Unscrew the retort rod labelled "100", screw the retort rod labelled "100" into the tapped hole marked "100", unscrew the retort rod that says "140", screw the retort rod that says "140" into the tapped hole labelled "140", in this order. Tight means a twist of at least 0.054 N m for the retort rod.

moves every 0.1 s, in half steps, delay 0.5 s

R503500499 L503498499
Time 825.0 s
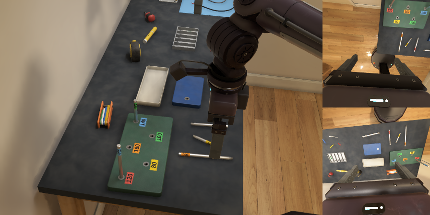C542 R530625497500600500484500401110e607559496 L531640382500600500516500599110e582567326

hold
R498502499504500502500
R487504499507498505500
R475506498510496506500
R463508496513494510500e470518488
R453510494516492513500e465524490
R443514492517492516500e462526487
R433514485518492518500e460528481
R426514480521494522500e456532480
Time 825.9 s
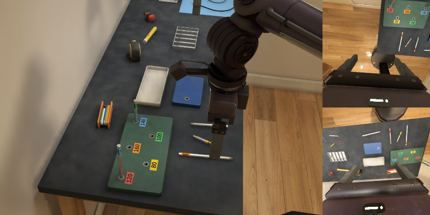C542 R529625497499600502484501401110e606559496 L531640382500600500516500599110e582567326

R419512476522494526500e456538480
R414512471520494530500e456544482
R414512467518498531500e455548477
R414512463514500534500e455550473
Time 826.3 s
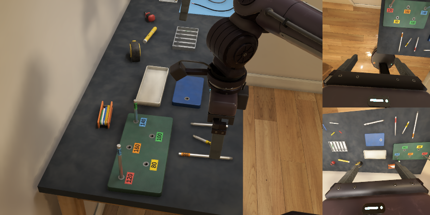C542 R517628496489598514489513401110e600563493 L531640382500600500516500599110e582567326

R416512461513502536500e458556476
R424512465512506535500e459560474
R433514468509510536500e461560473
R442516472505514535500e468562474 L504500502
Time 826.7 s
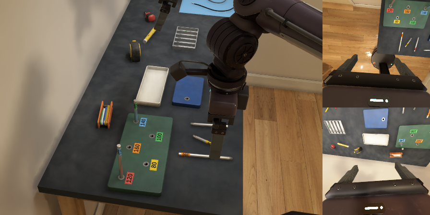C542 R499631490471592528490526404110e592571490 L531640381500600500516500599110e582567326

R455520477504518532500e471564471
R467524486503520529500e475562472
R478528495502522527500e478562476
R488532502504524523500e483562473
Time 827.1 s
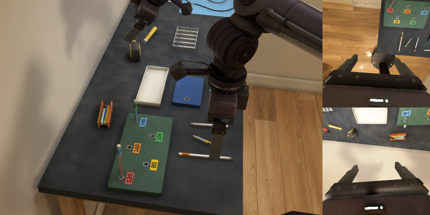C542 R480634482451578538481532407110e583582484 L531640382500600500516500599110e582567326

R500538506503526519500e485562472
R509538510503526514500e489556474
R515538515504526512500e491548475
R520538515504522510500e494538478
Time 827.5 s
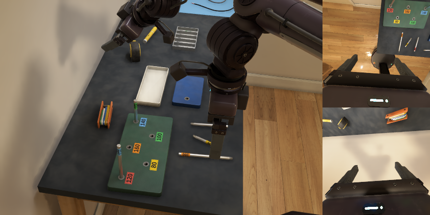C542 R470638477440565546464529412110e577595479 L531640382500600500516500599110e582567326

R523536514503520508500e497536481
R523530512503518503500e499534482
R521526511504514502500
R518518509504510502500
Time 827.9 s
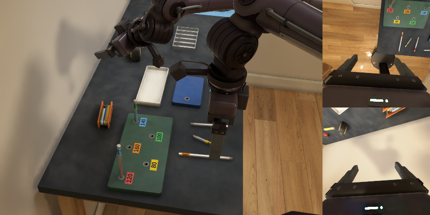C542 R467646477441555559443524421110e574607475 L531640382500600500516500599110e582567326

R513510505501506503500
hold
R506500502500502500500
R506498502
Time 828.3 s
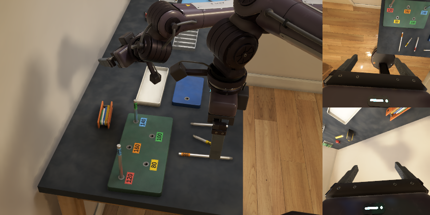C542 R471655480450549571428522434110e573615471 L531640381500600500516500599110e582567326

hold
hold
hold
hold
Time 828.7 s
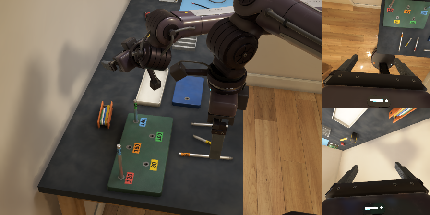C542 R473658481453548574425522438110e573617470 L531640381500600500516500599110e582567326

R509498504
R511496505
hold
hold
hold
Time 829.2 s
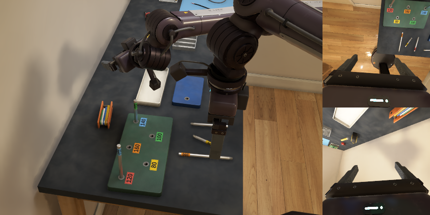C542 R473658481453548574424522438110e573617469 L531640381500600500516500599110e582567326

hold
R503500497497500503500
R501500492491502507500e499506502
R498500488485506509500e501508498
R496500483479510513500e500508494
R494500478472514516500e499508491
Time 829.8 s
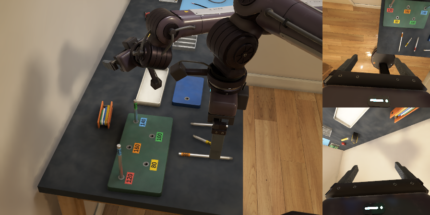C542 R474658482453548574424522439110e573617470 L531640382500600500516500599110e582567326

R494502478467516517500e499506491
R496502479465520518500e500508494
R499504482461526521500e500510496
R502508486458532519500e500512494
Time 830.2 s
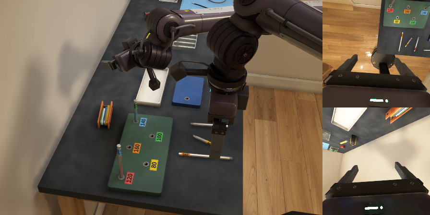C542 R473658480453550572422515439110e573618471 L531640382500600500516500599110e582567326

R505512487455536516500e501512492
R511518489454538512500e500512494
R514526493453542509500e500512494
R519530495453544504500e500508494
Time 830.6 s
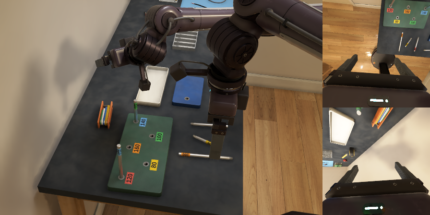C542 R470659475455561565414490449110e573619470 L531640381500600500516500599110e582567326

R526536494455544499500e500510494
R529536492457544495500e501512498
R532540489458542492500
R536538487463538491500
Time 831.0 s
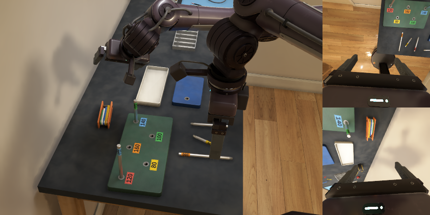C542 R470662471463576553407468482110e573623469 L531640381500600500516500599110e582567326

R537536485466534488500
R534532486470530488500e501504498
R530526484477524488500e502506496
R527522487480520490500
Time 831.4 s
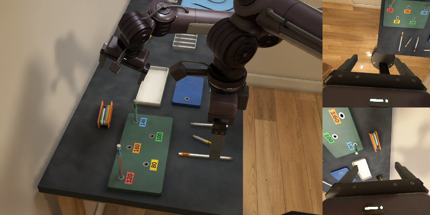C542 R474670470478592533409469526110e574626469 L531640382500600500516500599110e582567326

R521512491486514492500
R517506496491508496500
hold
R509500499
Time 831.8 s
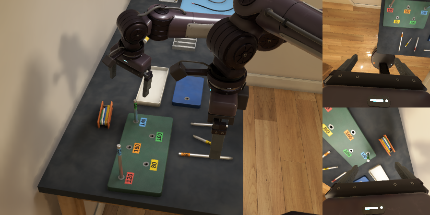C542 R480677467492599514417486553110e574629469 L531640382500600500516500599110e582567326

hold
R508498501
R508498501500500500460
R511510500500514500460
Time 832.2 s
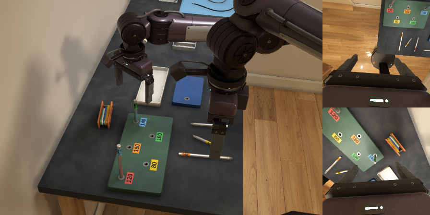C542 R484682464500600500425500566110e574630468 L531640382500600500516500599110e582567326

R512522498500528500460
R512540498500536500500
R507552499500538500460
R506556500500538500460
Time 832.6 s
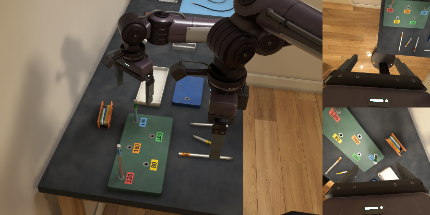C542 R484682464500600500425500566110e575631468 L531640382500600500516500599110e582567326

R508548501500536500460
R508536501499536502463
R510524502501536503500
R513514501502524501500
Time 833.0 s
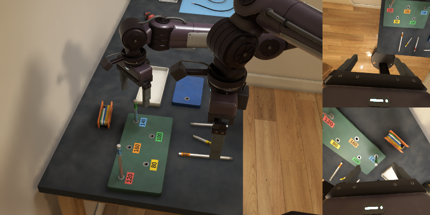C542 R484687463500600500438500578087e575635468 L531640382500600500516500599110e582567326

R511504500
hold
hold
hold
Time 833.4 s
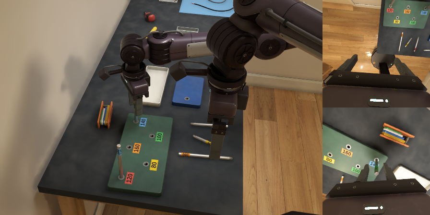C542 R484698463500600500463501593036e575633466 L531640382500600500516500599110e582567326

hold
hold
hold
hold
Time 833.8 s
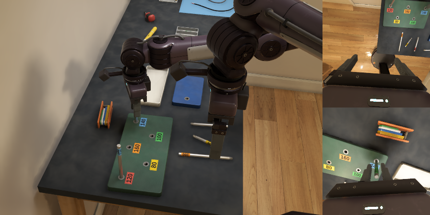C542 R484701463500600500473500596028e575633466 L531640382500600500516500599110e582567326

R510498502500502500490
hold
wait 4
R508496501499500502483
Re496488500
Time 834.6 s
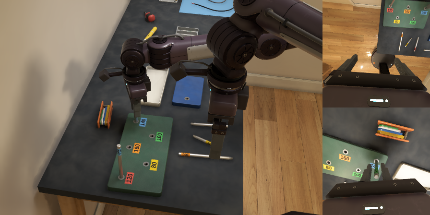C542 R485701463500600501473500596028e575632466 L531640382500600500516500599110e582567326

R511496500
R511496500500498500500
R511496500500482500500
R511496500500444500500
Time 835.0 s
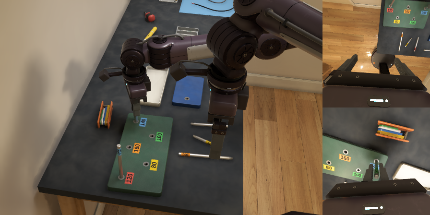C542 R484701463500600500473500596011e575632466 L531640382500600500516500599110e582567326

R511496500500410500500
R511496500500398500500e498492504
R511496500498396499500e502498496
R511496500498398499500e503498499
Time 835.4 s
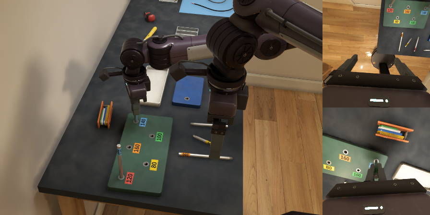C542 R484701463500600500471500596009e575632465 L531640382500600500516500599110e582567326

R511496500500398500500e499496502
R511496500498396499500e502496501
R511496500498396499500e502496501
R511496500500398500500e501496503
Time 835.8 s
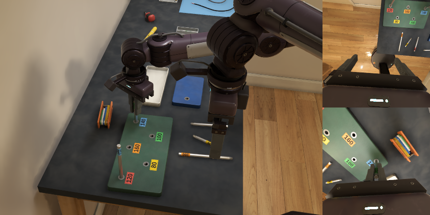C542 R484701463500600500424500565009e575631467 L531640382500600500516500599110e582567326

R511496500498398499500e504498502
R511496500498398499500e503498499
R511496500500398500500e499496502
R511496500500398500500e499496502
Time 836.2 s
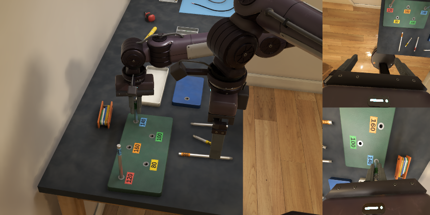C542 R484701463500600500402500482009e575631466 L532640382500600500516500599110e582567326

R511496500498396499500e500496500
R511496500500396500500e497496501
R511496500500398500500e500498500
R511496500498398499500e501496498
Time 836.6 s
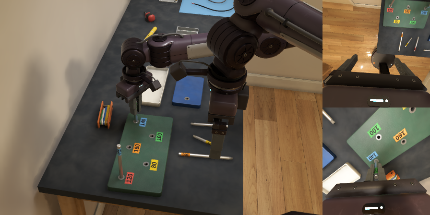C542 R484701463500600500444500417009e575632466 L531640382500600500516500599110e582567326

R511496500500396500500e497498501
R511496500500396500500e499496502
R509496499500398500500e501494498
R509496499500398500500e501494498
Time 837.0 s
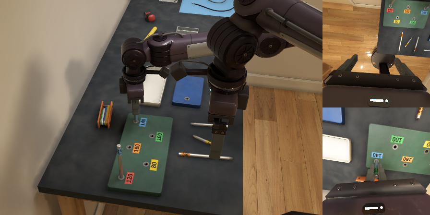C542 R484701463500600500519500402009e575632467 L531640382500600500516500599110e582567326

R509496499500396500500e503498499
R509496499500396500500e503496499
R512496498500398500500e499496502
R512496498500398500500e500498500
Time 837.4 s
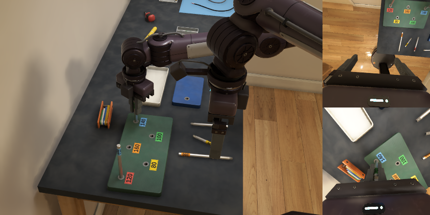C542 R484701464500600500583500445009e575632467 L531640382500600500516500599110e582567326

R512496498500396500500e499498502
R512496498500396500500e498496499
R512496498500404500510e497492501
R512496498500418500509e497492501
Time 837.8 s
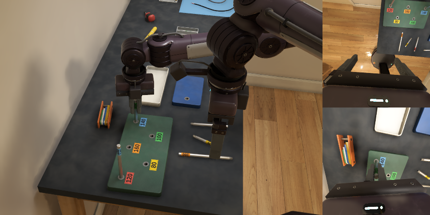C542 R484701464500600500599500511009e575632466 L531640382500600500516500599110e582567326

R511496500498442499500e501494498
R511496500500472500500e501496498
R512496498500492500500
hold
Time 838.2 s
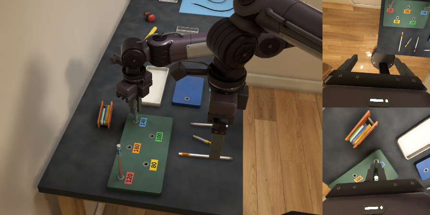C542 R484701464500600500562500578009e575632467 L531640382500600500516500599110e582567326

hold
hold
hold
hold
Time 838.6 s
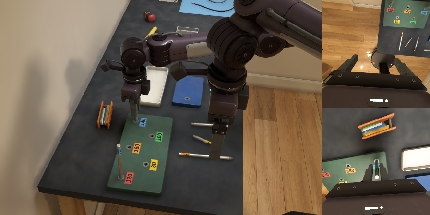C542 R484700463500600500522500598018e575631467 L531640381500600500516500599110e582567326

hold
R510496502500546500500
R510496502500594500500e504508495
R511496500500608500500e505510498
R512498503500608500500e501504498
R510496502500608500500e501494498
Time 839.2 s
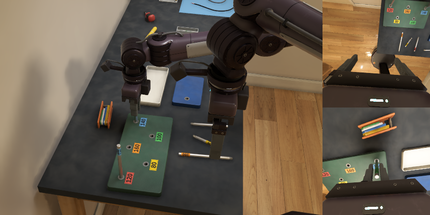C542 R484700463500600500522500598018e574630467 L531640382500600500516500599110e582567326

R511498500502608501500e498498499
R510496502502608501500e497500501
R510498502500610500500e500494504
R510498502500610500500e499492502
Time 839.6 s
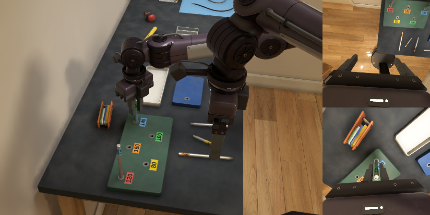C542 R484700463500600500577500563018e575632466 L531640382500600500516500599110e582567326

R510496502500608500500e500494500
R511496500500608500500e502496501
R511496500500610500500e501496503
R512498503500610500500e501498503
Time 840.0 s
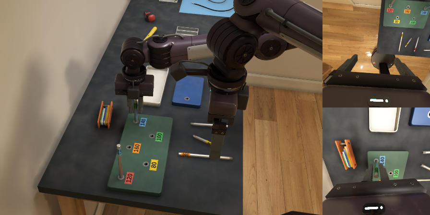C542 R484700463500600500599500485018e575633466 L531640381500600500516500599110e582567326

R512496503500608500500e500496500
R510496502500608500500e502494501
R510498502500610500500e502494501
R510498502500610500500e501496503
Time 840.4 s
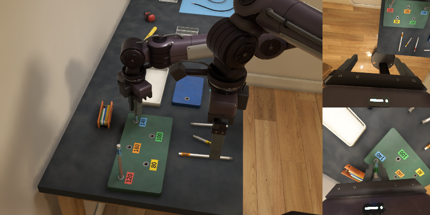C542 R484700463500600500555500417018e575632466 L531640382500600500516500599110e582567326

R511496500499608502500e498500499
R510496502500608500500e502496501
R510498502500610500500e499492502
R510498502500610500500e501498503
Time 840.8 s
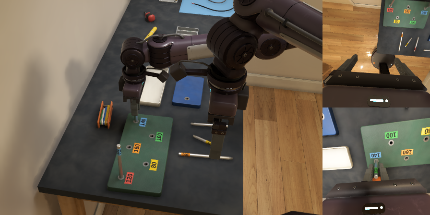C542 R484700463500600500485500401018e575632466 L531640382500600500516500599110e582567326

R508494501499608502500e497500501
R510498502500608500500e502496501
R511498500500610500500e498494499
R510496502500610500500e500496500
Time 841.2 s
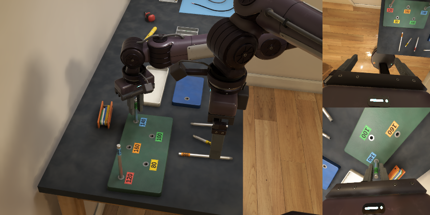C542 R484700463500600500417500445018e575632466 L531640382500600500516500599110e582567326

R510496502500606500482e499496502
R510498502500592500500e500494500
R510498502502566501500e498492499
R509496499500496500500e500496504
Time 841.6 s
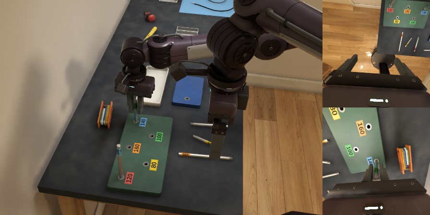C542 R485700464500600500406500535018e575633466 L531640382500600500516500599110e582567326

R510496502499428502500e497500512
R510496502499396502500e498498510
R510496502500390500500e498494504
R510496502500390500500e498496499
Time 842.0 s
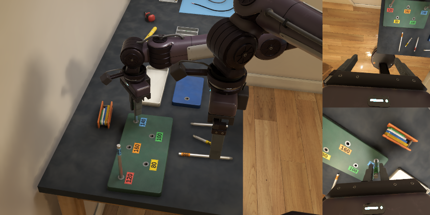C542 R484700464500600500454500589013e575633466 L531640382500600500516500599110e582567326

R510496502500392500500e497494501
R511496500500392500500e497492501
R511496500498390499500e503496499
R511496500498392499500e501496498
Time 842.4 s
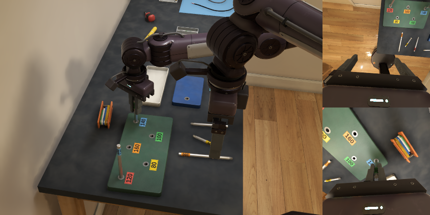C542 R484700464500600500416500554009e575633467 L531640382500600500516500599110e581567326

R511496500500392500500e499492502
R513496501500390500500e497492503
R513496501498390499500e500494500
R513496501500392500500e496496498
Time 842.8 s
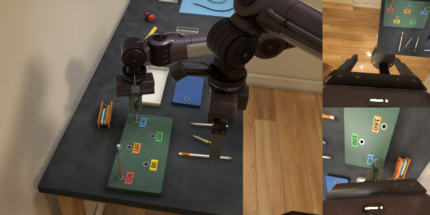C542 R484700464500600500404500473009e575633467 L531640382500600500516500599110e582567326

R513496501500392500500e497494503
R512496503498390499500e497492501
R512496503500390500500e496494498
R512496503500392500500e498494499
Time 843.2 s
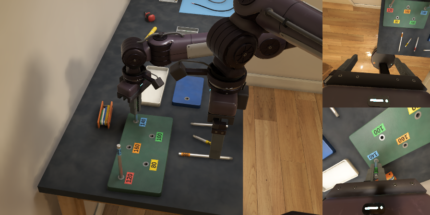C542 R484700464500600500455500410009e575633467 L531640382500600500516500599110e582567326

R512496503500392500500e497492501
R512496503500392500500e497494501
R512496503500390500500e498496499
R512496503500392500500e499496497
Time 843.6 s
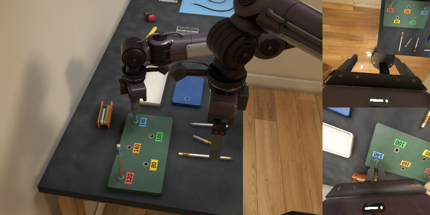C542 R484700463500600500537500407009e575633467 L531640381500600500516500599110e582567326

R512496503500392500500e497492501
R512496503500390500500e499494502
R511496505500390500500e500496500
R509496504500390500500e501494498
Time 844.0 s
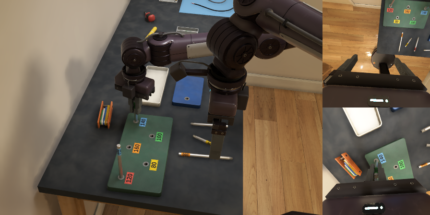C542 R484700463500600500594500465009e575633467 L531640381500600500516500599110e582567326

R509496504500394500510e499490502
R509496504500408500509e500488504
R509496504500426500500e500486504
R509496504500458500500e501488503
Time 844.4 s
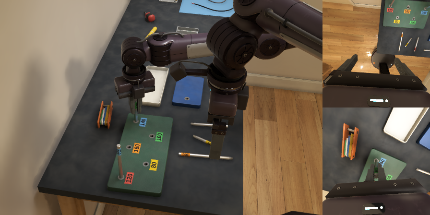C542 R484700463500600500589500546009e575633467 L531640381500600500516500599110e582567326

R511496500500486500500e502492501
hold
hold
hold
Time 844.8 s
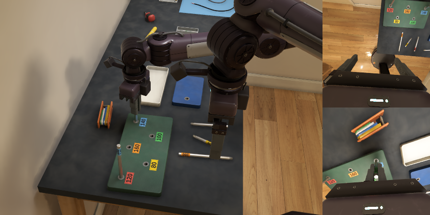C542 R484700463500600500534500594011e575633467 L531640381500600500516500599110e582567326

hold
hold
R510498502500546500500
R510496502500592500500
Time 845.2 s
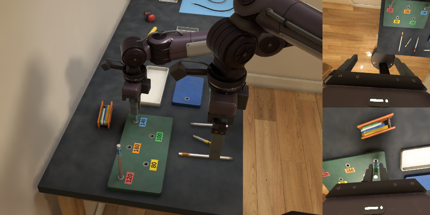C542 R484700464500600500522500598018e575631467 L531640382500600500516500599110e582567326

R511496500500608500500e505508493
R511496500502610501500e502508496
R510498502502608501500e499500497
R509498499500608500500e500492500
R511498500500608500500e499494502
R510496502500608500500e501492503
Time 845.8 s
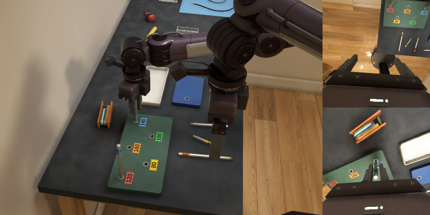C542 R484700464501600500554500584018e575632466 L531640382500600500516500599110e582567326

R510496502500610500500e502492501
R510498502500610500500e500494500
R511498500500610500500e500496500
R511496500500608500500e499496502
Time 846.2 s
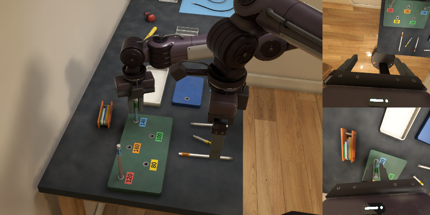C542 R484700463500600500599500516018e575633466 L531640382500600500516500599110e582567326

R511496500500608500500e499494502
R510498502500610500500e500492500
R510498502500610500500e500494500
R510498502500608500500e499496502
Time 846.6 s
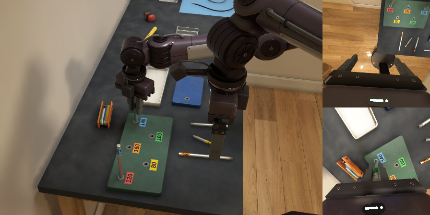C542 R484700464500600500578500437018e575633466 L531640382500600500516500599110e582567326

R510496502500608500500e499496502
R510496502500610500500e499494502
R511496500500608500500e498492499
R511498500500608500500e499494502
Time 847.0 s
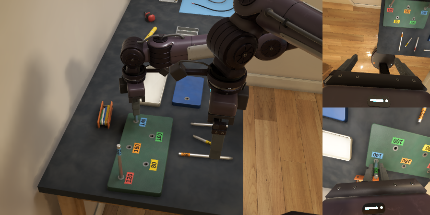C542 R484700463500600500506500400018e575633465 L531640382500600500516500599110e582567326

R508496501499608502500e497498501
R509496504500610500500e501494503
R511498500500610500500e497494501
R510498502500610500500e499494502
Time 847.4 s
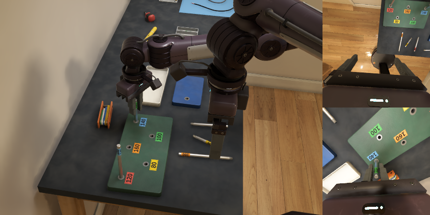C542 R484700463500600500430500429018e575633466 L531640382500600500516500599110e582567326

R509496499500608500500e501494503
R508496501502606501482e501494503
R510496502502594501500e496494498
R510496502500566500500e501490498
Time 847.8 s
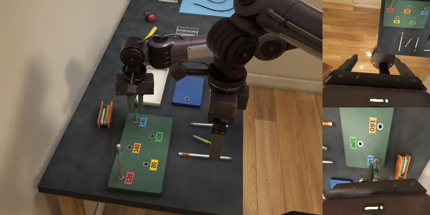C542 R484700463500600500400500494018e575633465 L531640382500600500516500599110e582567326

R509498499499496502500
R511498500499426502500
R511498500500396500500
R511498500500390500500e492478503
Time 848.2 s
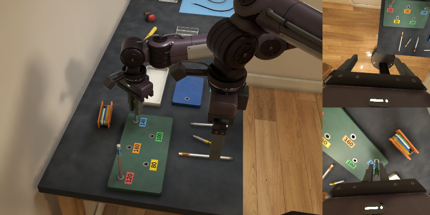C542 R484700463500600500436500577018e575633466 L531640382500600500516500599110e582567326

R511498500498388499500e501490498
R511498500498390499500e501496498
R511498500498390499500e501494503
R511498500498390499500e502498501
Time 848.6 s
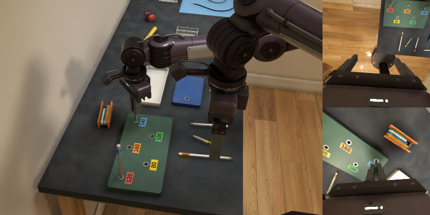C542 R484700463500600500437500578009e576635466 L531640382500600500516500599110e582567326

R511498500498390499500e502494501
R511498500498392499500e502494501
R511498500498392499500e499494502
R511498500498392499500e500494500
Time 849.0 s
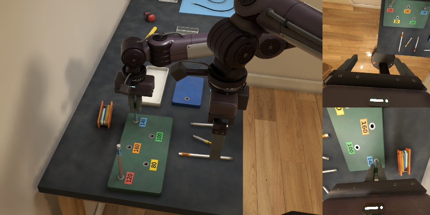C542 R484700463500600501400500505009e575632467 L532640381500600500516500599110e582567326

R511498500498390499500e499494502
R511498500500390500500e497494503
R511498500500390500500e497494503
R511498500500392500500e496496498
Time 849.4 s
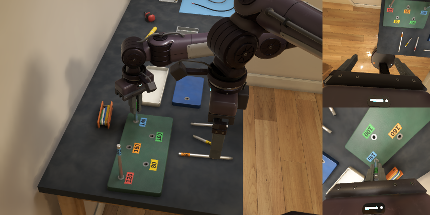C542 R484700463500600500430500429009e575633467 L531640382500600500516500599110e582567326

R511498500500392500500e496496498
R511498500500390500500e496494500
R511498500500390500500e496494500
R511498500500392500500e498496499
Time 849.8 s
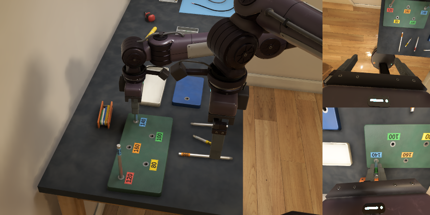C542 R484700463500600500506500400009e575633467 L531640382500600500516500599110e582567326

R511498500500392500500e499496497
R511498500500390500500e499496497
R511498500500390500500e498496499
R511498500500390500500e498496499
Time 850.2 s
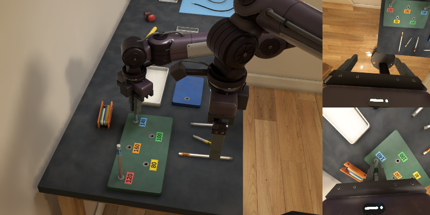C542 R484700463500600500578500438009e575633467 L531640382500600500516500599110e582567326

R511498500500390500500e498494499
R511498500500394500510e500492500
R511498500500408500509e499492502
R511498500500426500500e499490502
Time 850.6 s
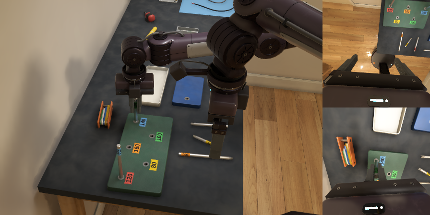C542 R484700463500600500599500516009e575633467 L531640382500600500516500599110e582567326

R511498500500456500500e499490502
hold
hold
hold
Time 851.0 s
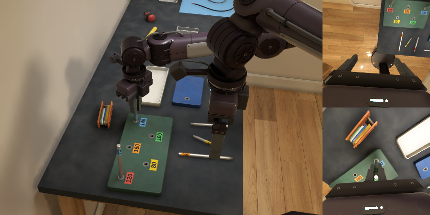C542 R484700463500600500563500578009e575632467 L531640382500600500516500599110e582567326

hold
hold
hold
R510496502499546502500
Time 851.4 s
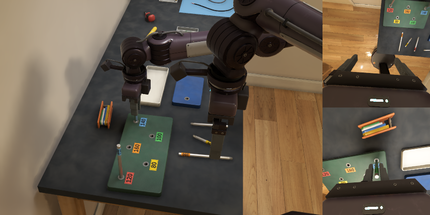C542 R485700463500600500522500598018e575631467 L531640381500600500516500599110e582567326

R510496502499592502500
R511500500500608500500
R509496499500610500500e490472494
R509496499500608500500e492480499
R510498502500608500500e496492500
R510496502500608500500e497496503
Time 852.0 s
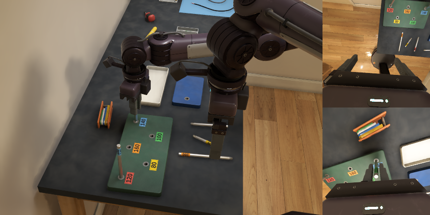C542 R485700463500600500545500589018e575634467 L531640382500600500516500599110e582567326

R510496502500608500500e497494503
R510498502500610500500e497490501
R511498500500610500500e496494500
R511496500500608500500e497496501
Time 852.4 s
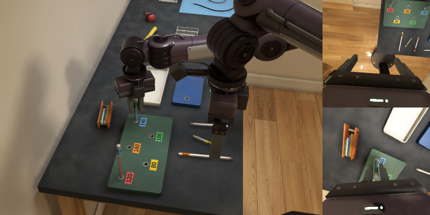C542 R484700463500600500596500526018e575633465 L531640381500600500516500599110e582567326

R510498502500608500500e498494504
R510496502500610500500e496490500
R510496502500610500500e497492501
R511496500500608500500e498496499
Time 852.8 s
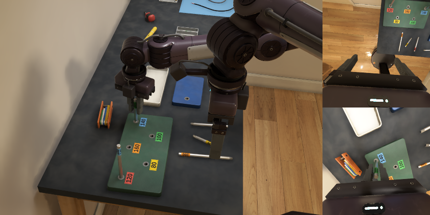C542 R484700463500600500584500446018e575633465 L531640382500600500516500599110e582567326

R510498502500608500500e498496504
R511498500500610500500e497494501
R509496504500610500500e499492502
R510498502500608500500e501494503
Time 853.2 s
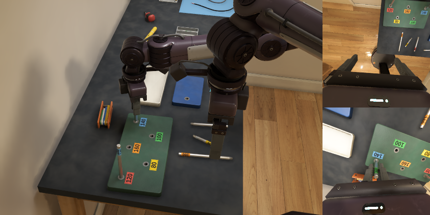C542 R484700463500600500516500401018e575633465 L531640382500600500516500599110e582567326

R510498502500610500500e500494504
R511496500500610500500e499496502
R510496502500610500500e500494500
R508498501500608500500e500494500
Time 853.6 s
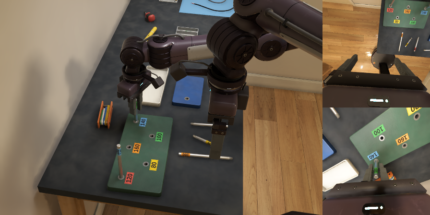C542 R484700463500600500438500422018e575633465 L531640382500600500516500599110e582567326

R508498501500608500500e501494503
R508496501500608500500e502494501
R510494502502608501482e503494499
R511496500502594501500e501494498
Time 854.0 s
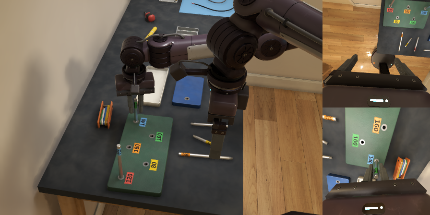C542 R485700463501600500400501494018e575633466 L531640382500600500516500599110e582567326

R511498500499566502500
R510500502499496502500
R508498501500426500500
R511498500500396500500
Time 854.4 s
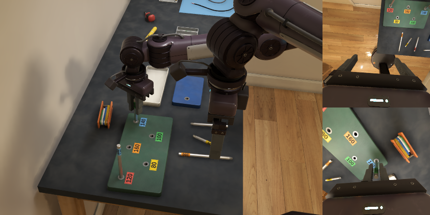C542 R484700463501600500429501570018e575633465 L531640382500600500516500599110e582568326

R511498500500390500500e498490510
R511498500500390500500e493482501
R511498500500390500500e497492501
R511498500500392500500e498494499
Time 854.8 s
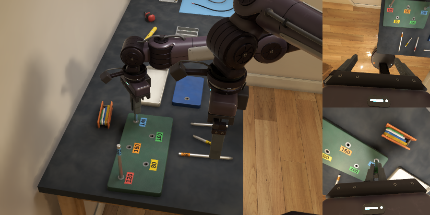C542 R484700463500600500445500583009e576635465 L531640382500600500516500599110e582567326

R511498500500392500500e497494501
R511498500500390500500e498496499
R511498500500390500500e499496497
R511498500500392500500e498492499
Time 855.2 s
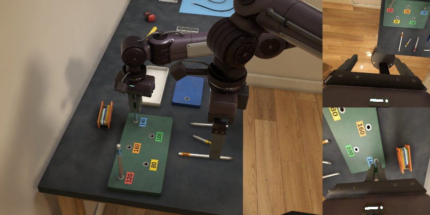C542 R484699463500600500401500515009e575633467 L531640382500600500516500599110e582567326

R511498500500392500500e498494499
R511498500500392500500e499498497
R511498500500392500500e498496499
R511498500500392500500e499494502
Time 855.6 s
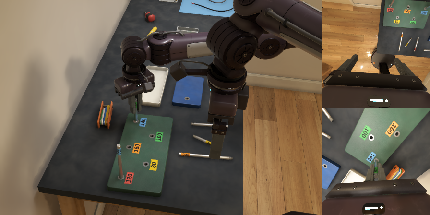C542 R484699463500600500423500436009e575633467 L531640382500600500516500599110e582567326

R511498500500390500500e500494500
R511498500500390500500e499496497
R511498500500392500500e498494499
R511498500498392499500e502494501
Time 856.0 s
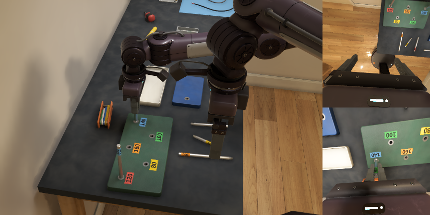C542 R484699463500600500495500400009e575633467 L531640382500600500516500599110e582567326

R511498500498390499500e500496500
R511498500500390500500e500498500
R511498500498392499500e502494501
R511498500498392499500e501490503
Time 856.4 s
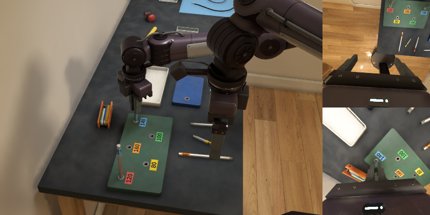C542 R484699463500600501571500430009e575633467 L531640382500600500516500599110e582567326

R511498500500390500500e499494502
R511498500498390499500e501492503
R511498500498394499510e497492501
R511498500500408500509e497492503
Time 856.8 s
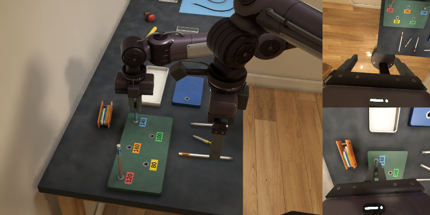C542 R484699463500600500600500506009e575633467 L531640382500600500516500599110e582567326

R511498500500426500500e497488503
R511498500498456499500e497488501
Re498492499
hold
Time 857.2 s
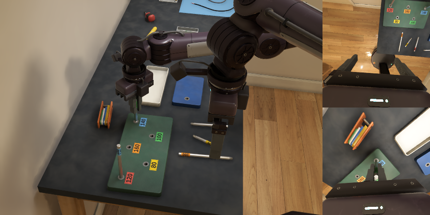C542 R484699463500600500562500578009e575633467 L531640382500600500516500599110e582567326

hold
hold
hold
hold
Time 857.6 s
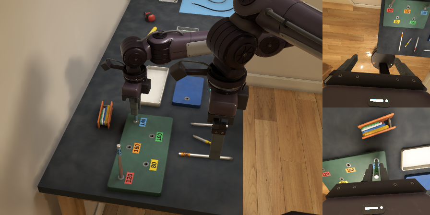C542 R484700463500600500522500598018e575632468 L531640382500600500516500599110e582567326

hold
R510496502500546500500
R510496502500592500500
R511498500500608500500
R511498500502610501500e497500492
R508496501502608501500e498496499
R510498502500608500500e497492501
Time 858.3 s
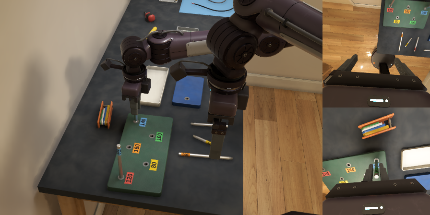C542 R484699463500600500522500598018e575632468 L531640382500600500516500599110e582567326

R510496502500608500500e497490501
R510498502500608500500e497492501
R510498502500608500500e499494502
R511496500500608500500e498496499
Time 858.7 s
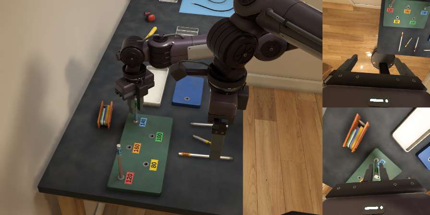C542 R484699463500600500584500554018e575634465 L531640381500600500516500599110e582567326

R510496502500608500500e497494501
R510498502500610500500e497492501
R510496502500610500500e497494503
R509496499500608500500e498494504
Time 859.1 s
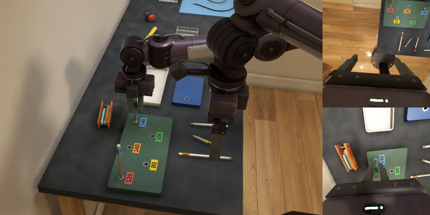C542 R484699463500600500597500475018e575633465 L531640382500600500516500599110e582567326

R510498502500608500500e497492501
R510498502500610500500e499494502
R510496502500610500500e499496502
R510498502500610500500e499496502
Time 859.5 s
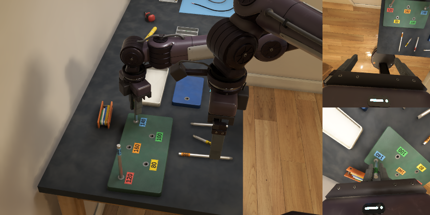C542 R484699463500600500555500417018e575633465 L531640381500600500516500599110e582567326

R509498499500608500500e499490502
R510496502500608500500e497492501
R510496502500610500500e501496503
R511498500500610500500e499498502
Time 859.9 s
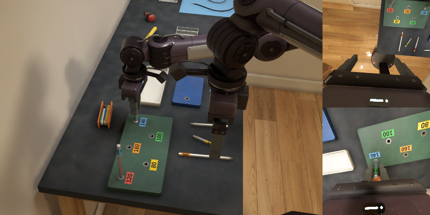C542 R484699463500600500465500406018e575633465 L531640382500600500516500599110e582567326

R510498502500608500500e500494500
R508498501500608500500e500490500
R508496501502610501500e501494503
R510496502502606501482e500496500
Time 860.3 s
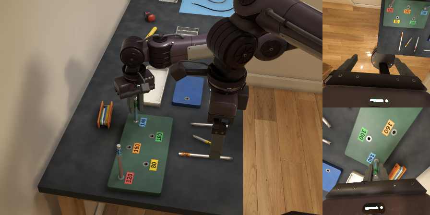C542 R484699463500600500407500463018e575633465 L531640382500600500516500599110e582567326

R510498502499592502500e496494498
R509498499499566502500e496494498
R508496501500496500500e501496507
R510496502500426500500e498496516
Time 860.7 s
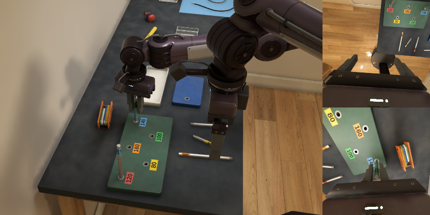C542 R484699463500600500411501545018e575633465 L531640382500600500516500599110e582567326

R511496500498396499500e500492511
R511496500500392500500e500490504
R511496500500392500500e501492503
R510496502498390499500e502494501
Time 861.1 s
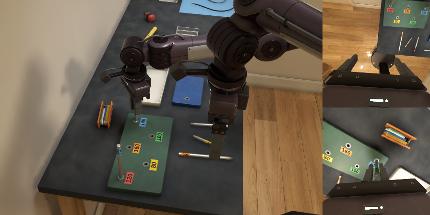C542 R484699463500600500459500591018e575633465 L531640382500600500516500599110e582567326

R511496500500390500500e499492502
R511496500500392500500e499492502
R510496502498392499500e501494498
R511496500498390499500e498494499
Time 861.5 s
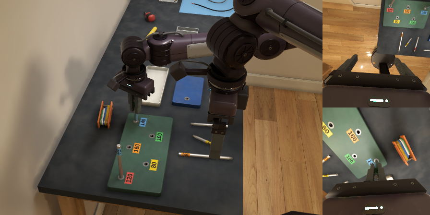C542 R484699463500600501411500545009e575633467 L531640382500600500516500599110e582567326

R511496500500390500500e497492503
R511496500498392499500e498492499
R511496500498392499500e498492499
R511496500500390500500e497492503
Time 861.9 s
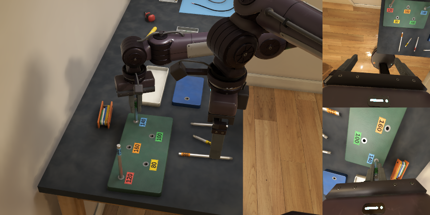C542 R484699463500600500407500464009e575633467 L531640382500600500516500599110e582567326

R511496500500390500500e495490502
R509496499500392500500e499492497
R509496499500390500500e497492497
R509496499500390500500e498492499
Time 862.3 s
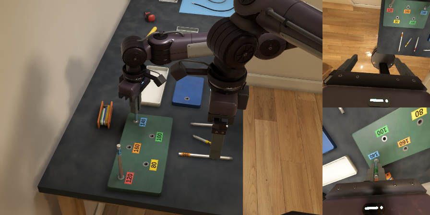C542 R484699463500600500455500411009e575634467 L531640382500600500516500599110e582567326

R509496499500392500500e498494499
R509496499500392500500e499490497
R509496499500390500500e501492498
R511496500500390500500e499494502
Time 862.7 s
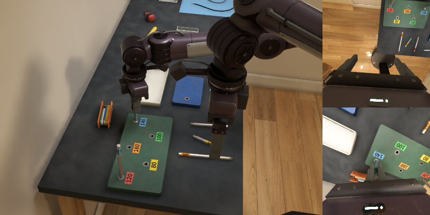C542 R484699463500600500546500411009e575633467 L531640382500600500516500599110e582567326

R511496500500390500500e498492504
R512496498500392500500e497492501
R512496498500392500500e499496497
R512496498500394500510e498492499
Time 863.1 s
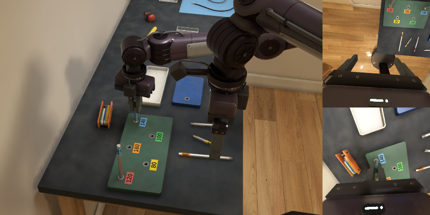C542 R484699464500600500593500464009e575633467 L531640382500600500516500599110e582567326

R512496498500406500509e497488501
R511496500500424500500e497486501
R511496500500458500500
hold
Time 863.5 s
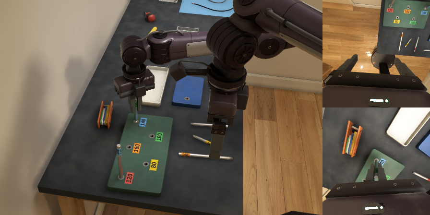C542 R484699464500600500584500555009e575633468 L531640382500600500516500599110e582567326

R511496500500498500500
hold
R510498502
hold
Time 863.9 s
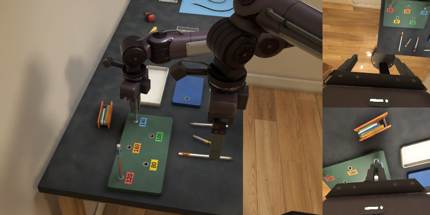C542 R484699463500600500527500596015e575632468 L531640382500600500516500599110e582567326

hold
hold
hold
hold
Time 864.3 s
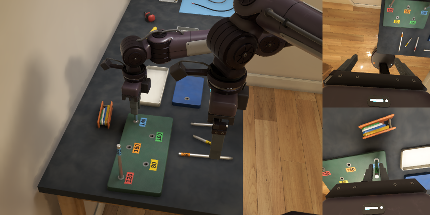C542 R484699463500600500521500598018e575631468 L531640382500600500516500599110e582567326

R513496501
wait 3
R508498501500548500500
R508498501500594500500
R511496500499608502500
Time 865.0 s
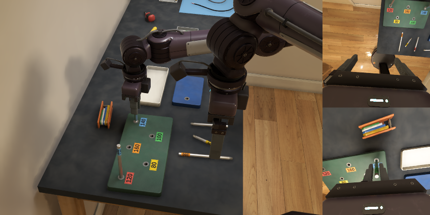C542 R484699463500600500522500598018e575632468 L531640382500600500516500599110e582567326

R511498500500608500500
R508498501500608500500e494480493
R508494501502608501500e497490497
R512500503500608500500e498500499
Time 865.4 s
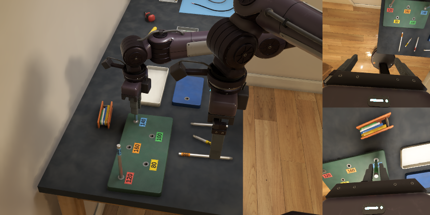C542 R485699463500600500536500593018e575633467 L531640382500600500516500599110e582567326

R508496501500608500500e498492504
R510498502500608500500e496494505
R509496504500608500500e497488501
R510496502500608500500e496490500
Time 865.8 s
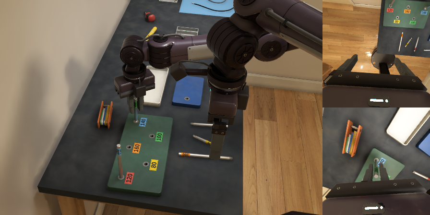C542 R484699463500600500593500536018e575634465 L531640381500600500516500599110e582567326

R509498499500608500500e497492503
R509498499500608500500e497492501
R509496504500610500500e497490503
R510496502500610500500e495490502
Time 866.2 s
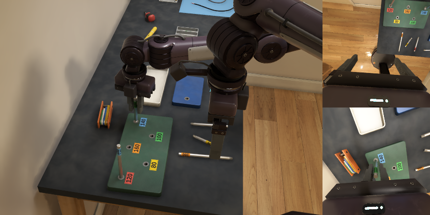C542 R485699463500600500594500465018e576635465 L531640381500600500516500599110e582567326

R510496502500610500500e497492501
R509498499500608500500e500494504
R508498501500608500500e500490504
R509498504500610500500e499488502
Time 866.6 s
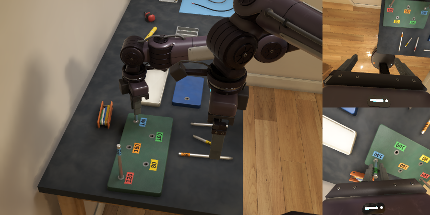C542 R485699463500600500527500404018e575634465 L531640381500600500516500599110e582567326

R510496502500610500500e500492500
R508496501500608500500e501494503
R508498501499608502500e497498501
R508498501499610502500e499496502
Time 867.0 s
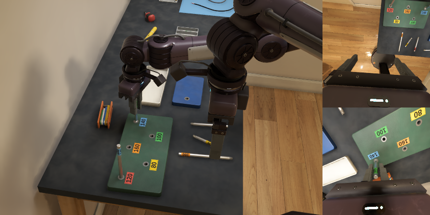C542 R485699463500600500446500416018e575634465 L531640381500600500516500599110e582567326

R511498500500610500500e497490501
R510498502500608500500e497492501
R508496501500606500482e499490502
R508496501500594500500e499488502
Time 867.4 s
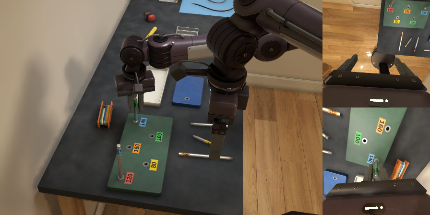C542 R484699463501600500401501483018e575633465 L531640381500600500516500599110e582567326

R510496502500566500500e498490499
R510496502500496500500e503498503
R511496500500426500500
R511496500500396500500
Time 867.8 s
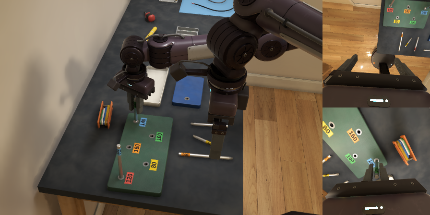C542 R484699463500600500422500562018e575633465 L531640382500600500516500599110e582567326

R511496500499390502500e496494509
R510496502499390502500e498502504
R510496502500392500500e498496499
R511496500500392500500e496492500
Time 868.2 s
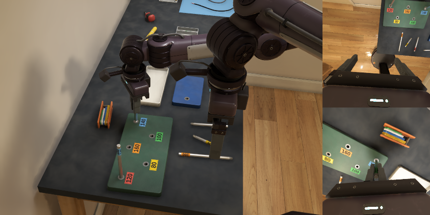C542 R484699463500600500452500588009e575633465 L531640382500600500516500599110e582567326

R511496500500392500500e497496501
R510496502498392499500e499494497
R509496499498392499500e500490496
R509496499500392500500e501492498
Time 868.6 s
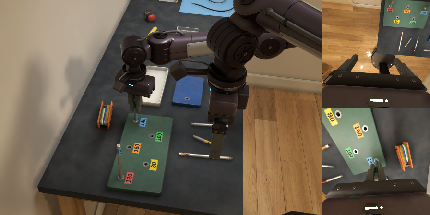C542 R484699463500600500403500524009e575633467 L531640382500600500516500599110e582567326

R508496501499390502500e496494505
R508496501500390500500e498490504
R508496501500390500500e498492499
R508496501500390500500e499496497
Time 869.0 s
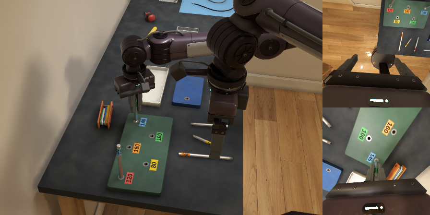C542 R484699463500600500416500445009e575633467 L531640382500600500516500599110e582567326

R507496499500392500500e501492498
R507496499500392500500e501492498
R507496499500390500500e501494498
R507496499500390500500e500492500
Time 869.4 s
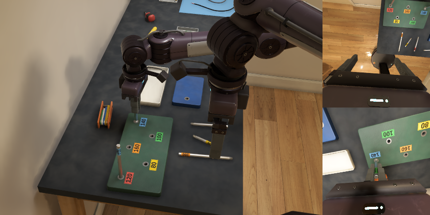C542 R485699463500600500475500403009e575633467 L531640382500600500516500599110e582567326

R509496499500390500500e497490501
R509496499500390500500e498492499
R509496499500392500500e499496497
R510496497500392500500e498494499
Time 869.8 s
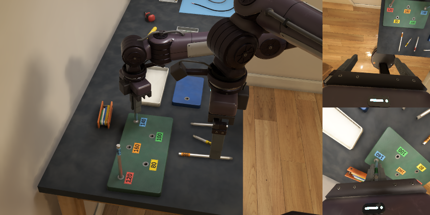C542 R485699464500600500555500416009e575633467 L532640382500600500516500599110e582567326

R510496497500390500500e497492501
R510496497498390499500e501492498
R510496497500394500510e498490499
R510496497500406500509e499488502
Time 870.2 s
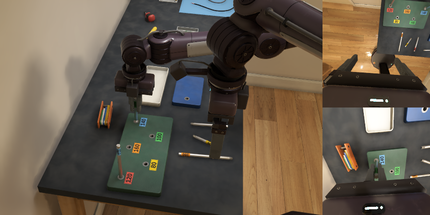C542 R484699464500600500600500496009e575633467 L531640382500600500516500599110e582567326

R509496499498424499500e499484502
R509496499500458500500e499486502
R511496500500486500500
hold
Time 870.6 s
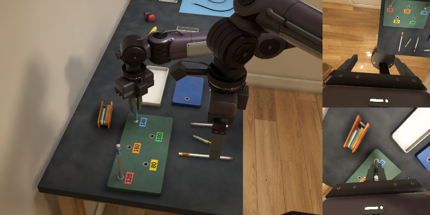C542 R484699464500600500570500571009e575633467 L531640382500600500516500599110e582567326

hold
R511498500
hold
hold
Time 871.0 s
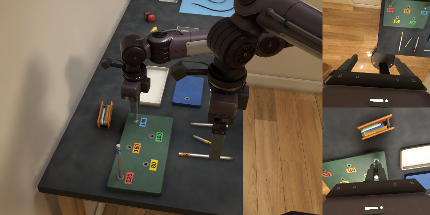C542 R484698463500600500523500597017e575631467 L531640382500600500516500599110e582567326

R510496502
hold
R510496502499508502500
R510498502500546500500
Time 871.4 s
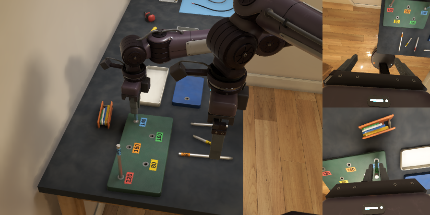C542 R484699463500600500522500598018e574631468 L531640382500600500516500599110e582567326

R510500502500586500500
R509494499500604500500
R511498500500608500500e501496492
R511496500502608501500e500498496
R510500502500606500500e502498501
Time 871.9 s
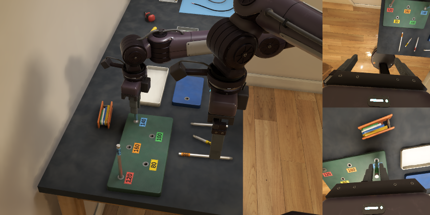C542 R484699463500600500529500596018e575633468 L531640382500600500516500599110e582567326

R510496502500606500500e497494501
R510496502500608500500e496492498
R511496500500608500500e496494500
R510498502500608500500e498494504
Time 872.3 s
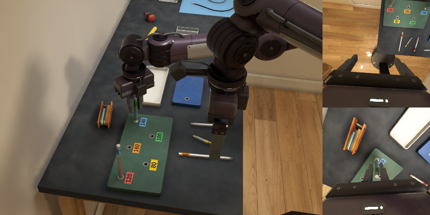C542 R484698463500600500589500546018e575633465 L531640381500600500516500599110e582567326

R510498502500606500500e497494503
R510498502500606500500e495492502
R510496502500608500500e496492500
R510496502500608500500e497494503
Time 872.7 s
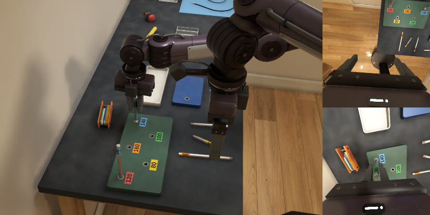C542 R484698463500600500594500466018e575633465 L531640382500600500516500599110e582567326

R511496500500608500500e497494503
R510498502500608500500e498492504
R508498501500608500500e500492504
R510498502500608500500e497492501
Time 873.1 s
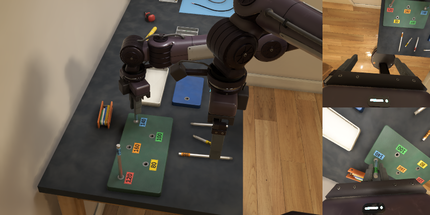C542 R484699463500600500539500408018e575634465 L531640382500600500516500599110e582567326

R510496502500608500500e500494500
R509496499500608500500e502494501
R510498502500608500500e501494503
R510496502500608500500e502494501
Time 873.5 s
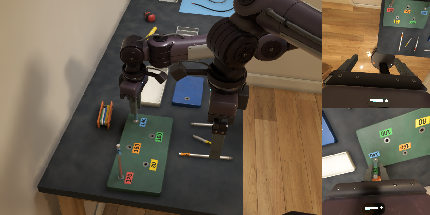C542 R484699463500600500459500409018e575633465 L531640382500600500516500599110e582567326

R510498502500608500500e502494501
R508498501500608500500e502494501
R508496501500608500500e500490500
R508496501500604500482e500490500
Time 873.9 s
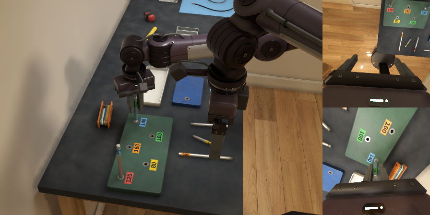C542 R484699463500600500405501469018e575633465 L531640381500600500516500599110e582567326

R508498501502588501500e502492501
R510498502502560501500e500496500
R510496502499492502500e498504504
R511498500499426502500
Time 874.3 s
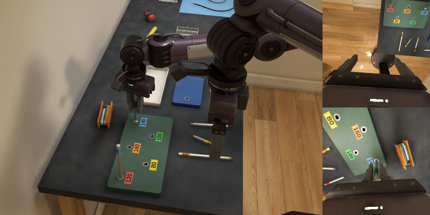C542 R484699463501600500413500549018e575633465 L531640381500600500516500599110e582567326

R510498502500396500500
R510498502500392500500e493476512
R510498502500392500500e497488503
R510496502500392500500e498496499
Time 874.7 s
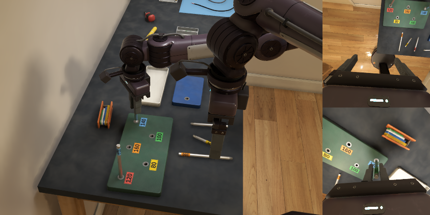C542 R484698463500600500450500586014e575633465 L531640382500600500516500599110e582567326

R510496502500392500500e498494504
R508494501500392500500e500494500
R508494501500392500500e498492499
R508494501500392500500e498490499
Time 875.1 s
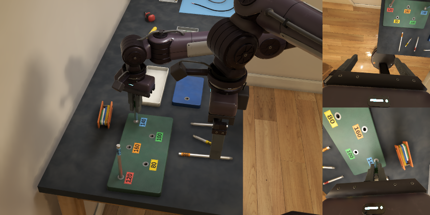C542 R484698463500600500404500527009e575633467 L532640381500600500516500599110e582567326

R507494503500392500500e498488499
R508494501500392500500e497490501
R506494500500392500500e500492500
R506494500500392500500e499488497
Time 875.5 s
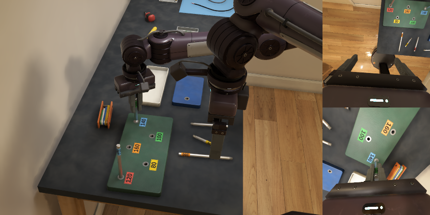C542 R485698463500600500415500447009e575634467 L531640382500600500516500599110e582567326

R506494500499392502500e496490500
R506494500499394502500e495490502
R507494499500392500500e498490499
R507494499500392500500e497492497
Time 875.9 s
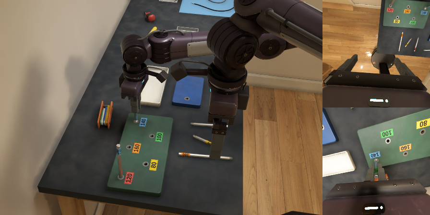C542 R485698463500600500481500402009e575634468 L532640382500600500516500599110e582567326

R507494499500392500500e501492498
R508494497500392500500e501492498
R508494497500392500500e499490497
R508492497500392500500e499490497
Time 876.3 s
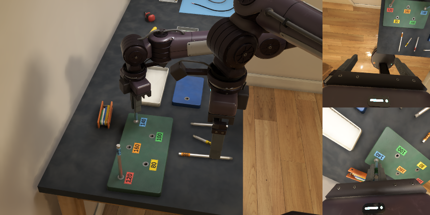C542 R485698464500600500560500420009e575633468 L531640382500600500516500599110e582567326

R510492497500392500500e497490501
R510492497500392500500e497490501
R510490497500392500500e498490499
R510494497498396499500e501492498
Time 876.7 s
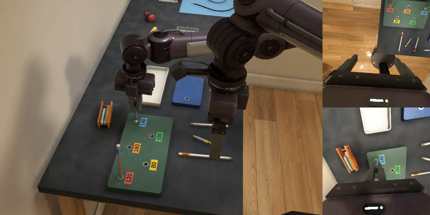C542 R484698464500600500599500490009e575634468 L531640382500600500516500599110e582567326

R511496500498412499500e499488502
R510496502499432502500e496490505
R507494503499462502500e499492502
Re499496497
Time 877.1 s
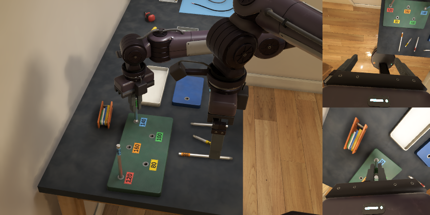C542 R484697463500600501575499566009e575633468 L531640382500600500516500599110e582567326

hold
hold
hold
R510490502e497484501 L502490501e495494507
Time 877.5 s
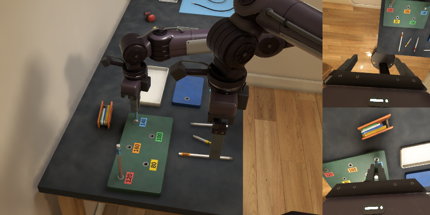C542 R484697463500600500524500597009e575632468 L531640382500600500516500599110e582567326

R510476502e497470501 L502476501e495480507
R510460502e498458499 L504462502e495466507
R511448500e500456500 L506452502e497458507
R511444500e500458500 L504448502e499456508
R510452502e500456500 L504454502e497460507
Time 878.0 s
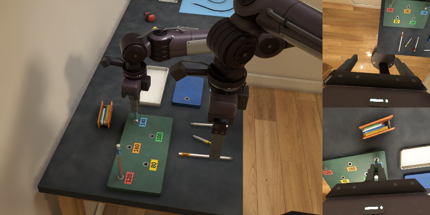C542 R484697463500600500522500598009e575633468 L531640382500600500516500599110e582567326

R510460502e498452499 L502460501e495462507
R510460502e498452499 L502460501e495462507
R508456501e498452499 L502458501e495460507
R510458502e498452499 L504458502e495460507
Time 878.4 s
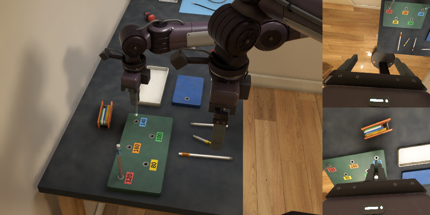C542 R484689463500600500522500598009e575626468 L531632382500600500516500599110e582560326

R511458500e498450499 L504458502e495460507
R511460500e498450499 L504462502e493462506
R511468500e496446498 L504472502e492466503
L504486502
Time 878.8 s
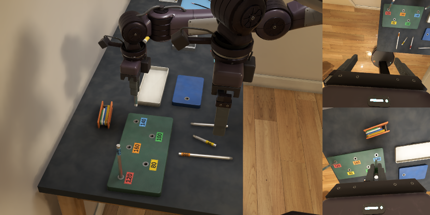C542 R484680463500600500522500597009e575618468 L531622382500600500516500599110e582551326

R508494501
hold
R508494501
hold
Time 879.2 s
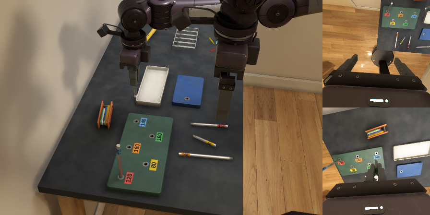C542 R484671463500600500522500597009e575609468 L531613382500600500516500599110e582542326

R511496500500498500500
R517504496500486500500
R522516488500472500500
R531534478500464500500
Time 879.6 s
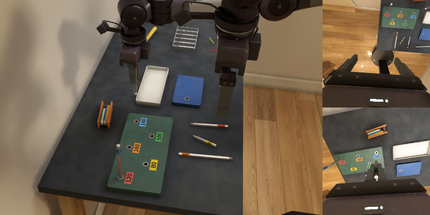C542 R484669463500600500522500597009e575605468 L531612382500600500516500599110e582539326

R536544469499462502500
R541554463500464500500e518546494
R543558459500464500500e513528495
R539554462498462499500e508514497
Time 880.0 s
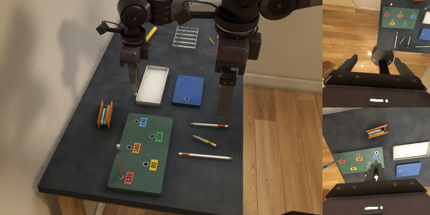C542 R485670463500600500518500598009e575605468 L531612382500600500516500599110e582539326

R535546467498462499500e504508495
R524536478498464499500e502502496
R517526485500464500500e494490498
R511514494500476500500e489480500
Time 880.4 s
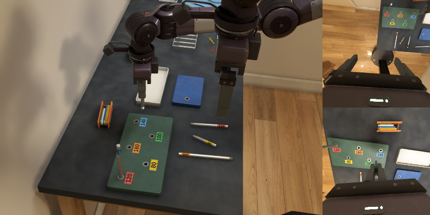C542 R490678457500600500493500600009e579618467 L531612382500600500516500599110e582539326

Re491480501
R506498502
hold
hold
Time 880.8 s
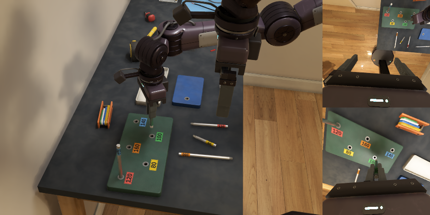C542 R497690449500600500465500594009e581622466 L531612382500600500516500599110e582539326

hold
hold
hold
R504496502
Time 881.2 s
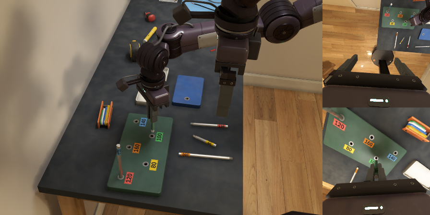C542 R498693448500600500452500588009e580620467 L531612382500600500516500599110e582539326

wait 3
R504506500
R504514500
R504514500
R504514502499498502500
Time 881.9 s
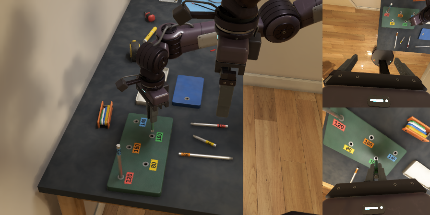C542 R498693448500600500452500588009e580620466 L531612382500600500516500599110e582539326

R506510502
R507506503
R508504501
R508502501
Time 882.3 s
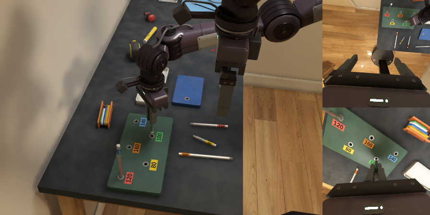C542 R497695447500600500452500588009e580619466 L531612382500600500516500599110e582539326

hold
R506502500
hold
hold
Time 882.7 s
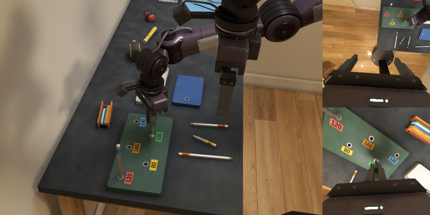C542 R497698447500600500452500587009e580619466 L531612381500600500516500599110e582539326

R506502502501546498500
R506502502501594498500
R508502501500610500500
R506502500500610500500
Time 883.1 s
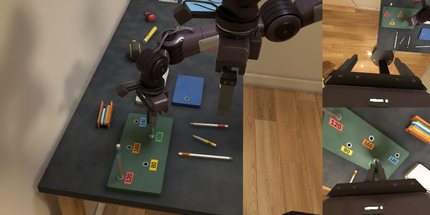C542 R497698447499600500452500588009e580618465 L532612382500600500516500599110e582539326

R506502500500610500500
R507502499500610500500
R505502498500610500500
R505502498500610500500
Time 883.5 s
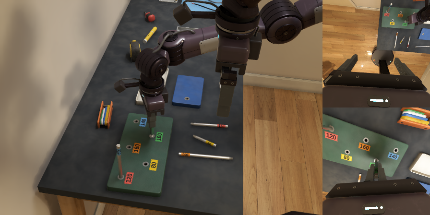C542 R497698447500600500474500597009e581621465 L532612382500600500516500599110e581539326

R505502498497610501500
R505502498498610499500
R503502497500610500500
R503502497499610502500e489478474
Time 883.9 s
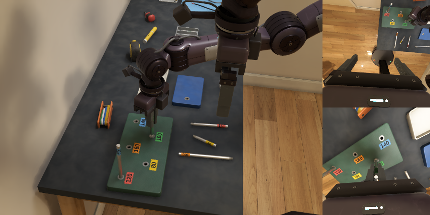C542 R497698448500600500554500584009e585628463 L532612382500600500516500599110e582539326

R503502497497610501500
R503502497498610499500e486474486
R503502497500610500500e493488495
R503502497499610502500e494492498
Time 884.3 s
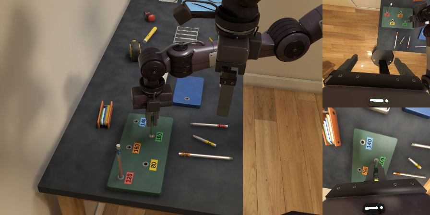C542 R497698448500600501600500506009e587630460 L532612382500600500516500599110e582539326

R503502499499610502500e496492500
R503502499499612502500e495496502
R503502499499610502500e496494500
R503502499500610500500e497494501
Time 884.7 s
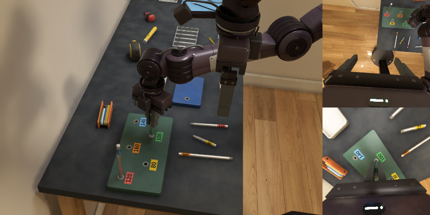C542 R498698448500600501578500437009e585626455 L532612382500600500516500599110e581539326

R503502499500610500500e497494501
R503502499499610502500e496494500
R503502499499610502500e494492500
R502502501500610500500e496490500
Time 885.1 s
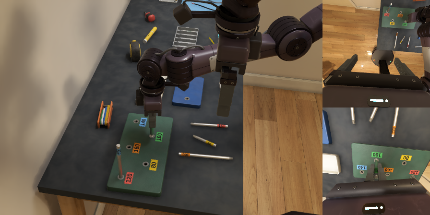C542 R498698448500600500495500400009e585626455 L532612382500600500516500599110e582539326

R504502502500610500500e495494502
R504502502500610500500e497494501
R504502500500612500500e496494500
R504502500500612500500e496492500
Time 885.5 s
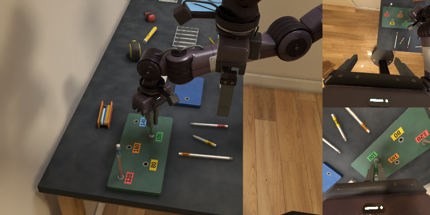C542 R498698447500600500430500429009e585626455 L532612382500600500516500599110e582539326

R504502500500610500500e496492500
R506502500500608500500e496492500 L502500501
R506502500500594500500e496492498
R506502500500576500500e493492501
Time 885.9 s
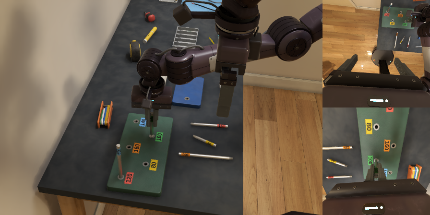C542 R497698447500600500401500515009e585626455 L532612381500600500516500599110e582539326

R506502500500544500500
hold
hold
R504498502
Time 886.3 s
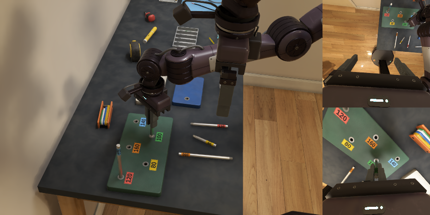C542 R497698447500600500445500583009e585626455 L531612382500600500516500599110e582539326

hold
hold
hold
hold
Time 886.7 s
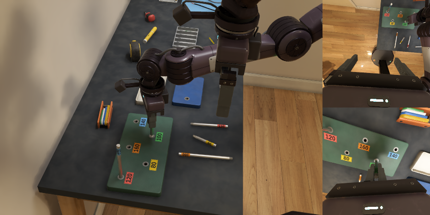C542 R497698448500600500477500597009e585626455 L531612382500600500516500599110e582539326

hold
hold
hold
R506498502500500500510
R506498502500500500509
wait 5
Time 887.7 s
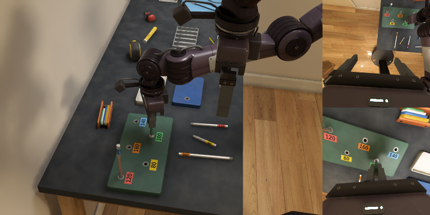C542 R497698448500600500477500597009e585626455 L531612382500600500516500599110e582539326

R506498500500472500500
R506500500500428500500
R506500502500400500500
R506500502498392499500
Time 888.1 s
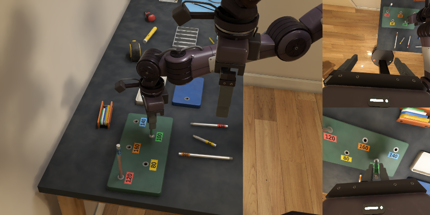C542 R497699448500600500477500597018e585626455 L531612381500600500516500599110e582539326

R506498502498392499500
R506496502500392500500
R506498502499392502500
R506498502498392499500
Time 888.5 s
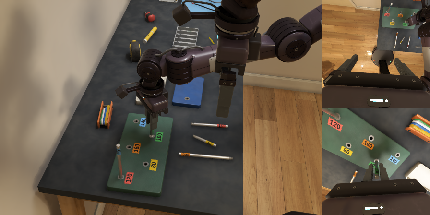C542 R497699447500600501444500583018e586627456 L531612381500600500516500599110e582539326

R506498502498392499500e477468519
R504496502498392499500
R506496502498392499500
R506496500498392499500
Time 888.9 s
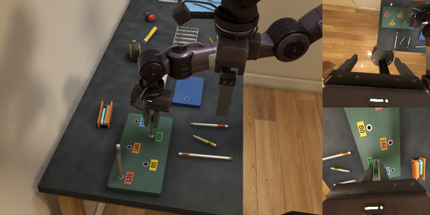C542 R497699447500600501401500513018e587630460 L531612382500600500516500599110e582539326

R506496502500392500500
R506496502500392500500e485470500
R507496503500392500500e494488500
R508496501498392499500e496492498
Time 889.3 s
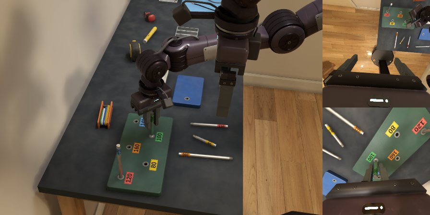C542 R497699447500600500424500435018e584626464 L531612382500600500516500599110e582539326

R507494503498392499500e498494499
R508496501500392500500e499498497
R506498500500392500500e497492497
R506496500500390500500e497494497
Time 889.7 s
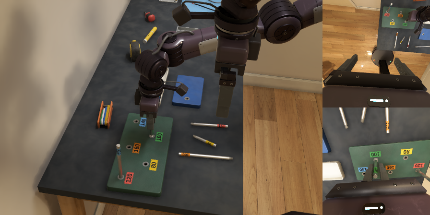C542 R497699447500600500497500400018e580619465 L531612381500600500516500599110e582539326

R506496502499392502500e498498499
R507498503499392502500e496494498
R506496502500390500500e496490498
R506496502500390500500e497494497
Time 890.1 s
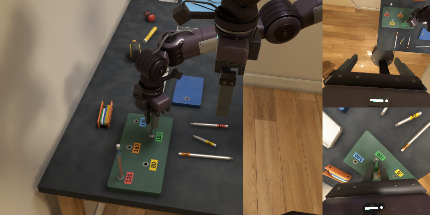C542 R497699447500600500572500431018e580620465 L531612382500600500516500599110e582539326

R508498501500392500500e499496497
R508496501500392500500e498494499
R508496501500390500500e496494498
R506496502500392500500e496492498
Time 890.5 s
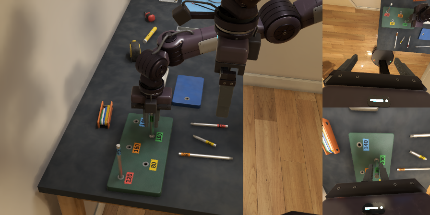C542 R497699447500600500600500496018e580619465 L531612381500600500516500599110e582539326

R506496502500392500500e499494497
R506496500498392499482e498490499
R508498501498400499500e496490498
R506496500499416502500e494488500
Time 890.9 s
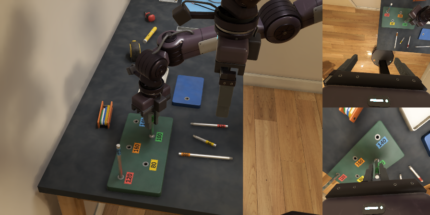C542 R497699447500600500569500572018e580619465 L531612381500600500516500599110e582539326

R506496502499474502500
R507496503500550500500
R508498501500596500500e515528495
R508498501500608500500
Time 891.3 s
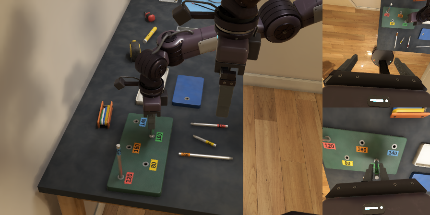C542 R497699447501600500484500599018e580619465 L531612382500600500516500599110e582539326

R509498499500610500500
R509498499500610500500
R507498499500610500500
R508498497500610500500
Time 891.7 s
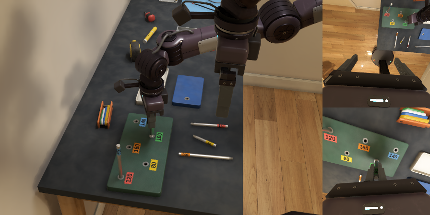C542 R497699447500600500477500597009e580619465 L531612381500600500516500599110e582539326

R506498496500610500500
R506498496500608500500
R504498495500610500500
R504498495500610500500
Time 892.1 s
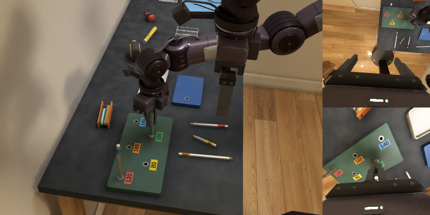C542 R497699448500600500556500583009e584627464 L531612382500600500516500599110e582539326

R502498494499610502500
R502498494499610502500
R500498496499608502500
R500498496500608500500e486476492
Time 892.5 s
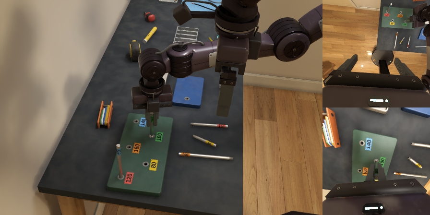C542 R497699448500600500600500503009e587630460 L531612382500600500516500599110e582539326

R500498496499610502500e492488499
R499498497499610502500e496490500
R498498499499610502500e491488501
R498498499499610502500e491490501
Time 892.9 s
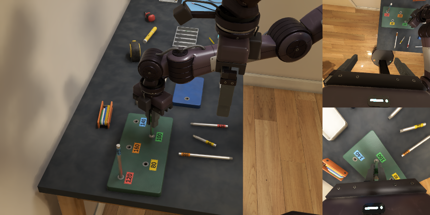C542 R498699448500600501569500428009e586628456 L532612382500600500516500599110e581539326

R498498499499610502500e493492501
R497498501499610502500e495492502
R497498501500610500500e495488502
R499498502500610500500e495490502
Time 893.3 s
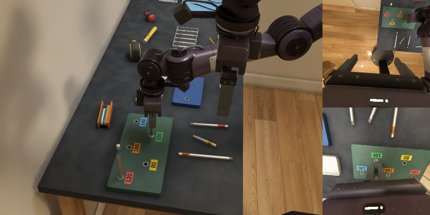C542 R498699448501600500503500400009e585626455 L532612382500600500516500599110e581539326

R499498502501610503500e496494500
R501498503500610500500e493488501
R500498504500610500500e491488505
R503498503502610501500e493490501 L504498502
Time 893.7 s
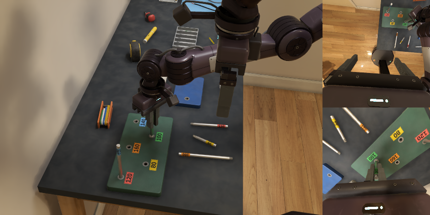C542 R498699447501600500421501439009e585626455 L531612381500600500516500599110e581539326

R503498503500610500500e497492501
R503498503500610500510e495490502
R506498502500600500509e494490500
R506498502500584500500e494488500
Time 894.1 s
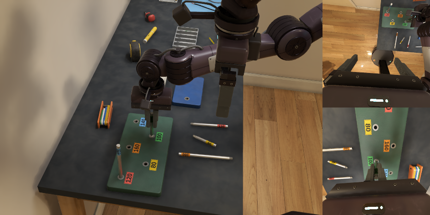C542 R497699447501600500402501517009e585625455 L531612381500600500516500599110e581539326

R506498502500556500500
hold
R506496500500504500500
hold
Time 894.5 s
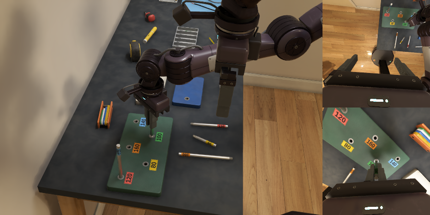C542 R497699447500600500439500579009e585626455 L531612381500600500516500599110e582539326

hold
hold
R506498502500454500500
R506498502500406500500
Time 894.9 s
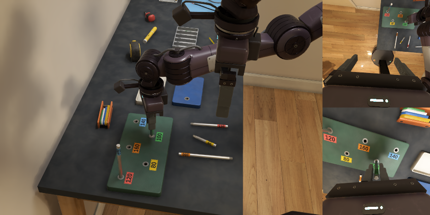C542 R497699447500600500478500597018e584625455 L531612381500600500516500599110e582539326

R507498505500392500500
R507496505499392502500
R507496503499392502500
R507498503500392500500
R506498502498392499500
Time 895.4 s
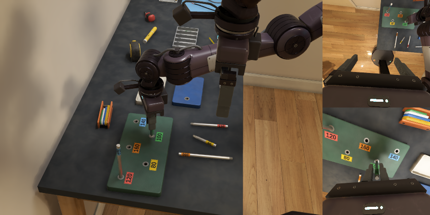C542 R497699447500600500464500593018e584625455 L531612381500600500516500599110e582539326

R505498504498392499500e479472524
R504498502500392500500
R506496502500392500500
R506496500498394499500
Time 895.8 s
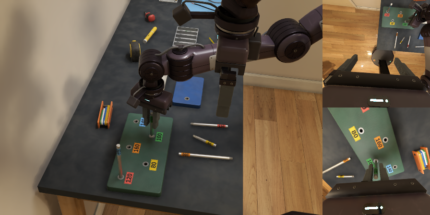C542 R497699447500600500411499545018e587630459 L531612381500600500516500599110e582539326

R506496502498394499500
R507496503500392500500e480462502
R507496503500392500500e489480500
R508496501498392499500e494488498
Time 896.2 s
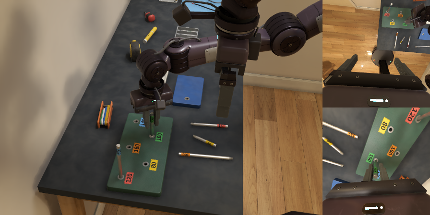C542 R497699447500600501411500454018e584627463 L531612381500600500516500599110e582539326

R508496501500392500500e496492498
R508496501500392500500e495492496
R506496500500392500500e497494497
R506496500500390500500e499496497
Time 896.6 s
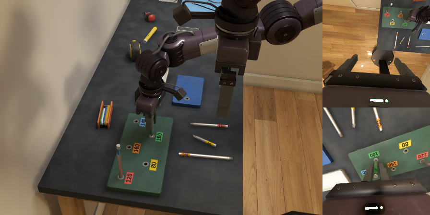C542 R497699447500600500474500403018e580620465 L531612381500600500516500599110e582539326

R508498501500390500500e499496497
R507498503500392500500e498496499
R507496503500392500500e496492498
R507496503500390500500e498494499
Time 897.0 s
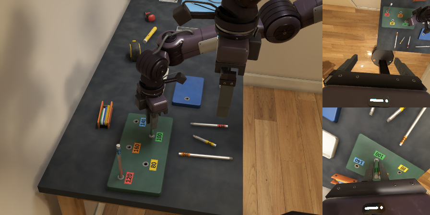C542 R497699448500600500545500411018e580619465 L531612381500600500516500599110e582539326

R506496500500392500500e497492497
R508498501500392500500e498494499
R506496500499392502482e498498499
R507498503500406500500e498494499
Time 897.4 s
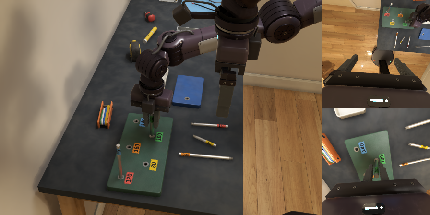C542 R497699447500600500599500484018e580619465 L531612381500600500516500599110e582539326

R507498503500434500500e499498497
R506496500500504500500e506512496
R508498501500574500500
R506496500499604502500
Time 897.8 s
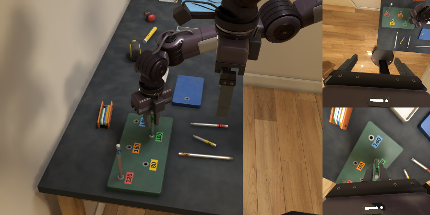C542 R497699447500600500578500563018e580619465 L531612381500600500516500599110e582539326

R506496500500610500500
R506498502500610500500
R506498500500610500500
R506498500500610500500
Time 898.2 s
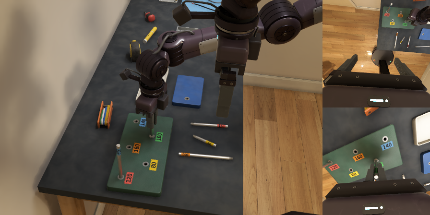C542 R497699448500600500542500591010e581621465 L531612381500600500516500599110e582539326

R506498500500608500500
R506498500500608500500
R506498500500608500500
R504498500498608499500
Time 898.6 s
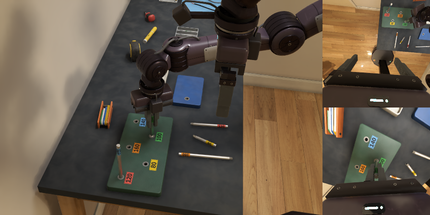C542 R497699448500600500597500526009e585628463 L531612381500600500516500599110e582539326

R504498502498608499500
R504498500500608500500
R504498502500608500500e485472489
R504498502500608500500e491484496
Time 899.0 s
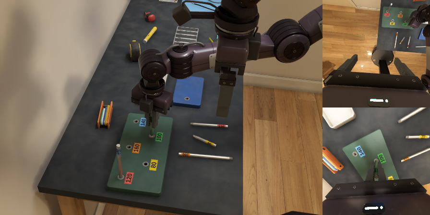C542 R497699448500600500583500445009e587631460 L531612381500600500516500599110e582539326

R504498502500610500500e496490500
R504498502500608500500e496490500
R506498502500608500500e496490500
R506498502500608500500e494490500
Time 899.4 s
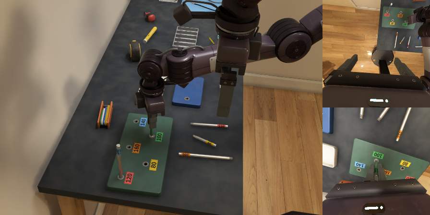C542 R498699448500600500515500401009e586628456 L532612381500600500516500599110e582539326

R506498502500608500500e495490502
R506498502500610500500e493490501
R506498502500608500500e493490501
R506498502500608500500e493490501
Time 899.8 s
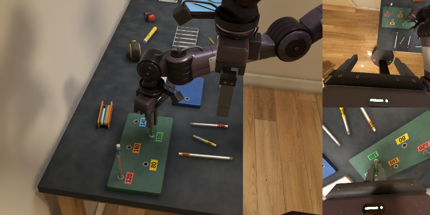C542 R497699448500600500445500416009e585627455 L531612381500600500516500599110e582539326

R506498502500610500500e493490501
R506498502500610500500e493490501
R506498502500606500510e493490501
R506498502500594500509e494492504
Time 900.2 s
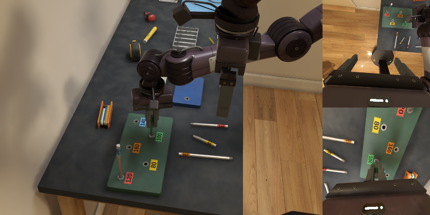C542 R497699448500600500400500495009e585626455 L531612381500600500516500599110e582539326

R506498502500574500500e492490503
R506498502500542500500
R504496502500514500500
hold
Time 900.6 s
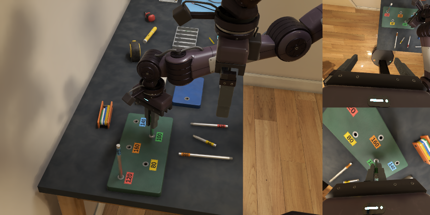C542 R497699448500600500429500571009e585626455 L531612381500600500516500599110e582539326

hold
hold
hold
R507498503500454500500
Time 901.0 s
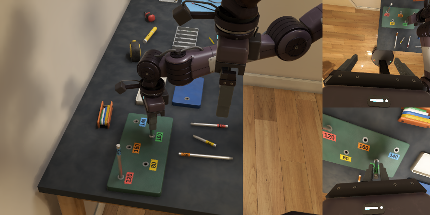C542 R497700448500600500475500597018e585626455 L531612381500600500516500599110e582539326

R507498503500406500500
R507498505500392500500
R506496502500392500500
R506496502500392500500
R506498502498392499500
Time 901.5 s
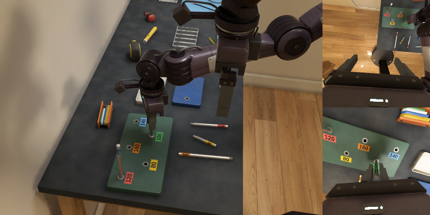C542 R497699447500600500478500597018e585625455 L531612381500600500516500599110e582539326

R504498502498392499500
R503496503498392499500e483476521
R506498502498392499500
R506496502497394501500e477464519
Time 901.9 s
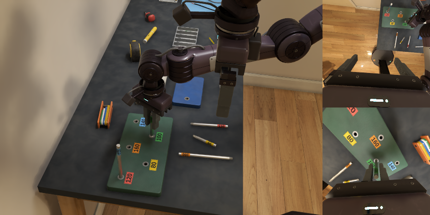C542 R497699447500600501416500554018e587629458 L531612381500600500516500599110e582539326

R506496500497392501500
R506496502500392500500
R507498503500392500500e480462502
R506496500500392500500e487474499
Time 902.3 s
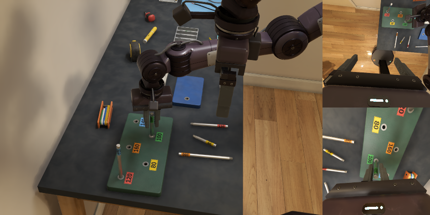C542 R497699447500600501401500484018e585629462 L531612381500600500516500599110e582539326

R506496500500392500500e494488498
R506494500500392500500e497496497
R508496501500392500500e497494497
R508496501500392500500e497492497
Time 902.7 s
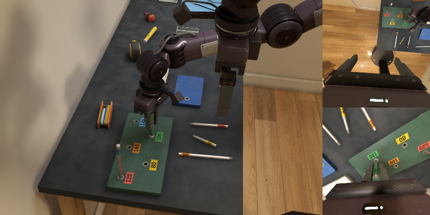C542 R497700448500600500455500411018e581622465 L531612382500600500516500599110e582539326

R507496503500392500500e497494497
R507498503500390500500e497496497
R506498500500390500500e497496497
R506498500500392500500e499498497
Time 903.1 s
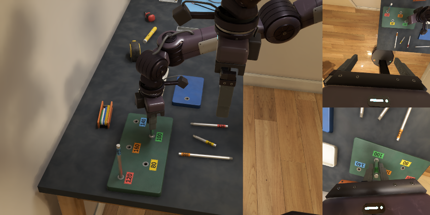C542 R497699448500600500536500407018e580620465 L531612381500600500516500599110e582539326

R506496500500392500500e497494497
R508496501500394500482e496492498
R507496503500406500500e497494497
R507496503500432500500e496492498
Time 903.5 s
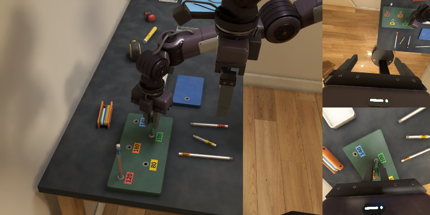C542 R497699448500600500593500464018e580619466 L531612381500600500516500599110e582539326

R506496500500504500500e502502496
R506498500500574500500
R506498500499604502500
R506498500500610500500
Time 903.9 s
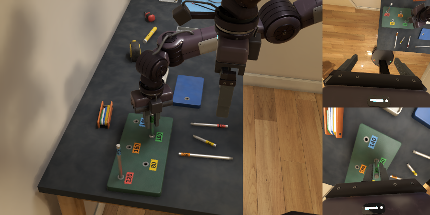C542 R497699447500600500590500544018e580619465 L531612381500600500516500599110e582539326

R506498500500612500500
R506498500500610500500
R506498500500608500500
R506498500500608500500
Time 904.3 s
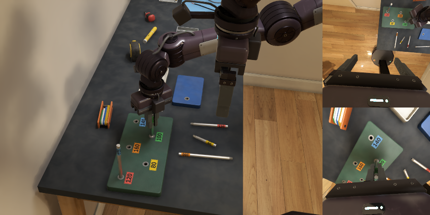C542 R497700448500600500589500545009e581622465 L531612381500600500516500599110e582539326

R504498502500610500500
R504498502500610500500
R504498502500610500500
R504498502500610500500
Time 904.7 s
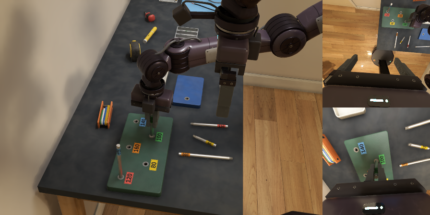C542 R497700448500600500593500464009e586629463 L531612381500600500516500599110e582539326

R504498502500608500500
R504498502500608500500e486472488
R504498502500610500500e491482496
R504498502500610500500e494488500
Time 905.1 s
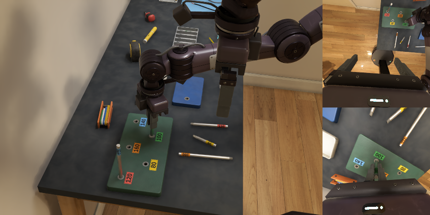C542 R498700448500600500536500407009e587631459 L532612381500600500516500599110e582539326

R504498502500610500500e494488500
R506498502500608500500e495490502
R506498502500608500500e495490502
R506498502500608500500e495490502
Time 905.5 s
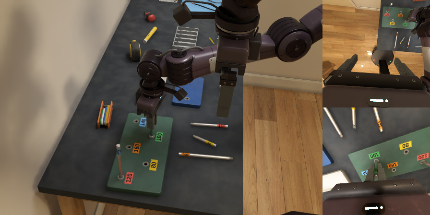C542 R498700448500600500465500407009e585627455 L531612381500600500516500599110e582539326

R506498502500608500500e493490501
R506498502500610500500e493490501
R506498502500610500500e493492501
R506498502500606500510e493490501
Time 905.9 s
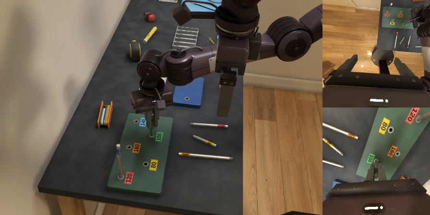C542 R497700447500600500403500474009e585626455 L531612381500600500516500599110e582539326

R506498502500594500509e493490501
R506498502500574500500e493488501
R506498502500542500500
R506496502500514500500
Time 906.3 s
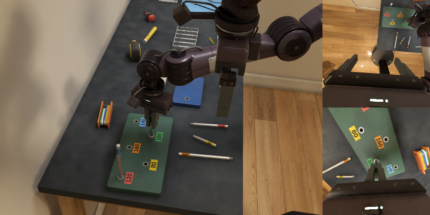C542 R497700447500600500416500555009e585626455 L531612381500600500516500599110e582539326

hold
hold
hold
hold
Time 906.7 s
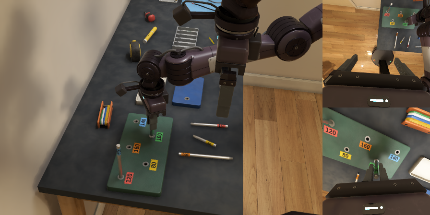C542 R497700448500600500471500596019e585626455 L531612381500600500516500599110e582539326

R506498502500454500500
R506498502500408500500
R507498505500392500500
R507496505499390502500
R506496502497392501500
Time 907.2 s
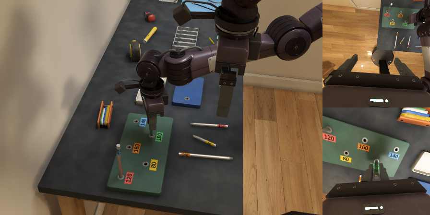C542 R497700447500600500478500597018e585625455 L531612381500600500516500599110e582539326

R506498502498392499500
R504498502500392500500
R504498502500392500500e480474522
R504496502500392500500
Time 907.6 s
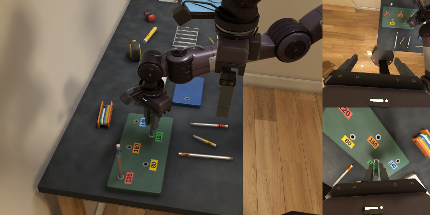C542 R497700447500600501422500563018e586629457 L531612381500600500516500599110e582539326

R505496504498392499500
R506496500498394499500
R506496500498394499500
R507496503498392499500e480462501
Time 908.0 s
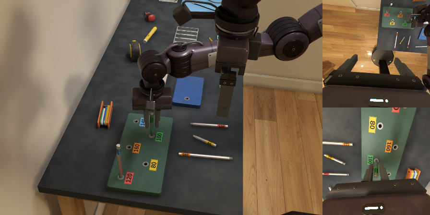C542 R497700447500600501401500484018e587630461 L531612381500600500516500599110e582539326

R507496503500392500500e489478500
R508498501500392500500e496490498
R506496500500392500500e499496497
R506496500500392500500e498492499
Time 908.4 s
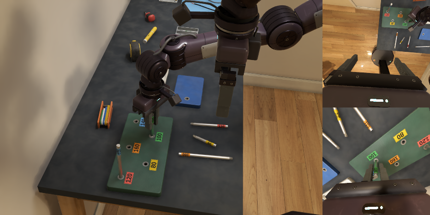C542 R497700447500600500446500416018e582624465 L531612381500600500516500599110e582539326

R508496501500390500500e496492498
R507496503500390500500e496494498
R507498503500392500500e496494498
R506496500500392500500e497492497
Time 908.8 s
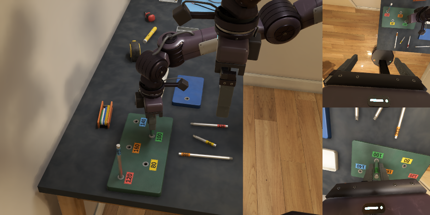C542 R497700448500600500515500401018e580620465 L531612381500600500516500599110e582539326

R506496500500392500500e497492497
R508496501500390500500e497494497
R507496503500394500482e496494498
R506498502500408500500e500496500
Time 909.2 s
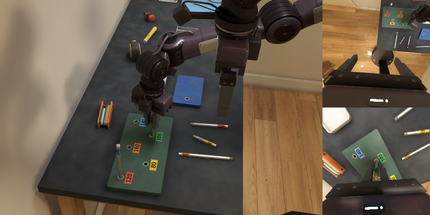C542 R497700448500600500589500455018e580620465 L531612381500600500516500599110e582539326

R506498500500432500500
R506496500500502500500e504508495
R506496502499574502500e512526496
R506496502499606502500
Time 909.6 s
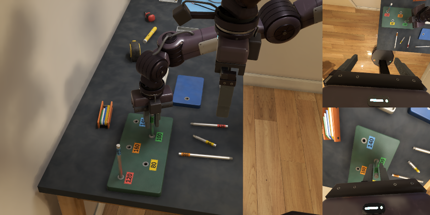C542 R497700448500600500594500535018e580619465 L531612381500600500516500599110e582539326

R506496502500610500500
R506496500500610500500
R506496500500610500500
R506496502500608500500
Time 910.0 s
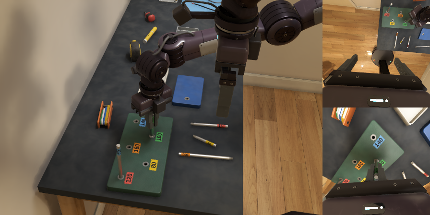C542 R497700448500600500579500562009e581621465 L531612381500600500516500599110e582539326

R506496502500608500500
R506496502500608500500
R504496500500608500500
R504496500500608500500
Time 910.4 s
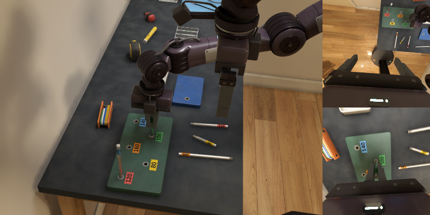C542 R497700448500600500599500484009e585628463 L531612381500600500516500599110e582539326

R504496502499608502500
R504496502500608500500
R504496502500608500500e487474490
R504496502499608502500e494490498
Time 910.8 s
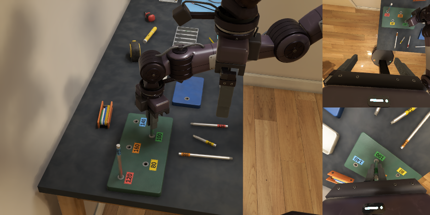C542 R497700448500600500554500416009e587630460 L531612381500600500516500599110e582539326

R506496502500608500500e495494502
R506496502500608500500e493490501
R506496502500608500500e493490501
R504496502500608500500e493488501
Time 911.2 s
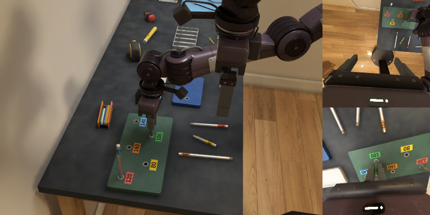C542 R497700448501600500474500404009e585626456 L531612381500600500516500599110e582539326

R506496502500608500500e495492502
R506496502500608500500e493488501
R506496502500610500500e495490502
R506496502500610500500e493490501
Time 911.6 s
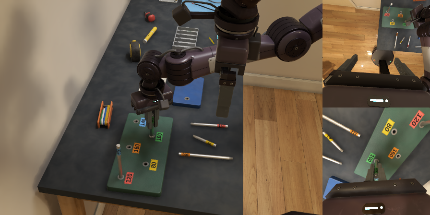C542 R497700448500600500407500464009e585626455 L531612381500600500516500599110e582539326

R506496502500606500510e490490503
R506496502500594500509e490490503
R506496502500574500500e493490501
R506496502500542500500
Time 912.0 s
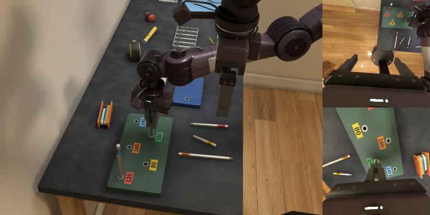C542 R497700448500600500411500545009e585626455 L531612381500600500516500599110e582539326

hold
R506498500500502500500
hold
hold
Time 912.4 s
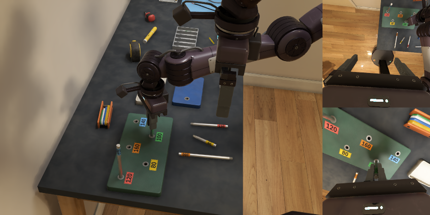C542 R497700448500600500466500594014e585626455 L531612381500600500516500599110e582539326

hold
R506498502500454500500
R506498502500406500500
R507498505500392500500
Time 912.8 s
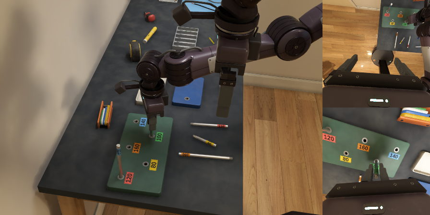C542 R497700447500600500478500598018e585625455 L531612381500600500516500599110e582539326

R507496505500392500500
R507496503500392500500
R506498502498392499500e492492525
R506498502498392499500
R503496503498392499500
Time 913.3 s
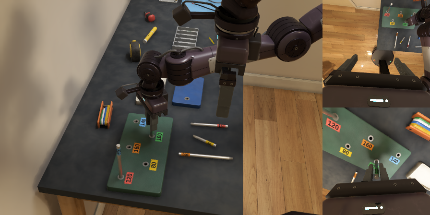C542 R497700447500600500455500589018e585627456 L531612381500600500516500599110e582539326

R504498502498392499500
R504496502497392501500
R506496500500392500500e476456512
R507496503500392500500
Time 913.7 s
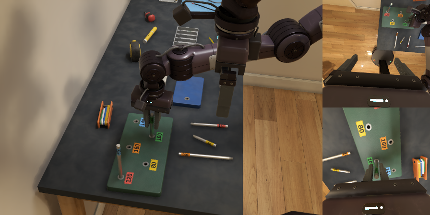C542 R497700447500600501403500526018e587630460 L531612381500600500516500599110e582539326

R507496503498394499500e482464501
R508496501498394499500e494484500
R508496501500392500500e497494497
R507496503500392500500e495492496
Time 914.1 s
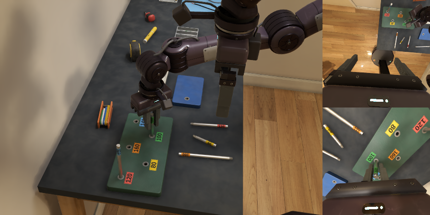C542 R497700447500600500423500437018e583626464 L531612381500600500516500599110e582539326

R506496500500392500500e497494497
R506496500500390500500e499496497
R508498501500390500500e496492498
R508496501500392500500e496492498
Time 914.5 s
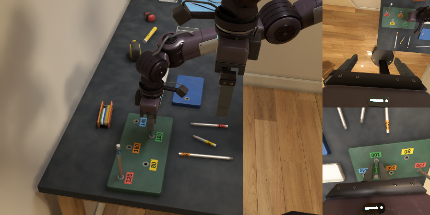C542 R497700447500600500495500400018e580620465 L531612381500600500516500599110e582539326

R507496503500392500500e499496497
R506496502500392500500e497494497
R506498500500392500500e496492498
R506496500500390500500e500496500
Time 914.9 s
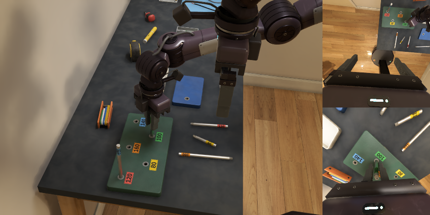C542 R497700448500600500571500429018e580620465 L531612381500600500516500599110e582539326

R506496502500390500500e499496497
R507498503498394499482e496492498
R508496501498406499500e498496499
R506496500499434502500
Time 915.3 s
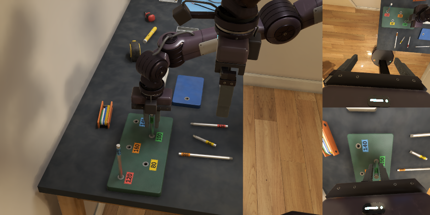C542 R497700448500600500600500504018e580620465 L531612381500600500516500599110e582539326

R506498502499504502500
R507496503500574500500
R508496501500604500500
R506496500500608500500
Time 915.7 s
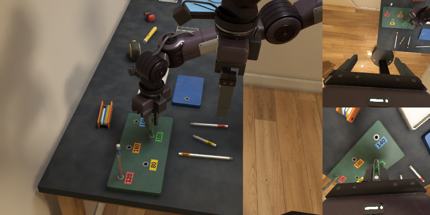C542 R497700448501600500564500577018e580620465 L531612381500600500516500599110e582539326

R506496500500610500500
R506496500500610500500
R506496500500608500500
R506496500500608500500
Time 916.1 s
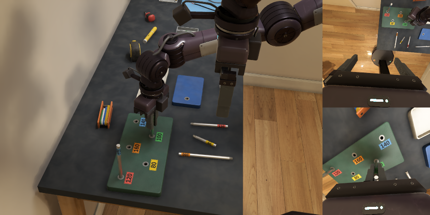C542 R497700448500600500563500578009e582623465 L531612381500600500516500599110e582539326

R506496500500608500500
R504496500500608500500
R504496500498608499500
R504496500500608500500
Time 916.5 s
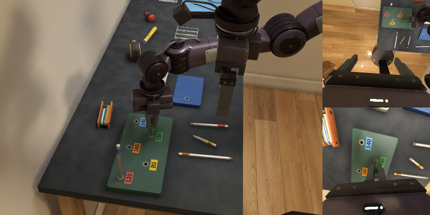C542 R497700448500600500599500515009e586629463 L531612381500600500516500599110e582539326

R504498500500608500500
R504498502499608502500e486472488
R504498502500608500500e489480495
R504498502500608500500e491486501
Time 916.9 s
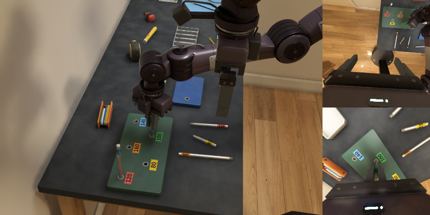C542 R497700448500600500570500429009e587631459 L531612381500600500516500599110e582539326

R504498502500608500500e496490500
R504498502500608500500e495490502
R504498502500608500500e495490502
R506498502500608500500e495492502
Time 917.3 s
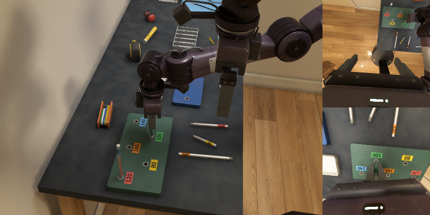C542 R498700448500600500494500400009e585627455 L531612381500600500516500599110e582539326

R506498502500608500500e494490500
R506498502500608500500e495490502
R506498502500608500500e495490502
R506498502500608500500e493490501
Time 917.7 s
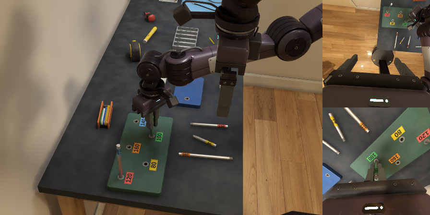C542 R497700447500600500422500437009e585626455 L531612381500600500516500599110e582539326

R506498502500610500500e492488499
R506498502500606500510e495492502
R506498502500592500509e494492504
R506498502500574500500e493490501
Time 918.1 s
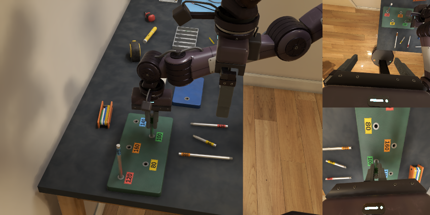C542 R497700447500600500400500505009e585626455 L531612381500600500516500599110e582539326

R506496502500544500500
hold
hold
hold
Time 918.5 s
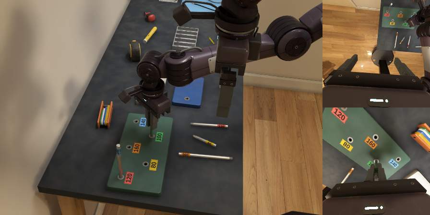C542 R497700448500600500445500583009e585626455 L531612381500600500516500599110e582539326

R506498502
hold
hold
hold
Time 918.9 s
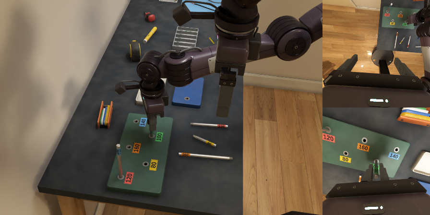C542 R497700448500600500478500598018e585625455 L531612381500600500516500599110e582539326

R506496502500454500500
R507496503500408500500
R507498503500392500500
R505498504500390500500
R505496504500392500500
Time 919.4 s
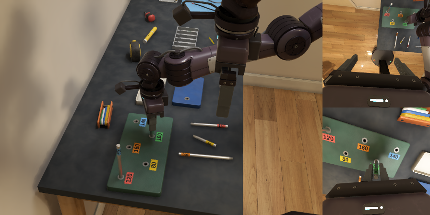C542 R497701448500600500478500597018e584625455 L531612381500600500516500599110e582539326

R506498502498394499500e493492523
R506498500498392499500
R506496502498392499500
R506496502498392499500e479464520
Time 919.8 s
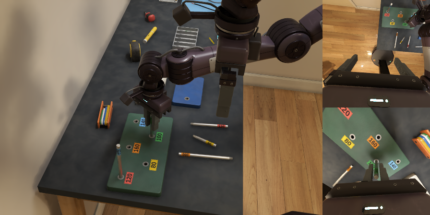C542 R497700447500600500422500562018e586629457 L531612381500600500516500599110e582539326

R506496502500392500500
R506496502498392499500
R506496502498394499500
R506496502498394499500e487474499
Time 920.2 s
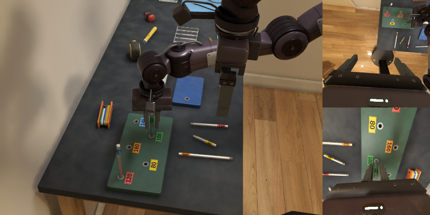C542 R497701447500600501400500494018e586629461 L531612381500600500516500599110e582539326

R508496501500392500500e496492498
R509498499500392500500e496492498
R507498503500392500500e496490498
R507496503498392499500e498494499
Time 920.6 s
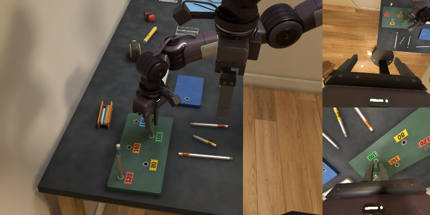C542 R497700448500600500446500416018e582623465 L531612381500600500516500599110e582539326

R508496501498390499500e498496499
R508496501500390500500e496494498
R506496502499390502500e496492498
R506496502499392502500e497496497
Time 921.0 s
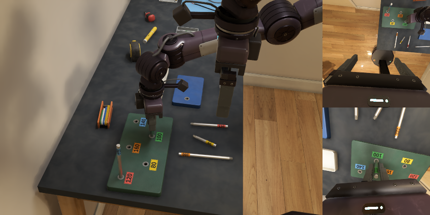C542 R497701448500600500515500401018e580620465 L531612381500600500516500599110e582539326

R508498501500394500500e499498497
R508498501500406500500e497494497
R506496500500422500500e499496497
R506496502500454500500
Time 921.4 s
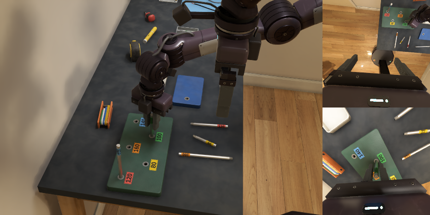C542 R497700448500600500589500455018e580620465 L531612381500600500516500599110e582539326

hold
hold
R508496501499500502482
hold
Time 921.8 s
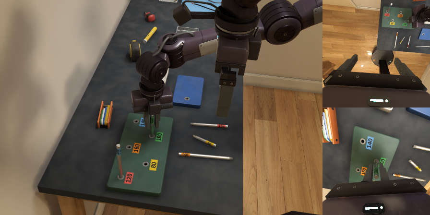C542 R497701448500600500596500528018e580620465 L531612381500600500516500599110e582539326

hold
hold
hold
hold
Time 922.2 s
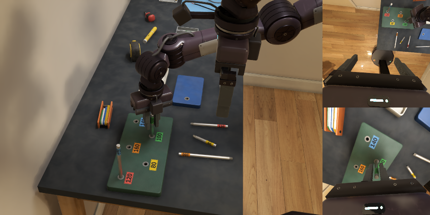C542 R497701448501600500591499541018e580620465 L531612381500600500516500599110e582539326

R506496500500508500500
R506496500500546500500
R506496500500588500500
R506496500500606500500
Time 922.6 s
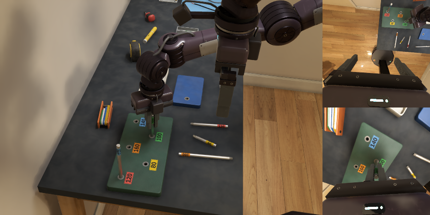C542 R497701448500600500591500541009e581621465 L531612381500600500516500599110e582539326

R506496500500610500500
R506496502500610500500
R506496502500610500500
R504496500500608500500
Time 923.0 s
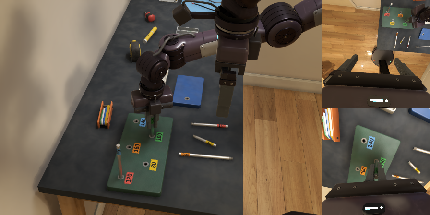C542 R497701448500600500599500517009e581622465 L531612381500600500516500599110e582539326

R504496500500606500500
R504496502500608500500
R504496502500608500500
R504496502500608500500e483468478
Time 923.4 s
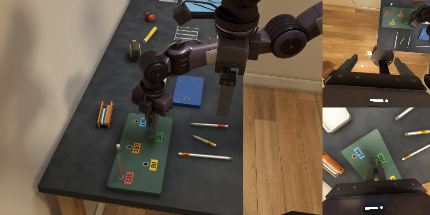C542 R497701448500600500585500447009e586629463 L531612381500600500516500599110e582539326

R504498502500608500500
R504498502500608500500e486472492
R504498502500608500500e492488503
R504498502500608500500e495492502
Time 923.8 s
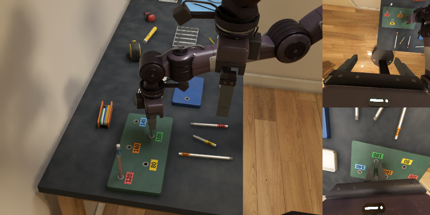C542 R498701448500600500506500400009e587630459 L531612381500600500516500599110e582539326

R506498502500608500500e496492500
R506498502500608500500e495490502
R506498502500608500500e493488501
R506498502500608500500e493488501
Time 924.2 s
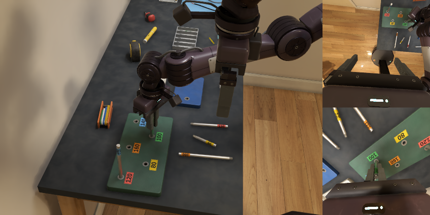C542 R497701448500600500430500429009e585626455 L531612381500600500516500599110e582539326

R506498502500608500500e493490501
R506498502500610500500e495492502
R506498502500608500500e495492502
R506498502500596500500e495490502
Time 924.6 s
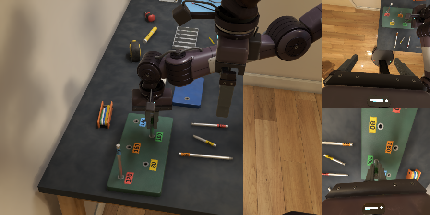C542 R497701447500600500400500494009e585626455 L531612381500600500516500599110e582539326

R506498502500578500500e495492502
R507498503500546500500
hold
hold
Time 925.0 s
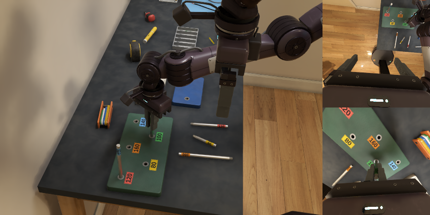C542 R497701447500600500435500576009e585626455 L531612381500600500516500599110e582539326

R507498503500502500519
hold
hold
hold
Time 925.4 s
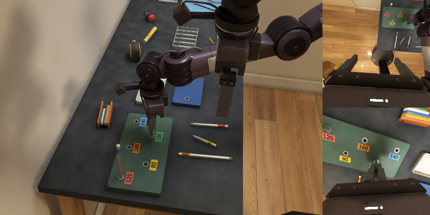C542 R497701448500600500477500597009e585626455 L531612381500600500516500599110e582539326

R506496502
hold
R506492502500500500540
R506478502500500500540
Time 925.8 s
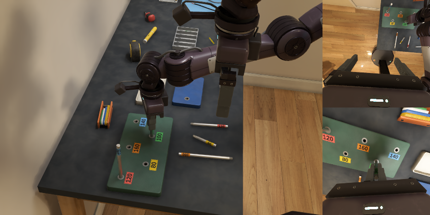C542 R497701448500600500478500597009e585626455 L531612381500600500516500599110e582539326

R506458502500500500540
R507432505500500500540
R510414513500500500540
R518420540500500500540
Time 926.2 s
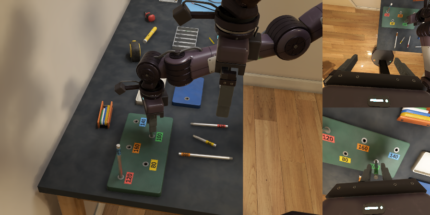C542 R497701448500600500478500598035e584625455 L531612381500600500516500599110e582539326

R526436569500500500540e514530551
R532454591500500500535
R534470602
R535476605
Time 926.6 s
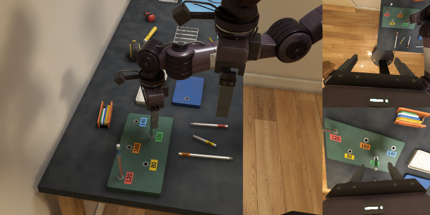C542 R497689448500600500478500598068e586627455 L531612381500600500516500599110e582539326

R536476603
R535476601
R535476601
R535476601
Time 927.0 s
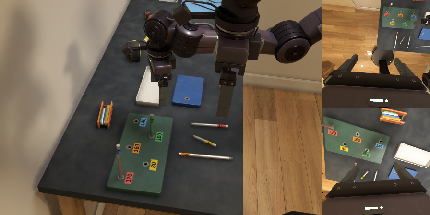C542 R502677463499600500478500597108e590635465 L531612382500600500516500599110e582539326

R533478600
R531480593
R529480581
R524484564
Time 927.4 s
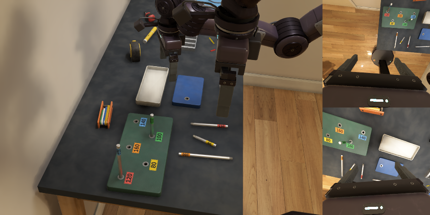C542 R509673483499600500478500598110e595639478 L531612382500600500516500599110e582539326

R518488546
R510492523
hold
hold
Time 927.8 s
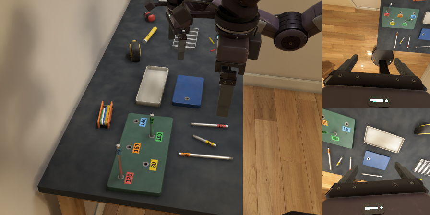C542 R516668507500600500478500598110e598640488 L531612382500600500516500599110e582539326

hold
hold
R501500498
hold
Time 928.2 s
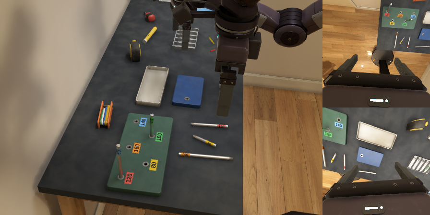C542 R519666515500600500478500598110e600640493 L531612382500600500516500599110e582539326

hold
R501498498
hold
hold
L502500501
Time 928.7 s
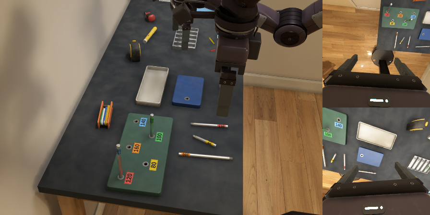C542 R519666515500600500478500598110e599640492 L531612382500600500516500599110e582539326

L495500502500504504500
L482500508499512508500
L468498515497520512500e479508520
L453500524497526518500e471516523
L438500531496534524500e470518527
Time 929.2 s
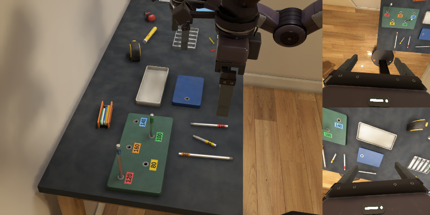C542 R518666515500600500478500598110e599639492 L531612382500600500516500599110e582539326

L426498539493540527500e467520534
L418496547492544531500e463526539
L411494554487550536500e460532540
L407492559484552539500e458540544
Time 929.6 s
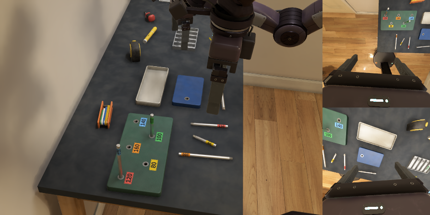C542 R518666515500600500478500598110e599639492 L527612384495600499525502597110e580540328

L405492563481550540500e457546547
L406492561477548540500e458552550
L412494557473544539500e460560551
L417498550470540537500e464564552
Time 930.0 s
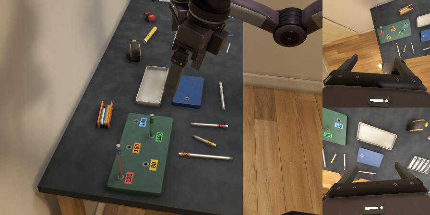C542 R518666515500600500478500598110e599639492 L511612392475597499550514585110e573544334

L423504540464534535500e468568552
L433512527462526530500e473570550
L445522514458520524500e478576549
L454532501456514519500e482576549
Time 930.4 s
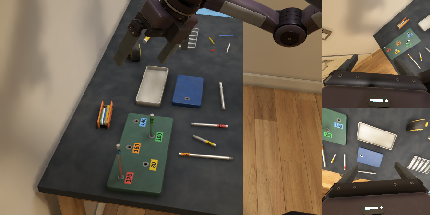C542 R518666515500600500478500598110e599639492 L489611406448586500570542557110e564553343

L466542488454508512500e489570547
L479550478455504503500e493570543
L492554473456502497500e499564539
L502558468457500493500e503558534
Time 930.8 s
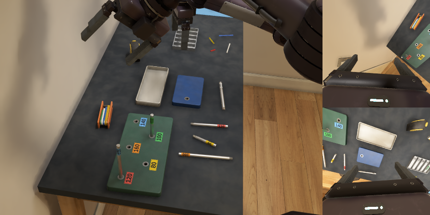C542 R518666515500600500478500598110e599639492 L472612415429570496568570523110e558567354

L508556469461498490500e506552533
L515552469466498488500e506544526
L517544475470498488500e509536525
L515534478476498490500e507528520
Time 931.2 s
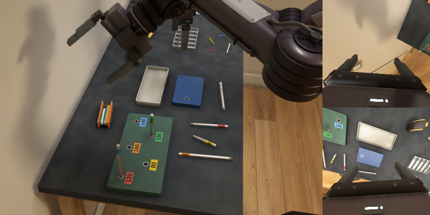C542 R518666515500600500478500598110e599639492 L464620414423561481563578496110e555583363

L514524482483498493500e505516515
L511514489491500496500e503506510
Le501498507
hold
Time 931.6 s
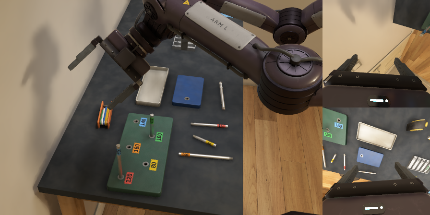C542 R518666515500600500478500598110e599639492 L464634408428557461569566470110e556594369

hold
hold
L506498496
L509496495
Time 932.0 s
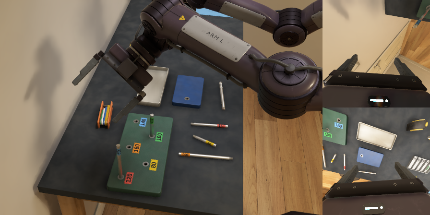C542 R518666515500600500478500598110e599640492 L466640404432555452573557462110e557599372

L509496493
hold
hold
hold
L503498497501500498500
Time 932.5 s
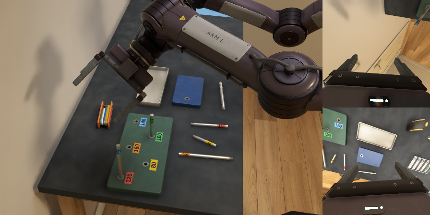C542 R518666515500600500478500598110e599639492 L466640404432555452573557462110e557599372

L503498499
L504496502500502496500e502502505
L503494503499504493500e502504505
L500494504500504489500e501504507
L498494506501506487500e501502507
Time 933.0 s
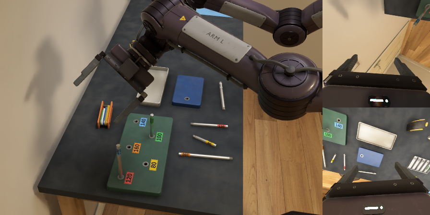C542 R518666515500600500478500598110e599639492 L467640404432555452573557462110e557599371

L498494506500510485500e502500505
L498496504499510480500e501504507
L499498502500512478500e503502508
L500502500499514476500e503506508
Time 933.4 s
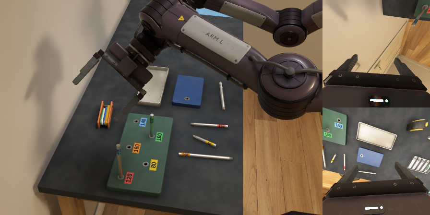C542 R518666515500600500478500598110e599640492 L466639405433558453575554460110e557600372

L503504499501514472500e502502512
L506512496501516470500e503504510
L507516494502520468500e503506508
L510522491505520467500e503506508
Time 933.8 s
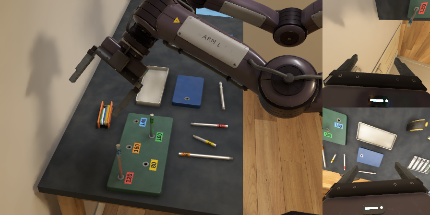C542 R518666515500600500478500598110e599639492 L465639407439567457579543456110e558601373

L514526493507522468500e503504508
L520532493507524466500e503504508
L524534495509526467500e503504508
L525536497511526468500e503502510
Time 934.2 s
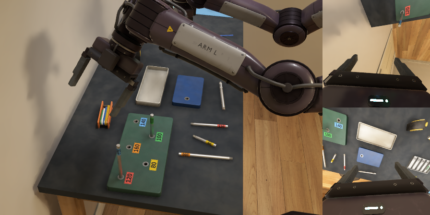C542 R518666515500600500478500598110e599639492 L464640407449578463580528448110e558602374

L529536499512526470500e501500507
L530534501513524473500e501498507
L529530503512522475500e502496505
L531528504513520479500e500498504
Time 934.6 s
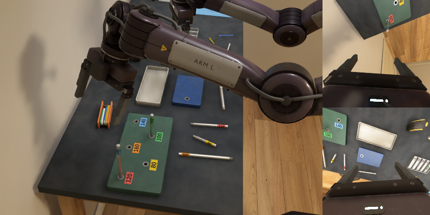C542 R518666515500600500478500598110e599639492 L467647406468592476574508434110e559605375

L528524505511518483500e501498503
L523518503510514487500
L519512501508510490500
L515506500504506495500
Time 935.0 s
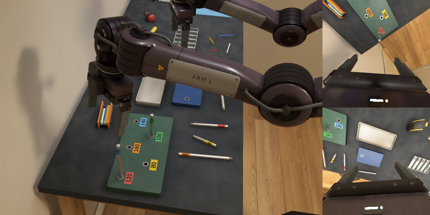C542 R518666515500600500478500598110e599639492 L471656407487599489562500421110e560607376

hold
hold
hold
hold
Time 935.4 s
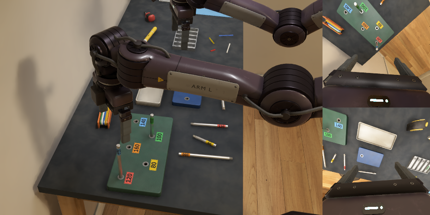C542 R518666515500600500478500598110e599640492 L476661408499600498551499414110e561609377

L509498495
L510496496
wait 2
L508500497
hold
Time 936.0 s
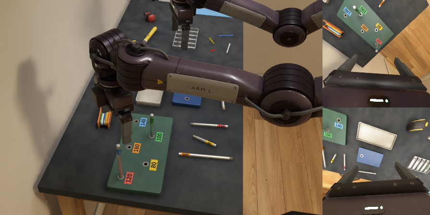C542 R518666515500600500478500598110e599640492 L476662408500600499550500413110e561608377

L508502497502506501460
L509510495502520501460
L509516495500528500460e496490498
L508508497500518500500
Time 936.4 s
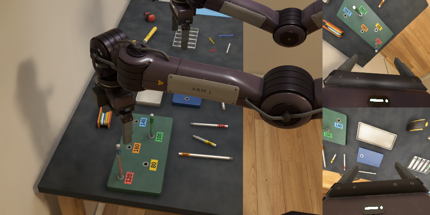C542 R518666515500600500478500598110e599640492 L477661408500600499550500413110e561609377

L508500497500506500460
L508498497500500500460
L508498497500500500468
hold
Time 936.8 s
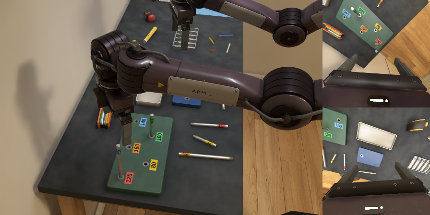C542 R518666515500600500478500598110e599640492 L477663408500600500544500410110e561610376

hold
L505496498
L505498498
L508502497
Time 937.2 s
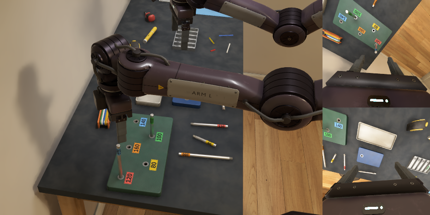C542 R518666515500600500478500598110e599639492 L477664408500600500536500407061e561610376

Re491504496 L508506497e497502501
L508508497e497506501
Re490510492 L507510499e496504500
Re491510485 L507510499e496500500
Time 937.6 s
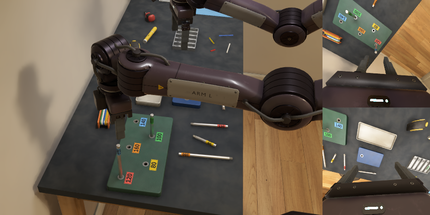C542 R518666515500600500478500598110e599639492 L477664408500600500536500407044e561610376

Re490512481 L508510497e496500500
Re490508481 L508508497e496500500
Re489504480 L506504496e496496500
R503498499
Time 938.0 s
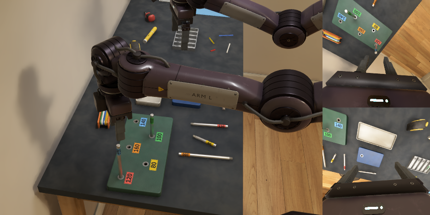C542 R518666515500600500478500598110e599641492 L477666408500600500536500407044e561612376

L508498497
hold
hold
hold
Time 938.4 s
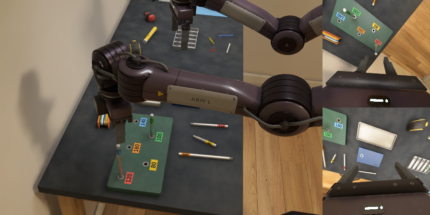C542 R518666515500600500478500598110e599645489 L477668408500600500536500407044e561614376

R503502499 L505500498
R503512499e494508500 L505512498e496500500
R503524499e492522499 L508524497e496518500
R502530496e494528500 L508532497e498526499
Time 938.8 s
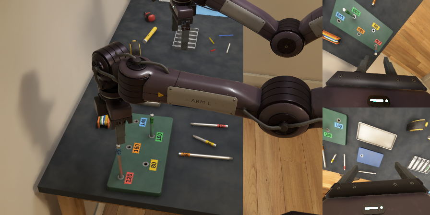C542 R518666515500600500478500598110e598645487 L477669408500600500536500407044e561615376

R502522496e493520501 L506522496e497516501
hold
L508498497
hold
hold
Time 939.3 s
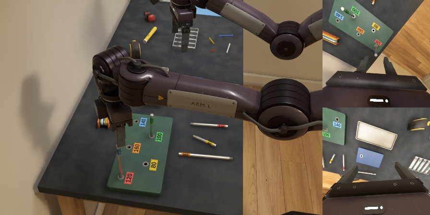C542 R518669515500600500478500598110e598648487 L477672408500600500536500407044e561618376

hold
L504516500500516500484
L504534500500532500500
L505550498500536500500e497482503
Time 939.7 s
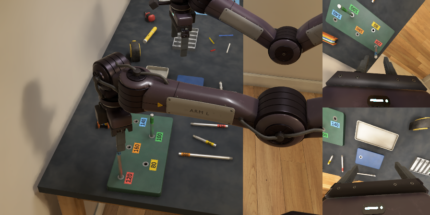C542 R518672515500600500478500598110e598651487 L477675408500600500536500407044e561621376

R503498499 L505554498502536501500e501494509
L508546497502538501500e501496509
L508530497499536502500e503496510
L510516497499522502500e501500507
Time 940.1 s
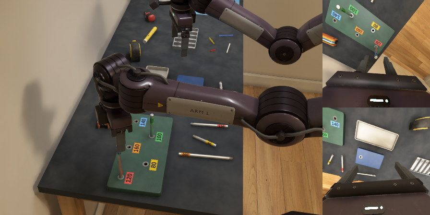C542 R518672515500600500478500598110e598651487 L477677408500600500531500405044e561620376

Le500500504
hold
hold
L510498496
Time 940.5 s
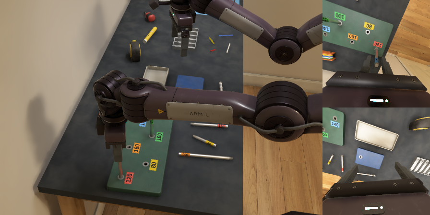C542 R518672515500600500478500598110e598652487 L477688408501600500504500400028e560618377

hold
L510496496500500500490
hold
L512496496
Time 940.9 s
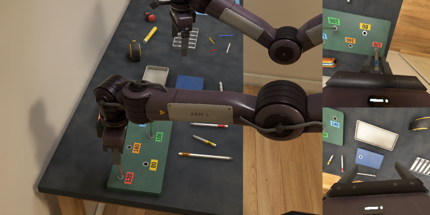C542 R518672515500600500478500598110e598652487 L476691408500600500494500400028e561619378

hold
hold
L511496494502500501482
hold
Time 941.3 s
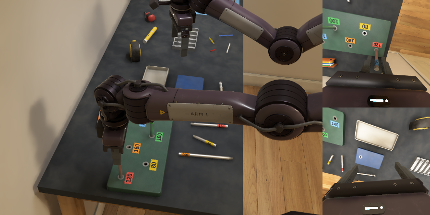C542 R518672515500600500478500598110e598652487 L476691408500600500494500400028e561618378

hold
L510496497500476500500
L510496497500430500500
L510496497500400500500
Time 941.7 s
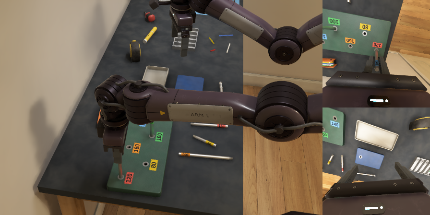C542 R518672515500600500478500598110e598652487 L477691408500600500494500400011e561619378

L510496497500392500500
L510496497500392500500e506490518
L510496497500390500500e500480515
L510496497500390500500e497480507
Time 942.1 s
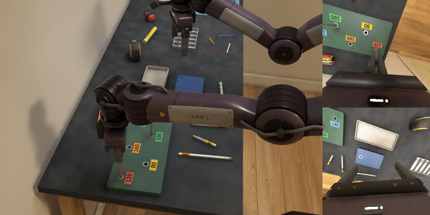C542 R518672515500600500478500598110e598652487 L477691408500600500509500400009e561621378

L510496497500392500500e498488504
L510496497500392500500e497492501
L510496497500392500500e497490501
L508496497500390500500e496486498
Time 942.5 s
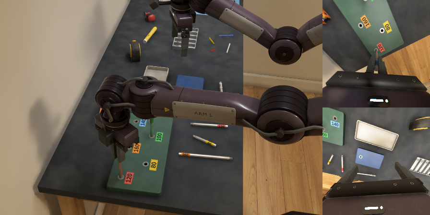C542 R518672515500600500478500598110e598652487 L477691408500600500572500431009e563624380

L508496497500390500500e496486498
L508496497500392500500e498490499
R501500498 L508496497500392500500e497490501
L508496497500392500500e496488500
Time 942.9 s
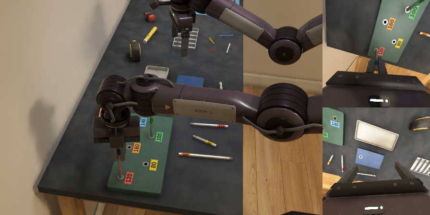C542 R518672515500600500478500598110e598652487 L477691408500600500599500517009e563623381

L508496497500392500500e496488498
L508496497500392500500e496488498
L508496497500390500500e496486500
L508496497500390500500e496488500
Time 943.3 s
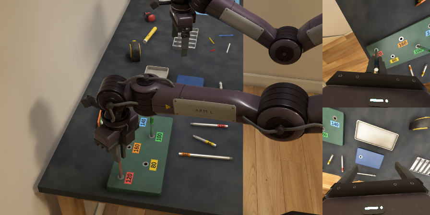C542 R518672515500600500478500598110e598652487 L477691408500600500553500585009e563623382

L508496497500392500500e496490498
L508496497500392500500e496490498
L508496497500392500500e497490497
L509496495500392500500e496490498
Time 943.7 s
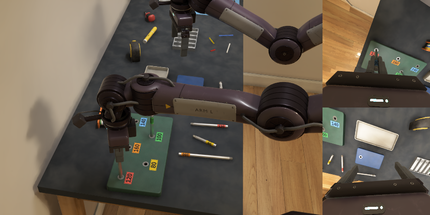C542 R518672515500600500478500598110e598651487 L477691408500600500483500599009e563623382

L509496495500392500500e498490499
L509496495500390500500e498490499
L509496495500392500500e498488499
L509496495500402500510e497484501
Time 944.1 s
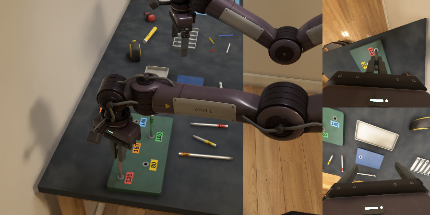C542 R518672515500600500478500598110e598652487 L477691408500600500415500553009e563623382

L509496495500420500509e497484501
L510496496500448500500e497490501
L510496496500476500500
hold
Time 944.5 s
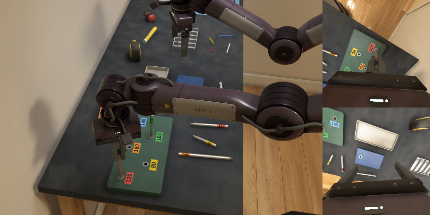C542 R518672515500600500478500598110e598652487 L477691408500600500404500473009e563623382

hold
hold
hold
hold
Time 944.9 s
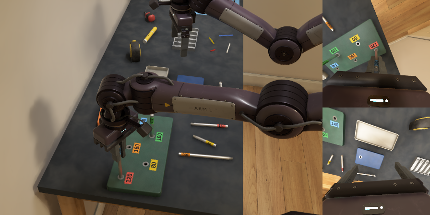C542 R518672515500600500478500598110e598652487 L477691408500600500437500422009e563622382

hold
hold
hold
L510496496
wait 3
L509496495501546503500
L509496495501594503500
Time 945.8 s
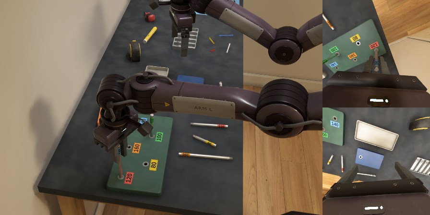C542 R518672515500600500478500598110e598652487 L477691408501600500438500422018e563621382

L509500493500608500500
L507498494500608500500
L508498497500608500500e483472482
L508496497500608500500
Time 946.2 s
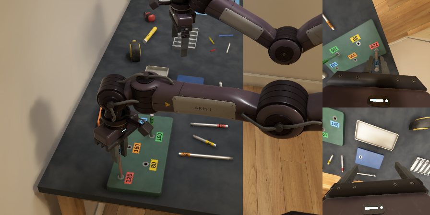C542 R518672515500600500478500598110e598652487 L477691408501600500438500422018e563622382

L509494495501608498500e487464495
L510496496501608498500e495482502
L510498497500608500500e497490501
L508498497500608500500e497488501
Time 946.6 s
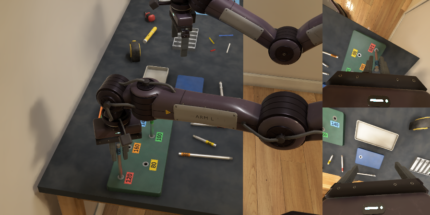C542 R518672515500600500478500598110e598652487 L477691408500600500401500487018e564627379

L509496495500608500500e497490501
L509496495500608500500e497490501
L509496495500608500500e499492502
L510496497500608500500e499494502
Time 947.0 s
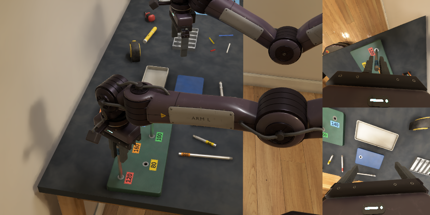C542 R518672515500600500478500598110e598651487 L477690408500600500424500565018e562622377

L510496497500610500500e497490501
L509498495500610500500e497490501
L509496495500608500500e497488501
L510498497500608500500e499492502
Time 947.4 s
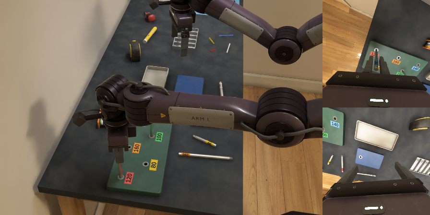C542 R518672515500600500478500598110e598651487 L477691408500600500497500600018e562622377

L508496497500608500500e499490502
L510496497500610500500e497490501
L508496497500610500500e499490502
L509498495500610500500e499492502
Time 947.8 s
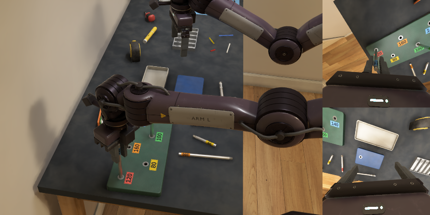C542 R518672515500600500478500598110e598652487 L477691408500600500573500569018e562622377

L510496497500608500500e500492500
L508496497502608501500e498490499
L509498495502610501500e496490498
L509496495499606502482e496490500
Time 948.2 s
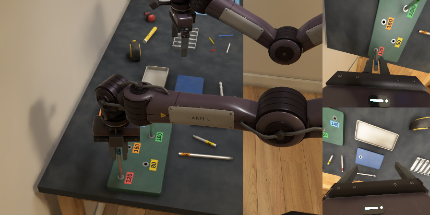C542 R518672515500600500478500598110e598652487 L477690408500600500600500492018e562622377

L508496497499594502500e497490501
L508496497500568500500e498492504
L510496497500496500500
L510496497500426500500
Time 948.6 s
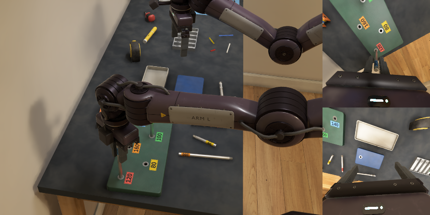C542 R518672515500600500478500598110e598652487 L477691408500600500561500421018e562622377

L510496496502396501500
L510496496500390500500
L508496497500390500500
L510496496500392500500
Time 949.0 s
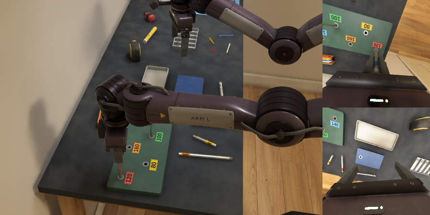C542 R518672515500600500478500598110e598652487 L477691408500600500497500400010e561622377

L509496495500392500500
L510496496500392500500e494472510
L510496496500392500500e494480504
L510496496500392500500e496486500
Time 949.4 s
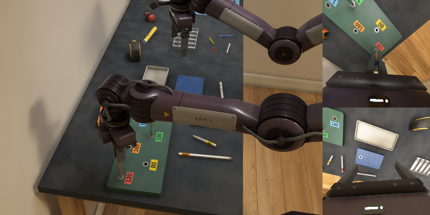C542 R518673515500600500478500598110e598652487 L477691408500600500552500415009e564627379

L510496496500392500500e496490498
L510496496500392500500e496490498
L510496496500392500500e496492498
L510496496500392500500e498488499
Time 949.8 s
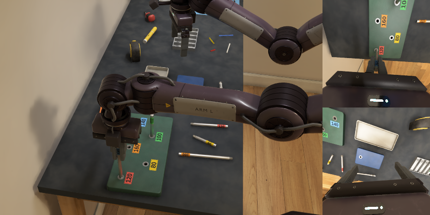C542 R518672515500600500478500598110e598652487 L477690408500600500600500493009e564623382

L510496496500392500500e498488499
L510496496500392500500e498490499
L510496496500392500500e498490499
L510496496500392500500e498490499
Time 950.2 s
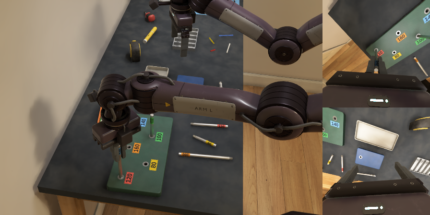C542 R518673515500600500478500598110e598652487 L477690408500600500572500569009e563623382

L510496496500392500500e498490499
L510496496500392500500e498490499
L510496496500392500500e498492499
L510496496500390500500e497490501
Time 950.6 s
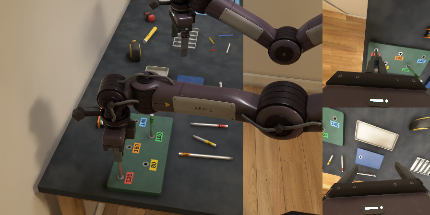C542 R518672515500600500478500598110e598652487 L477690408500600500497500600009e563623382

L510496496500390500500e498492499
L510496496500392500500e498490499
L510496496500392500500e498492499
L510496497500392500510e496490498
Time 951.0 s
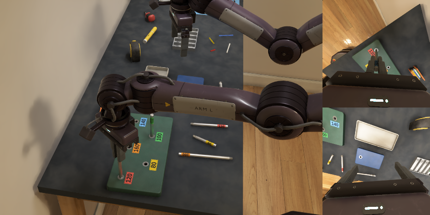C542 R518672515500600500478500598110e598652487 L477690408500600500424500565009e563622382

L510496497500406500509e496490498
L510496496500426500500
L510496496500458500500
L510496496500486500500
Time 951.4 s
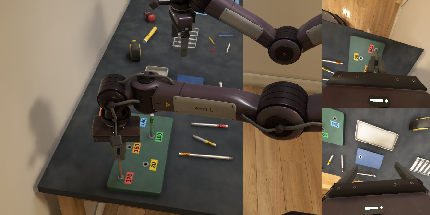C542 R518672515500600500478500598110e598651487 L477690408500600500401500487009e563623382

hold
L509496495
hold
hold
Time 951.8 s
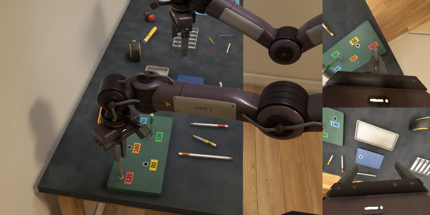C542 R518672515500600500478500598110e598652487 L477690408500600500433500426009e563622383

hold
hold
L507496494
hold
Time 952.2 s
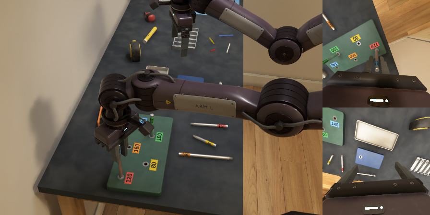C542 R518672515500600500478500598110e598652487 L477690408500600500438500422018e563621383

hold
hold
L510498496500546500500
L510498496500594500500
L509498495500608500500
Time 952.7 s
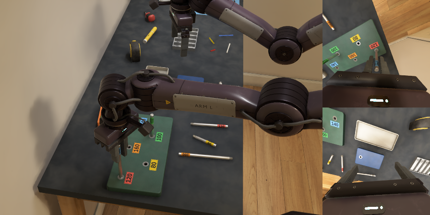C542 R518672515500600500478500598110e598651487 L477690408500600500438500422018e563621383

L509496495500608500500
L509496495502608501500
L509498495502608501500
L506496496500608500500
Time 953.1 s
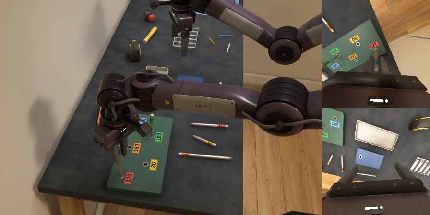C542 R518672515500600500478500598110e598651487 L477690408500600500427500431018e563622382

L508496497500608500500
L508496497501608498500e492472499
L509498495501606498500
L510496497500608500500e497490501
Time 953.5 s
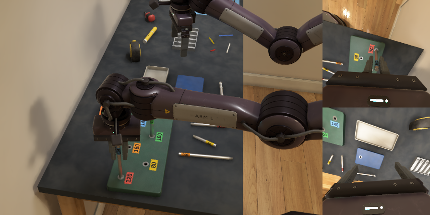C542 R518672515500600500478500598110e598651487 L477690408500600500400500508018e564627379

L510496497500608500500e502498501
L512498498500608500500e499494502
L508494497502608501500e497490501
L509496495500610500500e497490501
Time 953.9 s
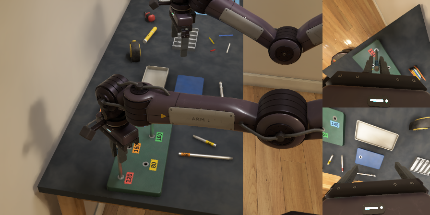C542 R518672515500600500478500598110e598652487 L477690408500600500440500580018e562623377

L509498495500610500500e497490501
L509496495500610500500e497492501
L510496497500608500500e499490502
L510498497500608500500e501492503
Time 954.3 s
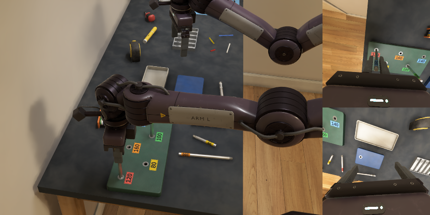C542 R518672515500600500478500598110e598652487 L477690408500600500518500598018e561622377

L508498497500608500500e499490502
L509498495499610502500e496492500
L508496497501610503500e496492498
L509496495500608500500e499492502
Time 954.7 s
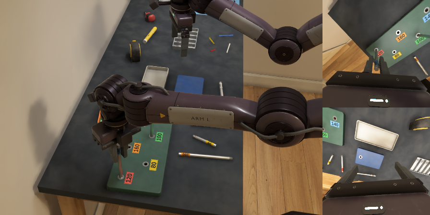C542 R518672515500600500478500598110e598652487 L477690408500600500579500561018e561622377

L510496496500608500500e498494504
L510496497500608500500e499492502
L508498497500606500482e499490502
L508496497500594500500
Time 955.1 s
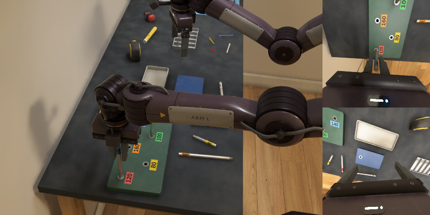C542 R518672515500600500478500598110e598652487 L477690408500600500596500472018e561622377

L508496497500568500500e497486501
L509496495502496501500
L510498496500426500500
L510498496500396500500
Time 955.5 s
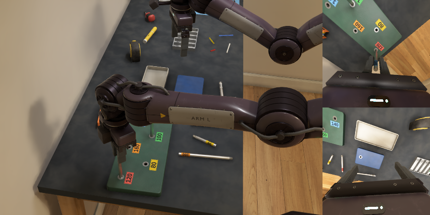C542 R518672515500600500478500598110e598651487 L477690408500600500544500410018e561622377

L510498496500390500500
L510498496500390500500
L510498496500390500500
L510498496500390500500
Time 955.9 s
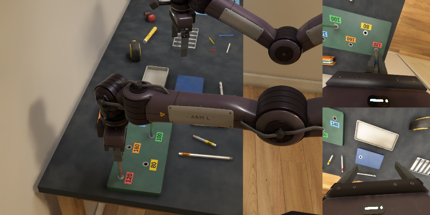C542 R518673515500600500478500598110e598652487 L477690408500600500505500400009e562623377

L510498496500390500500e495472511
L510498497500390500500e494480504
L510498497500392500500e496488500
L509498495502392501500e497490501
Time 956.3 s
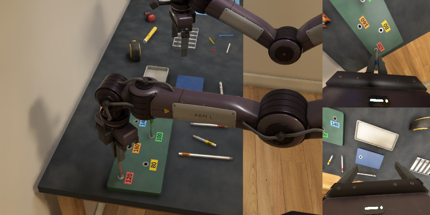C542 R518672515500600500478500598110e598652487 L477690408500600500576500435009e564626380

L509498495500392500500e499492497
L508498497500392500500e497492497
L509498495502392501500e497490501
L509498495500390500500e498492499
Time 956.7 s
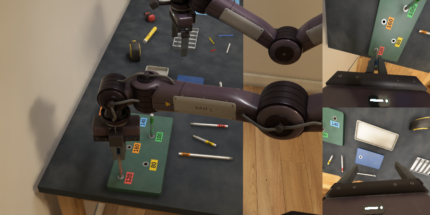C542 R518672515500600500478500598110e598652487 L477690408500600500599500514009e563622382

L508498497500390500500e496492498
L509498495500392500500e497492497
L507498494500392500500e497488497
L507498494500390500500e498488499
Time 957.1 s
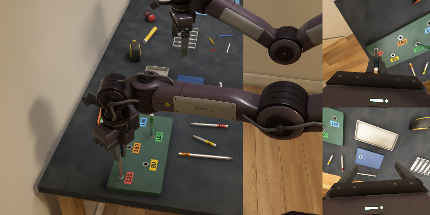C542 R518672515500600500478500598110e598652487 L477690408500600500565500576009e563623382

L507498494500390500500e498490499
L509498495500390500500e498494499
L509498493499392502500e497496501
L509498493500392500500e498492499
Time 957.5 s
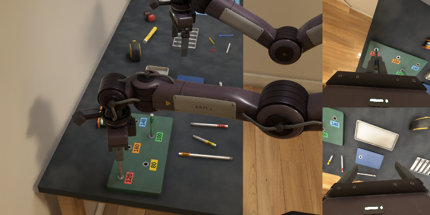C542 R518672515500600500478500598110e598651487 L477690408500600500477500597009e563622382

L509498493500390500500e496492498
L509498493500390500500e496494498
L509498493500394500510e496490498
L509498493500406500509e496490498
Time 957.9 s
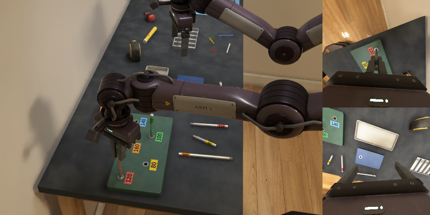C542 R518672515500600500478500598110e598652487 L477690408500600500412500547009e563622382

L509498493500426500500e496488498
L511498494500458500500e496488500
Le496494498
hold
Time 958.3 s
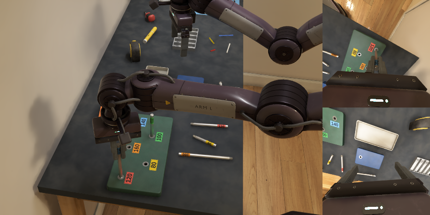C542 R518673515500600500478500598110e598652487 L477690408500600500403500477009e563622383

hold
hold
hold
hold
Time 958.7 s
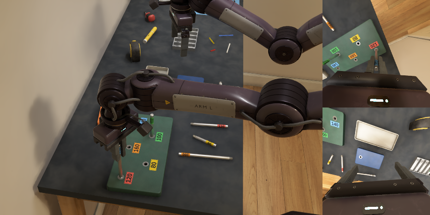C542 R518672515500600500478500598110e598652487 L477690408500600500437500422017e563621383

hold
L508496497
hold
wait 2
L508496497500546500500
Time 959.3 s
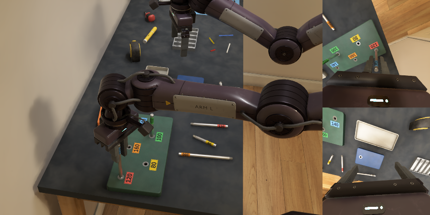C542 R518672515500600500478500598110e598651487 L477690408500600500437500422018e563622383

L508496497500592500500
L510498496500608500500
L511498494500608500500
L509498495500608500500
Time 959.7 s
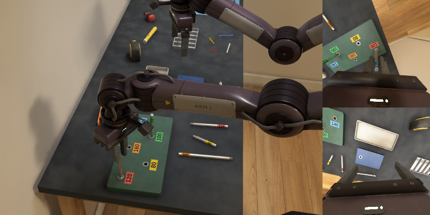C542 R518672515500600500478500598110e598651487 L477690408500600500437500422018e563621383

L508498497502608501500
L506496496502608501500
L509498495501608498500e487464495
L508496497501608498500e491470501
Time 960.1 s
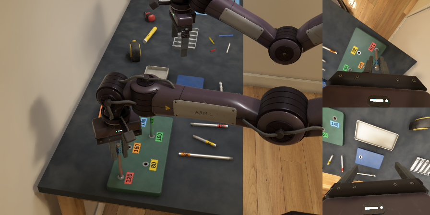C542 R518672515500600500478500598110e598651487 L477690409500600500406500467018e564625381

L510496497500608500500e496486500
L510496497500608500500e500490500
L510496496500608500500e497492501
L510496496500608500500e497494501
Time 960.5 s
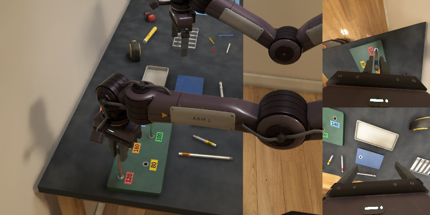C542 R518672515500600500478500598110e598651487 L477690408500600500418500557018e562624377

L509496495500608500500e497492501
L508498497500608500500e499490502
L508496497500610500500e499490502
L510496497500610500500e499490502
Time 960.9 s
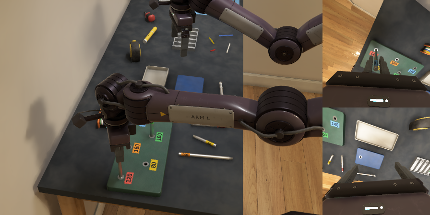C542 R518672515500600500478500598110e598651487 L477690408500600500487500599018e561622377

L510498496500608500500e497492501
L510498496500608500500e497492501
L509496495500610500500e499494502
L508496497502610501500e497490501
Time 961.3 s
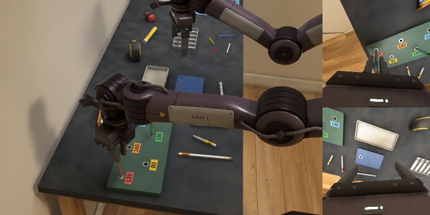C542 R518672515500600500478500598110e598652487 L477690408500600500565500576018e561622377

L510498497500608500500e499492502
L509496495499608502500e497494501
L508496497500606500482e499488502
L508496497500594500500e498490504
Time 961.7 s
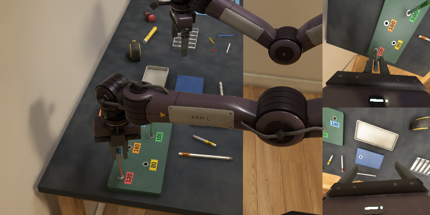C542 R518672515500600500478500598110e598652487 L477690408500600500600500503018e561622377

L510496497500568500500e501498503
L509498495500496500500e507508505
L508498497502426501500e507512509
L508498497502396501500
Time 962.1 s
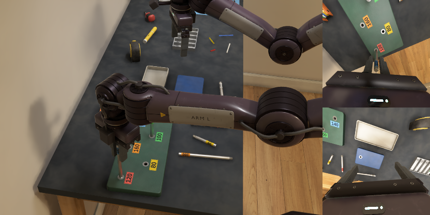C542 R518672515500600500478500598110e598651487 L477690408500600500576500435018e561622377

L508498497500390500500
L508498497500392500500
L508498497500392500500
L509498495500392500500e495472511
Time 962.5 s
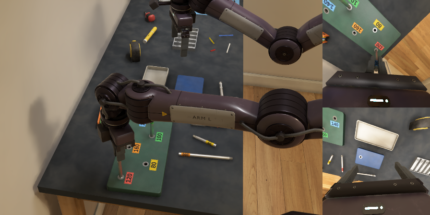C542 R518672515500600500478500598110e598652487 L477690408500600500553500415009e562624378

L510498496500392500500e496484505
L510498496500392500500e497490501
L510498496500392500500e498494499
L510498496500392500500e496494498
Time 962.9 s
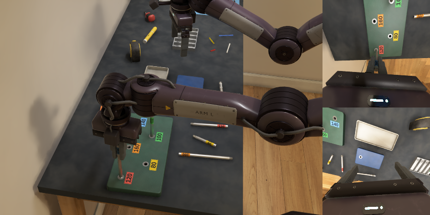C542 R518672515500600500478500598110e598651487 L477690408500600500596500472009e564625381

L510498496500392500500e496490498
L510498496500392500500e498490499
L510498496500392500500e498490499
L510498497500392500500e498488499
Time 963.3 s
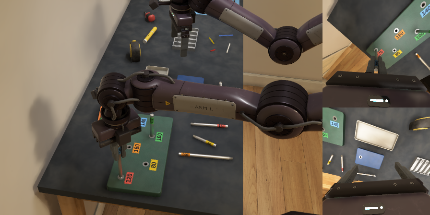C542 R518672515500600500478500598110e598651487 L477690408500600500579500561009e563622382

L512498498500392500500e498492499
L512498498500392500500e498494499
L512498498500392500500e497492501
L512498498500392500500e497490501
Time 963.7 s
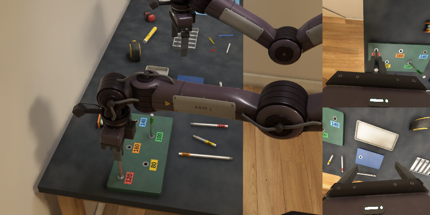C542 R518672515500600500478500598110e598652487 L477690408500600500507500600009e563622382

L510498497500392500500e498488499
L510498497500392500500e499492497
L510498497500392500500e498492499
L509498499500392500500e498492499
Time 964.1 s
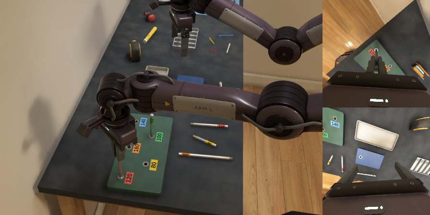C542 R518672515500600500478500598110e598652487 L477689408500600500431500572009e563622382

L509498499500394500510e498490499
L509498499500408500509e497488501
L509498499500426500500e497484503
L509498499500458500500e497482503
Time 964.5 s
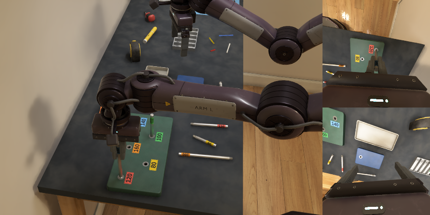C542 R518672515500600500478500598110e598651487 L477689408500600500400500497009e563622382

L508496497e497486501
Le498490499
hold
hold
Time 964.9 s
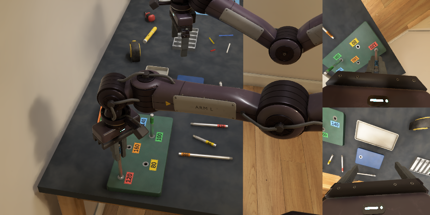C542 R518672515500600500478500598110e598651487 L477689408500600500429500430010e563622382

hold
hold
hold
hold
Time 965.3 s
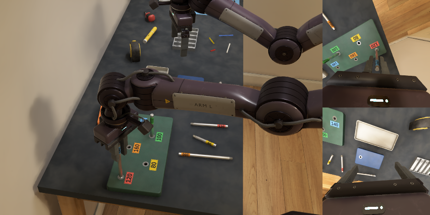C542 R518672515500600500478500598110e598651487 L477690409500600500438500422018e563621383

L509496493
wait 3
L509498495500546500500
L509498495500592500500
L509496495502608501500
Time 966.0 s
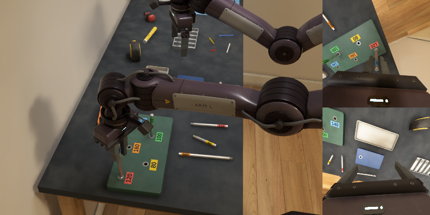C542 R518672515500600500478500598110e598651487 L477689408500600500437500422018e563621383

L509496495502608501500
L509498495500608500500
L508498497500608500500
L508496497502606501500
L508496497502606501500
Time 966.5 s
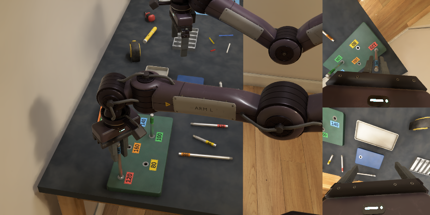C542 R518672515500600500478500598110e598651487 L477690408501600500420500440018e563623382

L508496497500608500500e486466497
L508496497500608500500e491476501
L510498496501608498500e495484502
L508496497500608500500e497488503
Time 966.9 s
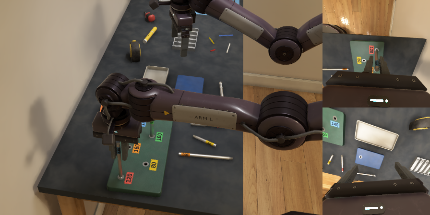C542 R518672515500600500478500598110e598651487 L477690408500600499404500529018e563626378

L508496497500608500500e498490504
L510498496500610500500e499494502
L510496496500610500500e499494502
L509496495500608500500e499492502
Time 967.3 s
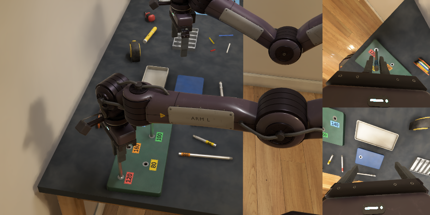C542 R518672515500600500478500598110e598652487 L477690408500600500457500590018e561622377

L510496497500608500500e497488503
L510496497500610500500e497490501
L508496497500610500500e499490502
L508498497500608500500e501492503
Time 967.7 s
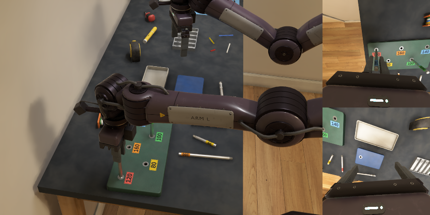C542 R518672515500600500478500598110e598652487 L477690408500600500538500592018e561622377

L508498497501608503500e497494501
L510498496502608501500e496492498
L509496495500608500500e497490501
L508496497499606502482e497492503
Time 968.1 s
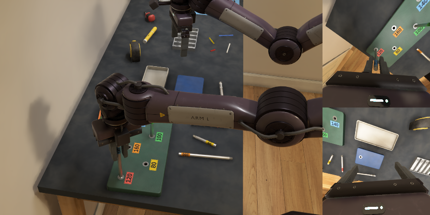C542 R518672515500600500478500598110e598652487 L477689408501600500594500533018e561622377

L508496497499594502500e499494502
L509498495500568500500
L510498497500498500500
L510496496500426500500
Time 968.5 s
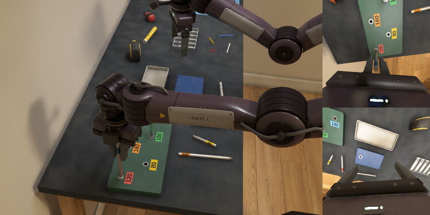C542 R518672515500600500478500598110e598651487 L477690408500600500588500453018e561622377

L510496496500394500500
L510496496500390500500
L510496496500392500500
L510496496502392501500
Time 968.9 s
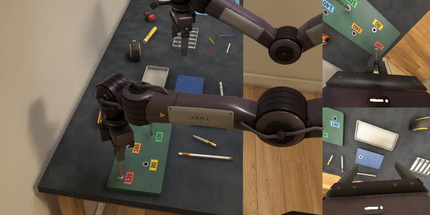C542 R518672515500600500478500598110e598651487 L477690408500600500538500408009e561621377

L510496496502392501500
L510496496500392500500
L510496496500392500500
L510496496502392501500e490472509
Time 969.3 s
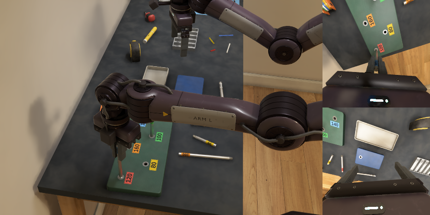C542 R518673515500600500478500598110e598651487 L477689408500600500583500444009e563626378

L510496496500392500500e496488500
L510496496500392500500e497494497
L510496496502392501500e496492498
L510496496500390500500e496488498
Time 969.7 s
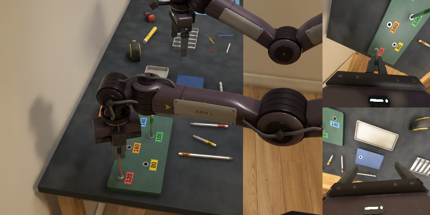C542 R518673515500600500478500598110e598651487 L477689408500600500597500523009e564625382

L510496496500392500500e496488498
L510496496500392500500e496490498
L510496496500392500500e496492498
L510496496500392500500e498492499
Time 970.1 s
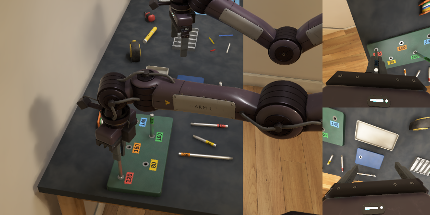C542 R518672515500600500478500598110e598652487 L477689408500600500538500592009e564623383

L510496496500390500500e496490498
L510496496500390500500e496488500
L510496496500392500500e496490500
L510496496500392500500e496490498
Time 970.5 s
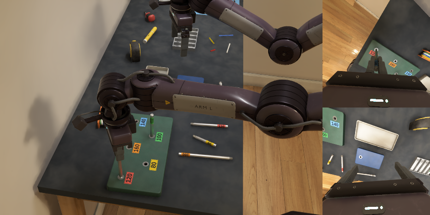C542 R518672515500600500478500598110e598652487 L477689408500600500457500590009e563622383

L510496496500392500500e496490498
L510496496500394500510e496488500
L510496496500406500509e496488500
L510496496500426500500e494486500
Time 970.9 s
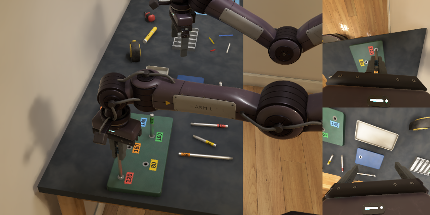C542 R518672515500600500478500598110e598652487 L477689408500600500404500528009e563622383

L509496495500458500500e494488498
Le494488498
hold
hold
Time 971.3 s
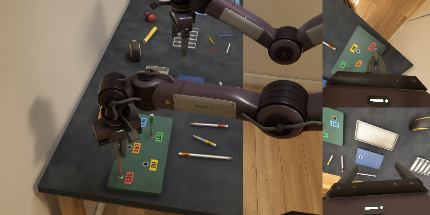C542 R518672515500600500478500598110e598652487 L477689408500600500414500448009e564622383

hold
hold
L510496496500546500500
L509498495500592500500
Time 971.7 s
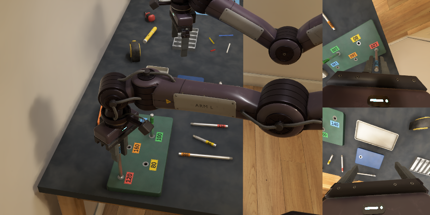C542 R518672515500600500478500598110e598652487 L477689408500600500438500422018e563622383

L509500495500608500500
L508496497500610500500
L509498495500608500500
L506496496502606501500
L508498497502608501500e481468484
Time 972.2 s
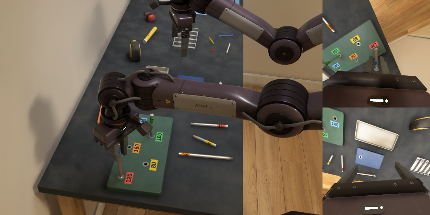C542 R518672515500600500478500598110e598652487 L477689408500600500427500432018e564623383

L508496497500608500500e480456490
L509496495501608498500e486464497
L508496497501608498500e495480502
L508496497500608500500e499492502
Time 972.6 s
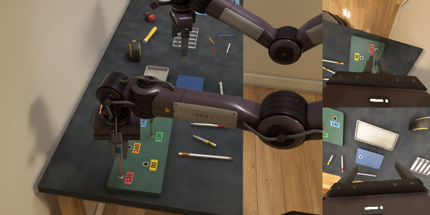C542 R518672515500600500478500598110e598652487 L477689408500600499400500508018e564627379

L510496497500608500500e499492502
L510498496500608500500e497490501
L510496496500610500500e497492501
L509496495500610500500e497490501
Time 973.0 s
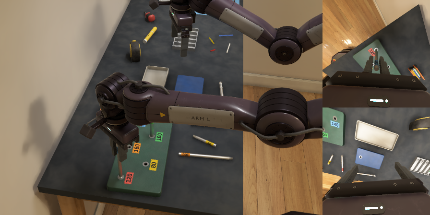C542 R518672515500600500478500598110e598652487 L477689408500600499431500573018e561622377

L508498497500608500500e499492502
L508496497500608500500e499492502
L510498497500610500500e497490501
L508496497500610500500e499490502
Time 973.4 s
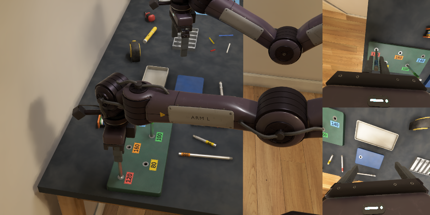C542 R518672515500600500478500598110e598652487 L477689408500600500518500598018e561622377

L509496495500608500500e499494502
L510498497500608500500e499492502
L508498497500608500500e497486501
L508496497502610501500e497490501
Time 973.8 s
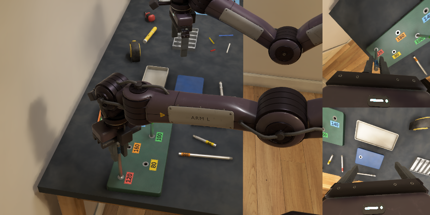C542 R518672515500600500478500598110e598652487 L477689408500600500585500552018e561622377

L509496495502606501482e498494499
L510498496500594500500e499494502
L508496497499568502500e493480501
L508496497499496502500
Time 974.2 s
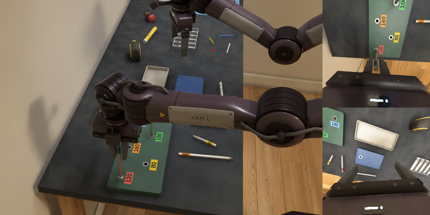C542 R518672515500600500478500598110e598652487 L477689408500600500596499472018e561622377

L509496495502426501500
L510498497503396499500
L510498497500390500500
L510498497500390500500
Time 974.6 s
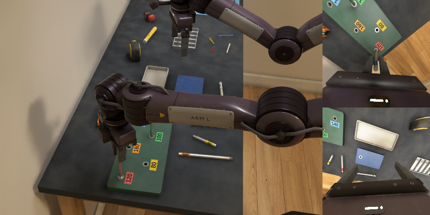C542 R518672515500600500478500598110e598651487 L477689408501600500548500412018e561622377

L510498497502390501500
L510498497502390501500
L510498497502392501500
L510498497502392501500
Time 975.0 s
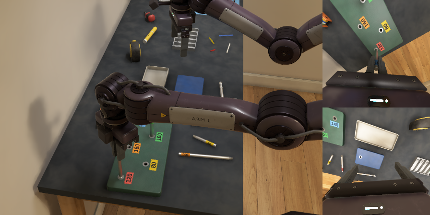C542 R518672515500600500478500598110e598652487 L477689408500600500576500435009e562624377

L510498497502390501500e491466511
L510498497502390501500e493476506
L508498497502392501500e496492498
L508498497502392501500e497496497
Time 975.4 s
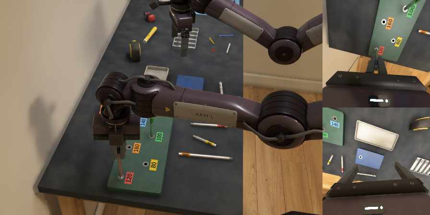C542 R518672515500600500478500598110e598652487 L477689408500600499599500513009e564626380

L509498495501390503500e496492500
L509498495499390502500e498492499
L509498495500392500500e498496495
L509498495500392500500e497492497
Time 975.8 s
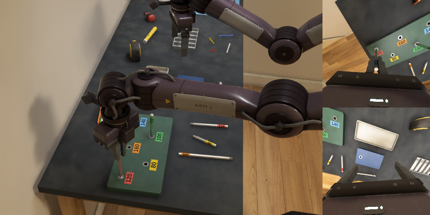C542 R518672515500600500478500598110e598652487 L477689408500600500557500583009e563622383

L509498495499390502500e497494501
L509498495500390500500e498492499
L509498495500392500500e496490498
L509498495500392500500e498490499
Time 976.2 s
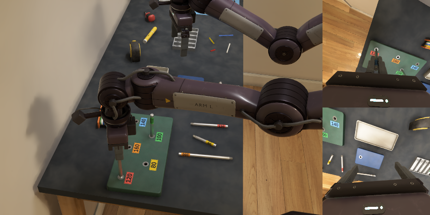C542 R518672515500600500478500598110e598651487 L477689408500600500476500597009e563622383

L509498495500392500500e498492499
L510498496500392500500e499492502
L510498496500394500510e497488501
L511498494500406500509e494488500
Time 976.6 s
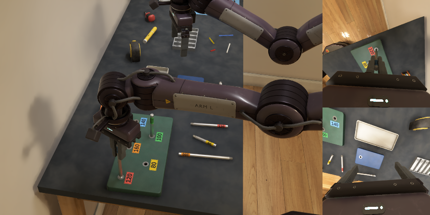C542 R518672515500600500478500598110e598652487 L477689408500600500417500556009e563622383

L511498494500424500500e496488500
L511498494500458500500e496492498
Le496494498
L509496495500498500500e495492496
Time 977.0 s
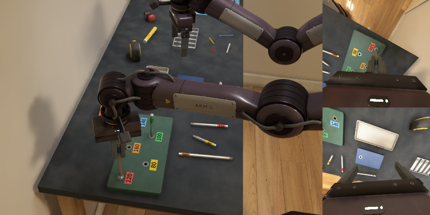C542 R518672515500600500478500598110e598652487 L477689408500600500406500467009e563622383

hold
hold
hold
hold
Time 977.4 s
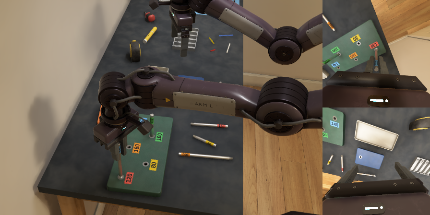C542 R518672515500600500478500598110e598651487 L477689408500600500437500422018e563621383

L509496495500548500500
L508496497500594500500
L507498494500608500500
L507498494500608500500
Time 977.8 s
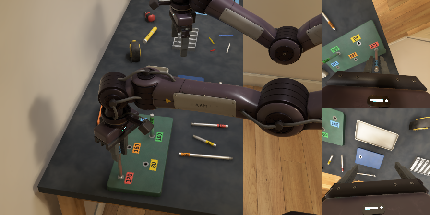C542 R518672515500600500478500598110e598651487 L477689408500600500438500421018e563621383

L509498495502608501500
L508498497502608501500
L506496496500608500500
L508496497500608500500
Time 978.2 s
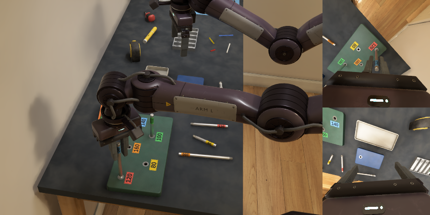C542 R518672515500600500478500598110e598651487 L477689408500600500415500448018e564624382

L510496497501608498500e487464495
L508496497501608498500e491474501
L508496497502608501500e494486500
L510498497502608501500e497492501
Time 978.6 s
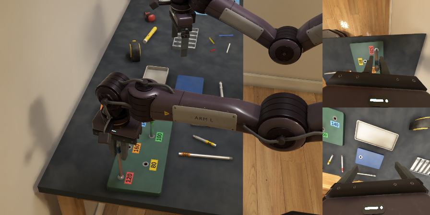C542 R518672515500600500478500598110e598651487 L477689408500600499408500539018e564626378

L509498495500608500500e498492504
L510498496500608500500e497490503
L508496497500608500500e498492504
L508496497500608500500e498492504
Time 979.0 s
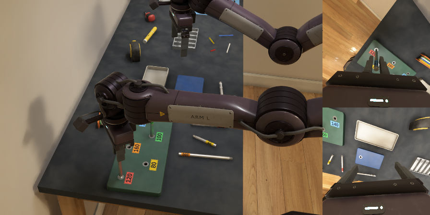C542 R518672515500600500478500598110e598652487 L477689408500600500467500594018e561621377

L510498497500610500500e499490502
L509496495499610502500e497490501
L509496495499608502500e497492501
L509498495500608500500e499494502
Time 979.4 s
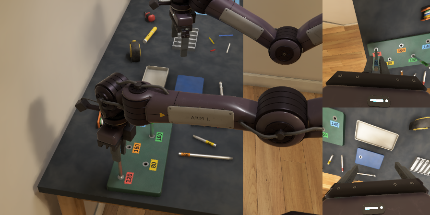C542 R518672515500600500478500598110e598652487 L477689408500600500547500588018e561621377

L510496497500610500500e497492503
L509496499500608500482e498488504
L508496497500596500500e498490504
L508498497500572500500
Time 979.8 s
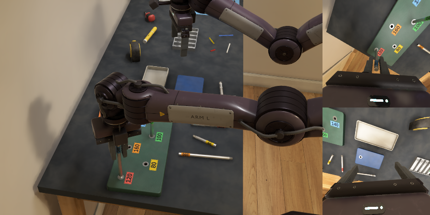C542 R518672515500600500478500598110e598651487 L477689408500600500597500524018e561621377

L509498495502502501500
L509494495501428503500
L508496497499396502500
L508496497500390500500
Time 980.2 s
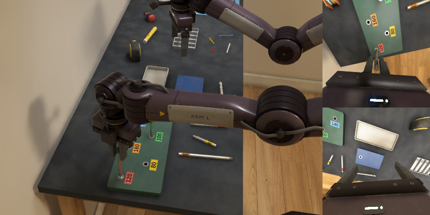C542 R518672515500600500478500598110e598652487 L477689408500600500584499445018e561621377

L508496497502390501500
L508496497502390501500
L508496497500392500500
L508496497500392500500
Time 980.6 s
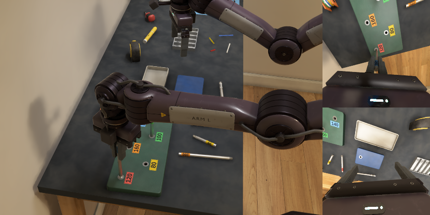C542 R518672515500600500478500598110e598652487 L477689408500600500591500459009e562624377

L508496497502392501500e494474508
L508496497502392501500e497484503
L506496496500392500500e497488497
L506496496500392500500
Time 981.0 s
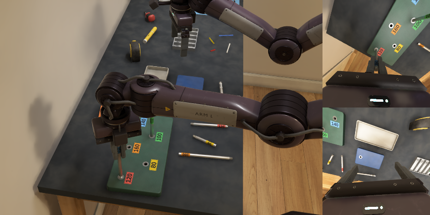C542 R518672515500600500478500598110e598652487 L477689408500600500591500541009e564626380

L506496496501392503500e497494501
L506496496499392502500e502504496
L506496496500390500500e500496496
L507496494499390502500e498494499
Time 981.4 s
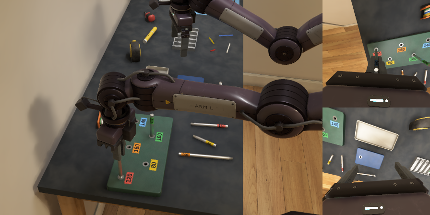C542 R518672515500600500478500598110e598651487 L477689408501600500531500595009e563622383

L507496494499392502500e497492501
L507496494499392502500e497490501
L509496495499390502500e497494501
L509496495499390502500e496492500
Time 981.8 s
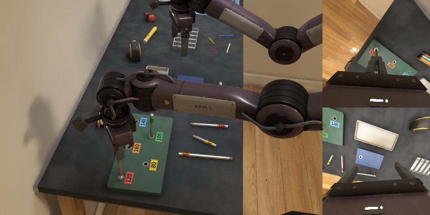C542 R518672515500600500478500598110e598652487 L477689408501600500451500587009e563622382

L509496495500392500500e496490498
L509496495500394500510e496490498
L509496495500402500509e496490498
L509496495500420500500e496486500
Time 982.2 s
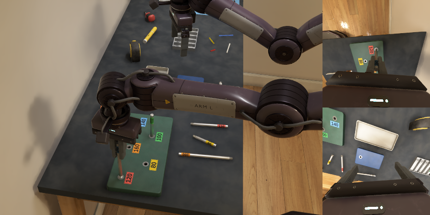C542 R518672515500600500478500598110e598652487 L477689408500600500402500521009e563622383

L509496495500454500500e496486500
L508496497500484500500e496490498
hold
hold
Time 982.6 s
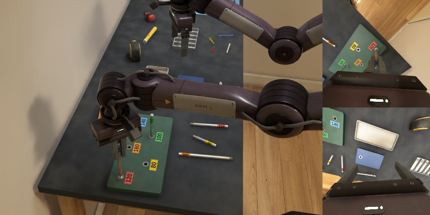C542 R518672515500600500478500598110e598651487 L477689408500600500413500451009e563622383

hold
hold
L510498496500544500500
L510498496500590500500
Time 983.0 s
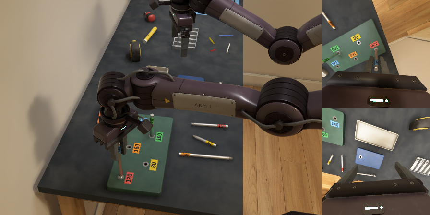C542 R518672515500600500478500598110e598652487 L477688408500600500438500421018e563621383

L509498495500604500500
L507496494500604500500
L507496494500604500500
L509498495502602501500
L508498497502602501500e486472486
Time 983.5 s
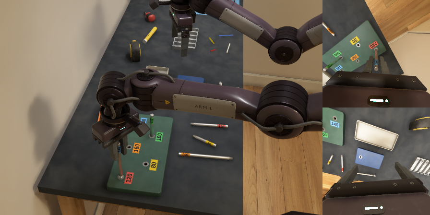C542 R518672515500600500478500598110e598652487 L477688408500600500428500431018e563622382

L508498497500604500500
L510494497500604500500e490472498
L510496496501602498500e500492500
L510498496501604498500e501496503
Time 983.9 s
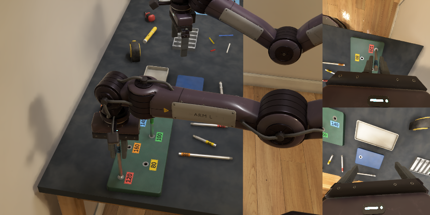C542 R518672515500600500478500598110e598652487 L477689408500600499400500504018e563625379

L510496497500604500500e499494502
L510496497500604500500e497486501
L509496495500604500500e497490501
L509496495500604500500e499494502
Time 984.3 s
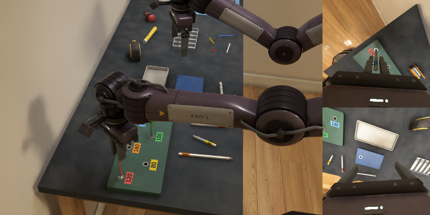C542 R518672515500600500478500598110e598651487 L477689408500600500441500581018e561621377

L510498496500604500500e497490501
L510496497502604501500e496490500
L508496497500602500500e499490502
L509498495500588500500
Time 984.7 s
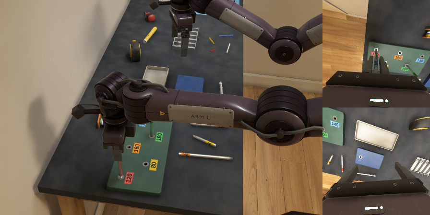C542 R518672515500600500478500598110e598652487 L477688408500600500517500599018e561621377

L510496497502568501500e498494499
L508496501516540504500e503524486
L508496506528518505500
L507494503533508505500
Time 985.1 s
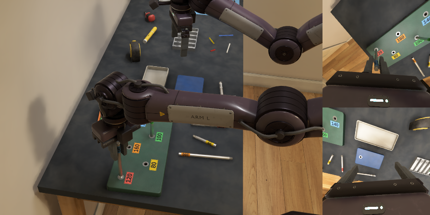C542 R518672515500600500478500598110e598651487 L477689408500600500582500557018e561621377

L507494505535506504500
L507494505535506504500
L506492507535506504500
L506492507535506504500
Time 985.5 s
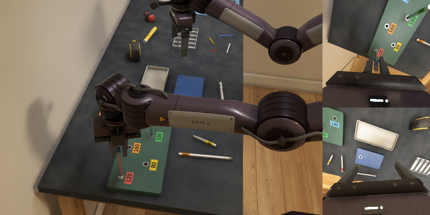C542 R518673515500600500478500598110e598652487 L477688409499600508599500516018e562624376

L506492507535506504500
L507492505535506504500
L507490505531506504500
L505492504518504503500
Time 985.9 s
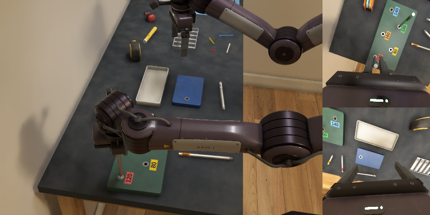C542 R518672515500600500478500598110e598652487 L477688410497595530599499512018e564632372

L504494502506502500500
hold
L505498498500500500482
hold
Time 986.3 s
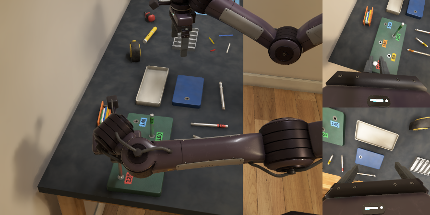C542 R518672515500600500478500598110e598652487 L477686412497582557600500506018e565634370

L507498499
hold
hold
hold
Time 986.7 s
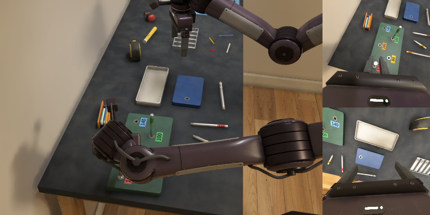C542 R518672515500600500478500598110e598652487 L477686412497579561600500505018e564633369

L509498499500498500500
L507498499500484500500
L504496500500470500500
L503496499500464500500
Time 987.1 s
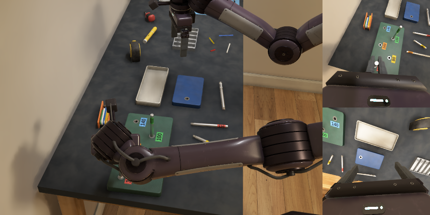C542 R518672515500600500478500598110e598652487 L477686412497579561600500505009e564633369

L503496499502464501500
L503494499502464501500
L503494497500462500500
L502494496500462500500
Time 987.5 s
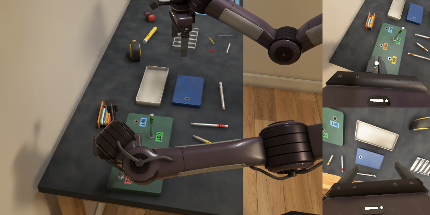C542 R518673515500600500478500598110e598652487 L477686412492579561599500514009e566636370

L502492496502462501500
L502492496502462501500
L502492496502464501500
L502492494502462501500
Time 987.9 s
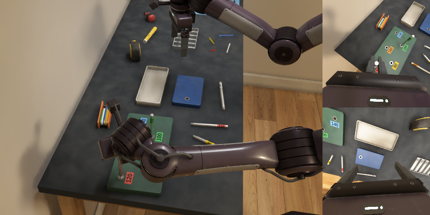C542 R518672515500600500478500598110e598652487 L475686412475579556591500541009e575646376

L502492494502462501500
L502492494500462500500
L503492493500462500500
L503492493502462501500
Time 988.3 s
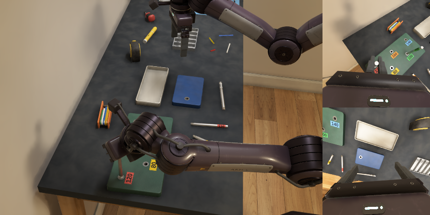C542 R518672515500600500478500598110e598652487 L474686411460579546576500565009e583654378

L503490493500462500500
L500496494500462500500
L499496493499462502500
L499498493499464502500
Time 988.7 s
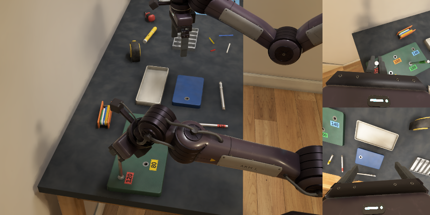C542 R518672515500600500478500598110e598652487 L474686410449579533554500584009e589659375

L500496494500466500500
L502496494500478500500
hold
hold
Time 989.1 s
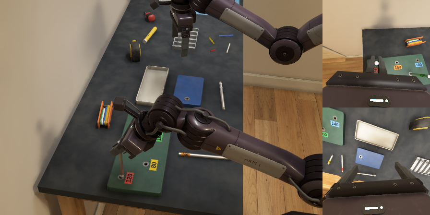C542 R518672515500600500478500598110e598652487 L474685409441579517528500596009e590661370

hold
hold
hold
L499498502
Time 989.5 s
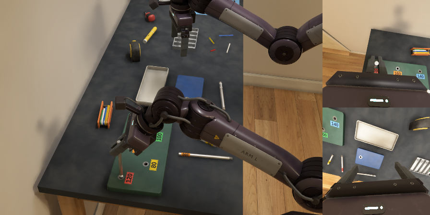C542 R518672515500600500478500598110e598651487 L473684408438579504508500600009e587660366

L497500503
hold
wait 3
L501498498e488492487
Le482490471
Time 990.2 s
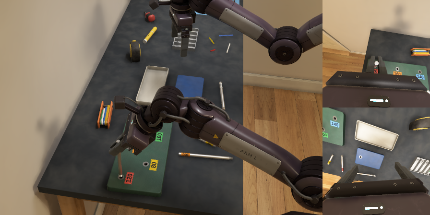C542 R518672515500600500478500598110e598652487 L473684409439579505508500600009e586659367

Le481488468
Le479486472
Le478482474
Le478480476
Le475476477
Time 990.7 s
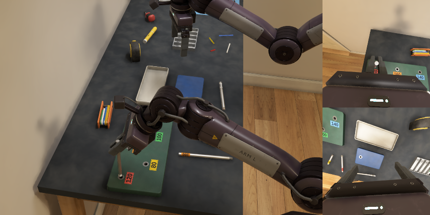C542 R518672515500600500478500598110e598651487 L472685409438579504508501600009e586659365

L503492497501502498500e477478482
L503474499501504498500e484486498
L505460515502506501500e488490514
L509460547500506500500
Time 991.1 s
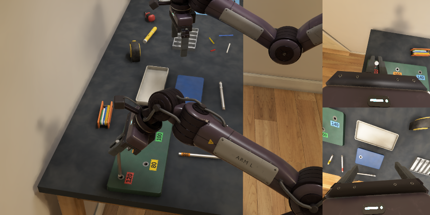C542 R518672515500600500478500598110e598651487 L472685409438579504508501600009e582656357

L513466574500506500500
L514476592500506500500
L516486599500506500500
L517488602500506500500
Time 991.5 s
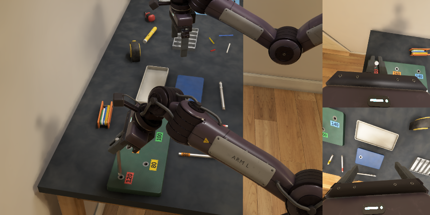C542 R518673515500600500478500598110e598652487 L472682409439579505509500600009e578653353

L517486602500506500500
L517486600502506501500
L518488594502506501500e486454561
L516488582499506502500
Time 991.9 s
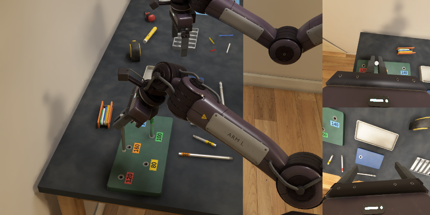C542 R518672515500600500478500598110e598651487 L475675426439579509515500599009e575650362

L512488565500508500500
L510492549502508501500
L507494531502504501500
L504496510500502500500
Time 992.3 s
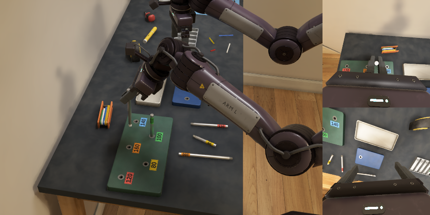C542 R518672515500600500478500598110e598651487 L477673447440579511518500598009e572643375

hold
hold
L503498497
hold
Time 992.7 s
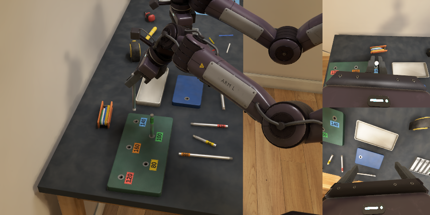C542 R518672515500600500478500598110e598652487 L480672464440579514524500597009e571635385

R503500497 L503500497
R503512497e496510500 L503512497e498508504
R502528496e493526501 L504528495e498526504
R501538498e493534501 L502538496e498534504
R501534498e493532501 L501534498e498530506
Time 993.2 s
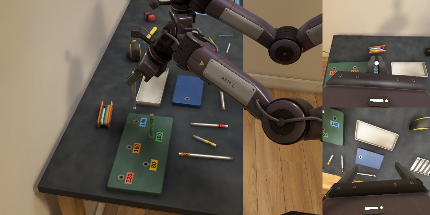C542 R518672515500600500478500598110e598652487 L480671464440579515524500597009e571634387

R503522499e495520502 L503522497e498520506
hold
hold
hold
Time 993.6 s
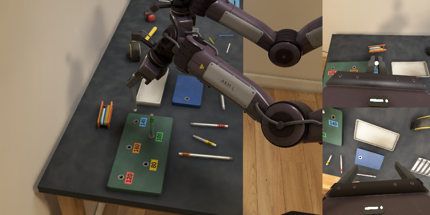C542 R518676515500600500478500598110e598655487 L480675465440579515524501597009e571637387

hold
L501498498
L503500499
L505508498501500498500
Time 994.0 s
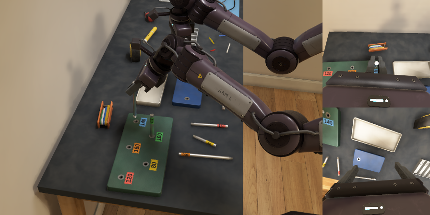C542 R518681515500600500478500598110e598661487 L480681465440579514524501597009e571643387

L505514498
L505516498
L504516495
L502512494
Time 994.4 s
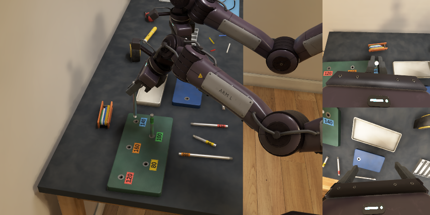C542 R518681515500600500478500598110e598660487 L480681465440579514524501597009e571643387

L502506496
L503504497
hold
hold
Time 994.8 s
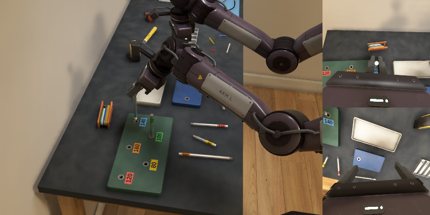C542 R518681515500600500478500598110e598660487 L480683465441579515524500597009e571643387

R501498498
hold
hold
L503500499500514500500
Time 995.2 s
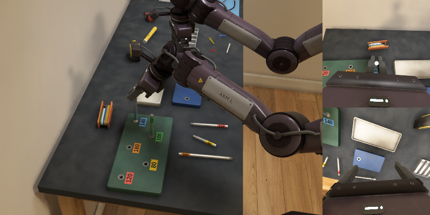C542 R518681515500600500478500598110e598660487 L480686465441579515524500597009e571644387

L504500502500530500500
L504500502500534500500
L504500502500534500500
L506500502500534500500
L506500502499534502500
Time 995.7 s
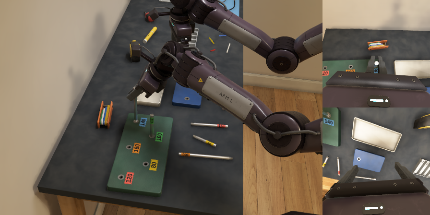C542 R518681515500600500478500598110e598660487 L480686465441579515526500597009e571643387

L506500502499534502500
L506500502500534500500
L504500502500534500500
L506500500499534502500
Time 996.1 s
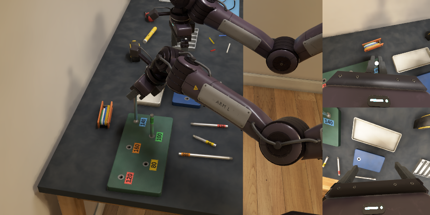C542 R518681515500600500478500598110e598660487 L481686466447580530549500587009e571645384

L504500500499534502500
L504500500500534500500
L504500500500534500500
L502500496499532502500
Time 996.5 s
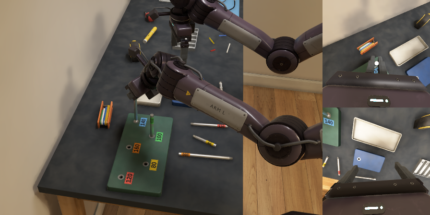C542 R518681515500600500478500598110e598660487 L481686466457580543570500571009e569643382

L500498496499528502500e490416535
L503498499499526502500e496448524
L507500499497520501500e501492507
L505498498500510500500e504514502
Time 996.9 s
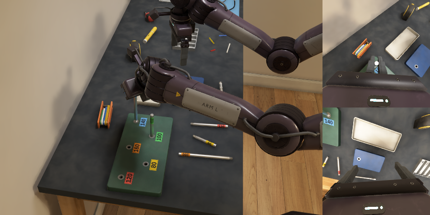C542 R518681515500600500478500598110e598660487 L482686467470579553587500550009e566636383

L504496495500502500500e504518500
L503494497e504516500
L503492497
hold
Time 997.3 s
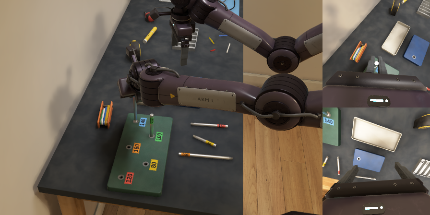C542 R518681515500600500478500598110e598660487 L483686468482579558595500530009e563623388

hold
hold
R503502499 L508496497500500500500
hold
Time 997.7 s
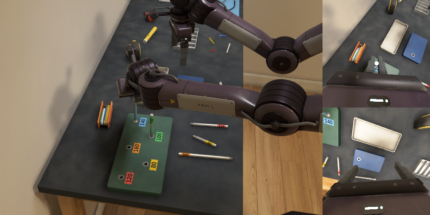C542 R518681515500600500478500598110e598660487 L483686468484580558596500527009e564626388

hold
hold
L508496497500500500500
hold
hold
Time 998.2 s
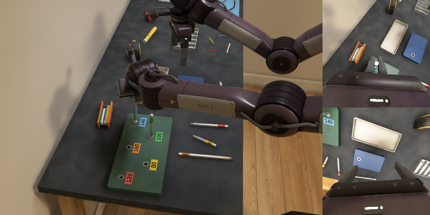C542 R518681515500600500478500598110e598661487 L483686468484579559596500527009e564627388

hold
L508496497500500500519
hold
hold
L508496497500498500500
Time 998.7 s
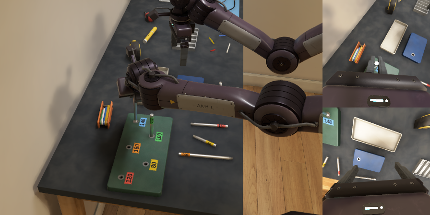C542 R518682515500600500478500598110e598661487 L483686468484579559597500526009e564627388

hold
hold
R502496496 L506494492498498499540
L504478491492498499540e500486506
L504456491484498498540e500472515
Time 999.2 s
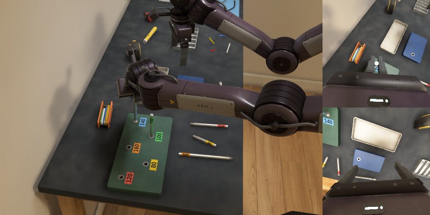C542 R518682515500600500478500598110e598661487 L483686468485579559597500526009e564626388

L507430488480498496540e501468518
L509418478479500494540e504472517
L502426447481500494540
L498446415481500494540
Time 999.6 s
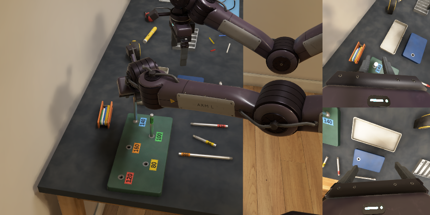C542 R518682515500600500478500598110e598661487 L483686468484580558596500527042e564627388

L491464395479500494526
L490476388479500494500
L490482386479500494500
L492484387479500494500
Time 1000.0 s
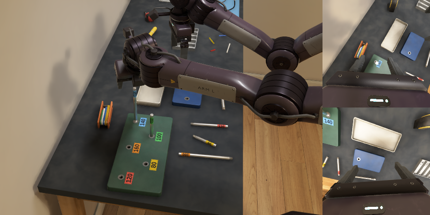C542 R518682515500600500478500598110e598660487 L483675466486587548596501528068e565622392

R503498499 L492482387481500494500
L492482389481500494500e482464458
L495484396479500494500e481446462
L496484405479500494500e488446467
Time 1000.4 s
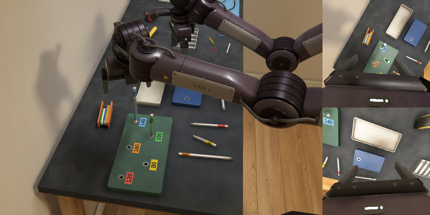C542 R518682515500600500478500598110e598661487 L480664446490594532596501528108e562620386

L499486424478500495500
L502490442480500496500
L507494468488500497500
hold
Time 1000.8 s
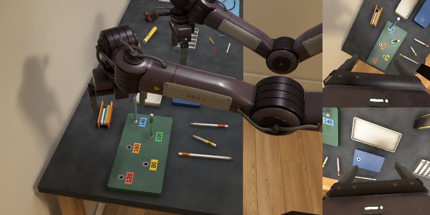C542 R518682515500600500478500598110e598661487 L477661424494598519596500527109e558616378

hold
hold
hold
R494492482500500500460
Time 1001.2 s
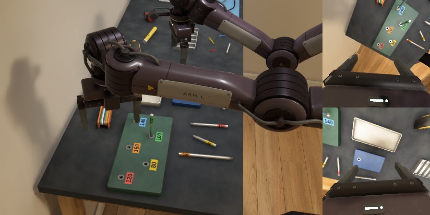C542 R518682515500600500478500598110e598661487 L474658406498600503596501527109e557608373

R482486465500500500460
R468480446500500500460
R458476429
R451472419
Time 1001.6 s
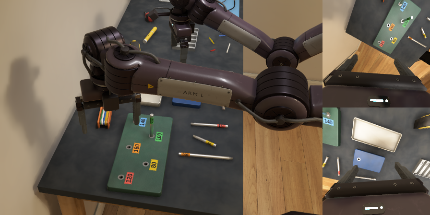C542 R518682515500600500478500598110e598661487 L474657404499600500596501527109e557607373

R447472413500500500460
R447476413500500500464
R448480412
R448488412
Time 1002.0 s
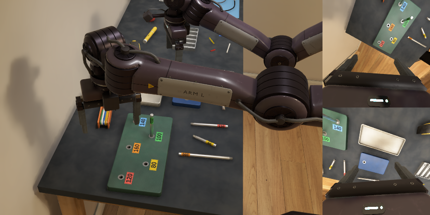C542 R512679506500600500478500598101e595658485 L474657404499600500596501527109e557607373

R447492413
R452494422
R462496435
R472498452e476422469
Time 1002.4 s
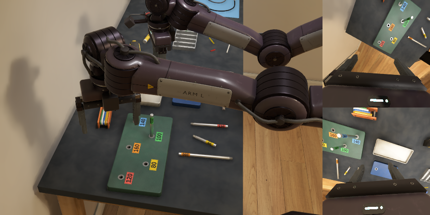C542 R500674488501600500478500598070e586650479 L474657404499600500596501527109e557607373

R483496467e481428477
R495496481e490452487
R503498493e495474496
Re498484499
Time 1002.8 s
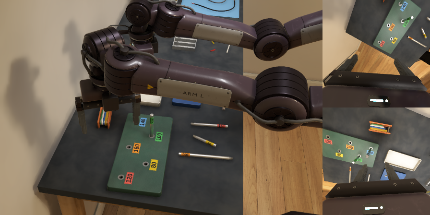C542 R488672470501600500478500598046e578636469 L474658404499600500596501527109e557607373

L509498499
R508498501
hold
hold
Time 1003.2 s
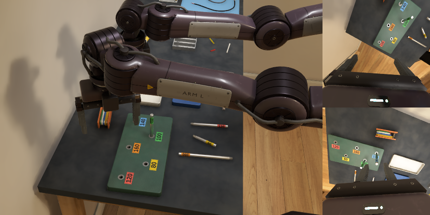C542 R484672463501600500478500598044e575624464 L474657404499600500596501527109e557607373

hold
hold
R511510505499484502484
R513524505499468502500
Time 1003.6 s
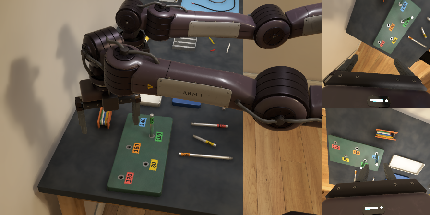C542 R484672463500600500478500598044e575623464 L474657404499600500596501527109e557607373

R513540505500462500500
R510546502500462500500
R508548501500462500500
R506540500500462500500
R506528500499464502500
R511520500499466502500
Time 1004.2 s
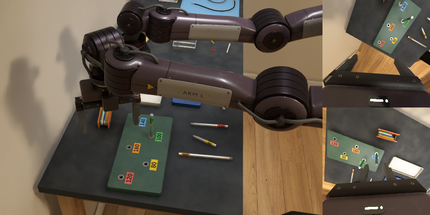C542 R484675463500600500466500594044e575627465 L474657404499600500596501527109e557607373

R511510500500478500500
R510502502
hold
hold
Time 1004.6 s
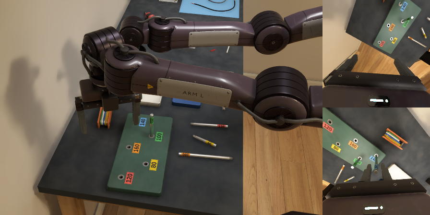C542 R484685464501600500443500582028e576627466 L474657404499600500596501527109e557607373

hold
R511496500
R511496500499492502490
R511496500499454502500
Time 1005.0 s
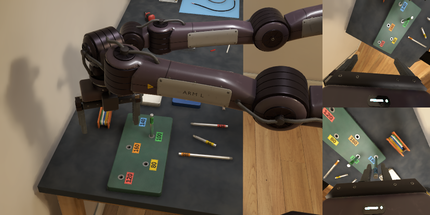C542 R484689464500600500428500569028e575626466 L474657404499600500596501527109e557607373

R511498500500414500500
R511496500500396500500e492468510
R511496500500392500500e498488499
R513498501500392500500e498496499
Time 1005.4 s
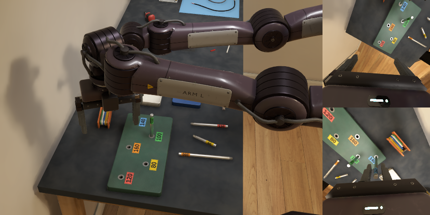C542 R484689464500600500427500569028e575627466 L474657404499600500596501527109e557607373

R512496498500390500500e498492499
R511498500500390500500e498486499
R512498498498392499500e501488498
R513496501500392500500e498494499
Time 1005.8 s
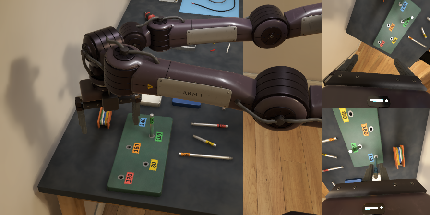C542 R484689464500600500401500510018e575625468 L474657404499600500596501527109e557607373

R513496499500390500500e497492501
R511496500500390500500e500490500
R511498500500392500500e499490497
R512498498500392500500e500490500
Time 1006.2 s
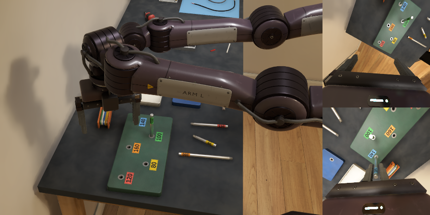C542 R484689464500600500426500433018e575625468 L474657404499600500596501527109e557607373

R511496500500390500500e500492500
R513496501500390500500e497492501
R511496500500392500500e500490500
R511496500499392502500e496490500
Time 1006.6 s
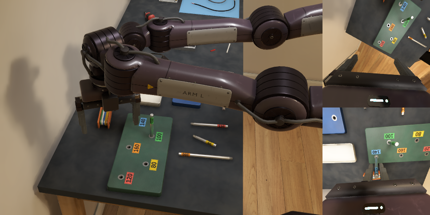C542 R484689464500600500500500400018e575626468 L474657404499600500596501527109e557607373

R512496498500390500500e500490500 Le500506504
R513498501500390500500e496490498
R511498500500392500500e499492497
R511496500499392502500e495492502
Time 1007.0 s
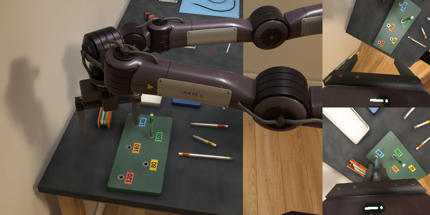C542 R484689463500600500567500426018e575626468 L474657404499600500596501527109e557607373

R512496498500394500482e500492500
R513496501500406500500e498492499
R511498500500432500500e501492498
R510498502500504500500e502498494
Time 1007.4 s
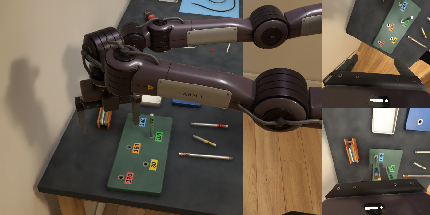C542 R484689463500600500599500511018e575625468 L474658404499600500596501527109e557608373

R512498498500574500500e502500490
R512498498500604500500e499492487
R512498498500610500500e498486488
R512498498500610500500e497486497
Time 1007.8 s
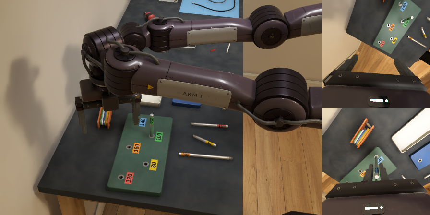C542 R484689463500600500566500575015e575625468 L474657404499600500596501527109e557608373

R512498498500612500500e496488500
R512498498500612500500e496488498
R510498497500610500500e497488501
R509498499500610500500e498490504
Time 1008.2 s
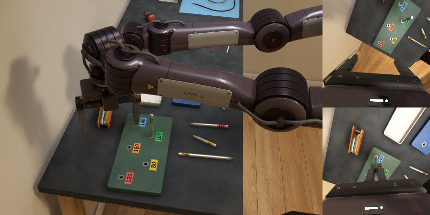C542 R484689464500600500595500532009e575627466 L474657404499600500596501527109e557608373

R509498499500610500500e498488504
R509498499500610500500e497488501
R509498499500610500500e499490502
R509498499500610500500e497490501
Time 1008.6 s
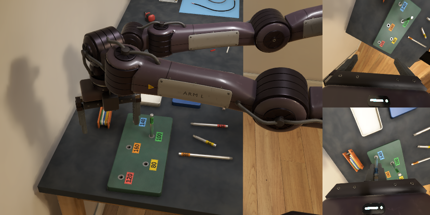C542 R484689464500600500587500451009e575626465 L474657404499600500596501527109e557608373

R509498499500610500500e497488501
R509498499500612500500e497488501
R509498499500612500500e497490503
R509498499500610500500e497488503
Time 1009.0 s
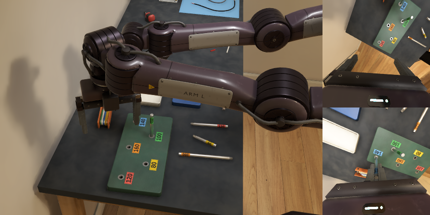C542 R484689464500600500522500402009e575626465 L474657404499600500596501527109e557608373

R509498499500610500500e497488501
R509498499500610500500e499488502
R511498500500610500500e497494503
R511498500500610500500e497490501
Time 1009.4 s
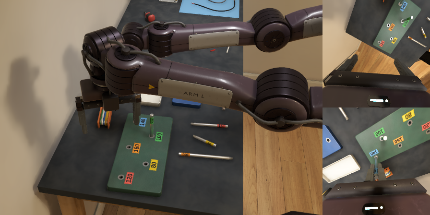C542 R484689463500600500442500419009e575626465 L474657404499600500596501527109e557608373

R511498500500610500500e497488501
R511498500500610500500e497490503
R511498500500610500500e497490501
R511498500500610500500e496484500
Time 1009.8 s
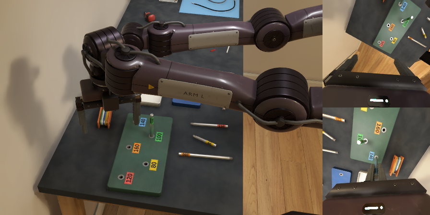C542 R484689463500600500401500488009e575626465 L474657404499600500596501527109e557608373

R511498500500606500510e496480498
R511498500500592500509e498484499
R511498500500574500500e498488499
R511498500500542500500e500488500
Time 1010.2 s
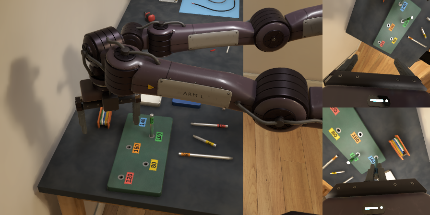C542 R484689463500600500425500567009e575626465 L474658404499600500596501527109e557608373

R513496501500514500500e499492502
hold
hold
R513496501
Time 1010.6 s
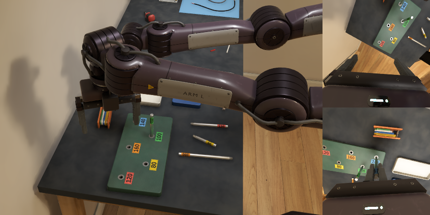C542 R484689463500600500491500600018e575624464 L474657404499600500596501527109e557608373

hold
hold
hold
hold
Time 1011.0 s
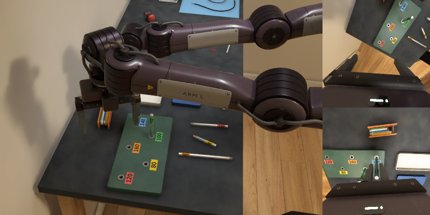C542 R484689463500600500503500600018e575623464 L474657404499600500596501527109e557608373

R511496500499454502500
R511496500499406502500
R512498503500392500500
R512498503500392500500e496488509
R513496501500392500500e497490507
R513496501500392500500e495482511
R511496500500392500500e496482505
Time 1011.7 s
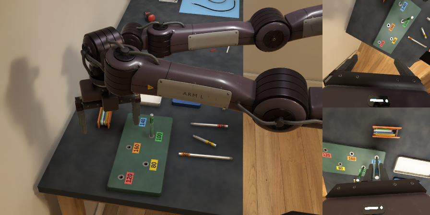C542 R484689463500600500489500599018e575625464 L474657404499600500596501527109e557608373

R511496500498392499500e500488500
R512498498498392499500e500490500
R511496500500392500500e499490502
R513496501500392500500e499490502
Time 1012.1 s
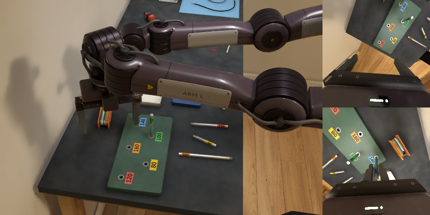C542 R484689463500600500419500558018e575627467 L474657404499600500596501527109e557608373

R513496501500392500500e499492502
R513498501500392500500e499490502
R513498501498392499500e498488499
R512496498498390499500e500490500
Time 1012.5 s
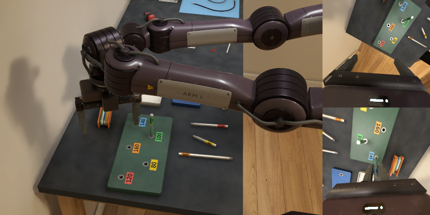C542 R484689463500600500405500469018e575626467 L474657404499600500596501527109e557608373

R512496498499390502500e497496501
R511498500499390502500e499492502
R513498501500392500500e497488501
R511496500500392500500e499490497
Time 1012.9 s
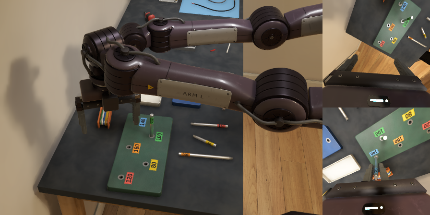C542 R484689464500600500459500409018e575626468 L474657404499600500596501527109e557608373

R511496500500392500500e501494498
R512496498500390500500e500492500
R511498500500390500500e499490502
R511496500499392502500e496490500
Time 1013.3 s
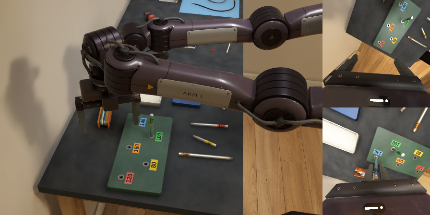C542 R484689463500600500531500405018e575626468 L474657404499600500596501527109e557608373

R513496501499392502500e498492504
R513496501499390502500e497490503
R511500500500394500482e501492498
R511496500500408500500e496488498
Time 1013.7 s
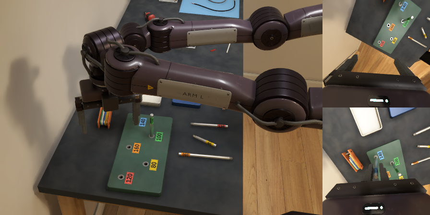C542 R484689463501600500595499469018e575626468 L474657404499600500596501527109e557608373

R511496500500434500500e497482501
R511496500499502502500e498498499
R511498500500572500500e504510491
R511498500500604500500e503508486
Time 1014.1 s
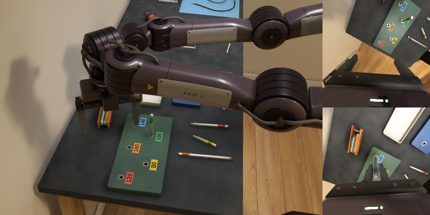C542 R484689463500600500587500550018e575626468 L474657404499600500596501527109e557608373

R512498498502610501500
R511498500500610500500
R513498501500610500500e494476489
R513498499500608500500e493486495
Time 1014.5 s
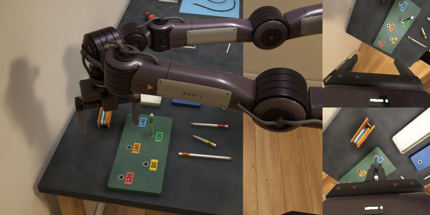C542 R484689463500600500568500573009e575626468 L474657404499600500596501527109e557608373

R513498501500606500500e496488498
R513498499501608498500e498488504
R513498499501610498500e498490506
R513498499500608500500e495490502
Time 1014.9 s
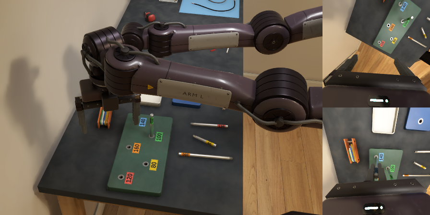C542 R484689463500600500599500489009e576628465 L474657404499600500596501527109e557608373

R513498499500608500500e495490502
R513498499499608497500e498484504
R513498499498608499500e496486500
R513498499500608500500e495490502
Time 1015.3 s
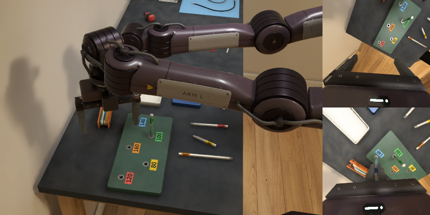C542 R484689463500600500567500426009e576627464 L474658404499600500596501527109e557608373

R513498499499608497500e498486506
R513498499498608499500e497490503
R513498499500608500500e497488501
R513498499498608499500e497488503
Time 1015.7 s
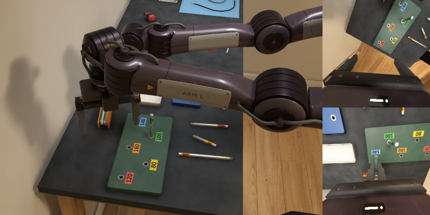C542 R484689463500600500489500401009e576627464 L474658404499600500596501527109e557608373

R513498499498608499500e497490503
R512498498500610500500e497490503
R512498498498610499500e498488504
R512498498498608499500e499490502
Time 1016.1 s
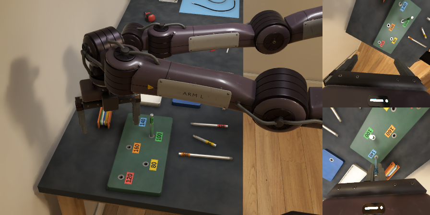C542 R484689464500600501414500450009e576627464 L474657404499600500596501527109e557608373

R512498498500608500500e498492504
R512498498500608500500e497486501
R512498498500606500510e500480496
R512498498500594500509e496480498
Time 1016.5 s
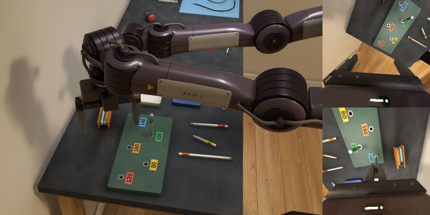C542 R484689464500600501402500521009e575627464 L474657404499600500596501527109e557608373

R512498498500574500500e496484500
R512498498500542500500
hold
hold
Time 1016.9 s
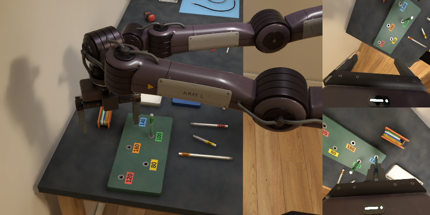C542 R484689464500600500459500591009e575626464 L474657404499600500596501527109e557608373

hold
hold
hold
hold
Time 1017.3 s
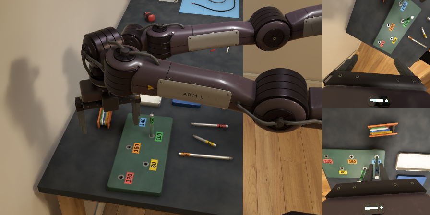C542 R484690463500600500503500600018e575624464 L474658404499600500596501527109e557608373

R513496501499454502500
R512496503499408502500
R512500503500394500500
R509498504500392500500
R510496502500392500500
R511496500500392500500
R511496500498392499500e494470508
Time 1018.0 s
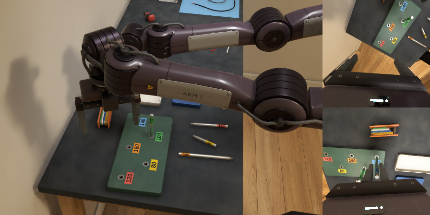C542 R484689463500600500488500599018e575627464 L474657404499600500596501527109e557608373

R511496500498392499500e495476502
R511496500500392500500e497486501
R511498500500390500500e500494500
R511496500498392499500e500492500
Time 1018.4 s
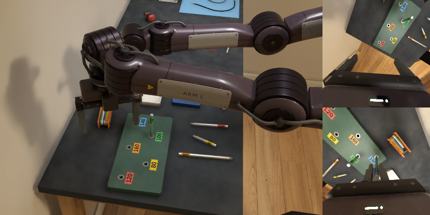C542 R484690463500600501419500558018e576629467 L474657404499600500596501527109e557608373

R512496498498392499500e501490498
R511496500499392502500e497486503
R513498501500392500500e500490500
R513498501500390500500e498492499
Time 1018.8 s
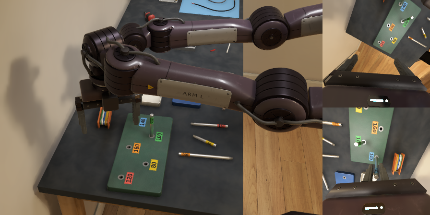C542 R484689463500600500401500489018e575626468 L474657404499600500596501527109e557608373

R512498498500390500500e500492500
R510496502500392500500e500490500
R511496500500392500500e500490500
R511496500499390502500e497490503
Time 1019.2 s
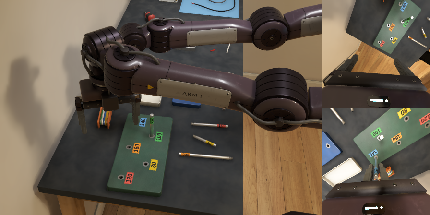C542 R484689463500600500450500413018e575626468 L474657404499600500596501527109e557608373

R511496500499390502500e497490503
R511498500500392500500e499490497
R511498500500392500500e499492497
R511496500500392500500e500490500
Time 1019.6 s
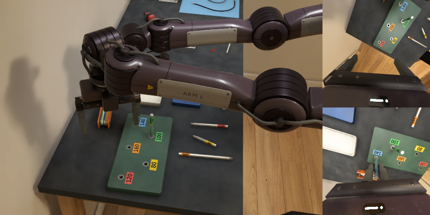C542 R484690464500600500531500405018e575626468 L474657404499600500596501527109e557608373

R511496500500390500500e500492500
R511496500499390502500e497488503
R511498500499394502482e499492502
R510496502500408500500e501492498
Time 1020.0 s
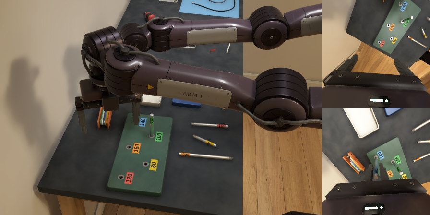C542 R484690464500600500591500459018e575626468 L474657404499600500596501527109e557608373

R513498501500434500500e498494499
R511496500500502500500e500500494
R513498501500574500500e500508489
R513498501500604500500e503500488
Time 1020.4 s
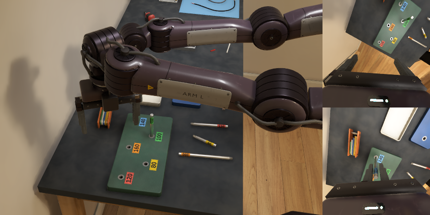C542 R484690463500600500591500541018e575626468 L474657404499600500596501527109e557608373

R513498501500608500500e495484485
R513498501500610500500e493476486
R513498501500610500500e493482495
R513498501500608500500e496488500
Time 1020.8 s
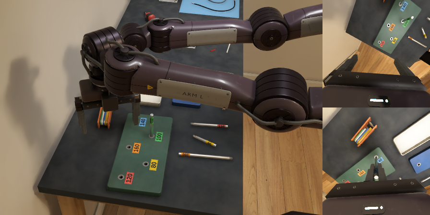C542 R484689463500600500568500573009e575627468 L474657404499600500596501527109e557608373

R513498501500608500500e495488502
R513498501501608498500e498484504
R513498501501610498500e498486506
R513498501500610500500e495490502
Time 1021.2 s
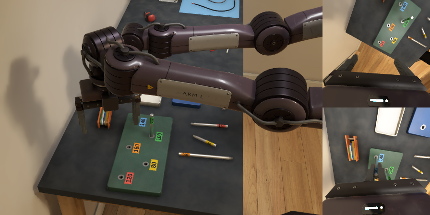C542 R484690464500600500600500500009e576628464 L474657404499600500596501527109e557608373

R514498502500608500500e496490500
R513498501500608500500e495490502
R513498501501610498500e498486504
R513498501498610499500e497488503
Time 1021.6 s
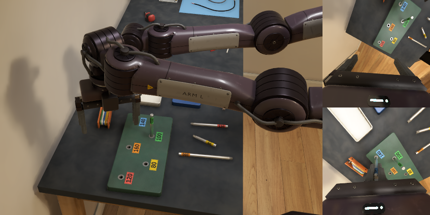C542 R484690463500600500567500426009e576627464 L474657404499600500596501527109e557608373

R513498501500608500500e495488502
R513498501501608498500e498484504
R513498501498610499500e497490503
R513498501500610500500e499492502
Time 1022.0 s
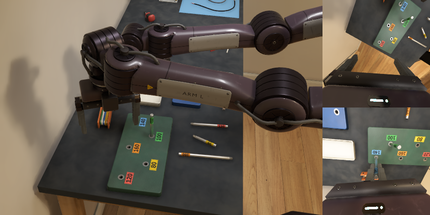C542 R484690463500600500490500400009e576627464 L474657404499600500596501527109e557608373

R513498501500608500500e497490503
R513498501498608499500e498490504
R513498501500608500500e496488500
R513498501500610500500e497490501
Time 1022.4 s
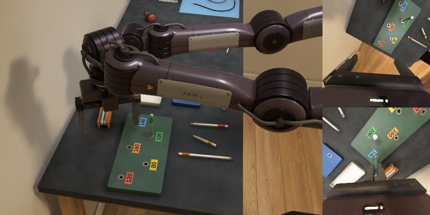C542 R484690463500600500419500441009e575627464 L474657404499600500596501527109e557608373

R513498501500610500500e497490503
R513498501500608500500e497486501
R513498501500606500510e494478498
R513498501500594500509e494480500
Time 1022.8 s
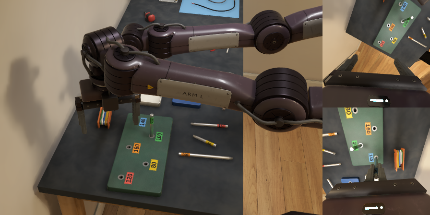C542 R484690464500600500402500520009e576627464 L474658404499600500596501527109e557608373

R513498501500574500500e498484499
R513498501500542500500e497488501
R513498501500514500500e496492505
Re498494504
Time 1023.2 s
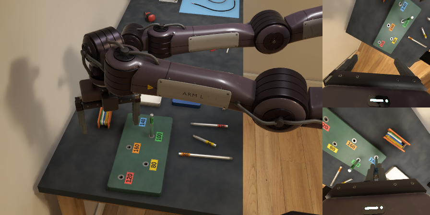C542 R484690464500600500450500586009e575627464 L474657404499600500596501527109e557608373

hold
hold
hold
hold
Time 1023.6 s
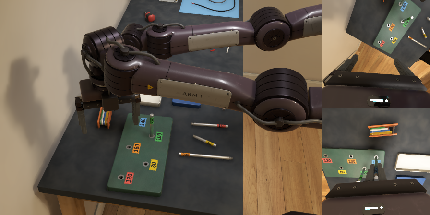C542 R484690464500600500501500600010e575624463 L474657404499600500596501527109e557608373

R511496500500454500500
R513496501500406500500
R514496503500392500500
R512498503499392502500
R508496501497392501500
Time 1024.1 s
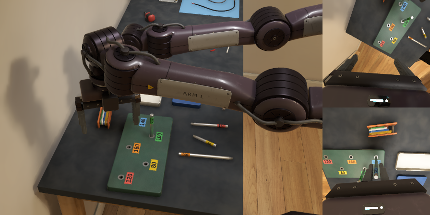C542 R484690464500600500503500600018e575624464 L474657404499600500596501527109e557608373

R510498502498392499500
R511496500500392500500e491474507
R512498498500392500500e497488501
R512496498500392500500e498492499
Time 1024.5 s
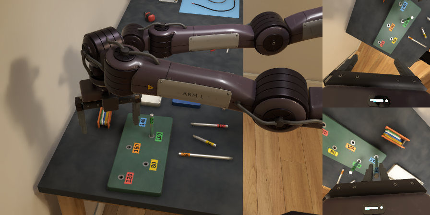C542 R485690464500600501441500580018e576629465 L474657404499600500596501527109e557608373

R511494500500392500500e498490499
R511496500498392499500e501490498
R511496500498392499500e500488500
R511498500500390500500e500490500
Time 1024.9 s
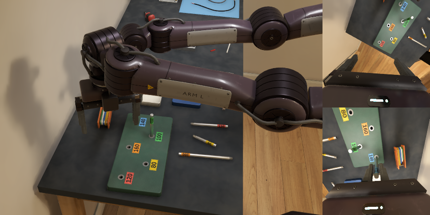C542 R484690464500600500402500520018e575627468 L474657404499600500596501527109e557608373

R511498500499390502500e497490503
R512498498500392500500e500490500
R513496501500392500500e498492499
R511496500500390500500e500490500
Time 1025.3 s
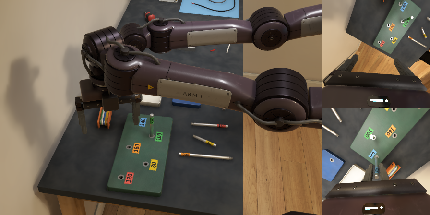C542 R484690464500600500426500433018e575627468 L474657404499600500596501527109e557608373

R511496500500390500500e498488499
R511496500500392500500e498488499
R511496500500392500500e500492500
R511496500499390502500e497492503
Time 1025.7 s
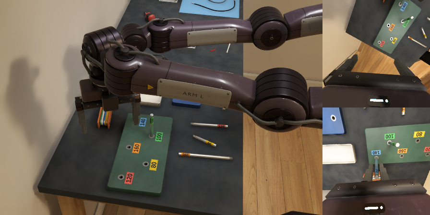C542 R484690464500600500500500400018e575627468 L474657404499600500596501527109e557608373

R511498500499390502500e496494500
R511498500500392500500e499490497
R511498500500392500500e497490497
R511496500500392500500e498490499
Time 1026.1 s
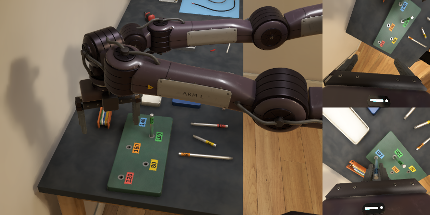C542 R484690464500600500574500433018e575626468 L474657404499600500596501527109e557608373

R511496500500394500482e500492500
R511496500499406502500e497490503
R511496500499432502500e496492500
R511496500500504500500e502498494
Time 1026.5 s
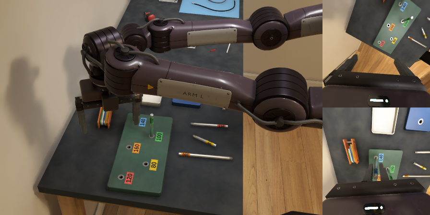C542 R484690464500600500600500500018e575627468 L474657404499600500596501527109e557608373

R512498498500574500500e501506487
R511498500500604500500e502502486
R513498501500610500500e496486483
R513498501500610500500e492476488
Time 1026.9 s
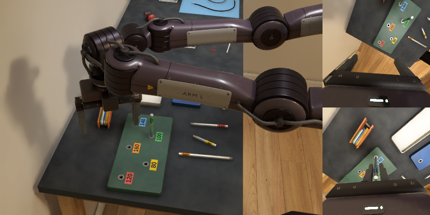C542 R484690464500600500566500575018e575626468 L474657404499600500596501527109e557608373

R513498501500608500500e493480495
R513498501501608498500e498486504
R513498501501608498500e498486506
R513498501500608500500e497490501
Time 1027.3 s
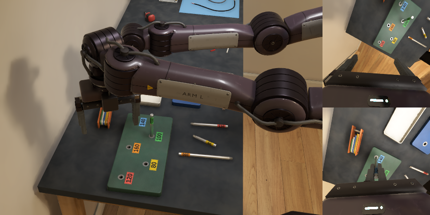C542 R484690463500600500595500531009e576629466 L474658404499600500596501527109e557608373

R513498501500610500500e496490500
R513498501501610498500e498488504
R513498501501608498500e498488506
R514498502500608500500e496492500
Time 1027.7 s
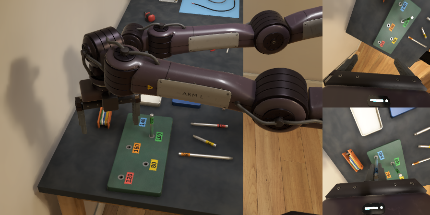C542 R484690463500600500591500459009e576627464 L474658404499600500596501527109e557608373

R513498501500610500500e496486498
R513498501501610498500e497482503
R513498501498608499500e497488503
R513498501498608499500e499490502
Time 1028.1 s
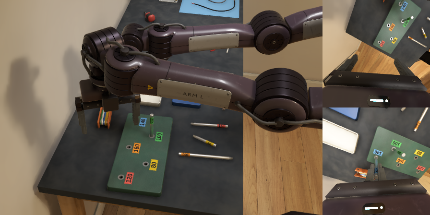C542 R484690464500600500521500402009e576627465 L474658404499600500596501527109e557608373

R513498501500610500500e495490502
R513498501500610500500e497490503
R513498501500608500500e495488502
R513498501498608499500e497490503
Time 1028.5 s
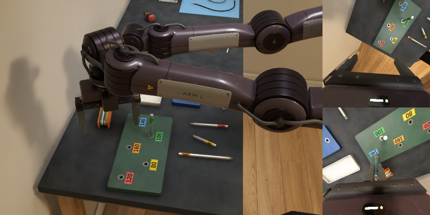C542 R484690463500600500450500413009e576627464 L474658404499600500596501527109e557608373

R513498501500610500500e497490503
R513498501500610500500e497490503
R513498501500610500500e497488503
R513498501500608500500e496486500
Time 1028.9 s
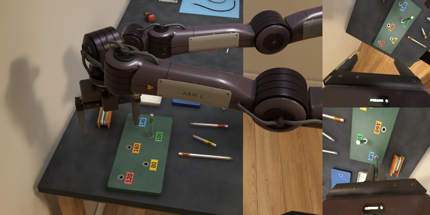C542 R484690464500600500401500489009e576627464 L474657404499600500596501527109e557608373

R513498501500606500510e494480500
R513498501500594500509e496482500
R513498501500574500500e495484502
R513498501500542500500e495486502
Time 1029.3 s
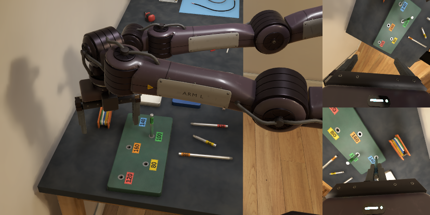C542 R484690463500600500426500567009e576627464 L474657404499600500596501527109e557608373

hold
hold
hold
R513496501500500500500
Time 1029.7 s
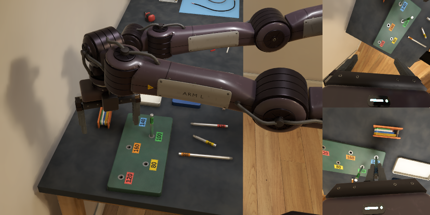C542 R484690464500600500491500600009e575625464 L474657404499600500596501527109e557608373

hold
hold
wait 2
R510496502499454502500e498498504
R510496502499406502500e503512508
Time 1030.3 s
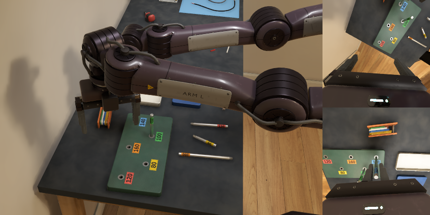C542 R484690464501600500503500600018e575624464 L474657404499600500596501527109e557608373

R513496501500392500500e505520513
R514498502500392500500
R512498503500392500500
R510498502500392500500
R509496499498392499500e494472508
R512496498498392499500e497480503
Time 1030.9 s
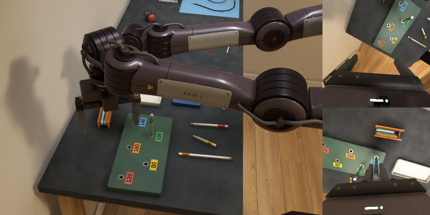C542 R484690464500600500479500598018e575626464 L474657404499600500596501527109e557608373

R512496498499392502500e497490503
R511496500499392502500e498490504
R513498501500392500500e496490500
R511496500500392500500e496490498
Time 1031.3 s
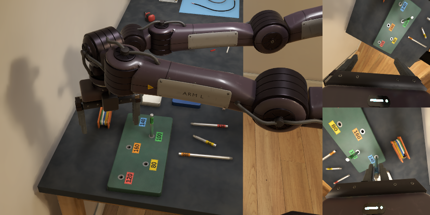C542 R484690464500600501408500540018e576628467 L474657404499600500596501527109e557608373

R511496500500392500500e496490498
R511498500500392500500e497490497
R511498500500392500500e496488498
R512496498500390500500e498490499
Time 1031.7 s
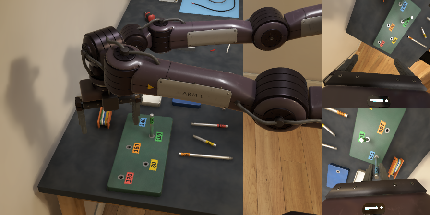C542 R484690464500600500409500459018e575627468 L474657404499600500596501527109e557608373

R511496500500392500500e498490499
R511496500500392500500e498490499
R511496500500392500500e499492497
R511496500500390500500e499490497
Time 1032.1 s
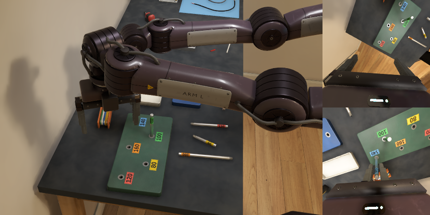C542 R484690464500600500469500405018e575627468 L474657404499600500596501527109e557608373

R513498499500390500500e497492501
R511496500499390502500e496488505
R510496502499390502500e497492503
R511496500500394500482e499492497
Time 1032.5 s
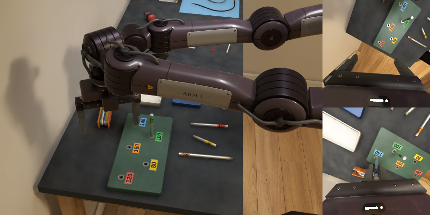C542 R484690464500600500540500409018e575627468 L474657404499600500596501527109e557608373

R511498500500408500500e497490497
R511496500500434500500e499492497
R511496500500504500500
R513498499500572500500
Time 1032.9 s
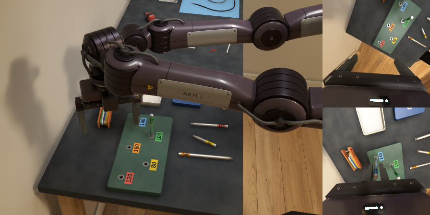C542 R485690463500600500595500469018e575626468 L474657404499600500596501527109e557608373

R513498499500604500500 L512498498
R513498499500610500500
R513498501500610500500e495480491
R513498501500610500500e493482497
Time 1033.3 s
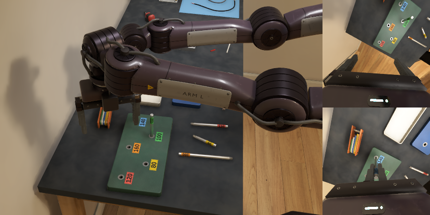C542 R484690464500600500589500545009e575627468 L474658404499600500596501527109e557608373

R513498501500610500500e494486500
R513498501500608500500e495490502
R511498500500608500500e496490505
R513498501500608500500e495488502
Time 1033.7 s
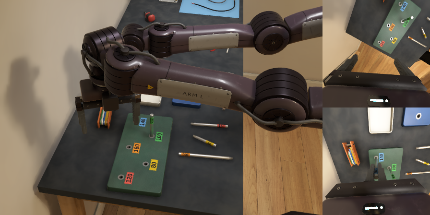C542 R484690464500600500598500480009e576629465 L474657404499600500596501527109e557608373

R513498501500608500500e495490502
R511498500500610500500e496492505
R512498503500610500500e494488504
R512498503500608500500e494488504
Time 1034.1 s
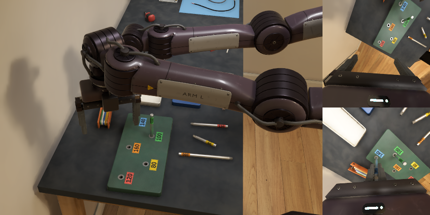C542 R484690464500600500550500413009e576627464 L474657404499600500596501527109e557608373

R512498503500608500500e496492505
R512498503500610500500e497488503
R512498503500610500500e495486502
R512498503500608500500e497488503
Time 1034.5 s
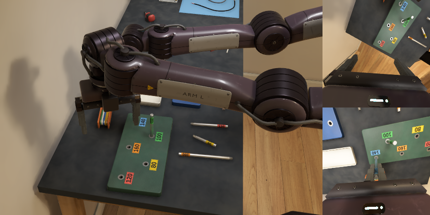C542 R484690463500600500469500405009e576628464 L474658404499600500596501527109e557608373

R512498503500608500500e497490503
R512498503500610500500e497492503
R512498503500610500500e498492504
R514498503500610500500e497490503
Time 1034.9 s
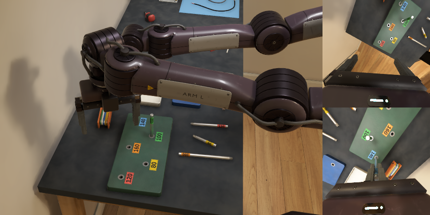C542 R484690463500600500414500450009e576627464 L474657403499600500596501527109e557608373

R514498502500608500500e494486500
R514498502500606500510e494482498
R514498502500594500509e496484500
R514498502500576500500e495486502
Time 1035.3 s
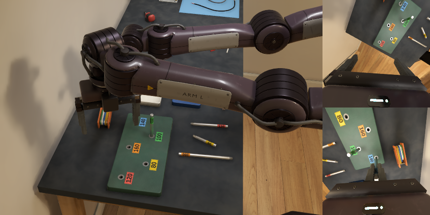C542 R484690463500600500408500540009e575627464 L474658404499600500596501527109e557608373

R514498502500544500500e497490501
hold
hold
L509498499
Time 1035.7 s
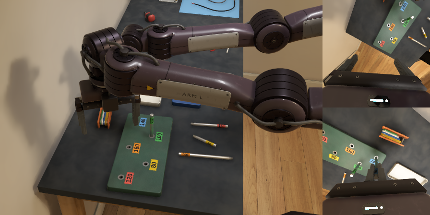C542 R484690463500600500458500591009e575626464 L474658404499600500596501527109e557608373

R511496500
hold
hold
hold
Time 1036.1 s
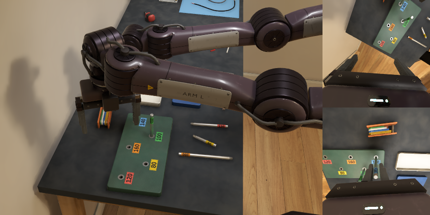C542 R485691464500600500504500600018e575625464 L474657404499600500596501527109e557608373

hold
R511496500500454500500
R511496500500408500500e503506508
R512498503500392500500e504512510
R512498503500392500500e504508517
R512496503500392500500e498494516 L510498497
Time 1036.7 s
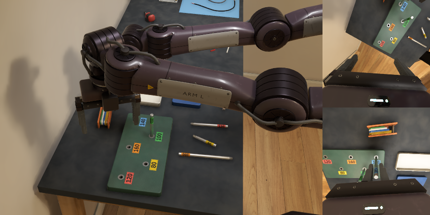C542 R484691464500600500503500600018e575625464 L474657404499600500596501527109e557608373

R513498501498392499500
R511496500498392499500e497478507
R511496500497392501500e496488505
R512496498497392501500e497492503
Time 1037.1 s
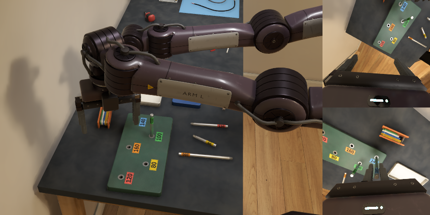C542 R484691463500600500450500586018e576627465 L474657404499600500596501527109e557608373

R511496500500392500500e498490499
R511496500500392500500e497488497
R511496500500390500500e499490497
R512496498500390500500e500490500
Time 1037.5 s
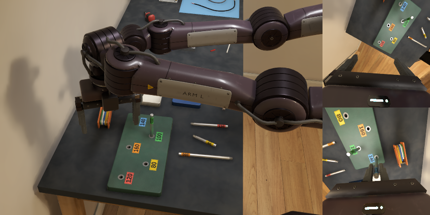C542 R484691464500600501402500520018e575627468 L474657404499600500596501527109e557608373

R512498498500392500500e500490500
R511496500500392500500e500490500
R511496500500392500500e500490500
R513498501500392500500e497490501
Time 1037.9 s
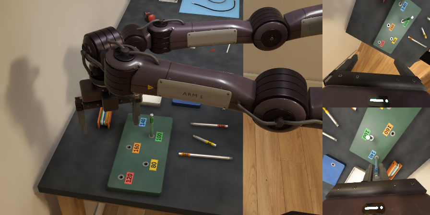C542 R484691464500600500419500441018e575627468 L474657404499600500596501527109e557608373

R513498501500392500500e497488501
R511496500499390502500e497492501
R511496500499390502500e497494503
R511498500500392500500e496490498
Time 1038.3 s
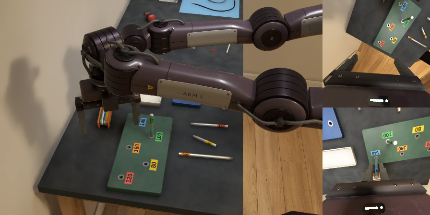C542 R484691464500600500479500402018e575627468 L474657404499600500596501527109e557608373

R510496502500392500500e495490496
R511494500500390500500e498490499
R513496499500394500482e498492499
R511498500500408500500e501492498
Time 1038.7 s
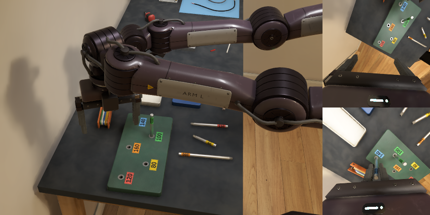C542 R484691464500600500559500419018e575627468 L474657404499600500596501527109e557608373

R511498500499434502500e496492500
R511496500500504500500e500498494
R511496500500572500500e501504487
R512498498500602500500e500496485
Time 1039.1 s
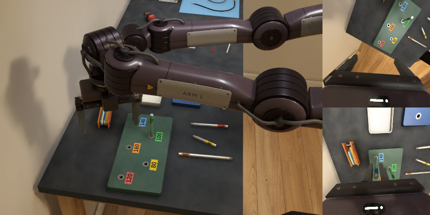C542 R484690464500600500599500490018e575627468 L474657404499600500596501527109e557608373

R513498499500610500500e495484487
R513500499500612500500e493480491
R513500499500612500500e494486498
R511500500501610498500e498486504
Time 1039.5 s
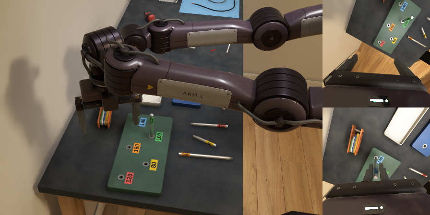C542 R484690464500600500590500544017e575627468 L474657404499600500596501527109e557608373

R511498500501610498500e498486504
R511500500500610500500e497490501
R511500500501610498500e499486502
R511500500501610498500e498486504
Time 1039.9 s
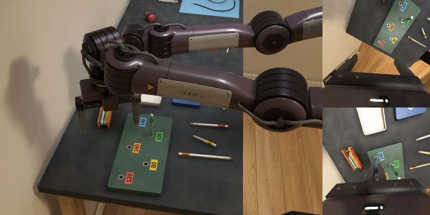C542 R484690464500600500592500460009e576627465 L474657404499600500596501527109e557608373

R510500502500610500500e497490501
R510500502500610500500e497488501
R510500502500608500500e495488502
R512500503498608499500e497492503
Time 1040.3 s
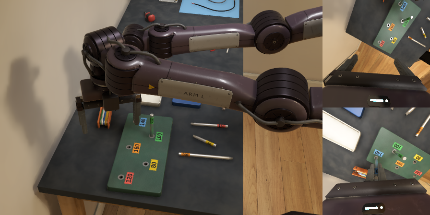C542 R484690464500600500531500405009e576627465 L474657404499600500596501527109e557608373

R512500503498610499500e497492503
R512500503500610500500e496490500 L509498499
R512500503500610500500e496492505
R512500503498608499500e498492506
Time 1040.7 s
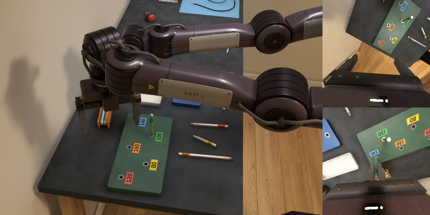C542 R484690463500600500450500413009e576627464 L474657404499600500596501527109e557608373

R512500503500608500500e497490503
R512500503500610500500e498492504
R514500503498610499500e498492504
R514500503500610500500e497488501
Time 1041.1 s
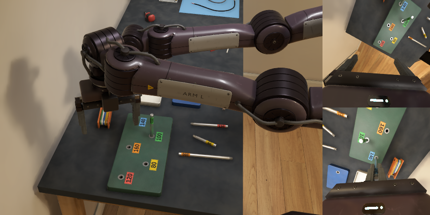C542 R484690463500600500402500479009e575627464 L474658404499600500596501527109e557608373

R514500502500606500510e494482500
R514500502500592500509e496484500
R514500502500576500500e497488501
R514498502500544500500
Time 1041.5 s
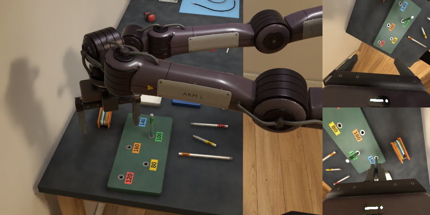C542 R484691463500600500413500549009e575627465 L474658404499600500596501527109e557608373

hold
hold
R513498501
hold
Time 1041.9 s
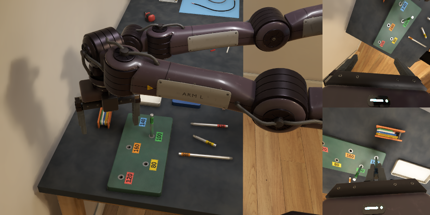C542 R484691463500600500484500599009e575625464 L474658404499600500596501527109e557608373

L511498500
L511498500
hold
hold
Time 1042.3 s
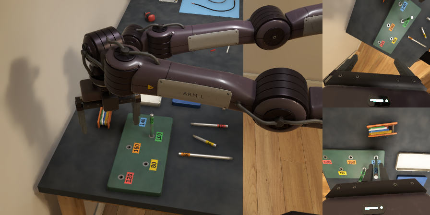C542 R484691464500600500504500600018e575624464 L474657404499600500596501527109e557608373

hold
R511496500500454500500
R511496500500410500500
R512496503499396502500
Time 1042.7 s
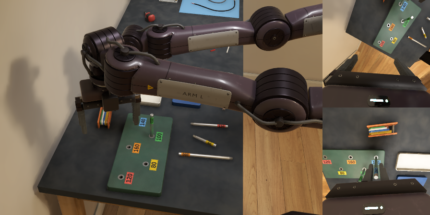C542 R484691464500600500503500600018e575624464 L474657404499600500596501527109e557608373

R514498503497394501500
R513498501500394500500e495488511
R511496500500394500500e492472510
R511496500498394499500e494476504
R511496500498396499500e496484498
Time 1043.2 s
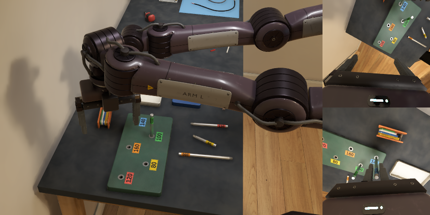C542 R484691463500600501460500592018e575626465 L474658404499600500596501527109e557608373

R512496498500394500500e498490499
R511496500499394502500e497492503
R511496500499394502500e495490502
R511498500500394500500e499490497
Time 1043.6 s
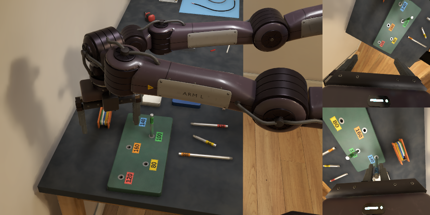C542 R484691464500600500406500533018e576627468 L474658404499600500596501527109e557608373

R511498500500394500500e498490495
R512496498500392500500e499492497
R513496499500392500500e497490501
R513496501500394500500e497490501
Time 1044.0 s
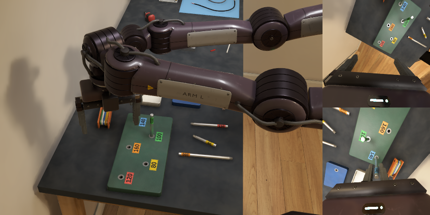C542 R484691464500600500407500463018e575627468 L474658404499600500596501527109e557608373

R510496502500394500500e500490500
R511496500500394500500e498490499
R512496498500394500500e500490500
R511496500500394500500e500490500
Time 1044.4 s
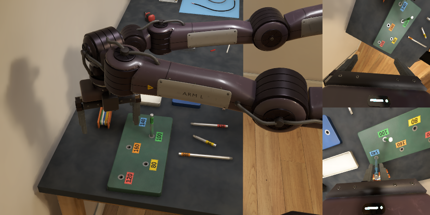C542 R484691463500600500473500404018e575627468 L474657404499600500596501527109e557608373

R513498501500394500500e498492499
R511498500499394502500e498492504
R511498500499392502500e498492504
R513496501500392500500e497490501
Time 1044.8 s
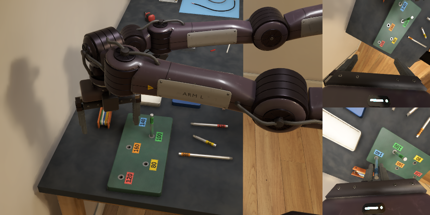C542 R484691464500600500552500414018e575627468 L474658404499600500596501527109e557608373

R511496500500394500500e498492495
R511496500500398500500e497492497
R512498498500412500500e499492497
R511496500499432502500e497496501
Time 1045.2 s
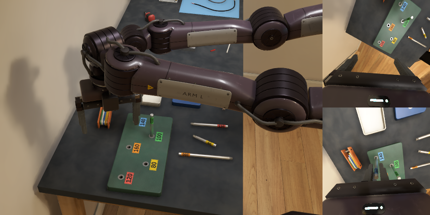C542 R484691464500600500598500479018e575627468 L474657404499600500596501527109e557608373

R511496500499462502500e496494500
R512498503500488500500e498490499
hold
R512496498500500500482
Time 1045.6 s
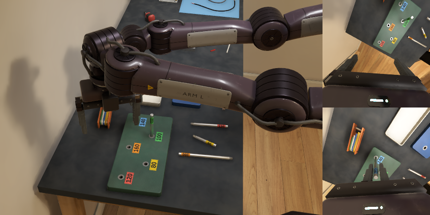C542 R484691464500600500584500555018e575627468 L474658404499600500596501527109e557608373

hold
hold
hold
hold
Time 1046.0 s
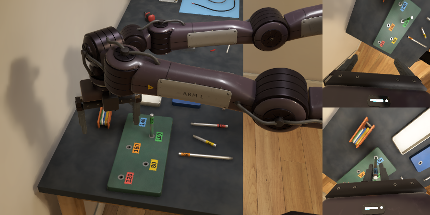C542 R484691464500600500568500573018e575627468 L474657404499600500596501527109e557608373

hold
R512496503500508500500
R512496503500546500500
R512496503502586501500
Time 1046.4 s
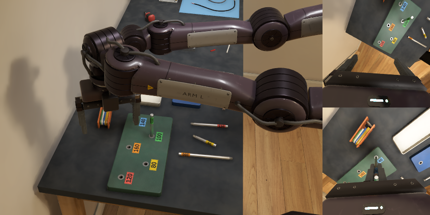C542 R484691463500600500568500574010e575627468 L474658404499600500596501527109e557608373

R513496501502604501500
R512496503500606500500
R512496503500606500500e493480497
R513496501502606501500e494488500
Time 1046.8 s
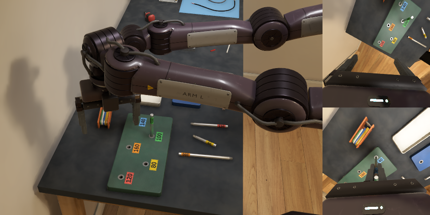C542 R484691463500600500569500572009e575626468 L474658404499600500596501527109e557608373

R512496503500606500500e495488502
R512496503501606498500e498486506
R514496502501606498500e496488505
R514496502500606500500e496490500
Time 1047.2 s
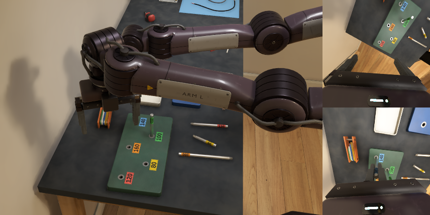C542 R484691463500600500600500497009e576628465 L474658404499600500596501527109e557608373

R514496502501606498500e496482500
R514496502501606498500e494484504
R514496502501606498500e498488506
R514496502501606498500e498486506
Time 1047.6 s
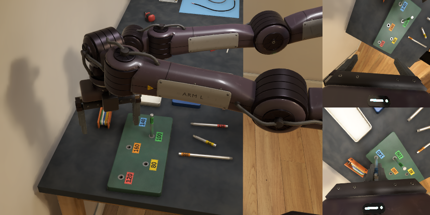C542 R484691463500600500566500425009e576628465 L474658404499600500596501527109e557608373

R514496502500606500500e496488500
R514496502498606499500e496486498
R513496501498606499500e495484502
R513496501498606499500e496488505
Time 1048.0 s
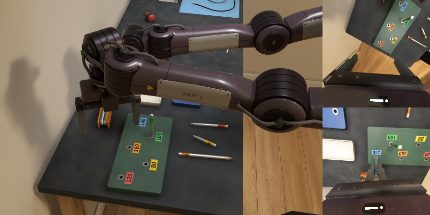C542 R484691464500600500490500400009e576628465 L474658404499600500596501527109e557608373

R513496501498608499500e498488504
R513496501498608499500e498490504
R513496501500606500500e498492504
R513496501500606500500e497490501
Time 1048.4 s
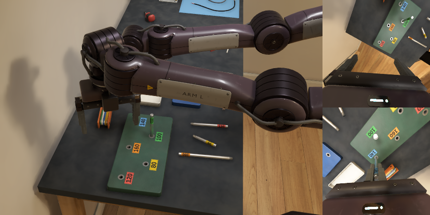C542 R484691464500600500421500439009e576627464 L474658404499600500596501527109e557608373

R513496501498606499500e498488504
R513496501500606500500e497488501
R513496501500608500500e496482498
R511498500500606500500e496478498
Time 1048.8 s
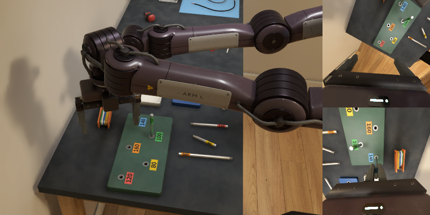C542 R484691464500600500401500516009e576627465 L474658404499600500596501527109e557608373

R511498500500590500500e495482502
R513498501500568500500e496488500
R513498501500538500500e500494500
Re499494502
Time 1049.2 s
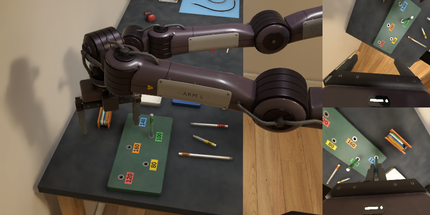C542 R484691464500600500435500576010e576627465 L474657404499600500596501527109e557608373

R513498501500502500500
hold
R513498501500502500518
hold
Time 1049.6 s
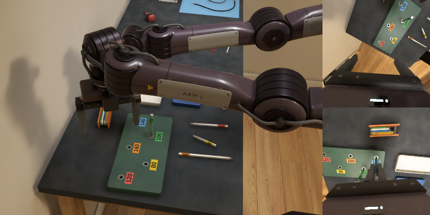C542 R484691464500600500501500600010e575625464 L474658404499600500596501527109e557608373

hold
hold
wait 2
R511492500500500500540
R511476500499500502540e496480494
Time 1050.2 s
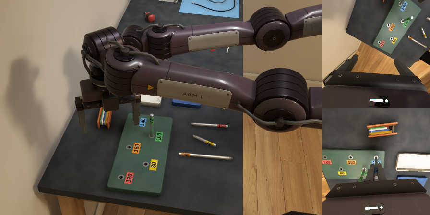C542 R484691464500600500503500600009e575625464 L474657404499600500596501527109e557608373

R513456501499500502540e499496491
R515434500500498500540e502504494 L510498497
R516416502501498498540e500494500
R524412504501500498540e500494500
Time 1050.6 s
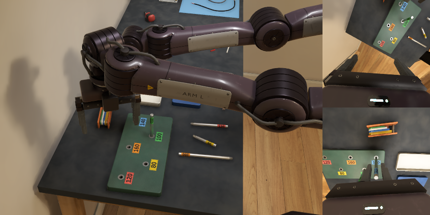C542 R484691464500600500504500600027e575625464 L474658404499600500596501527109e557608373

R535422504500502500534e500506504
R542444504
R540464503
R527482502501500498500
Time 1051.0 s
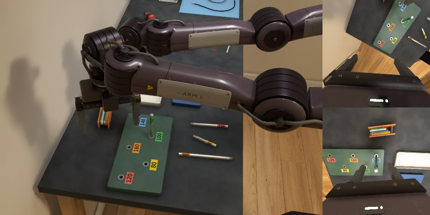C542 R485683463500600500503500600067e575624463 L474658404499600500596501527109e557608373

R514494503
hold
hold
hold
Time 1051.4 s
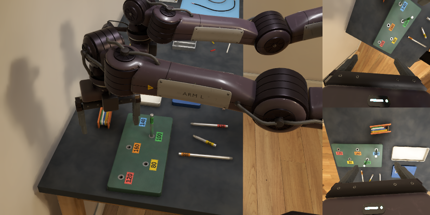C542 R490666463499600499503501600107e576629464 L474657404499600500596501527109e557608373

hold
hold
hold
R507498503
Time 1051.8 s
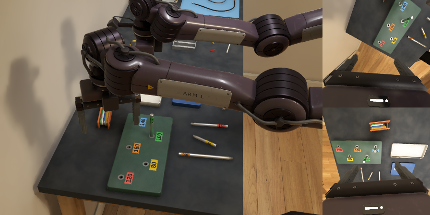C542 R493665464500600500503500600110e577631466 L474657404499600500596501527109e557608373

R509498504
hold
hold
hold
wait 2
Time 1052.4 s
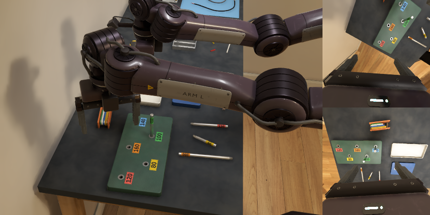C542 R493664464500600500503500600110e577631467 L474657404499600500596501527109e557608373

hold
hold
hold
hold
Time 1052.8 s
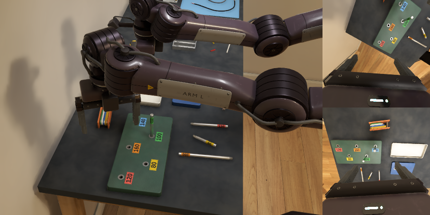C542 R493665464500600500503500600110e577632467 L474657404499600500596501527109e557608373

hold
hold
hold
hold
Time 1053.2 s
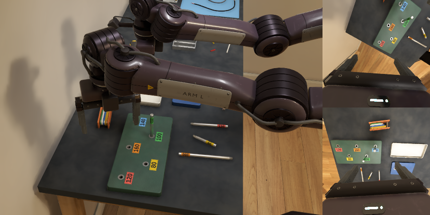C542 R493665464500600500503500600110e577632467 L474657404499600500596501527109e557608373

done
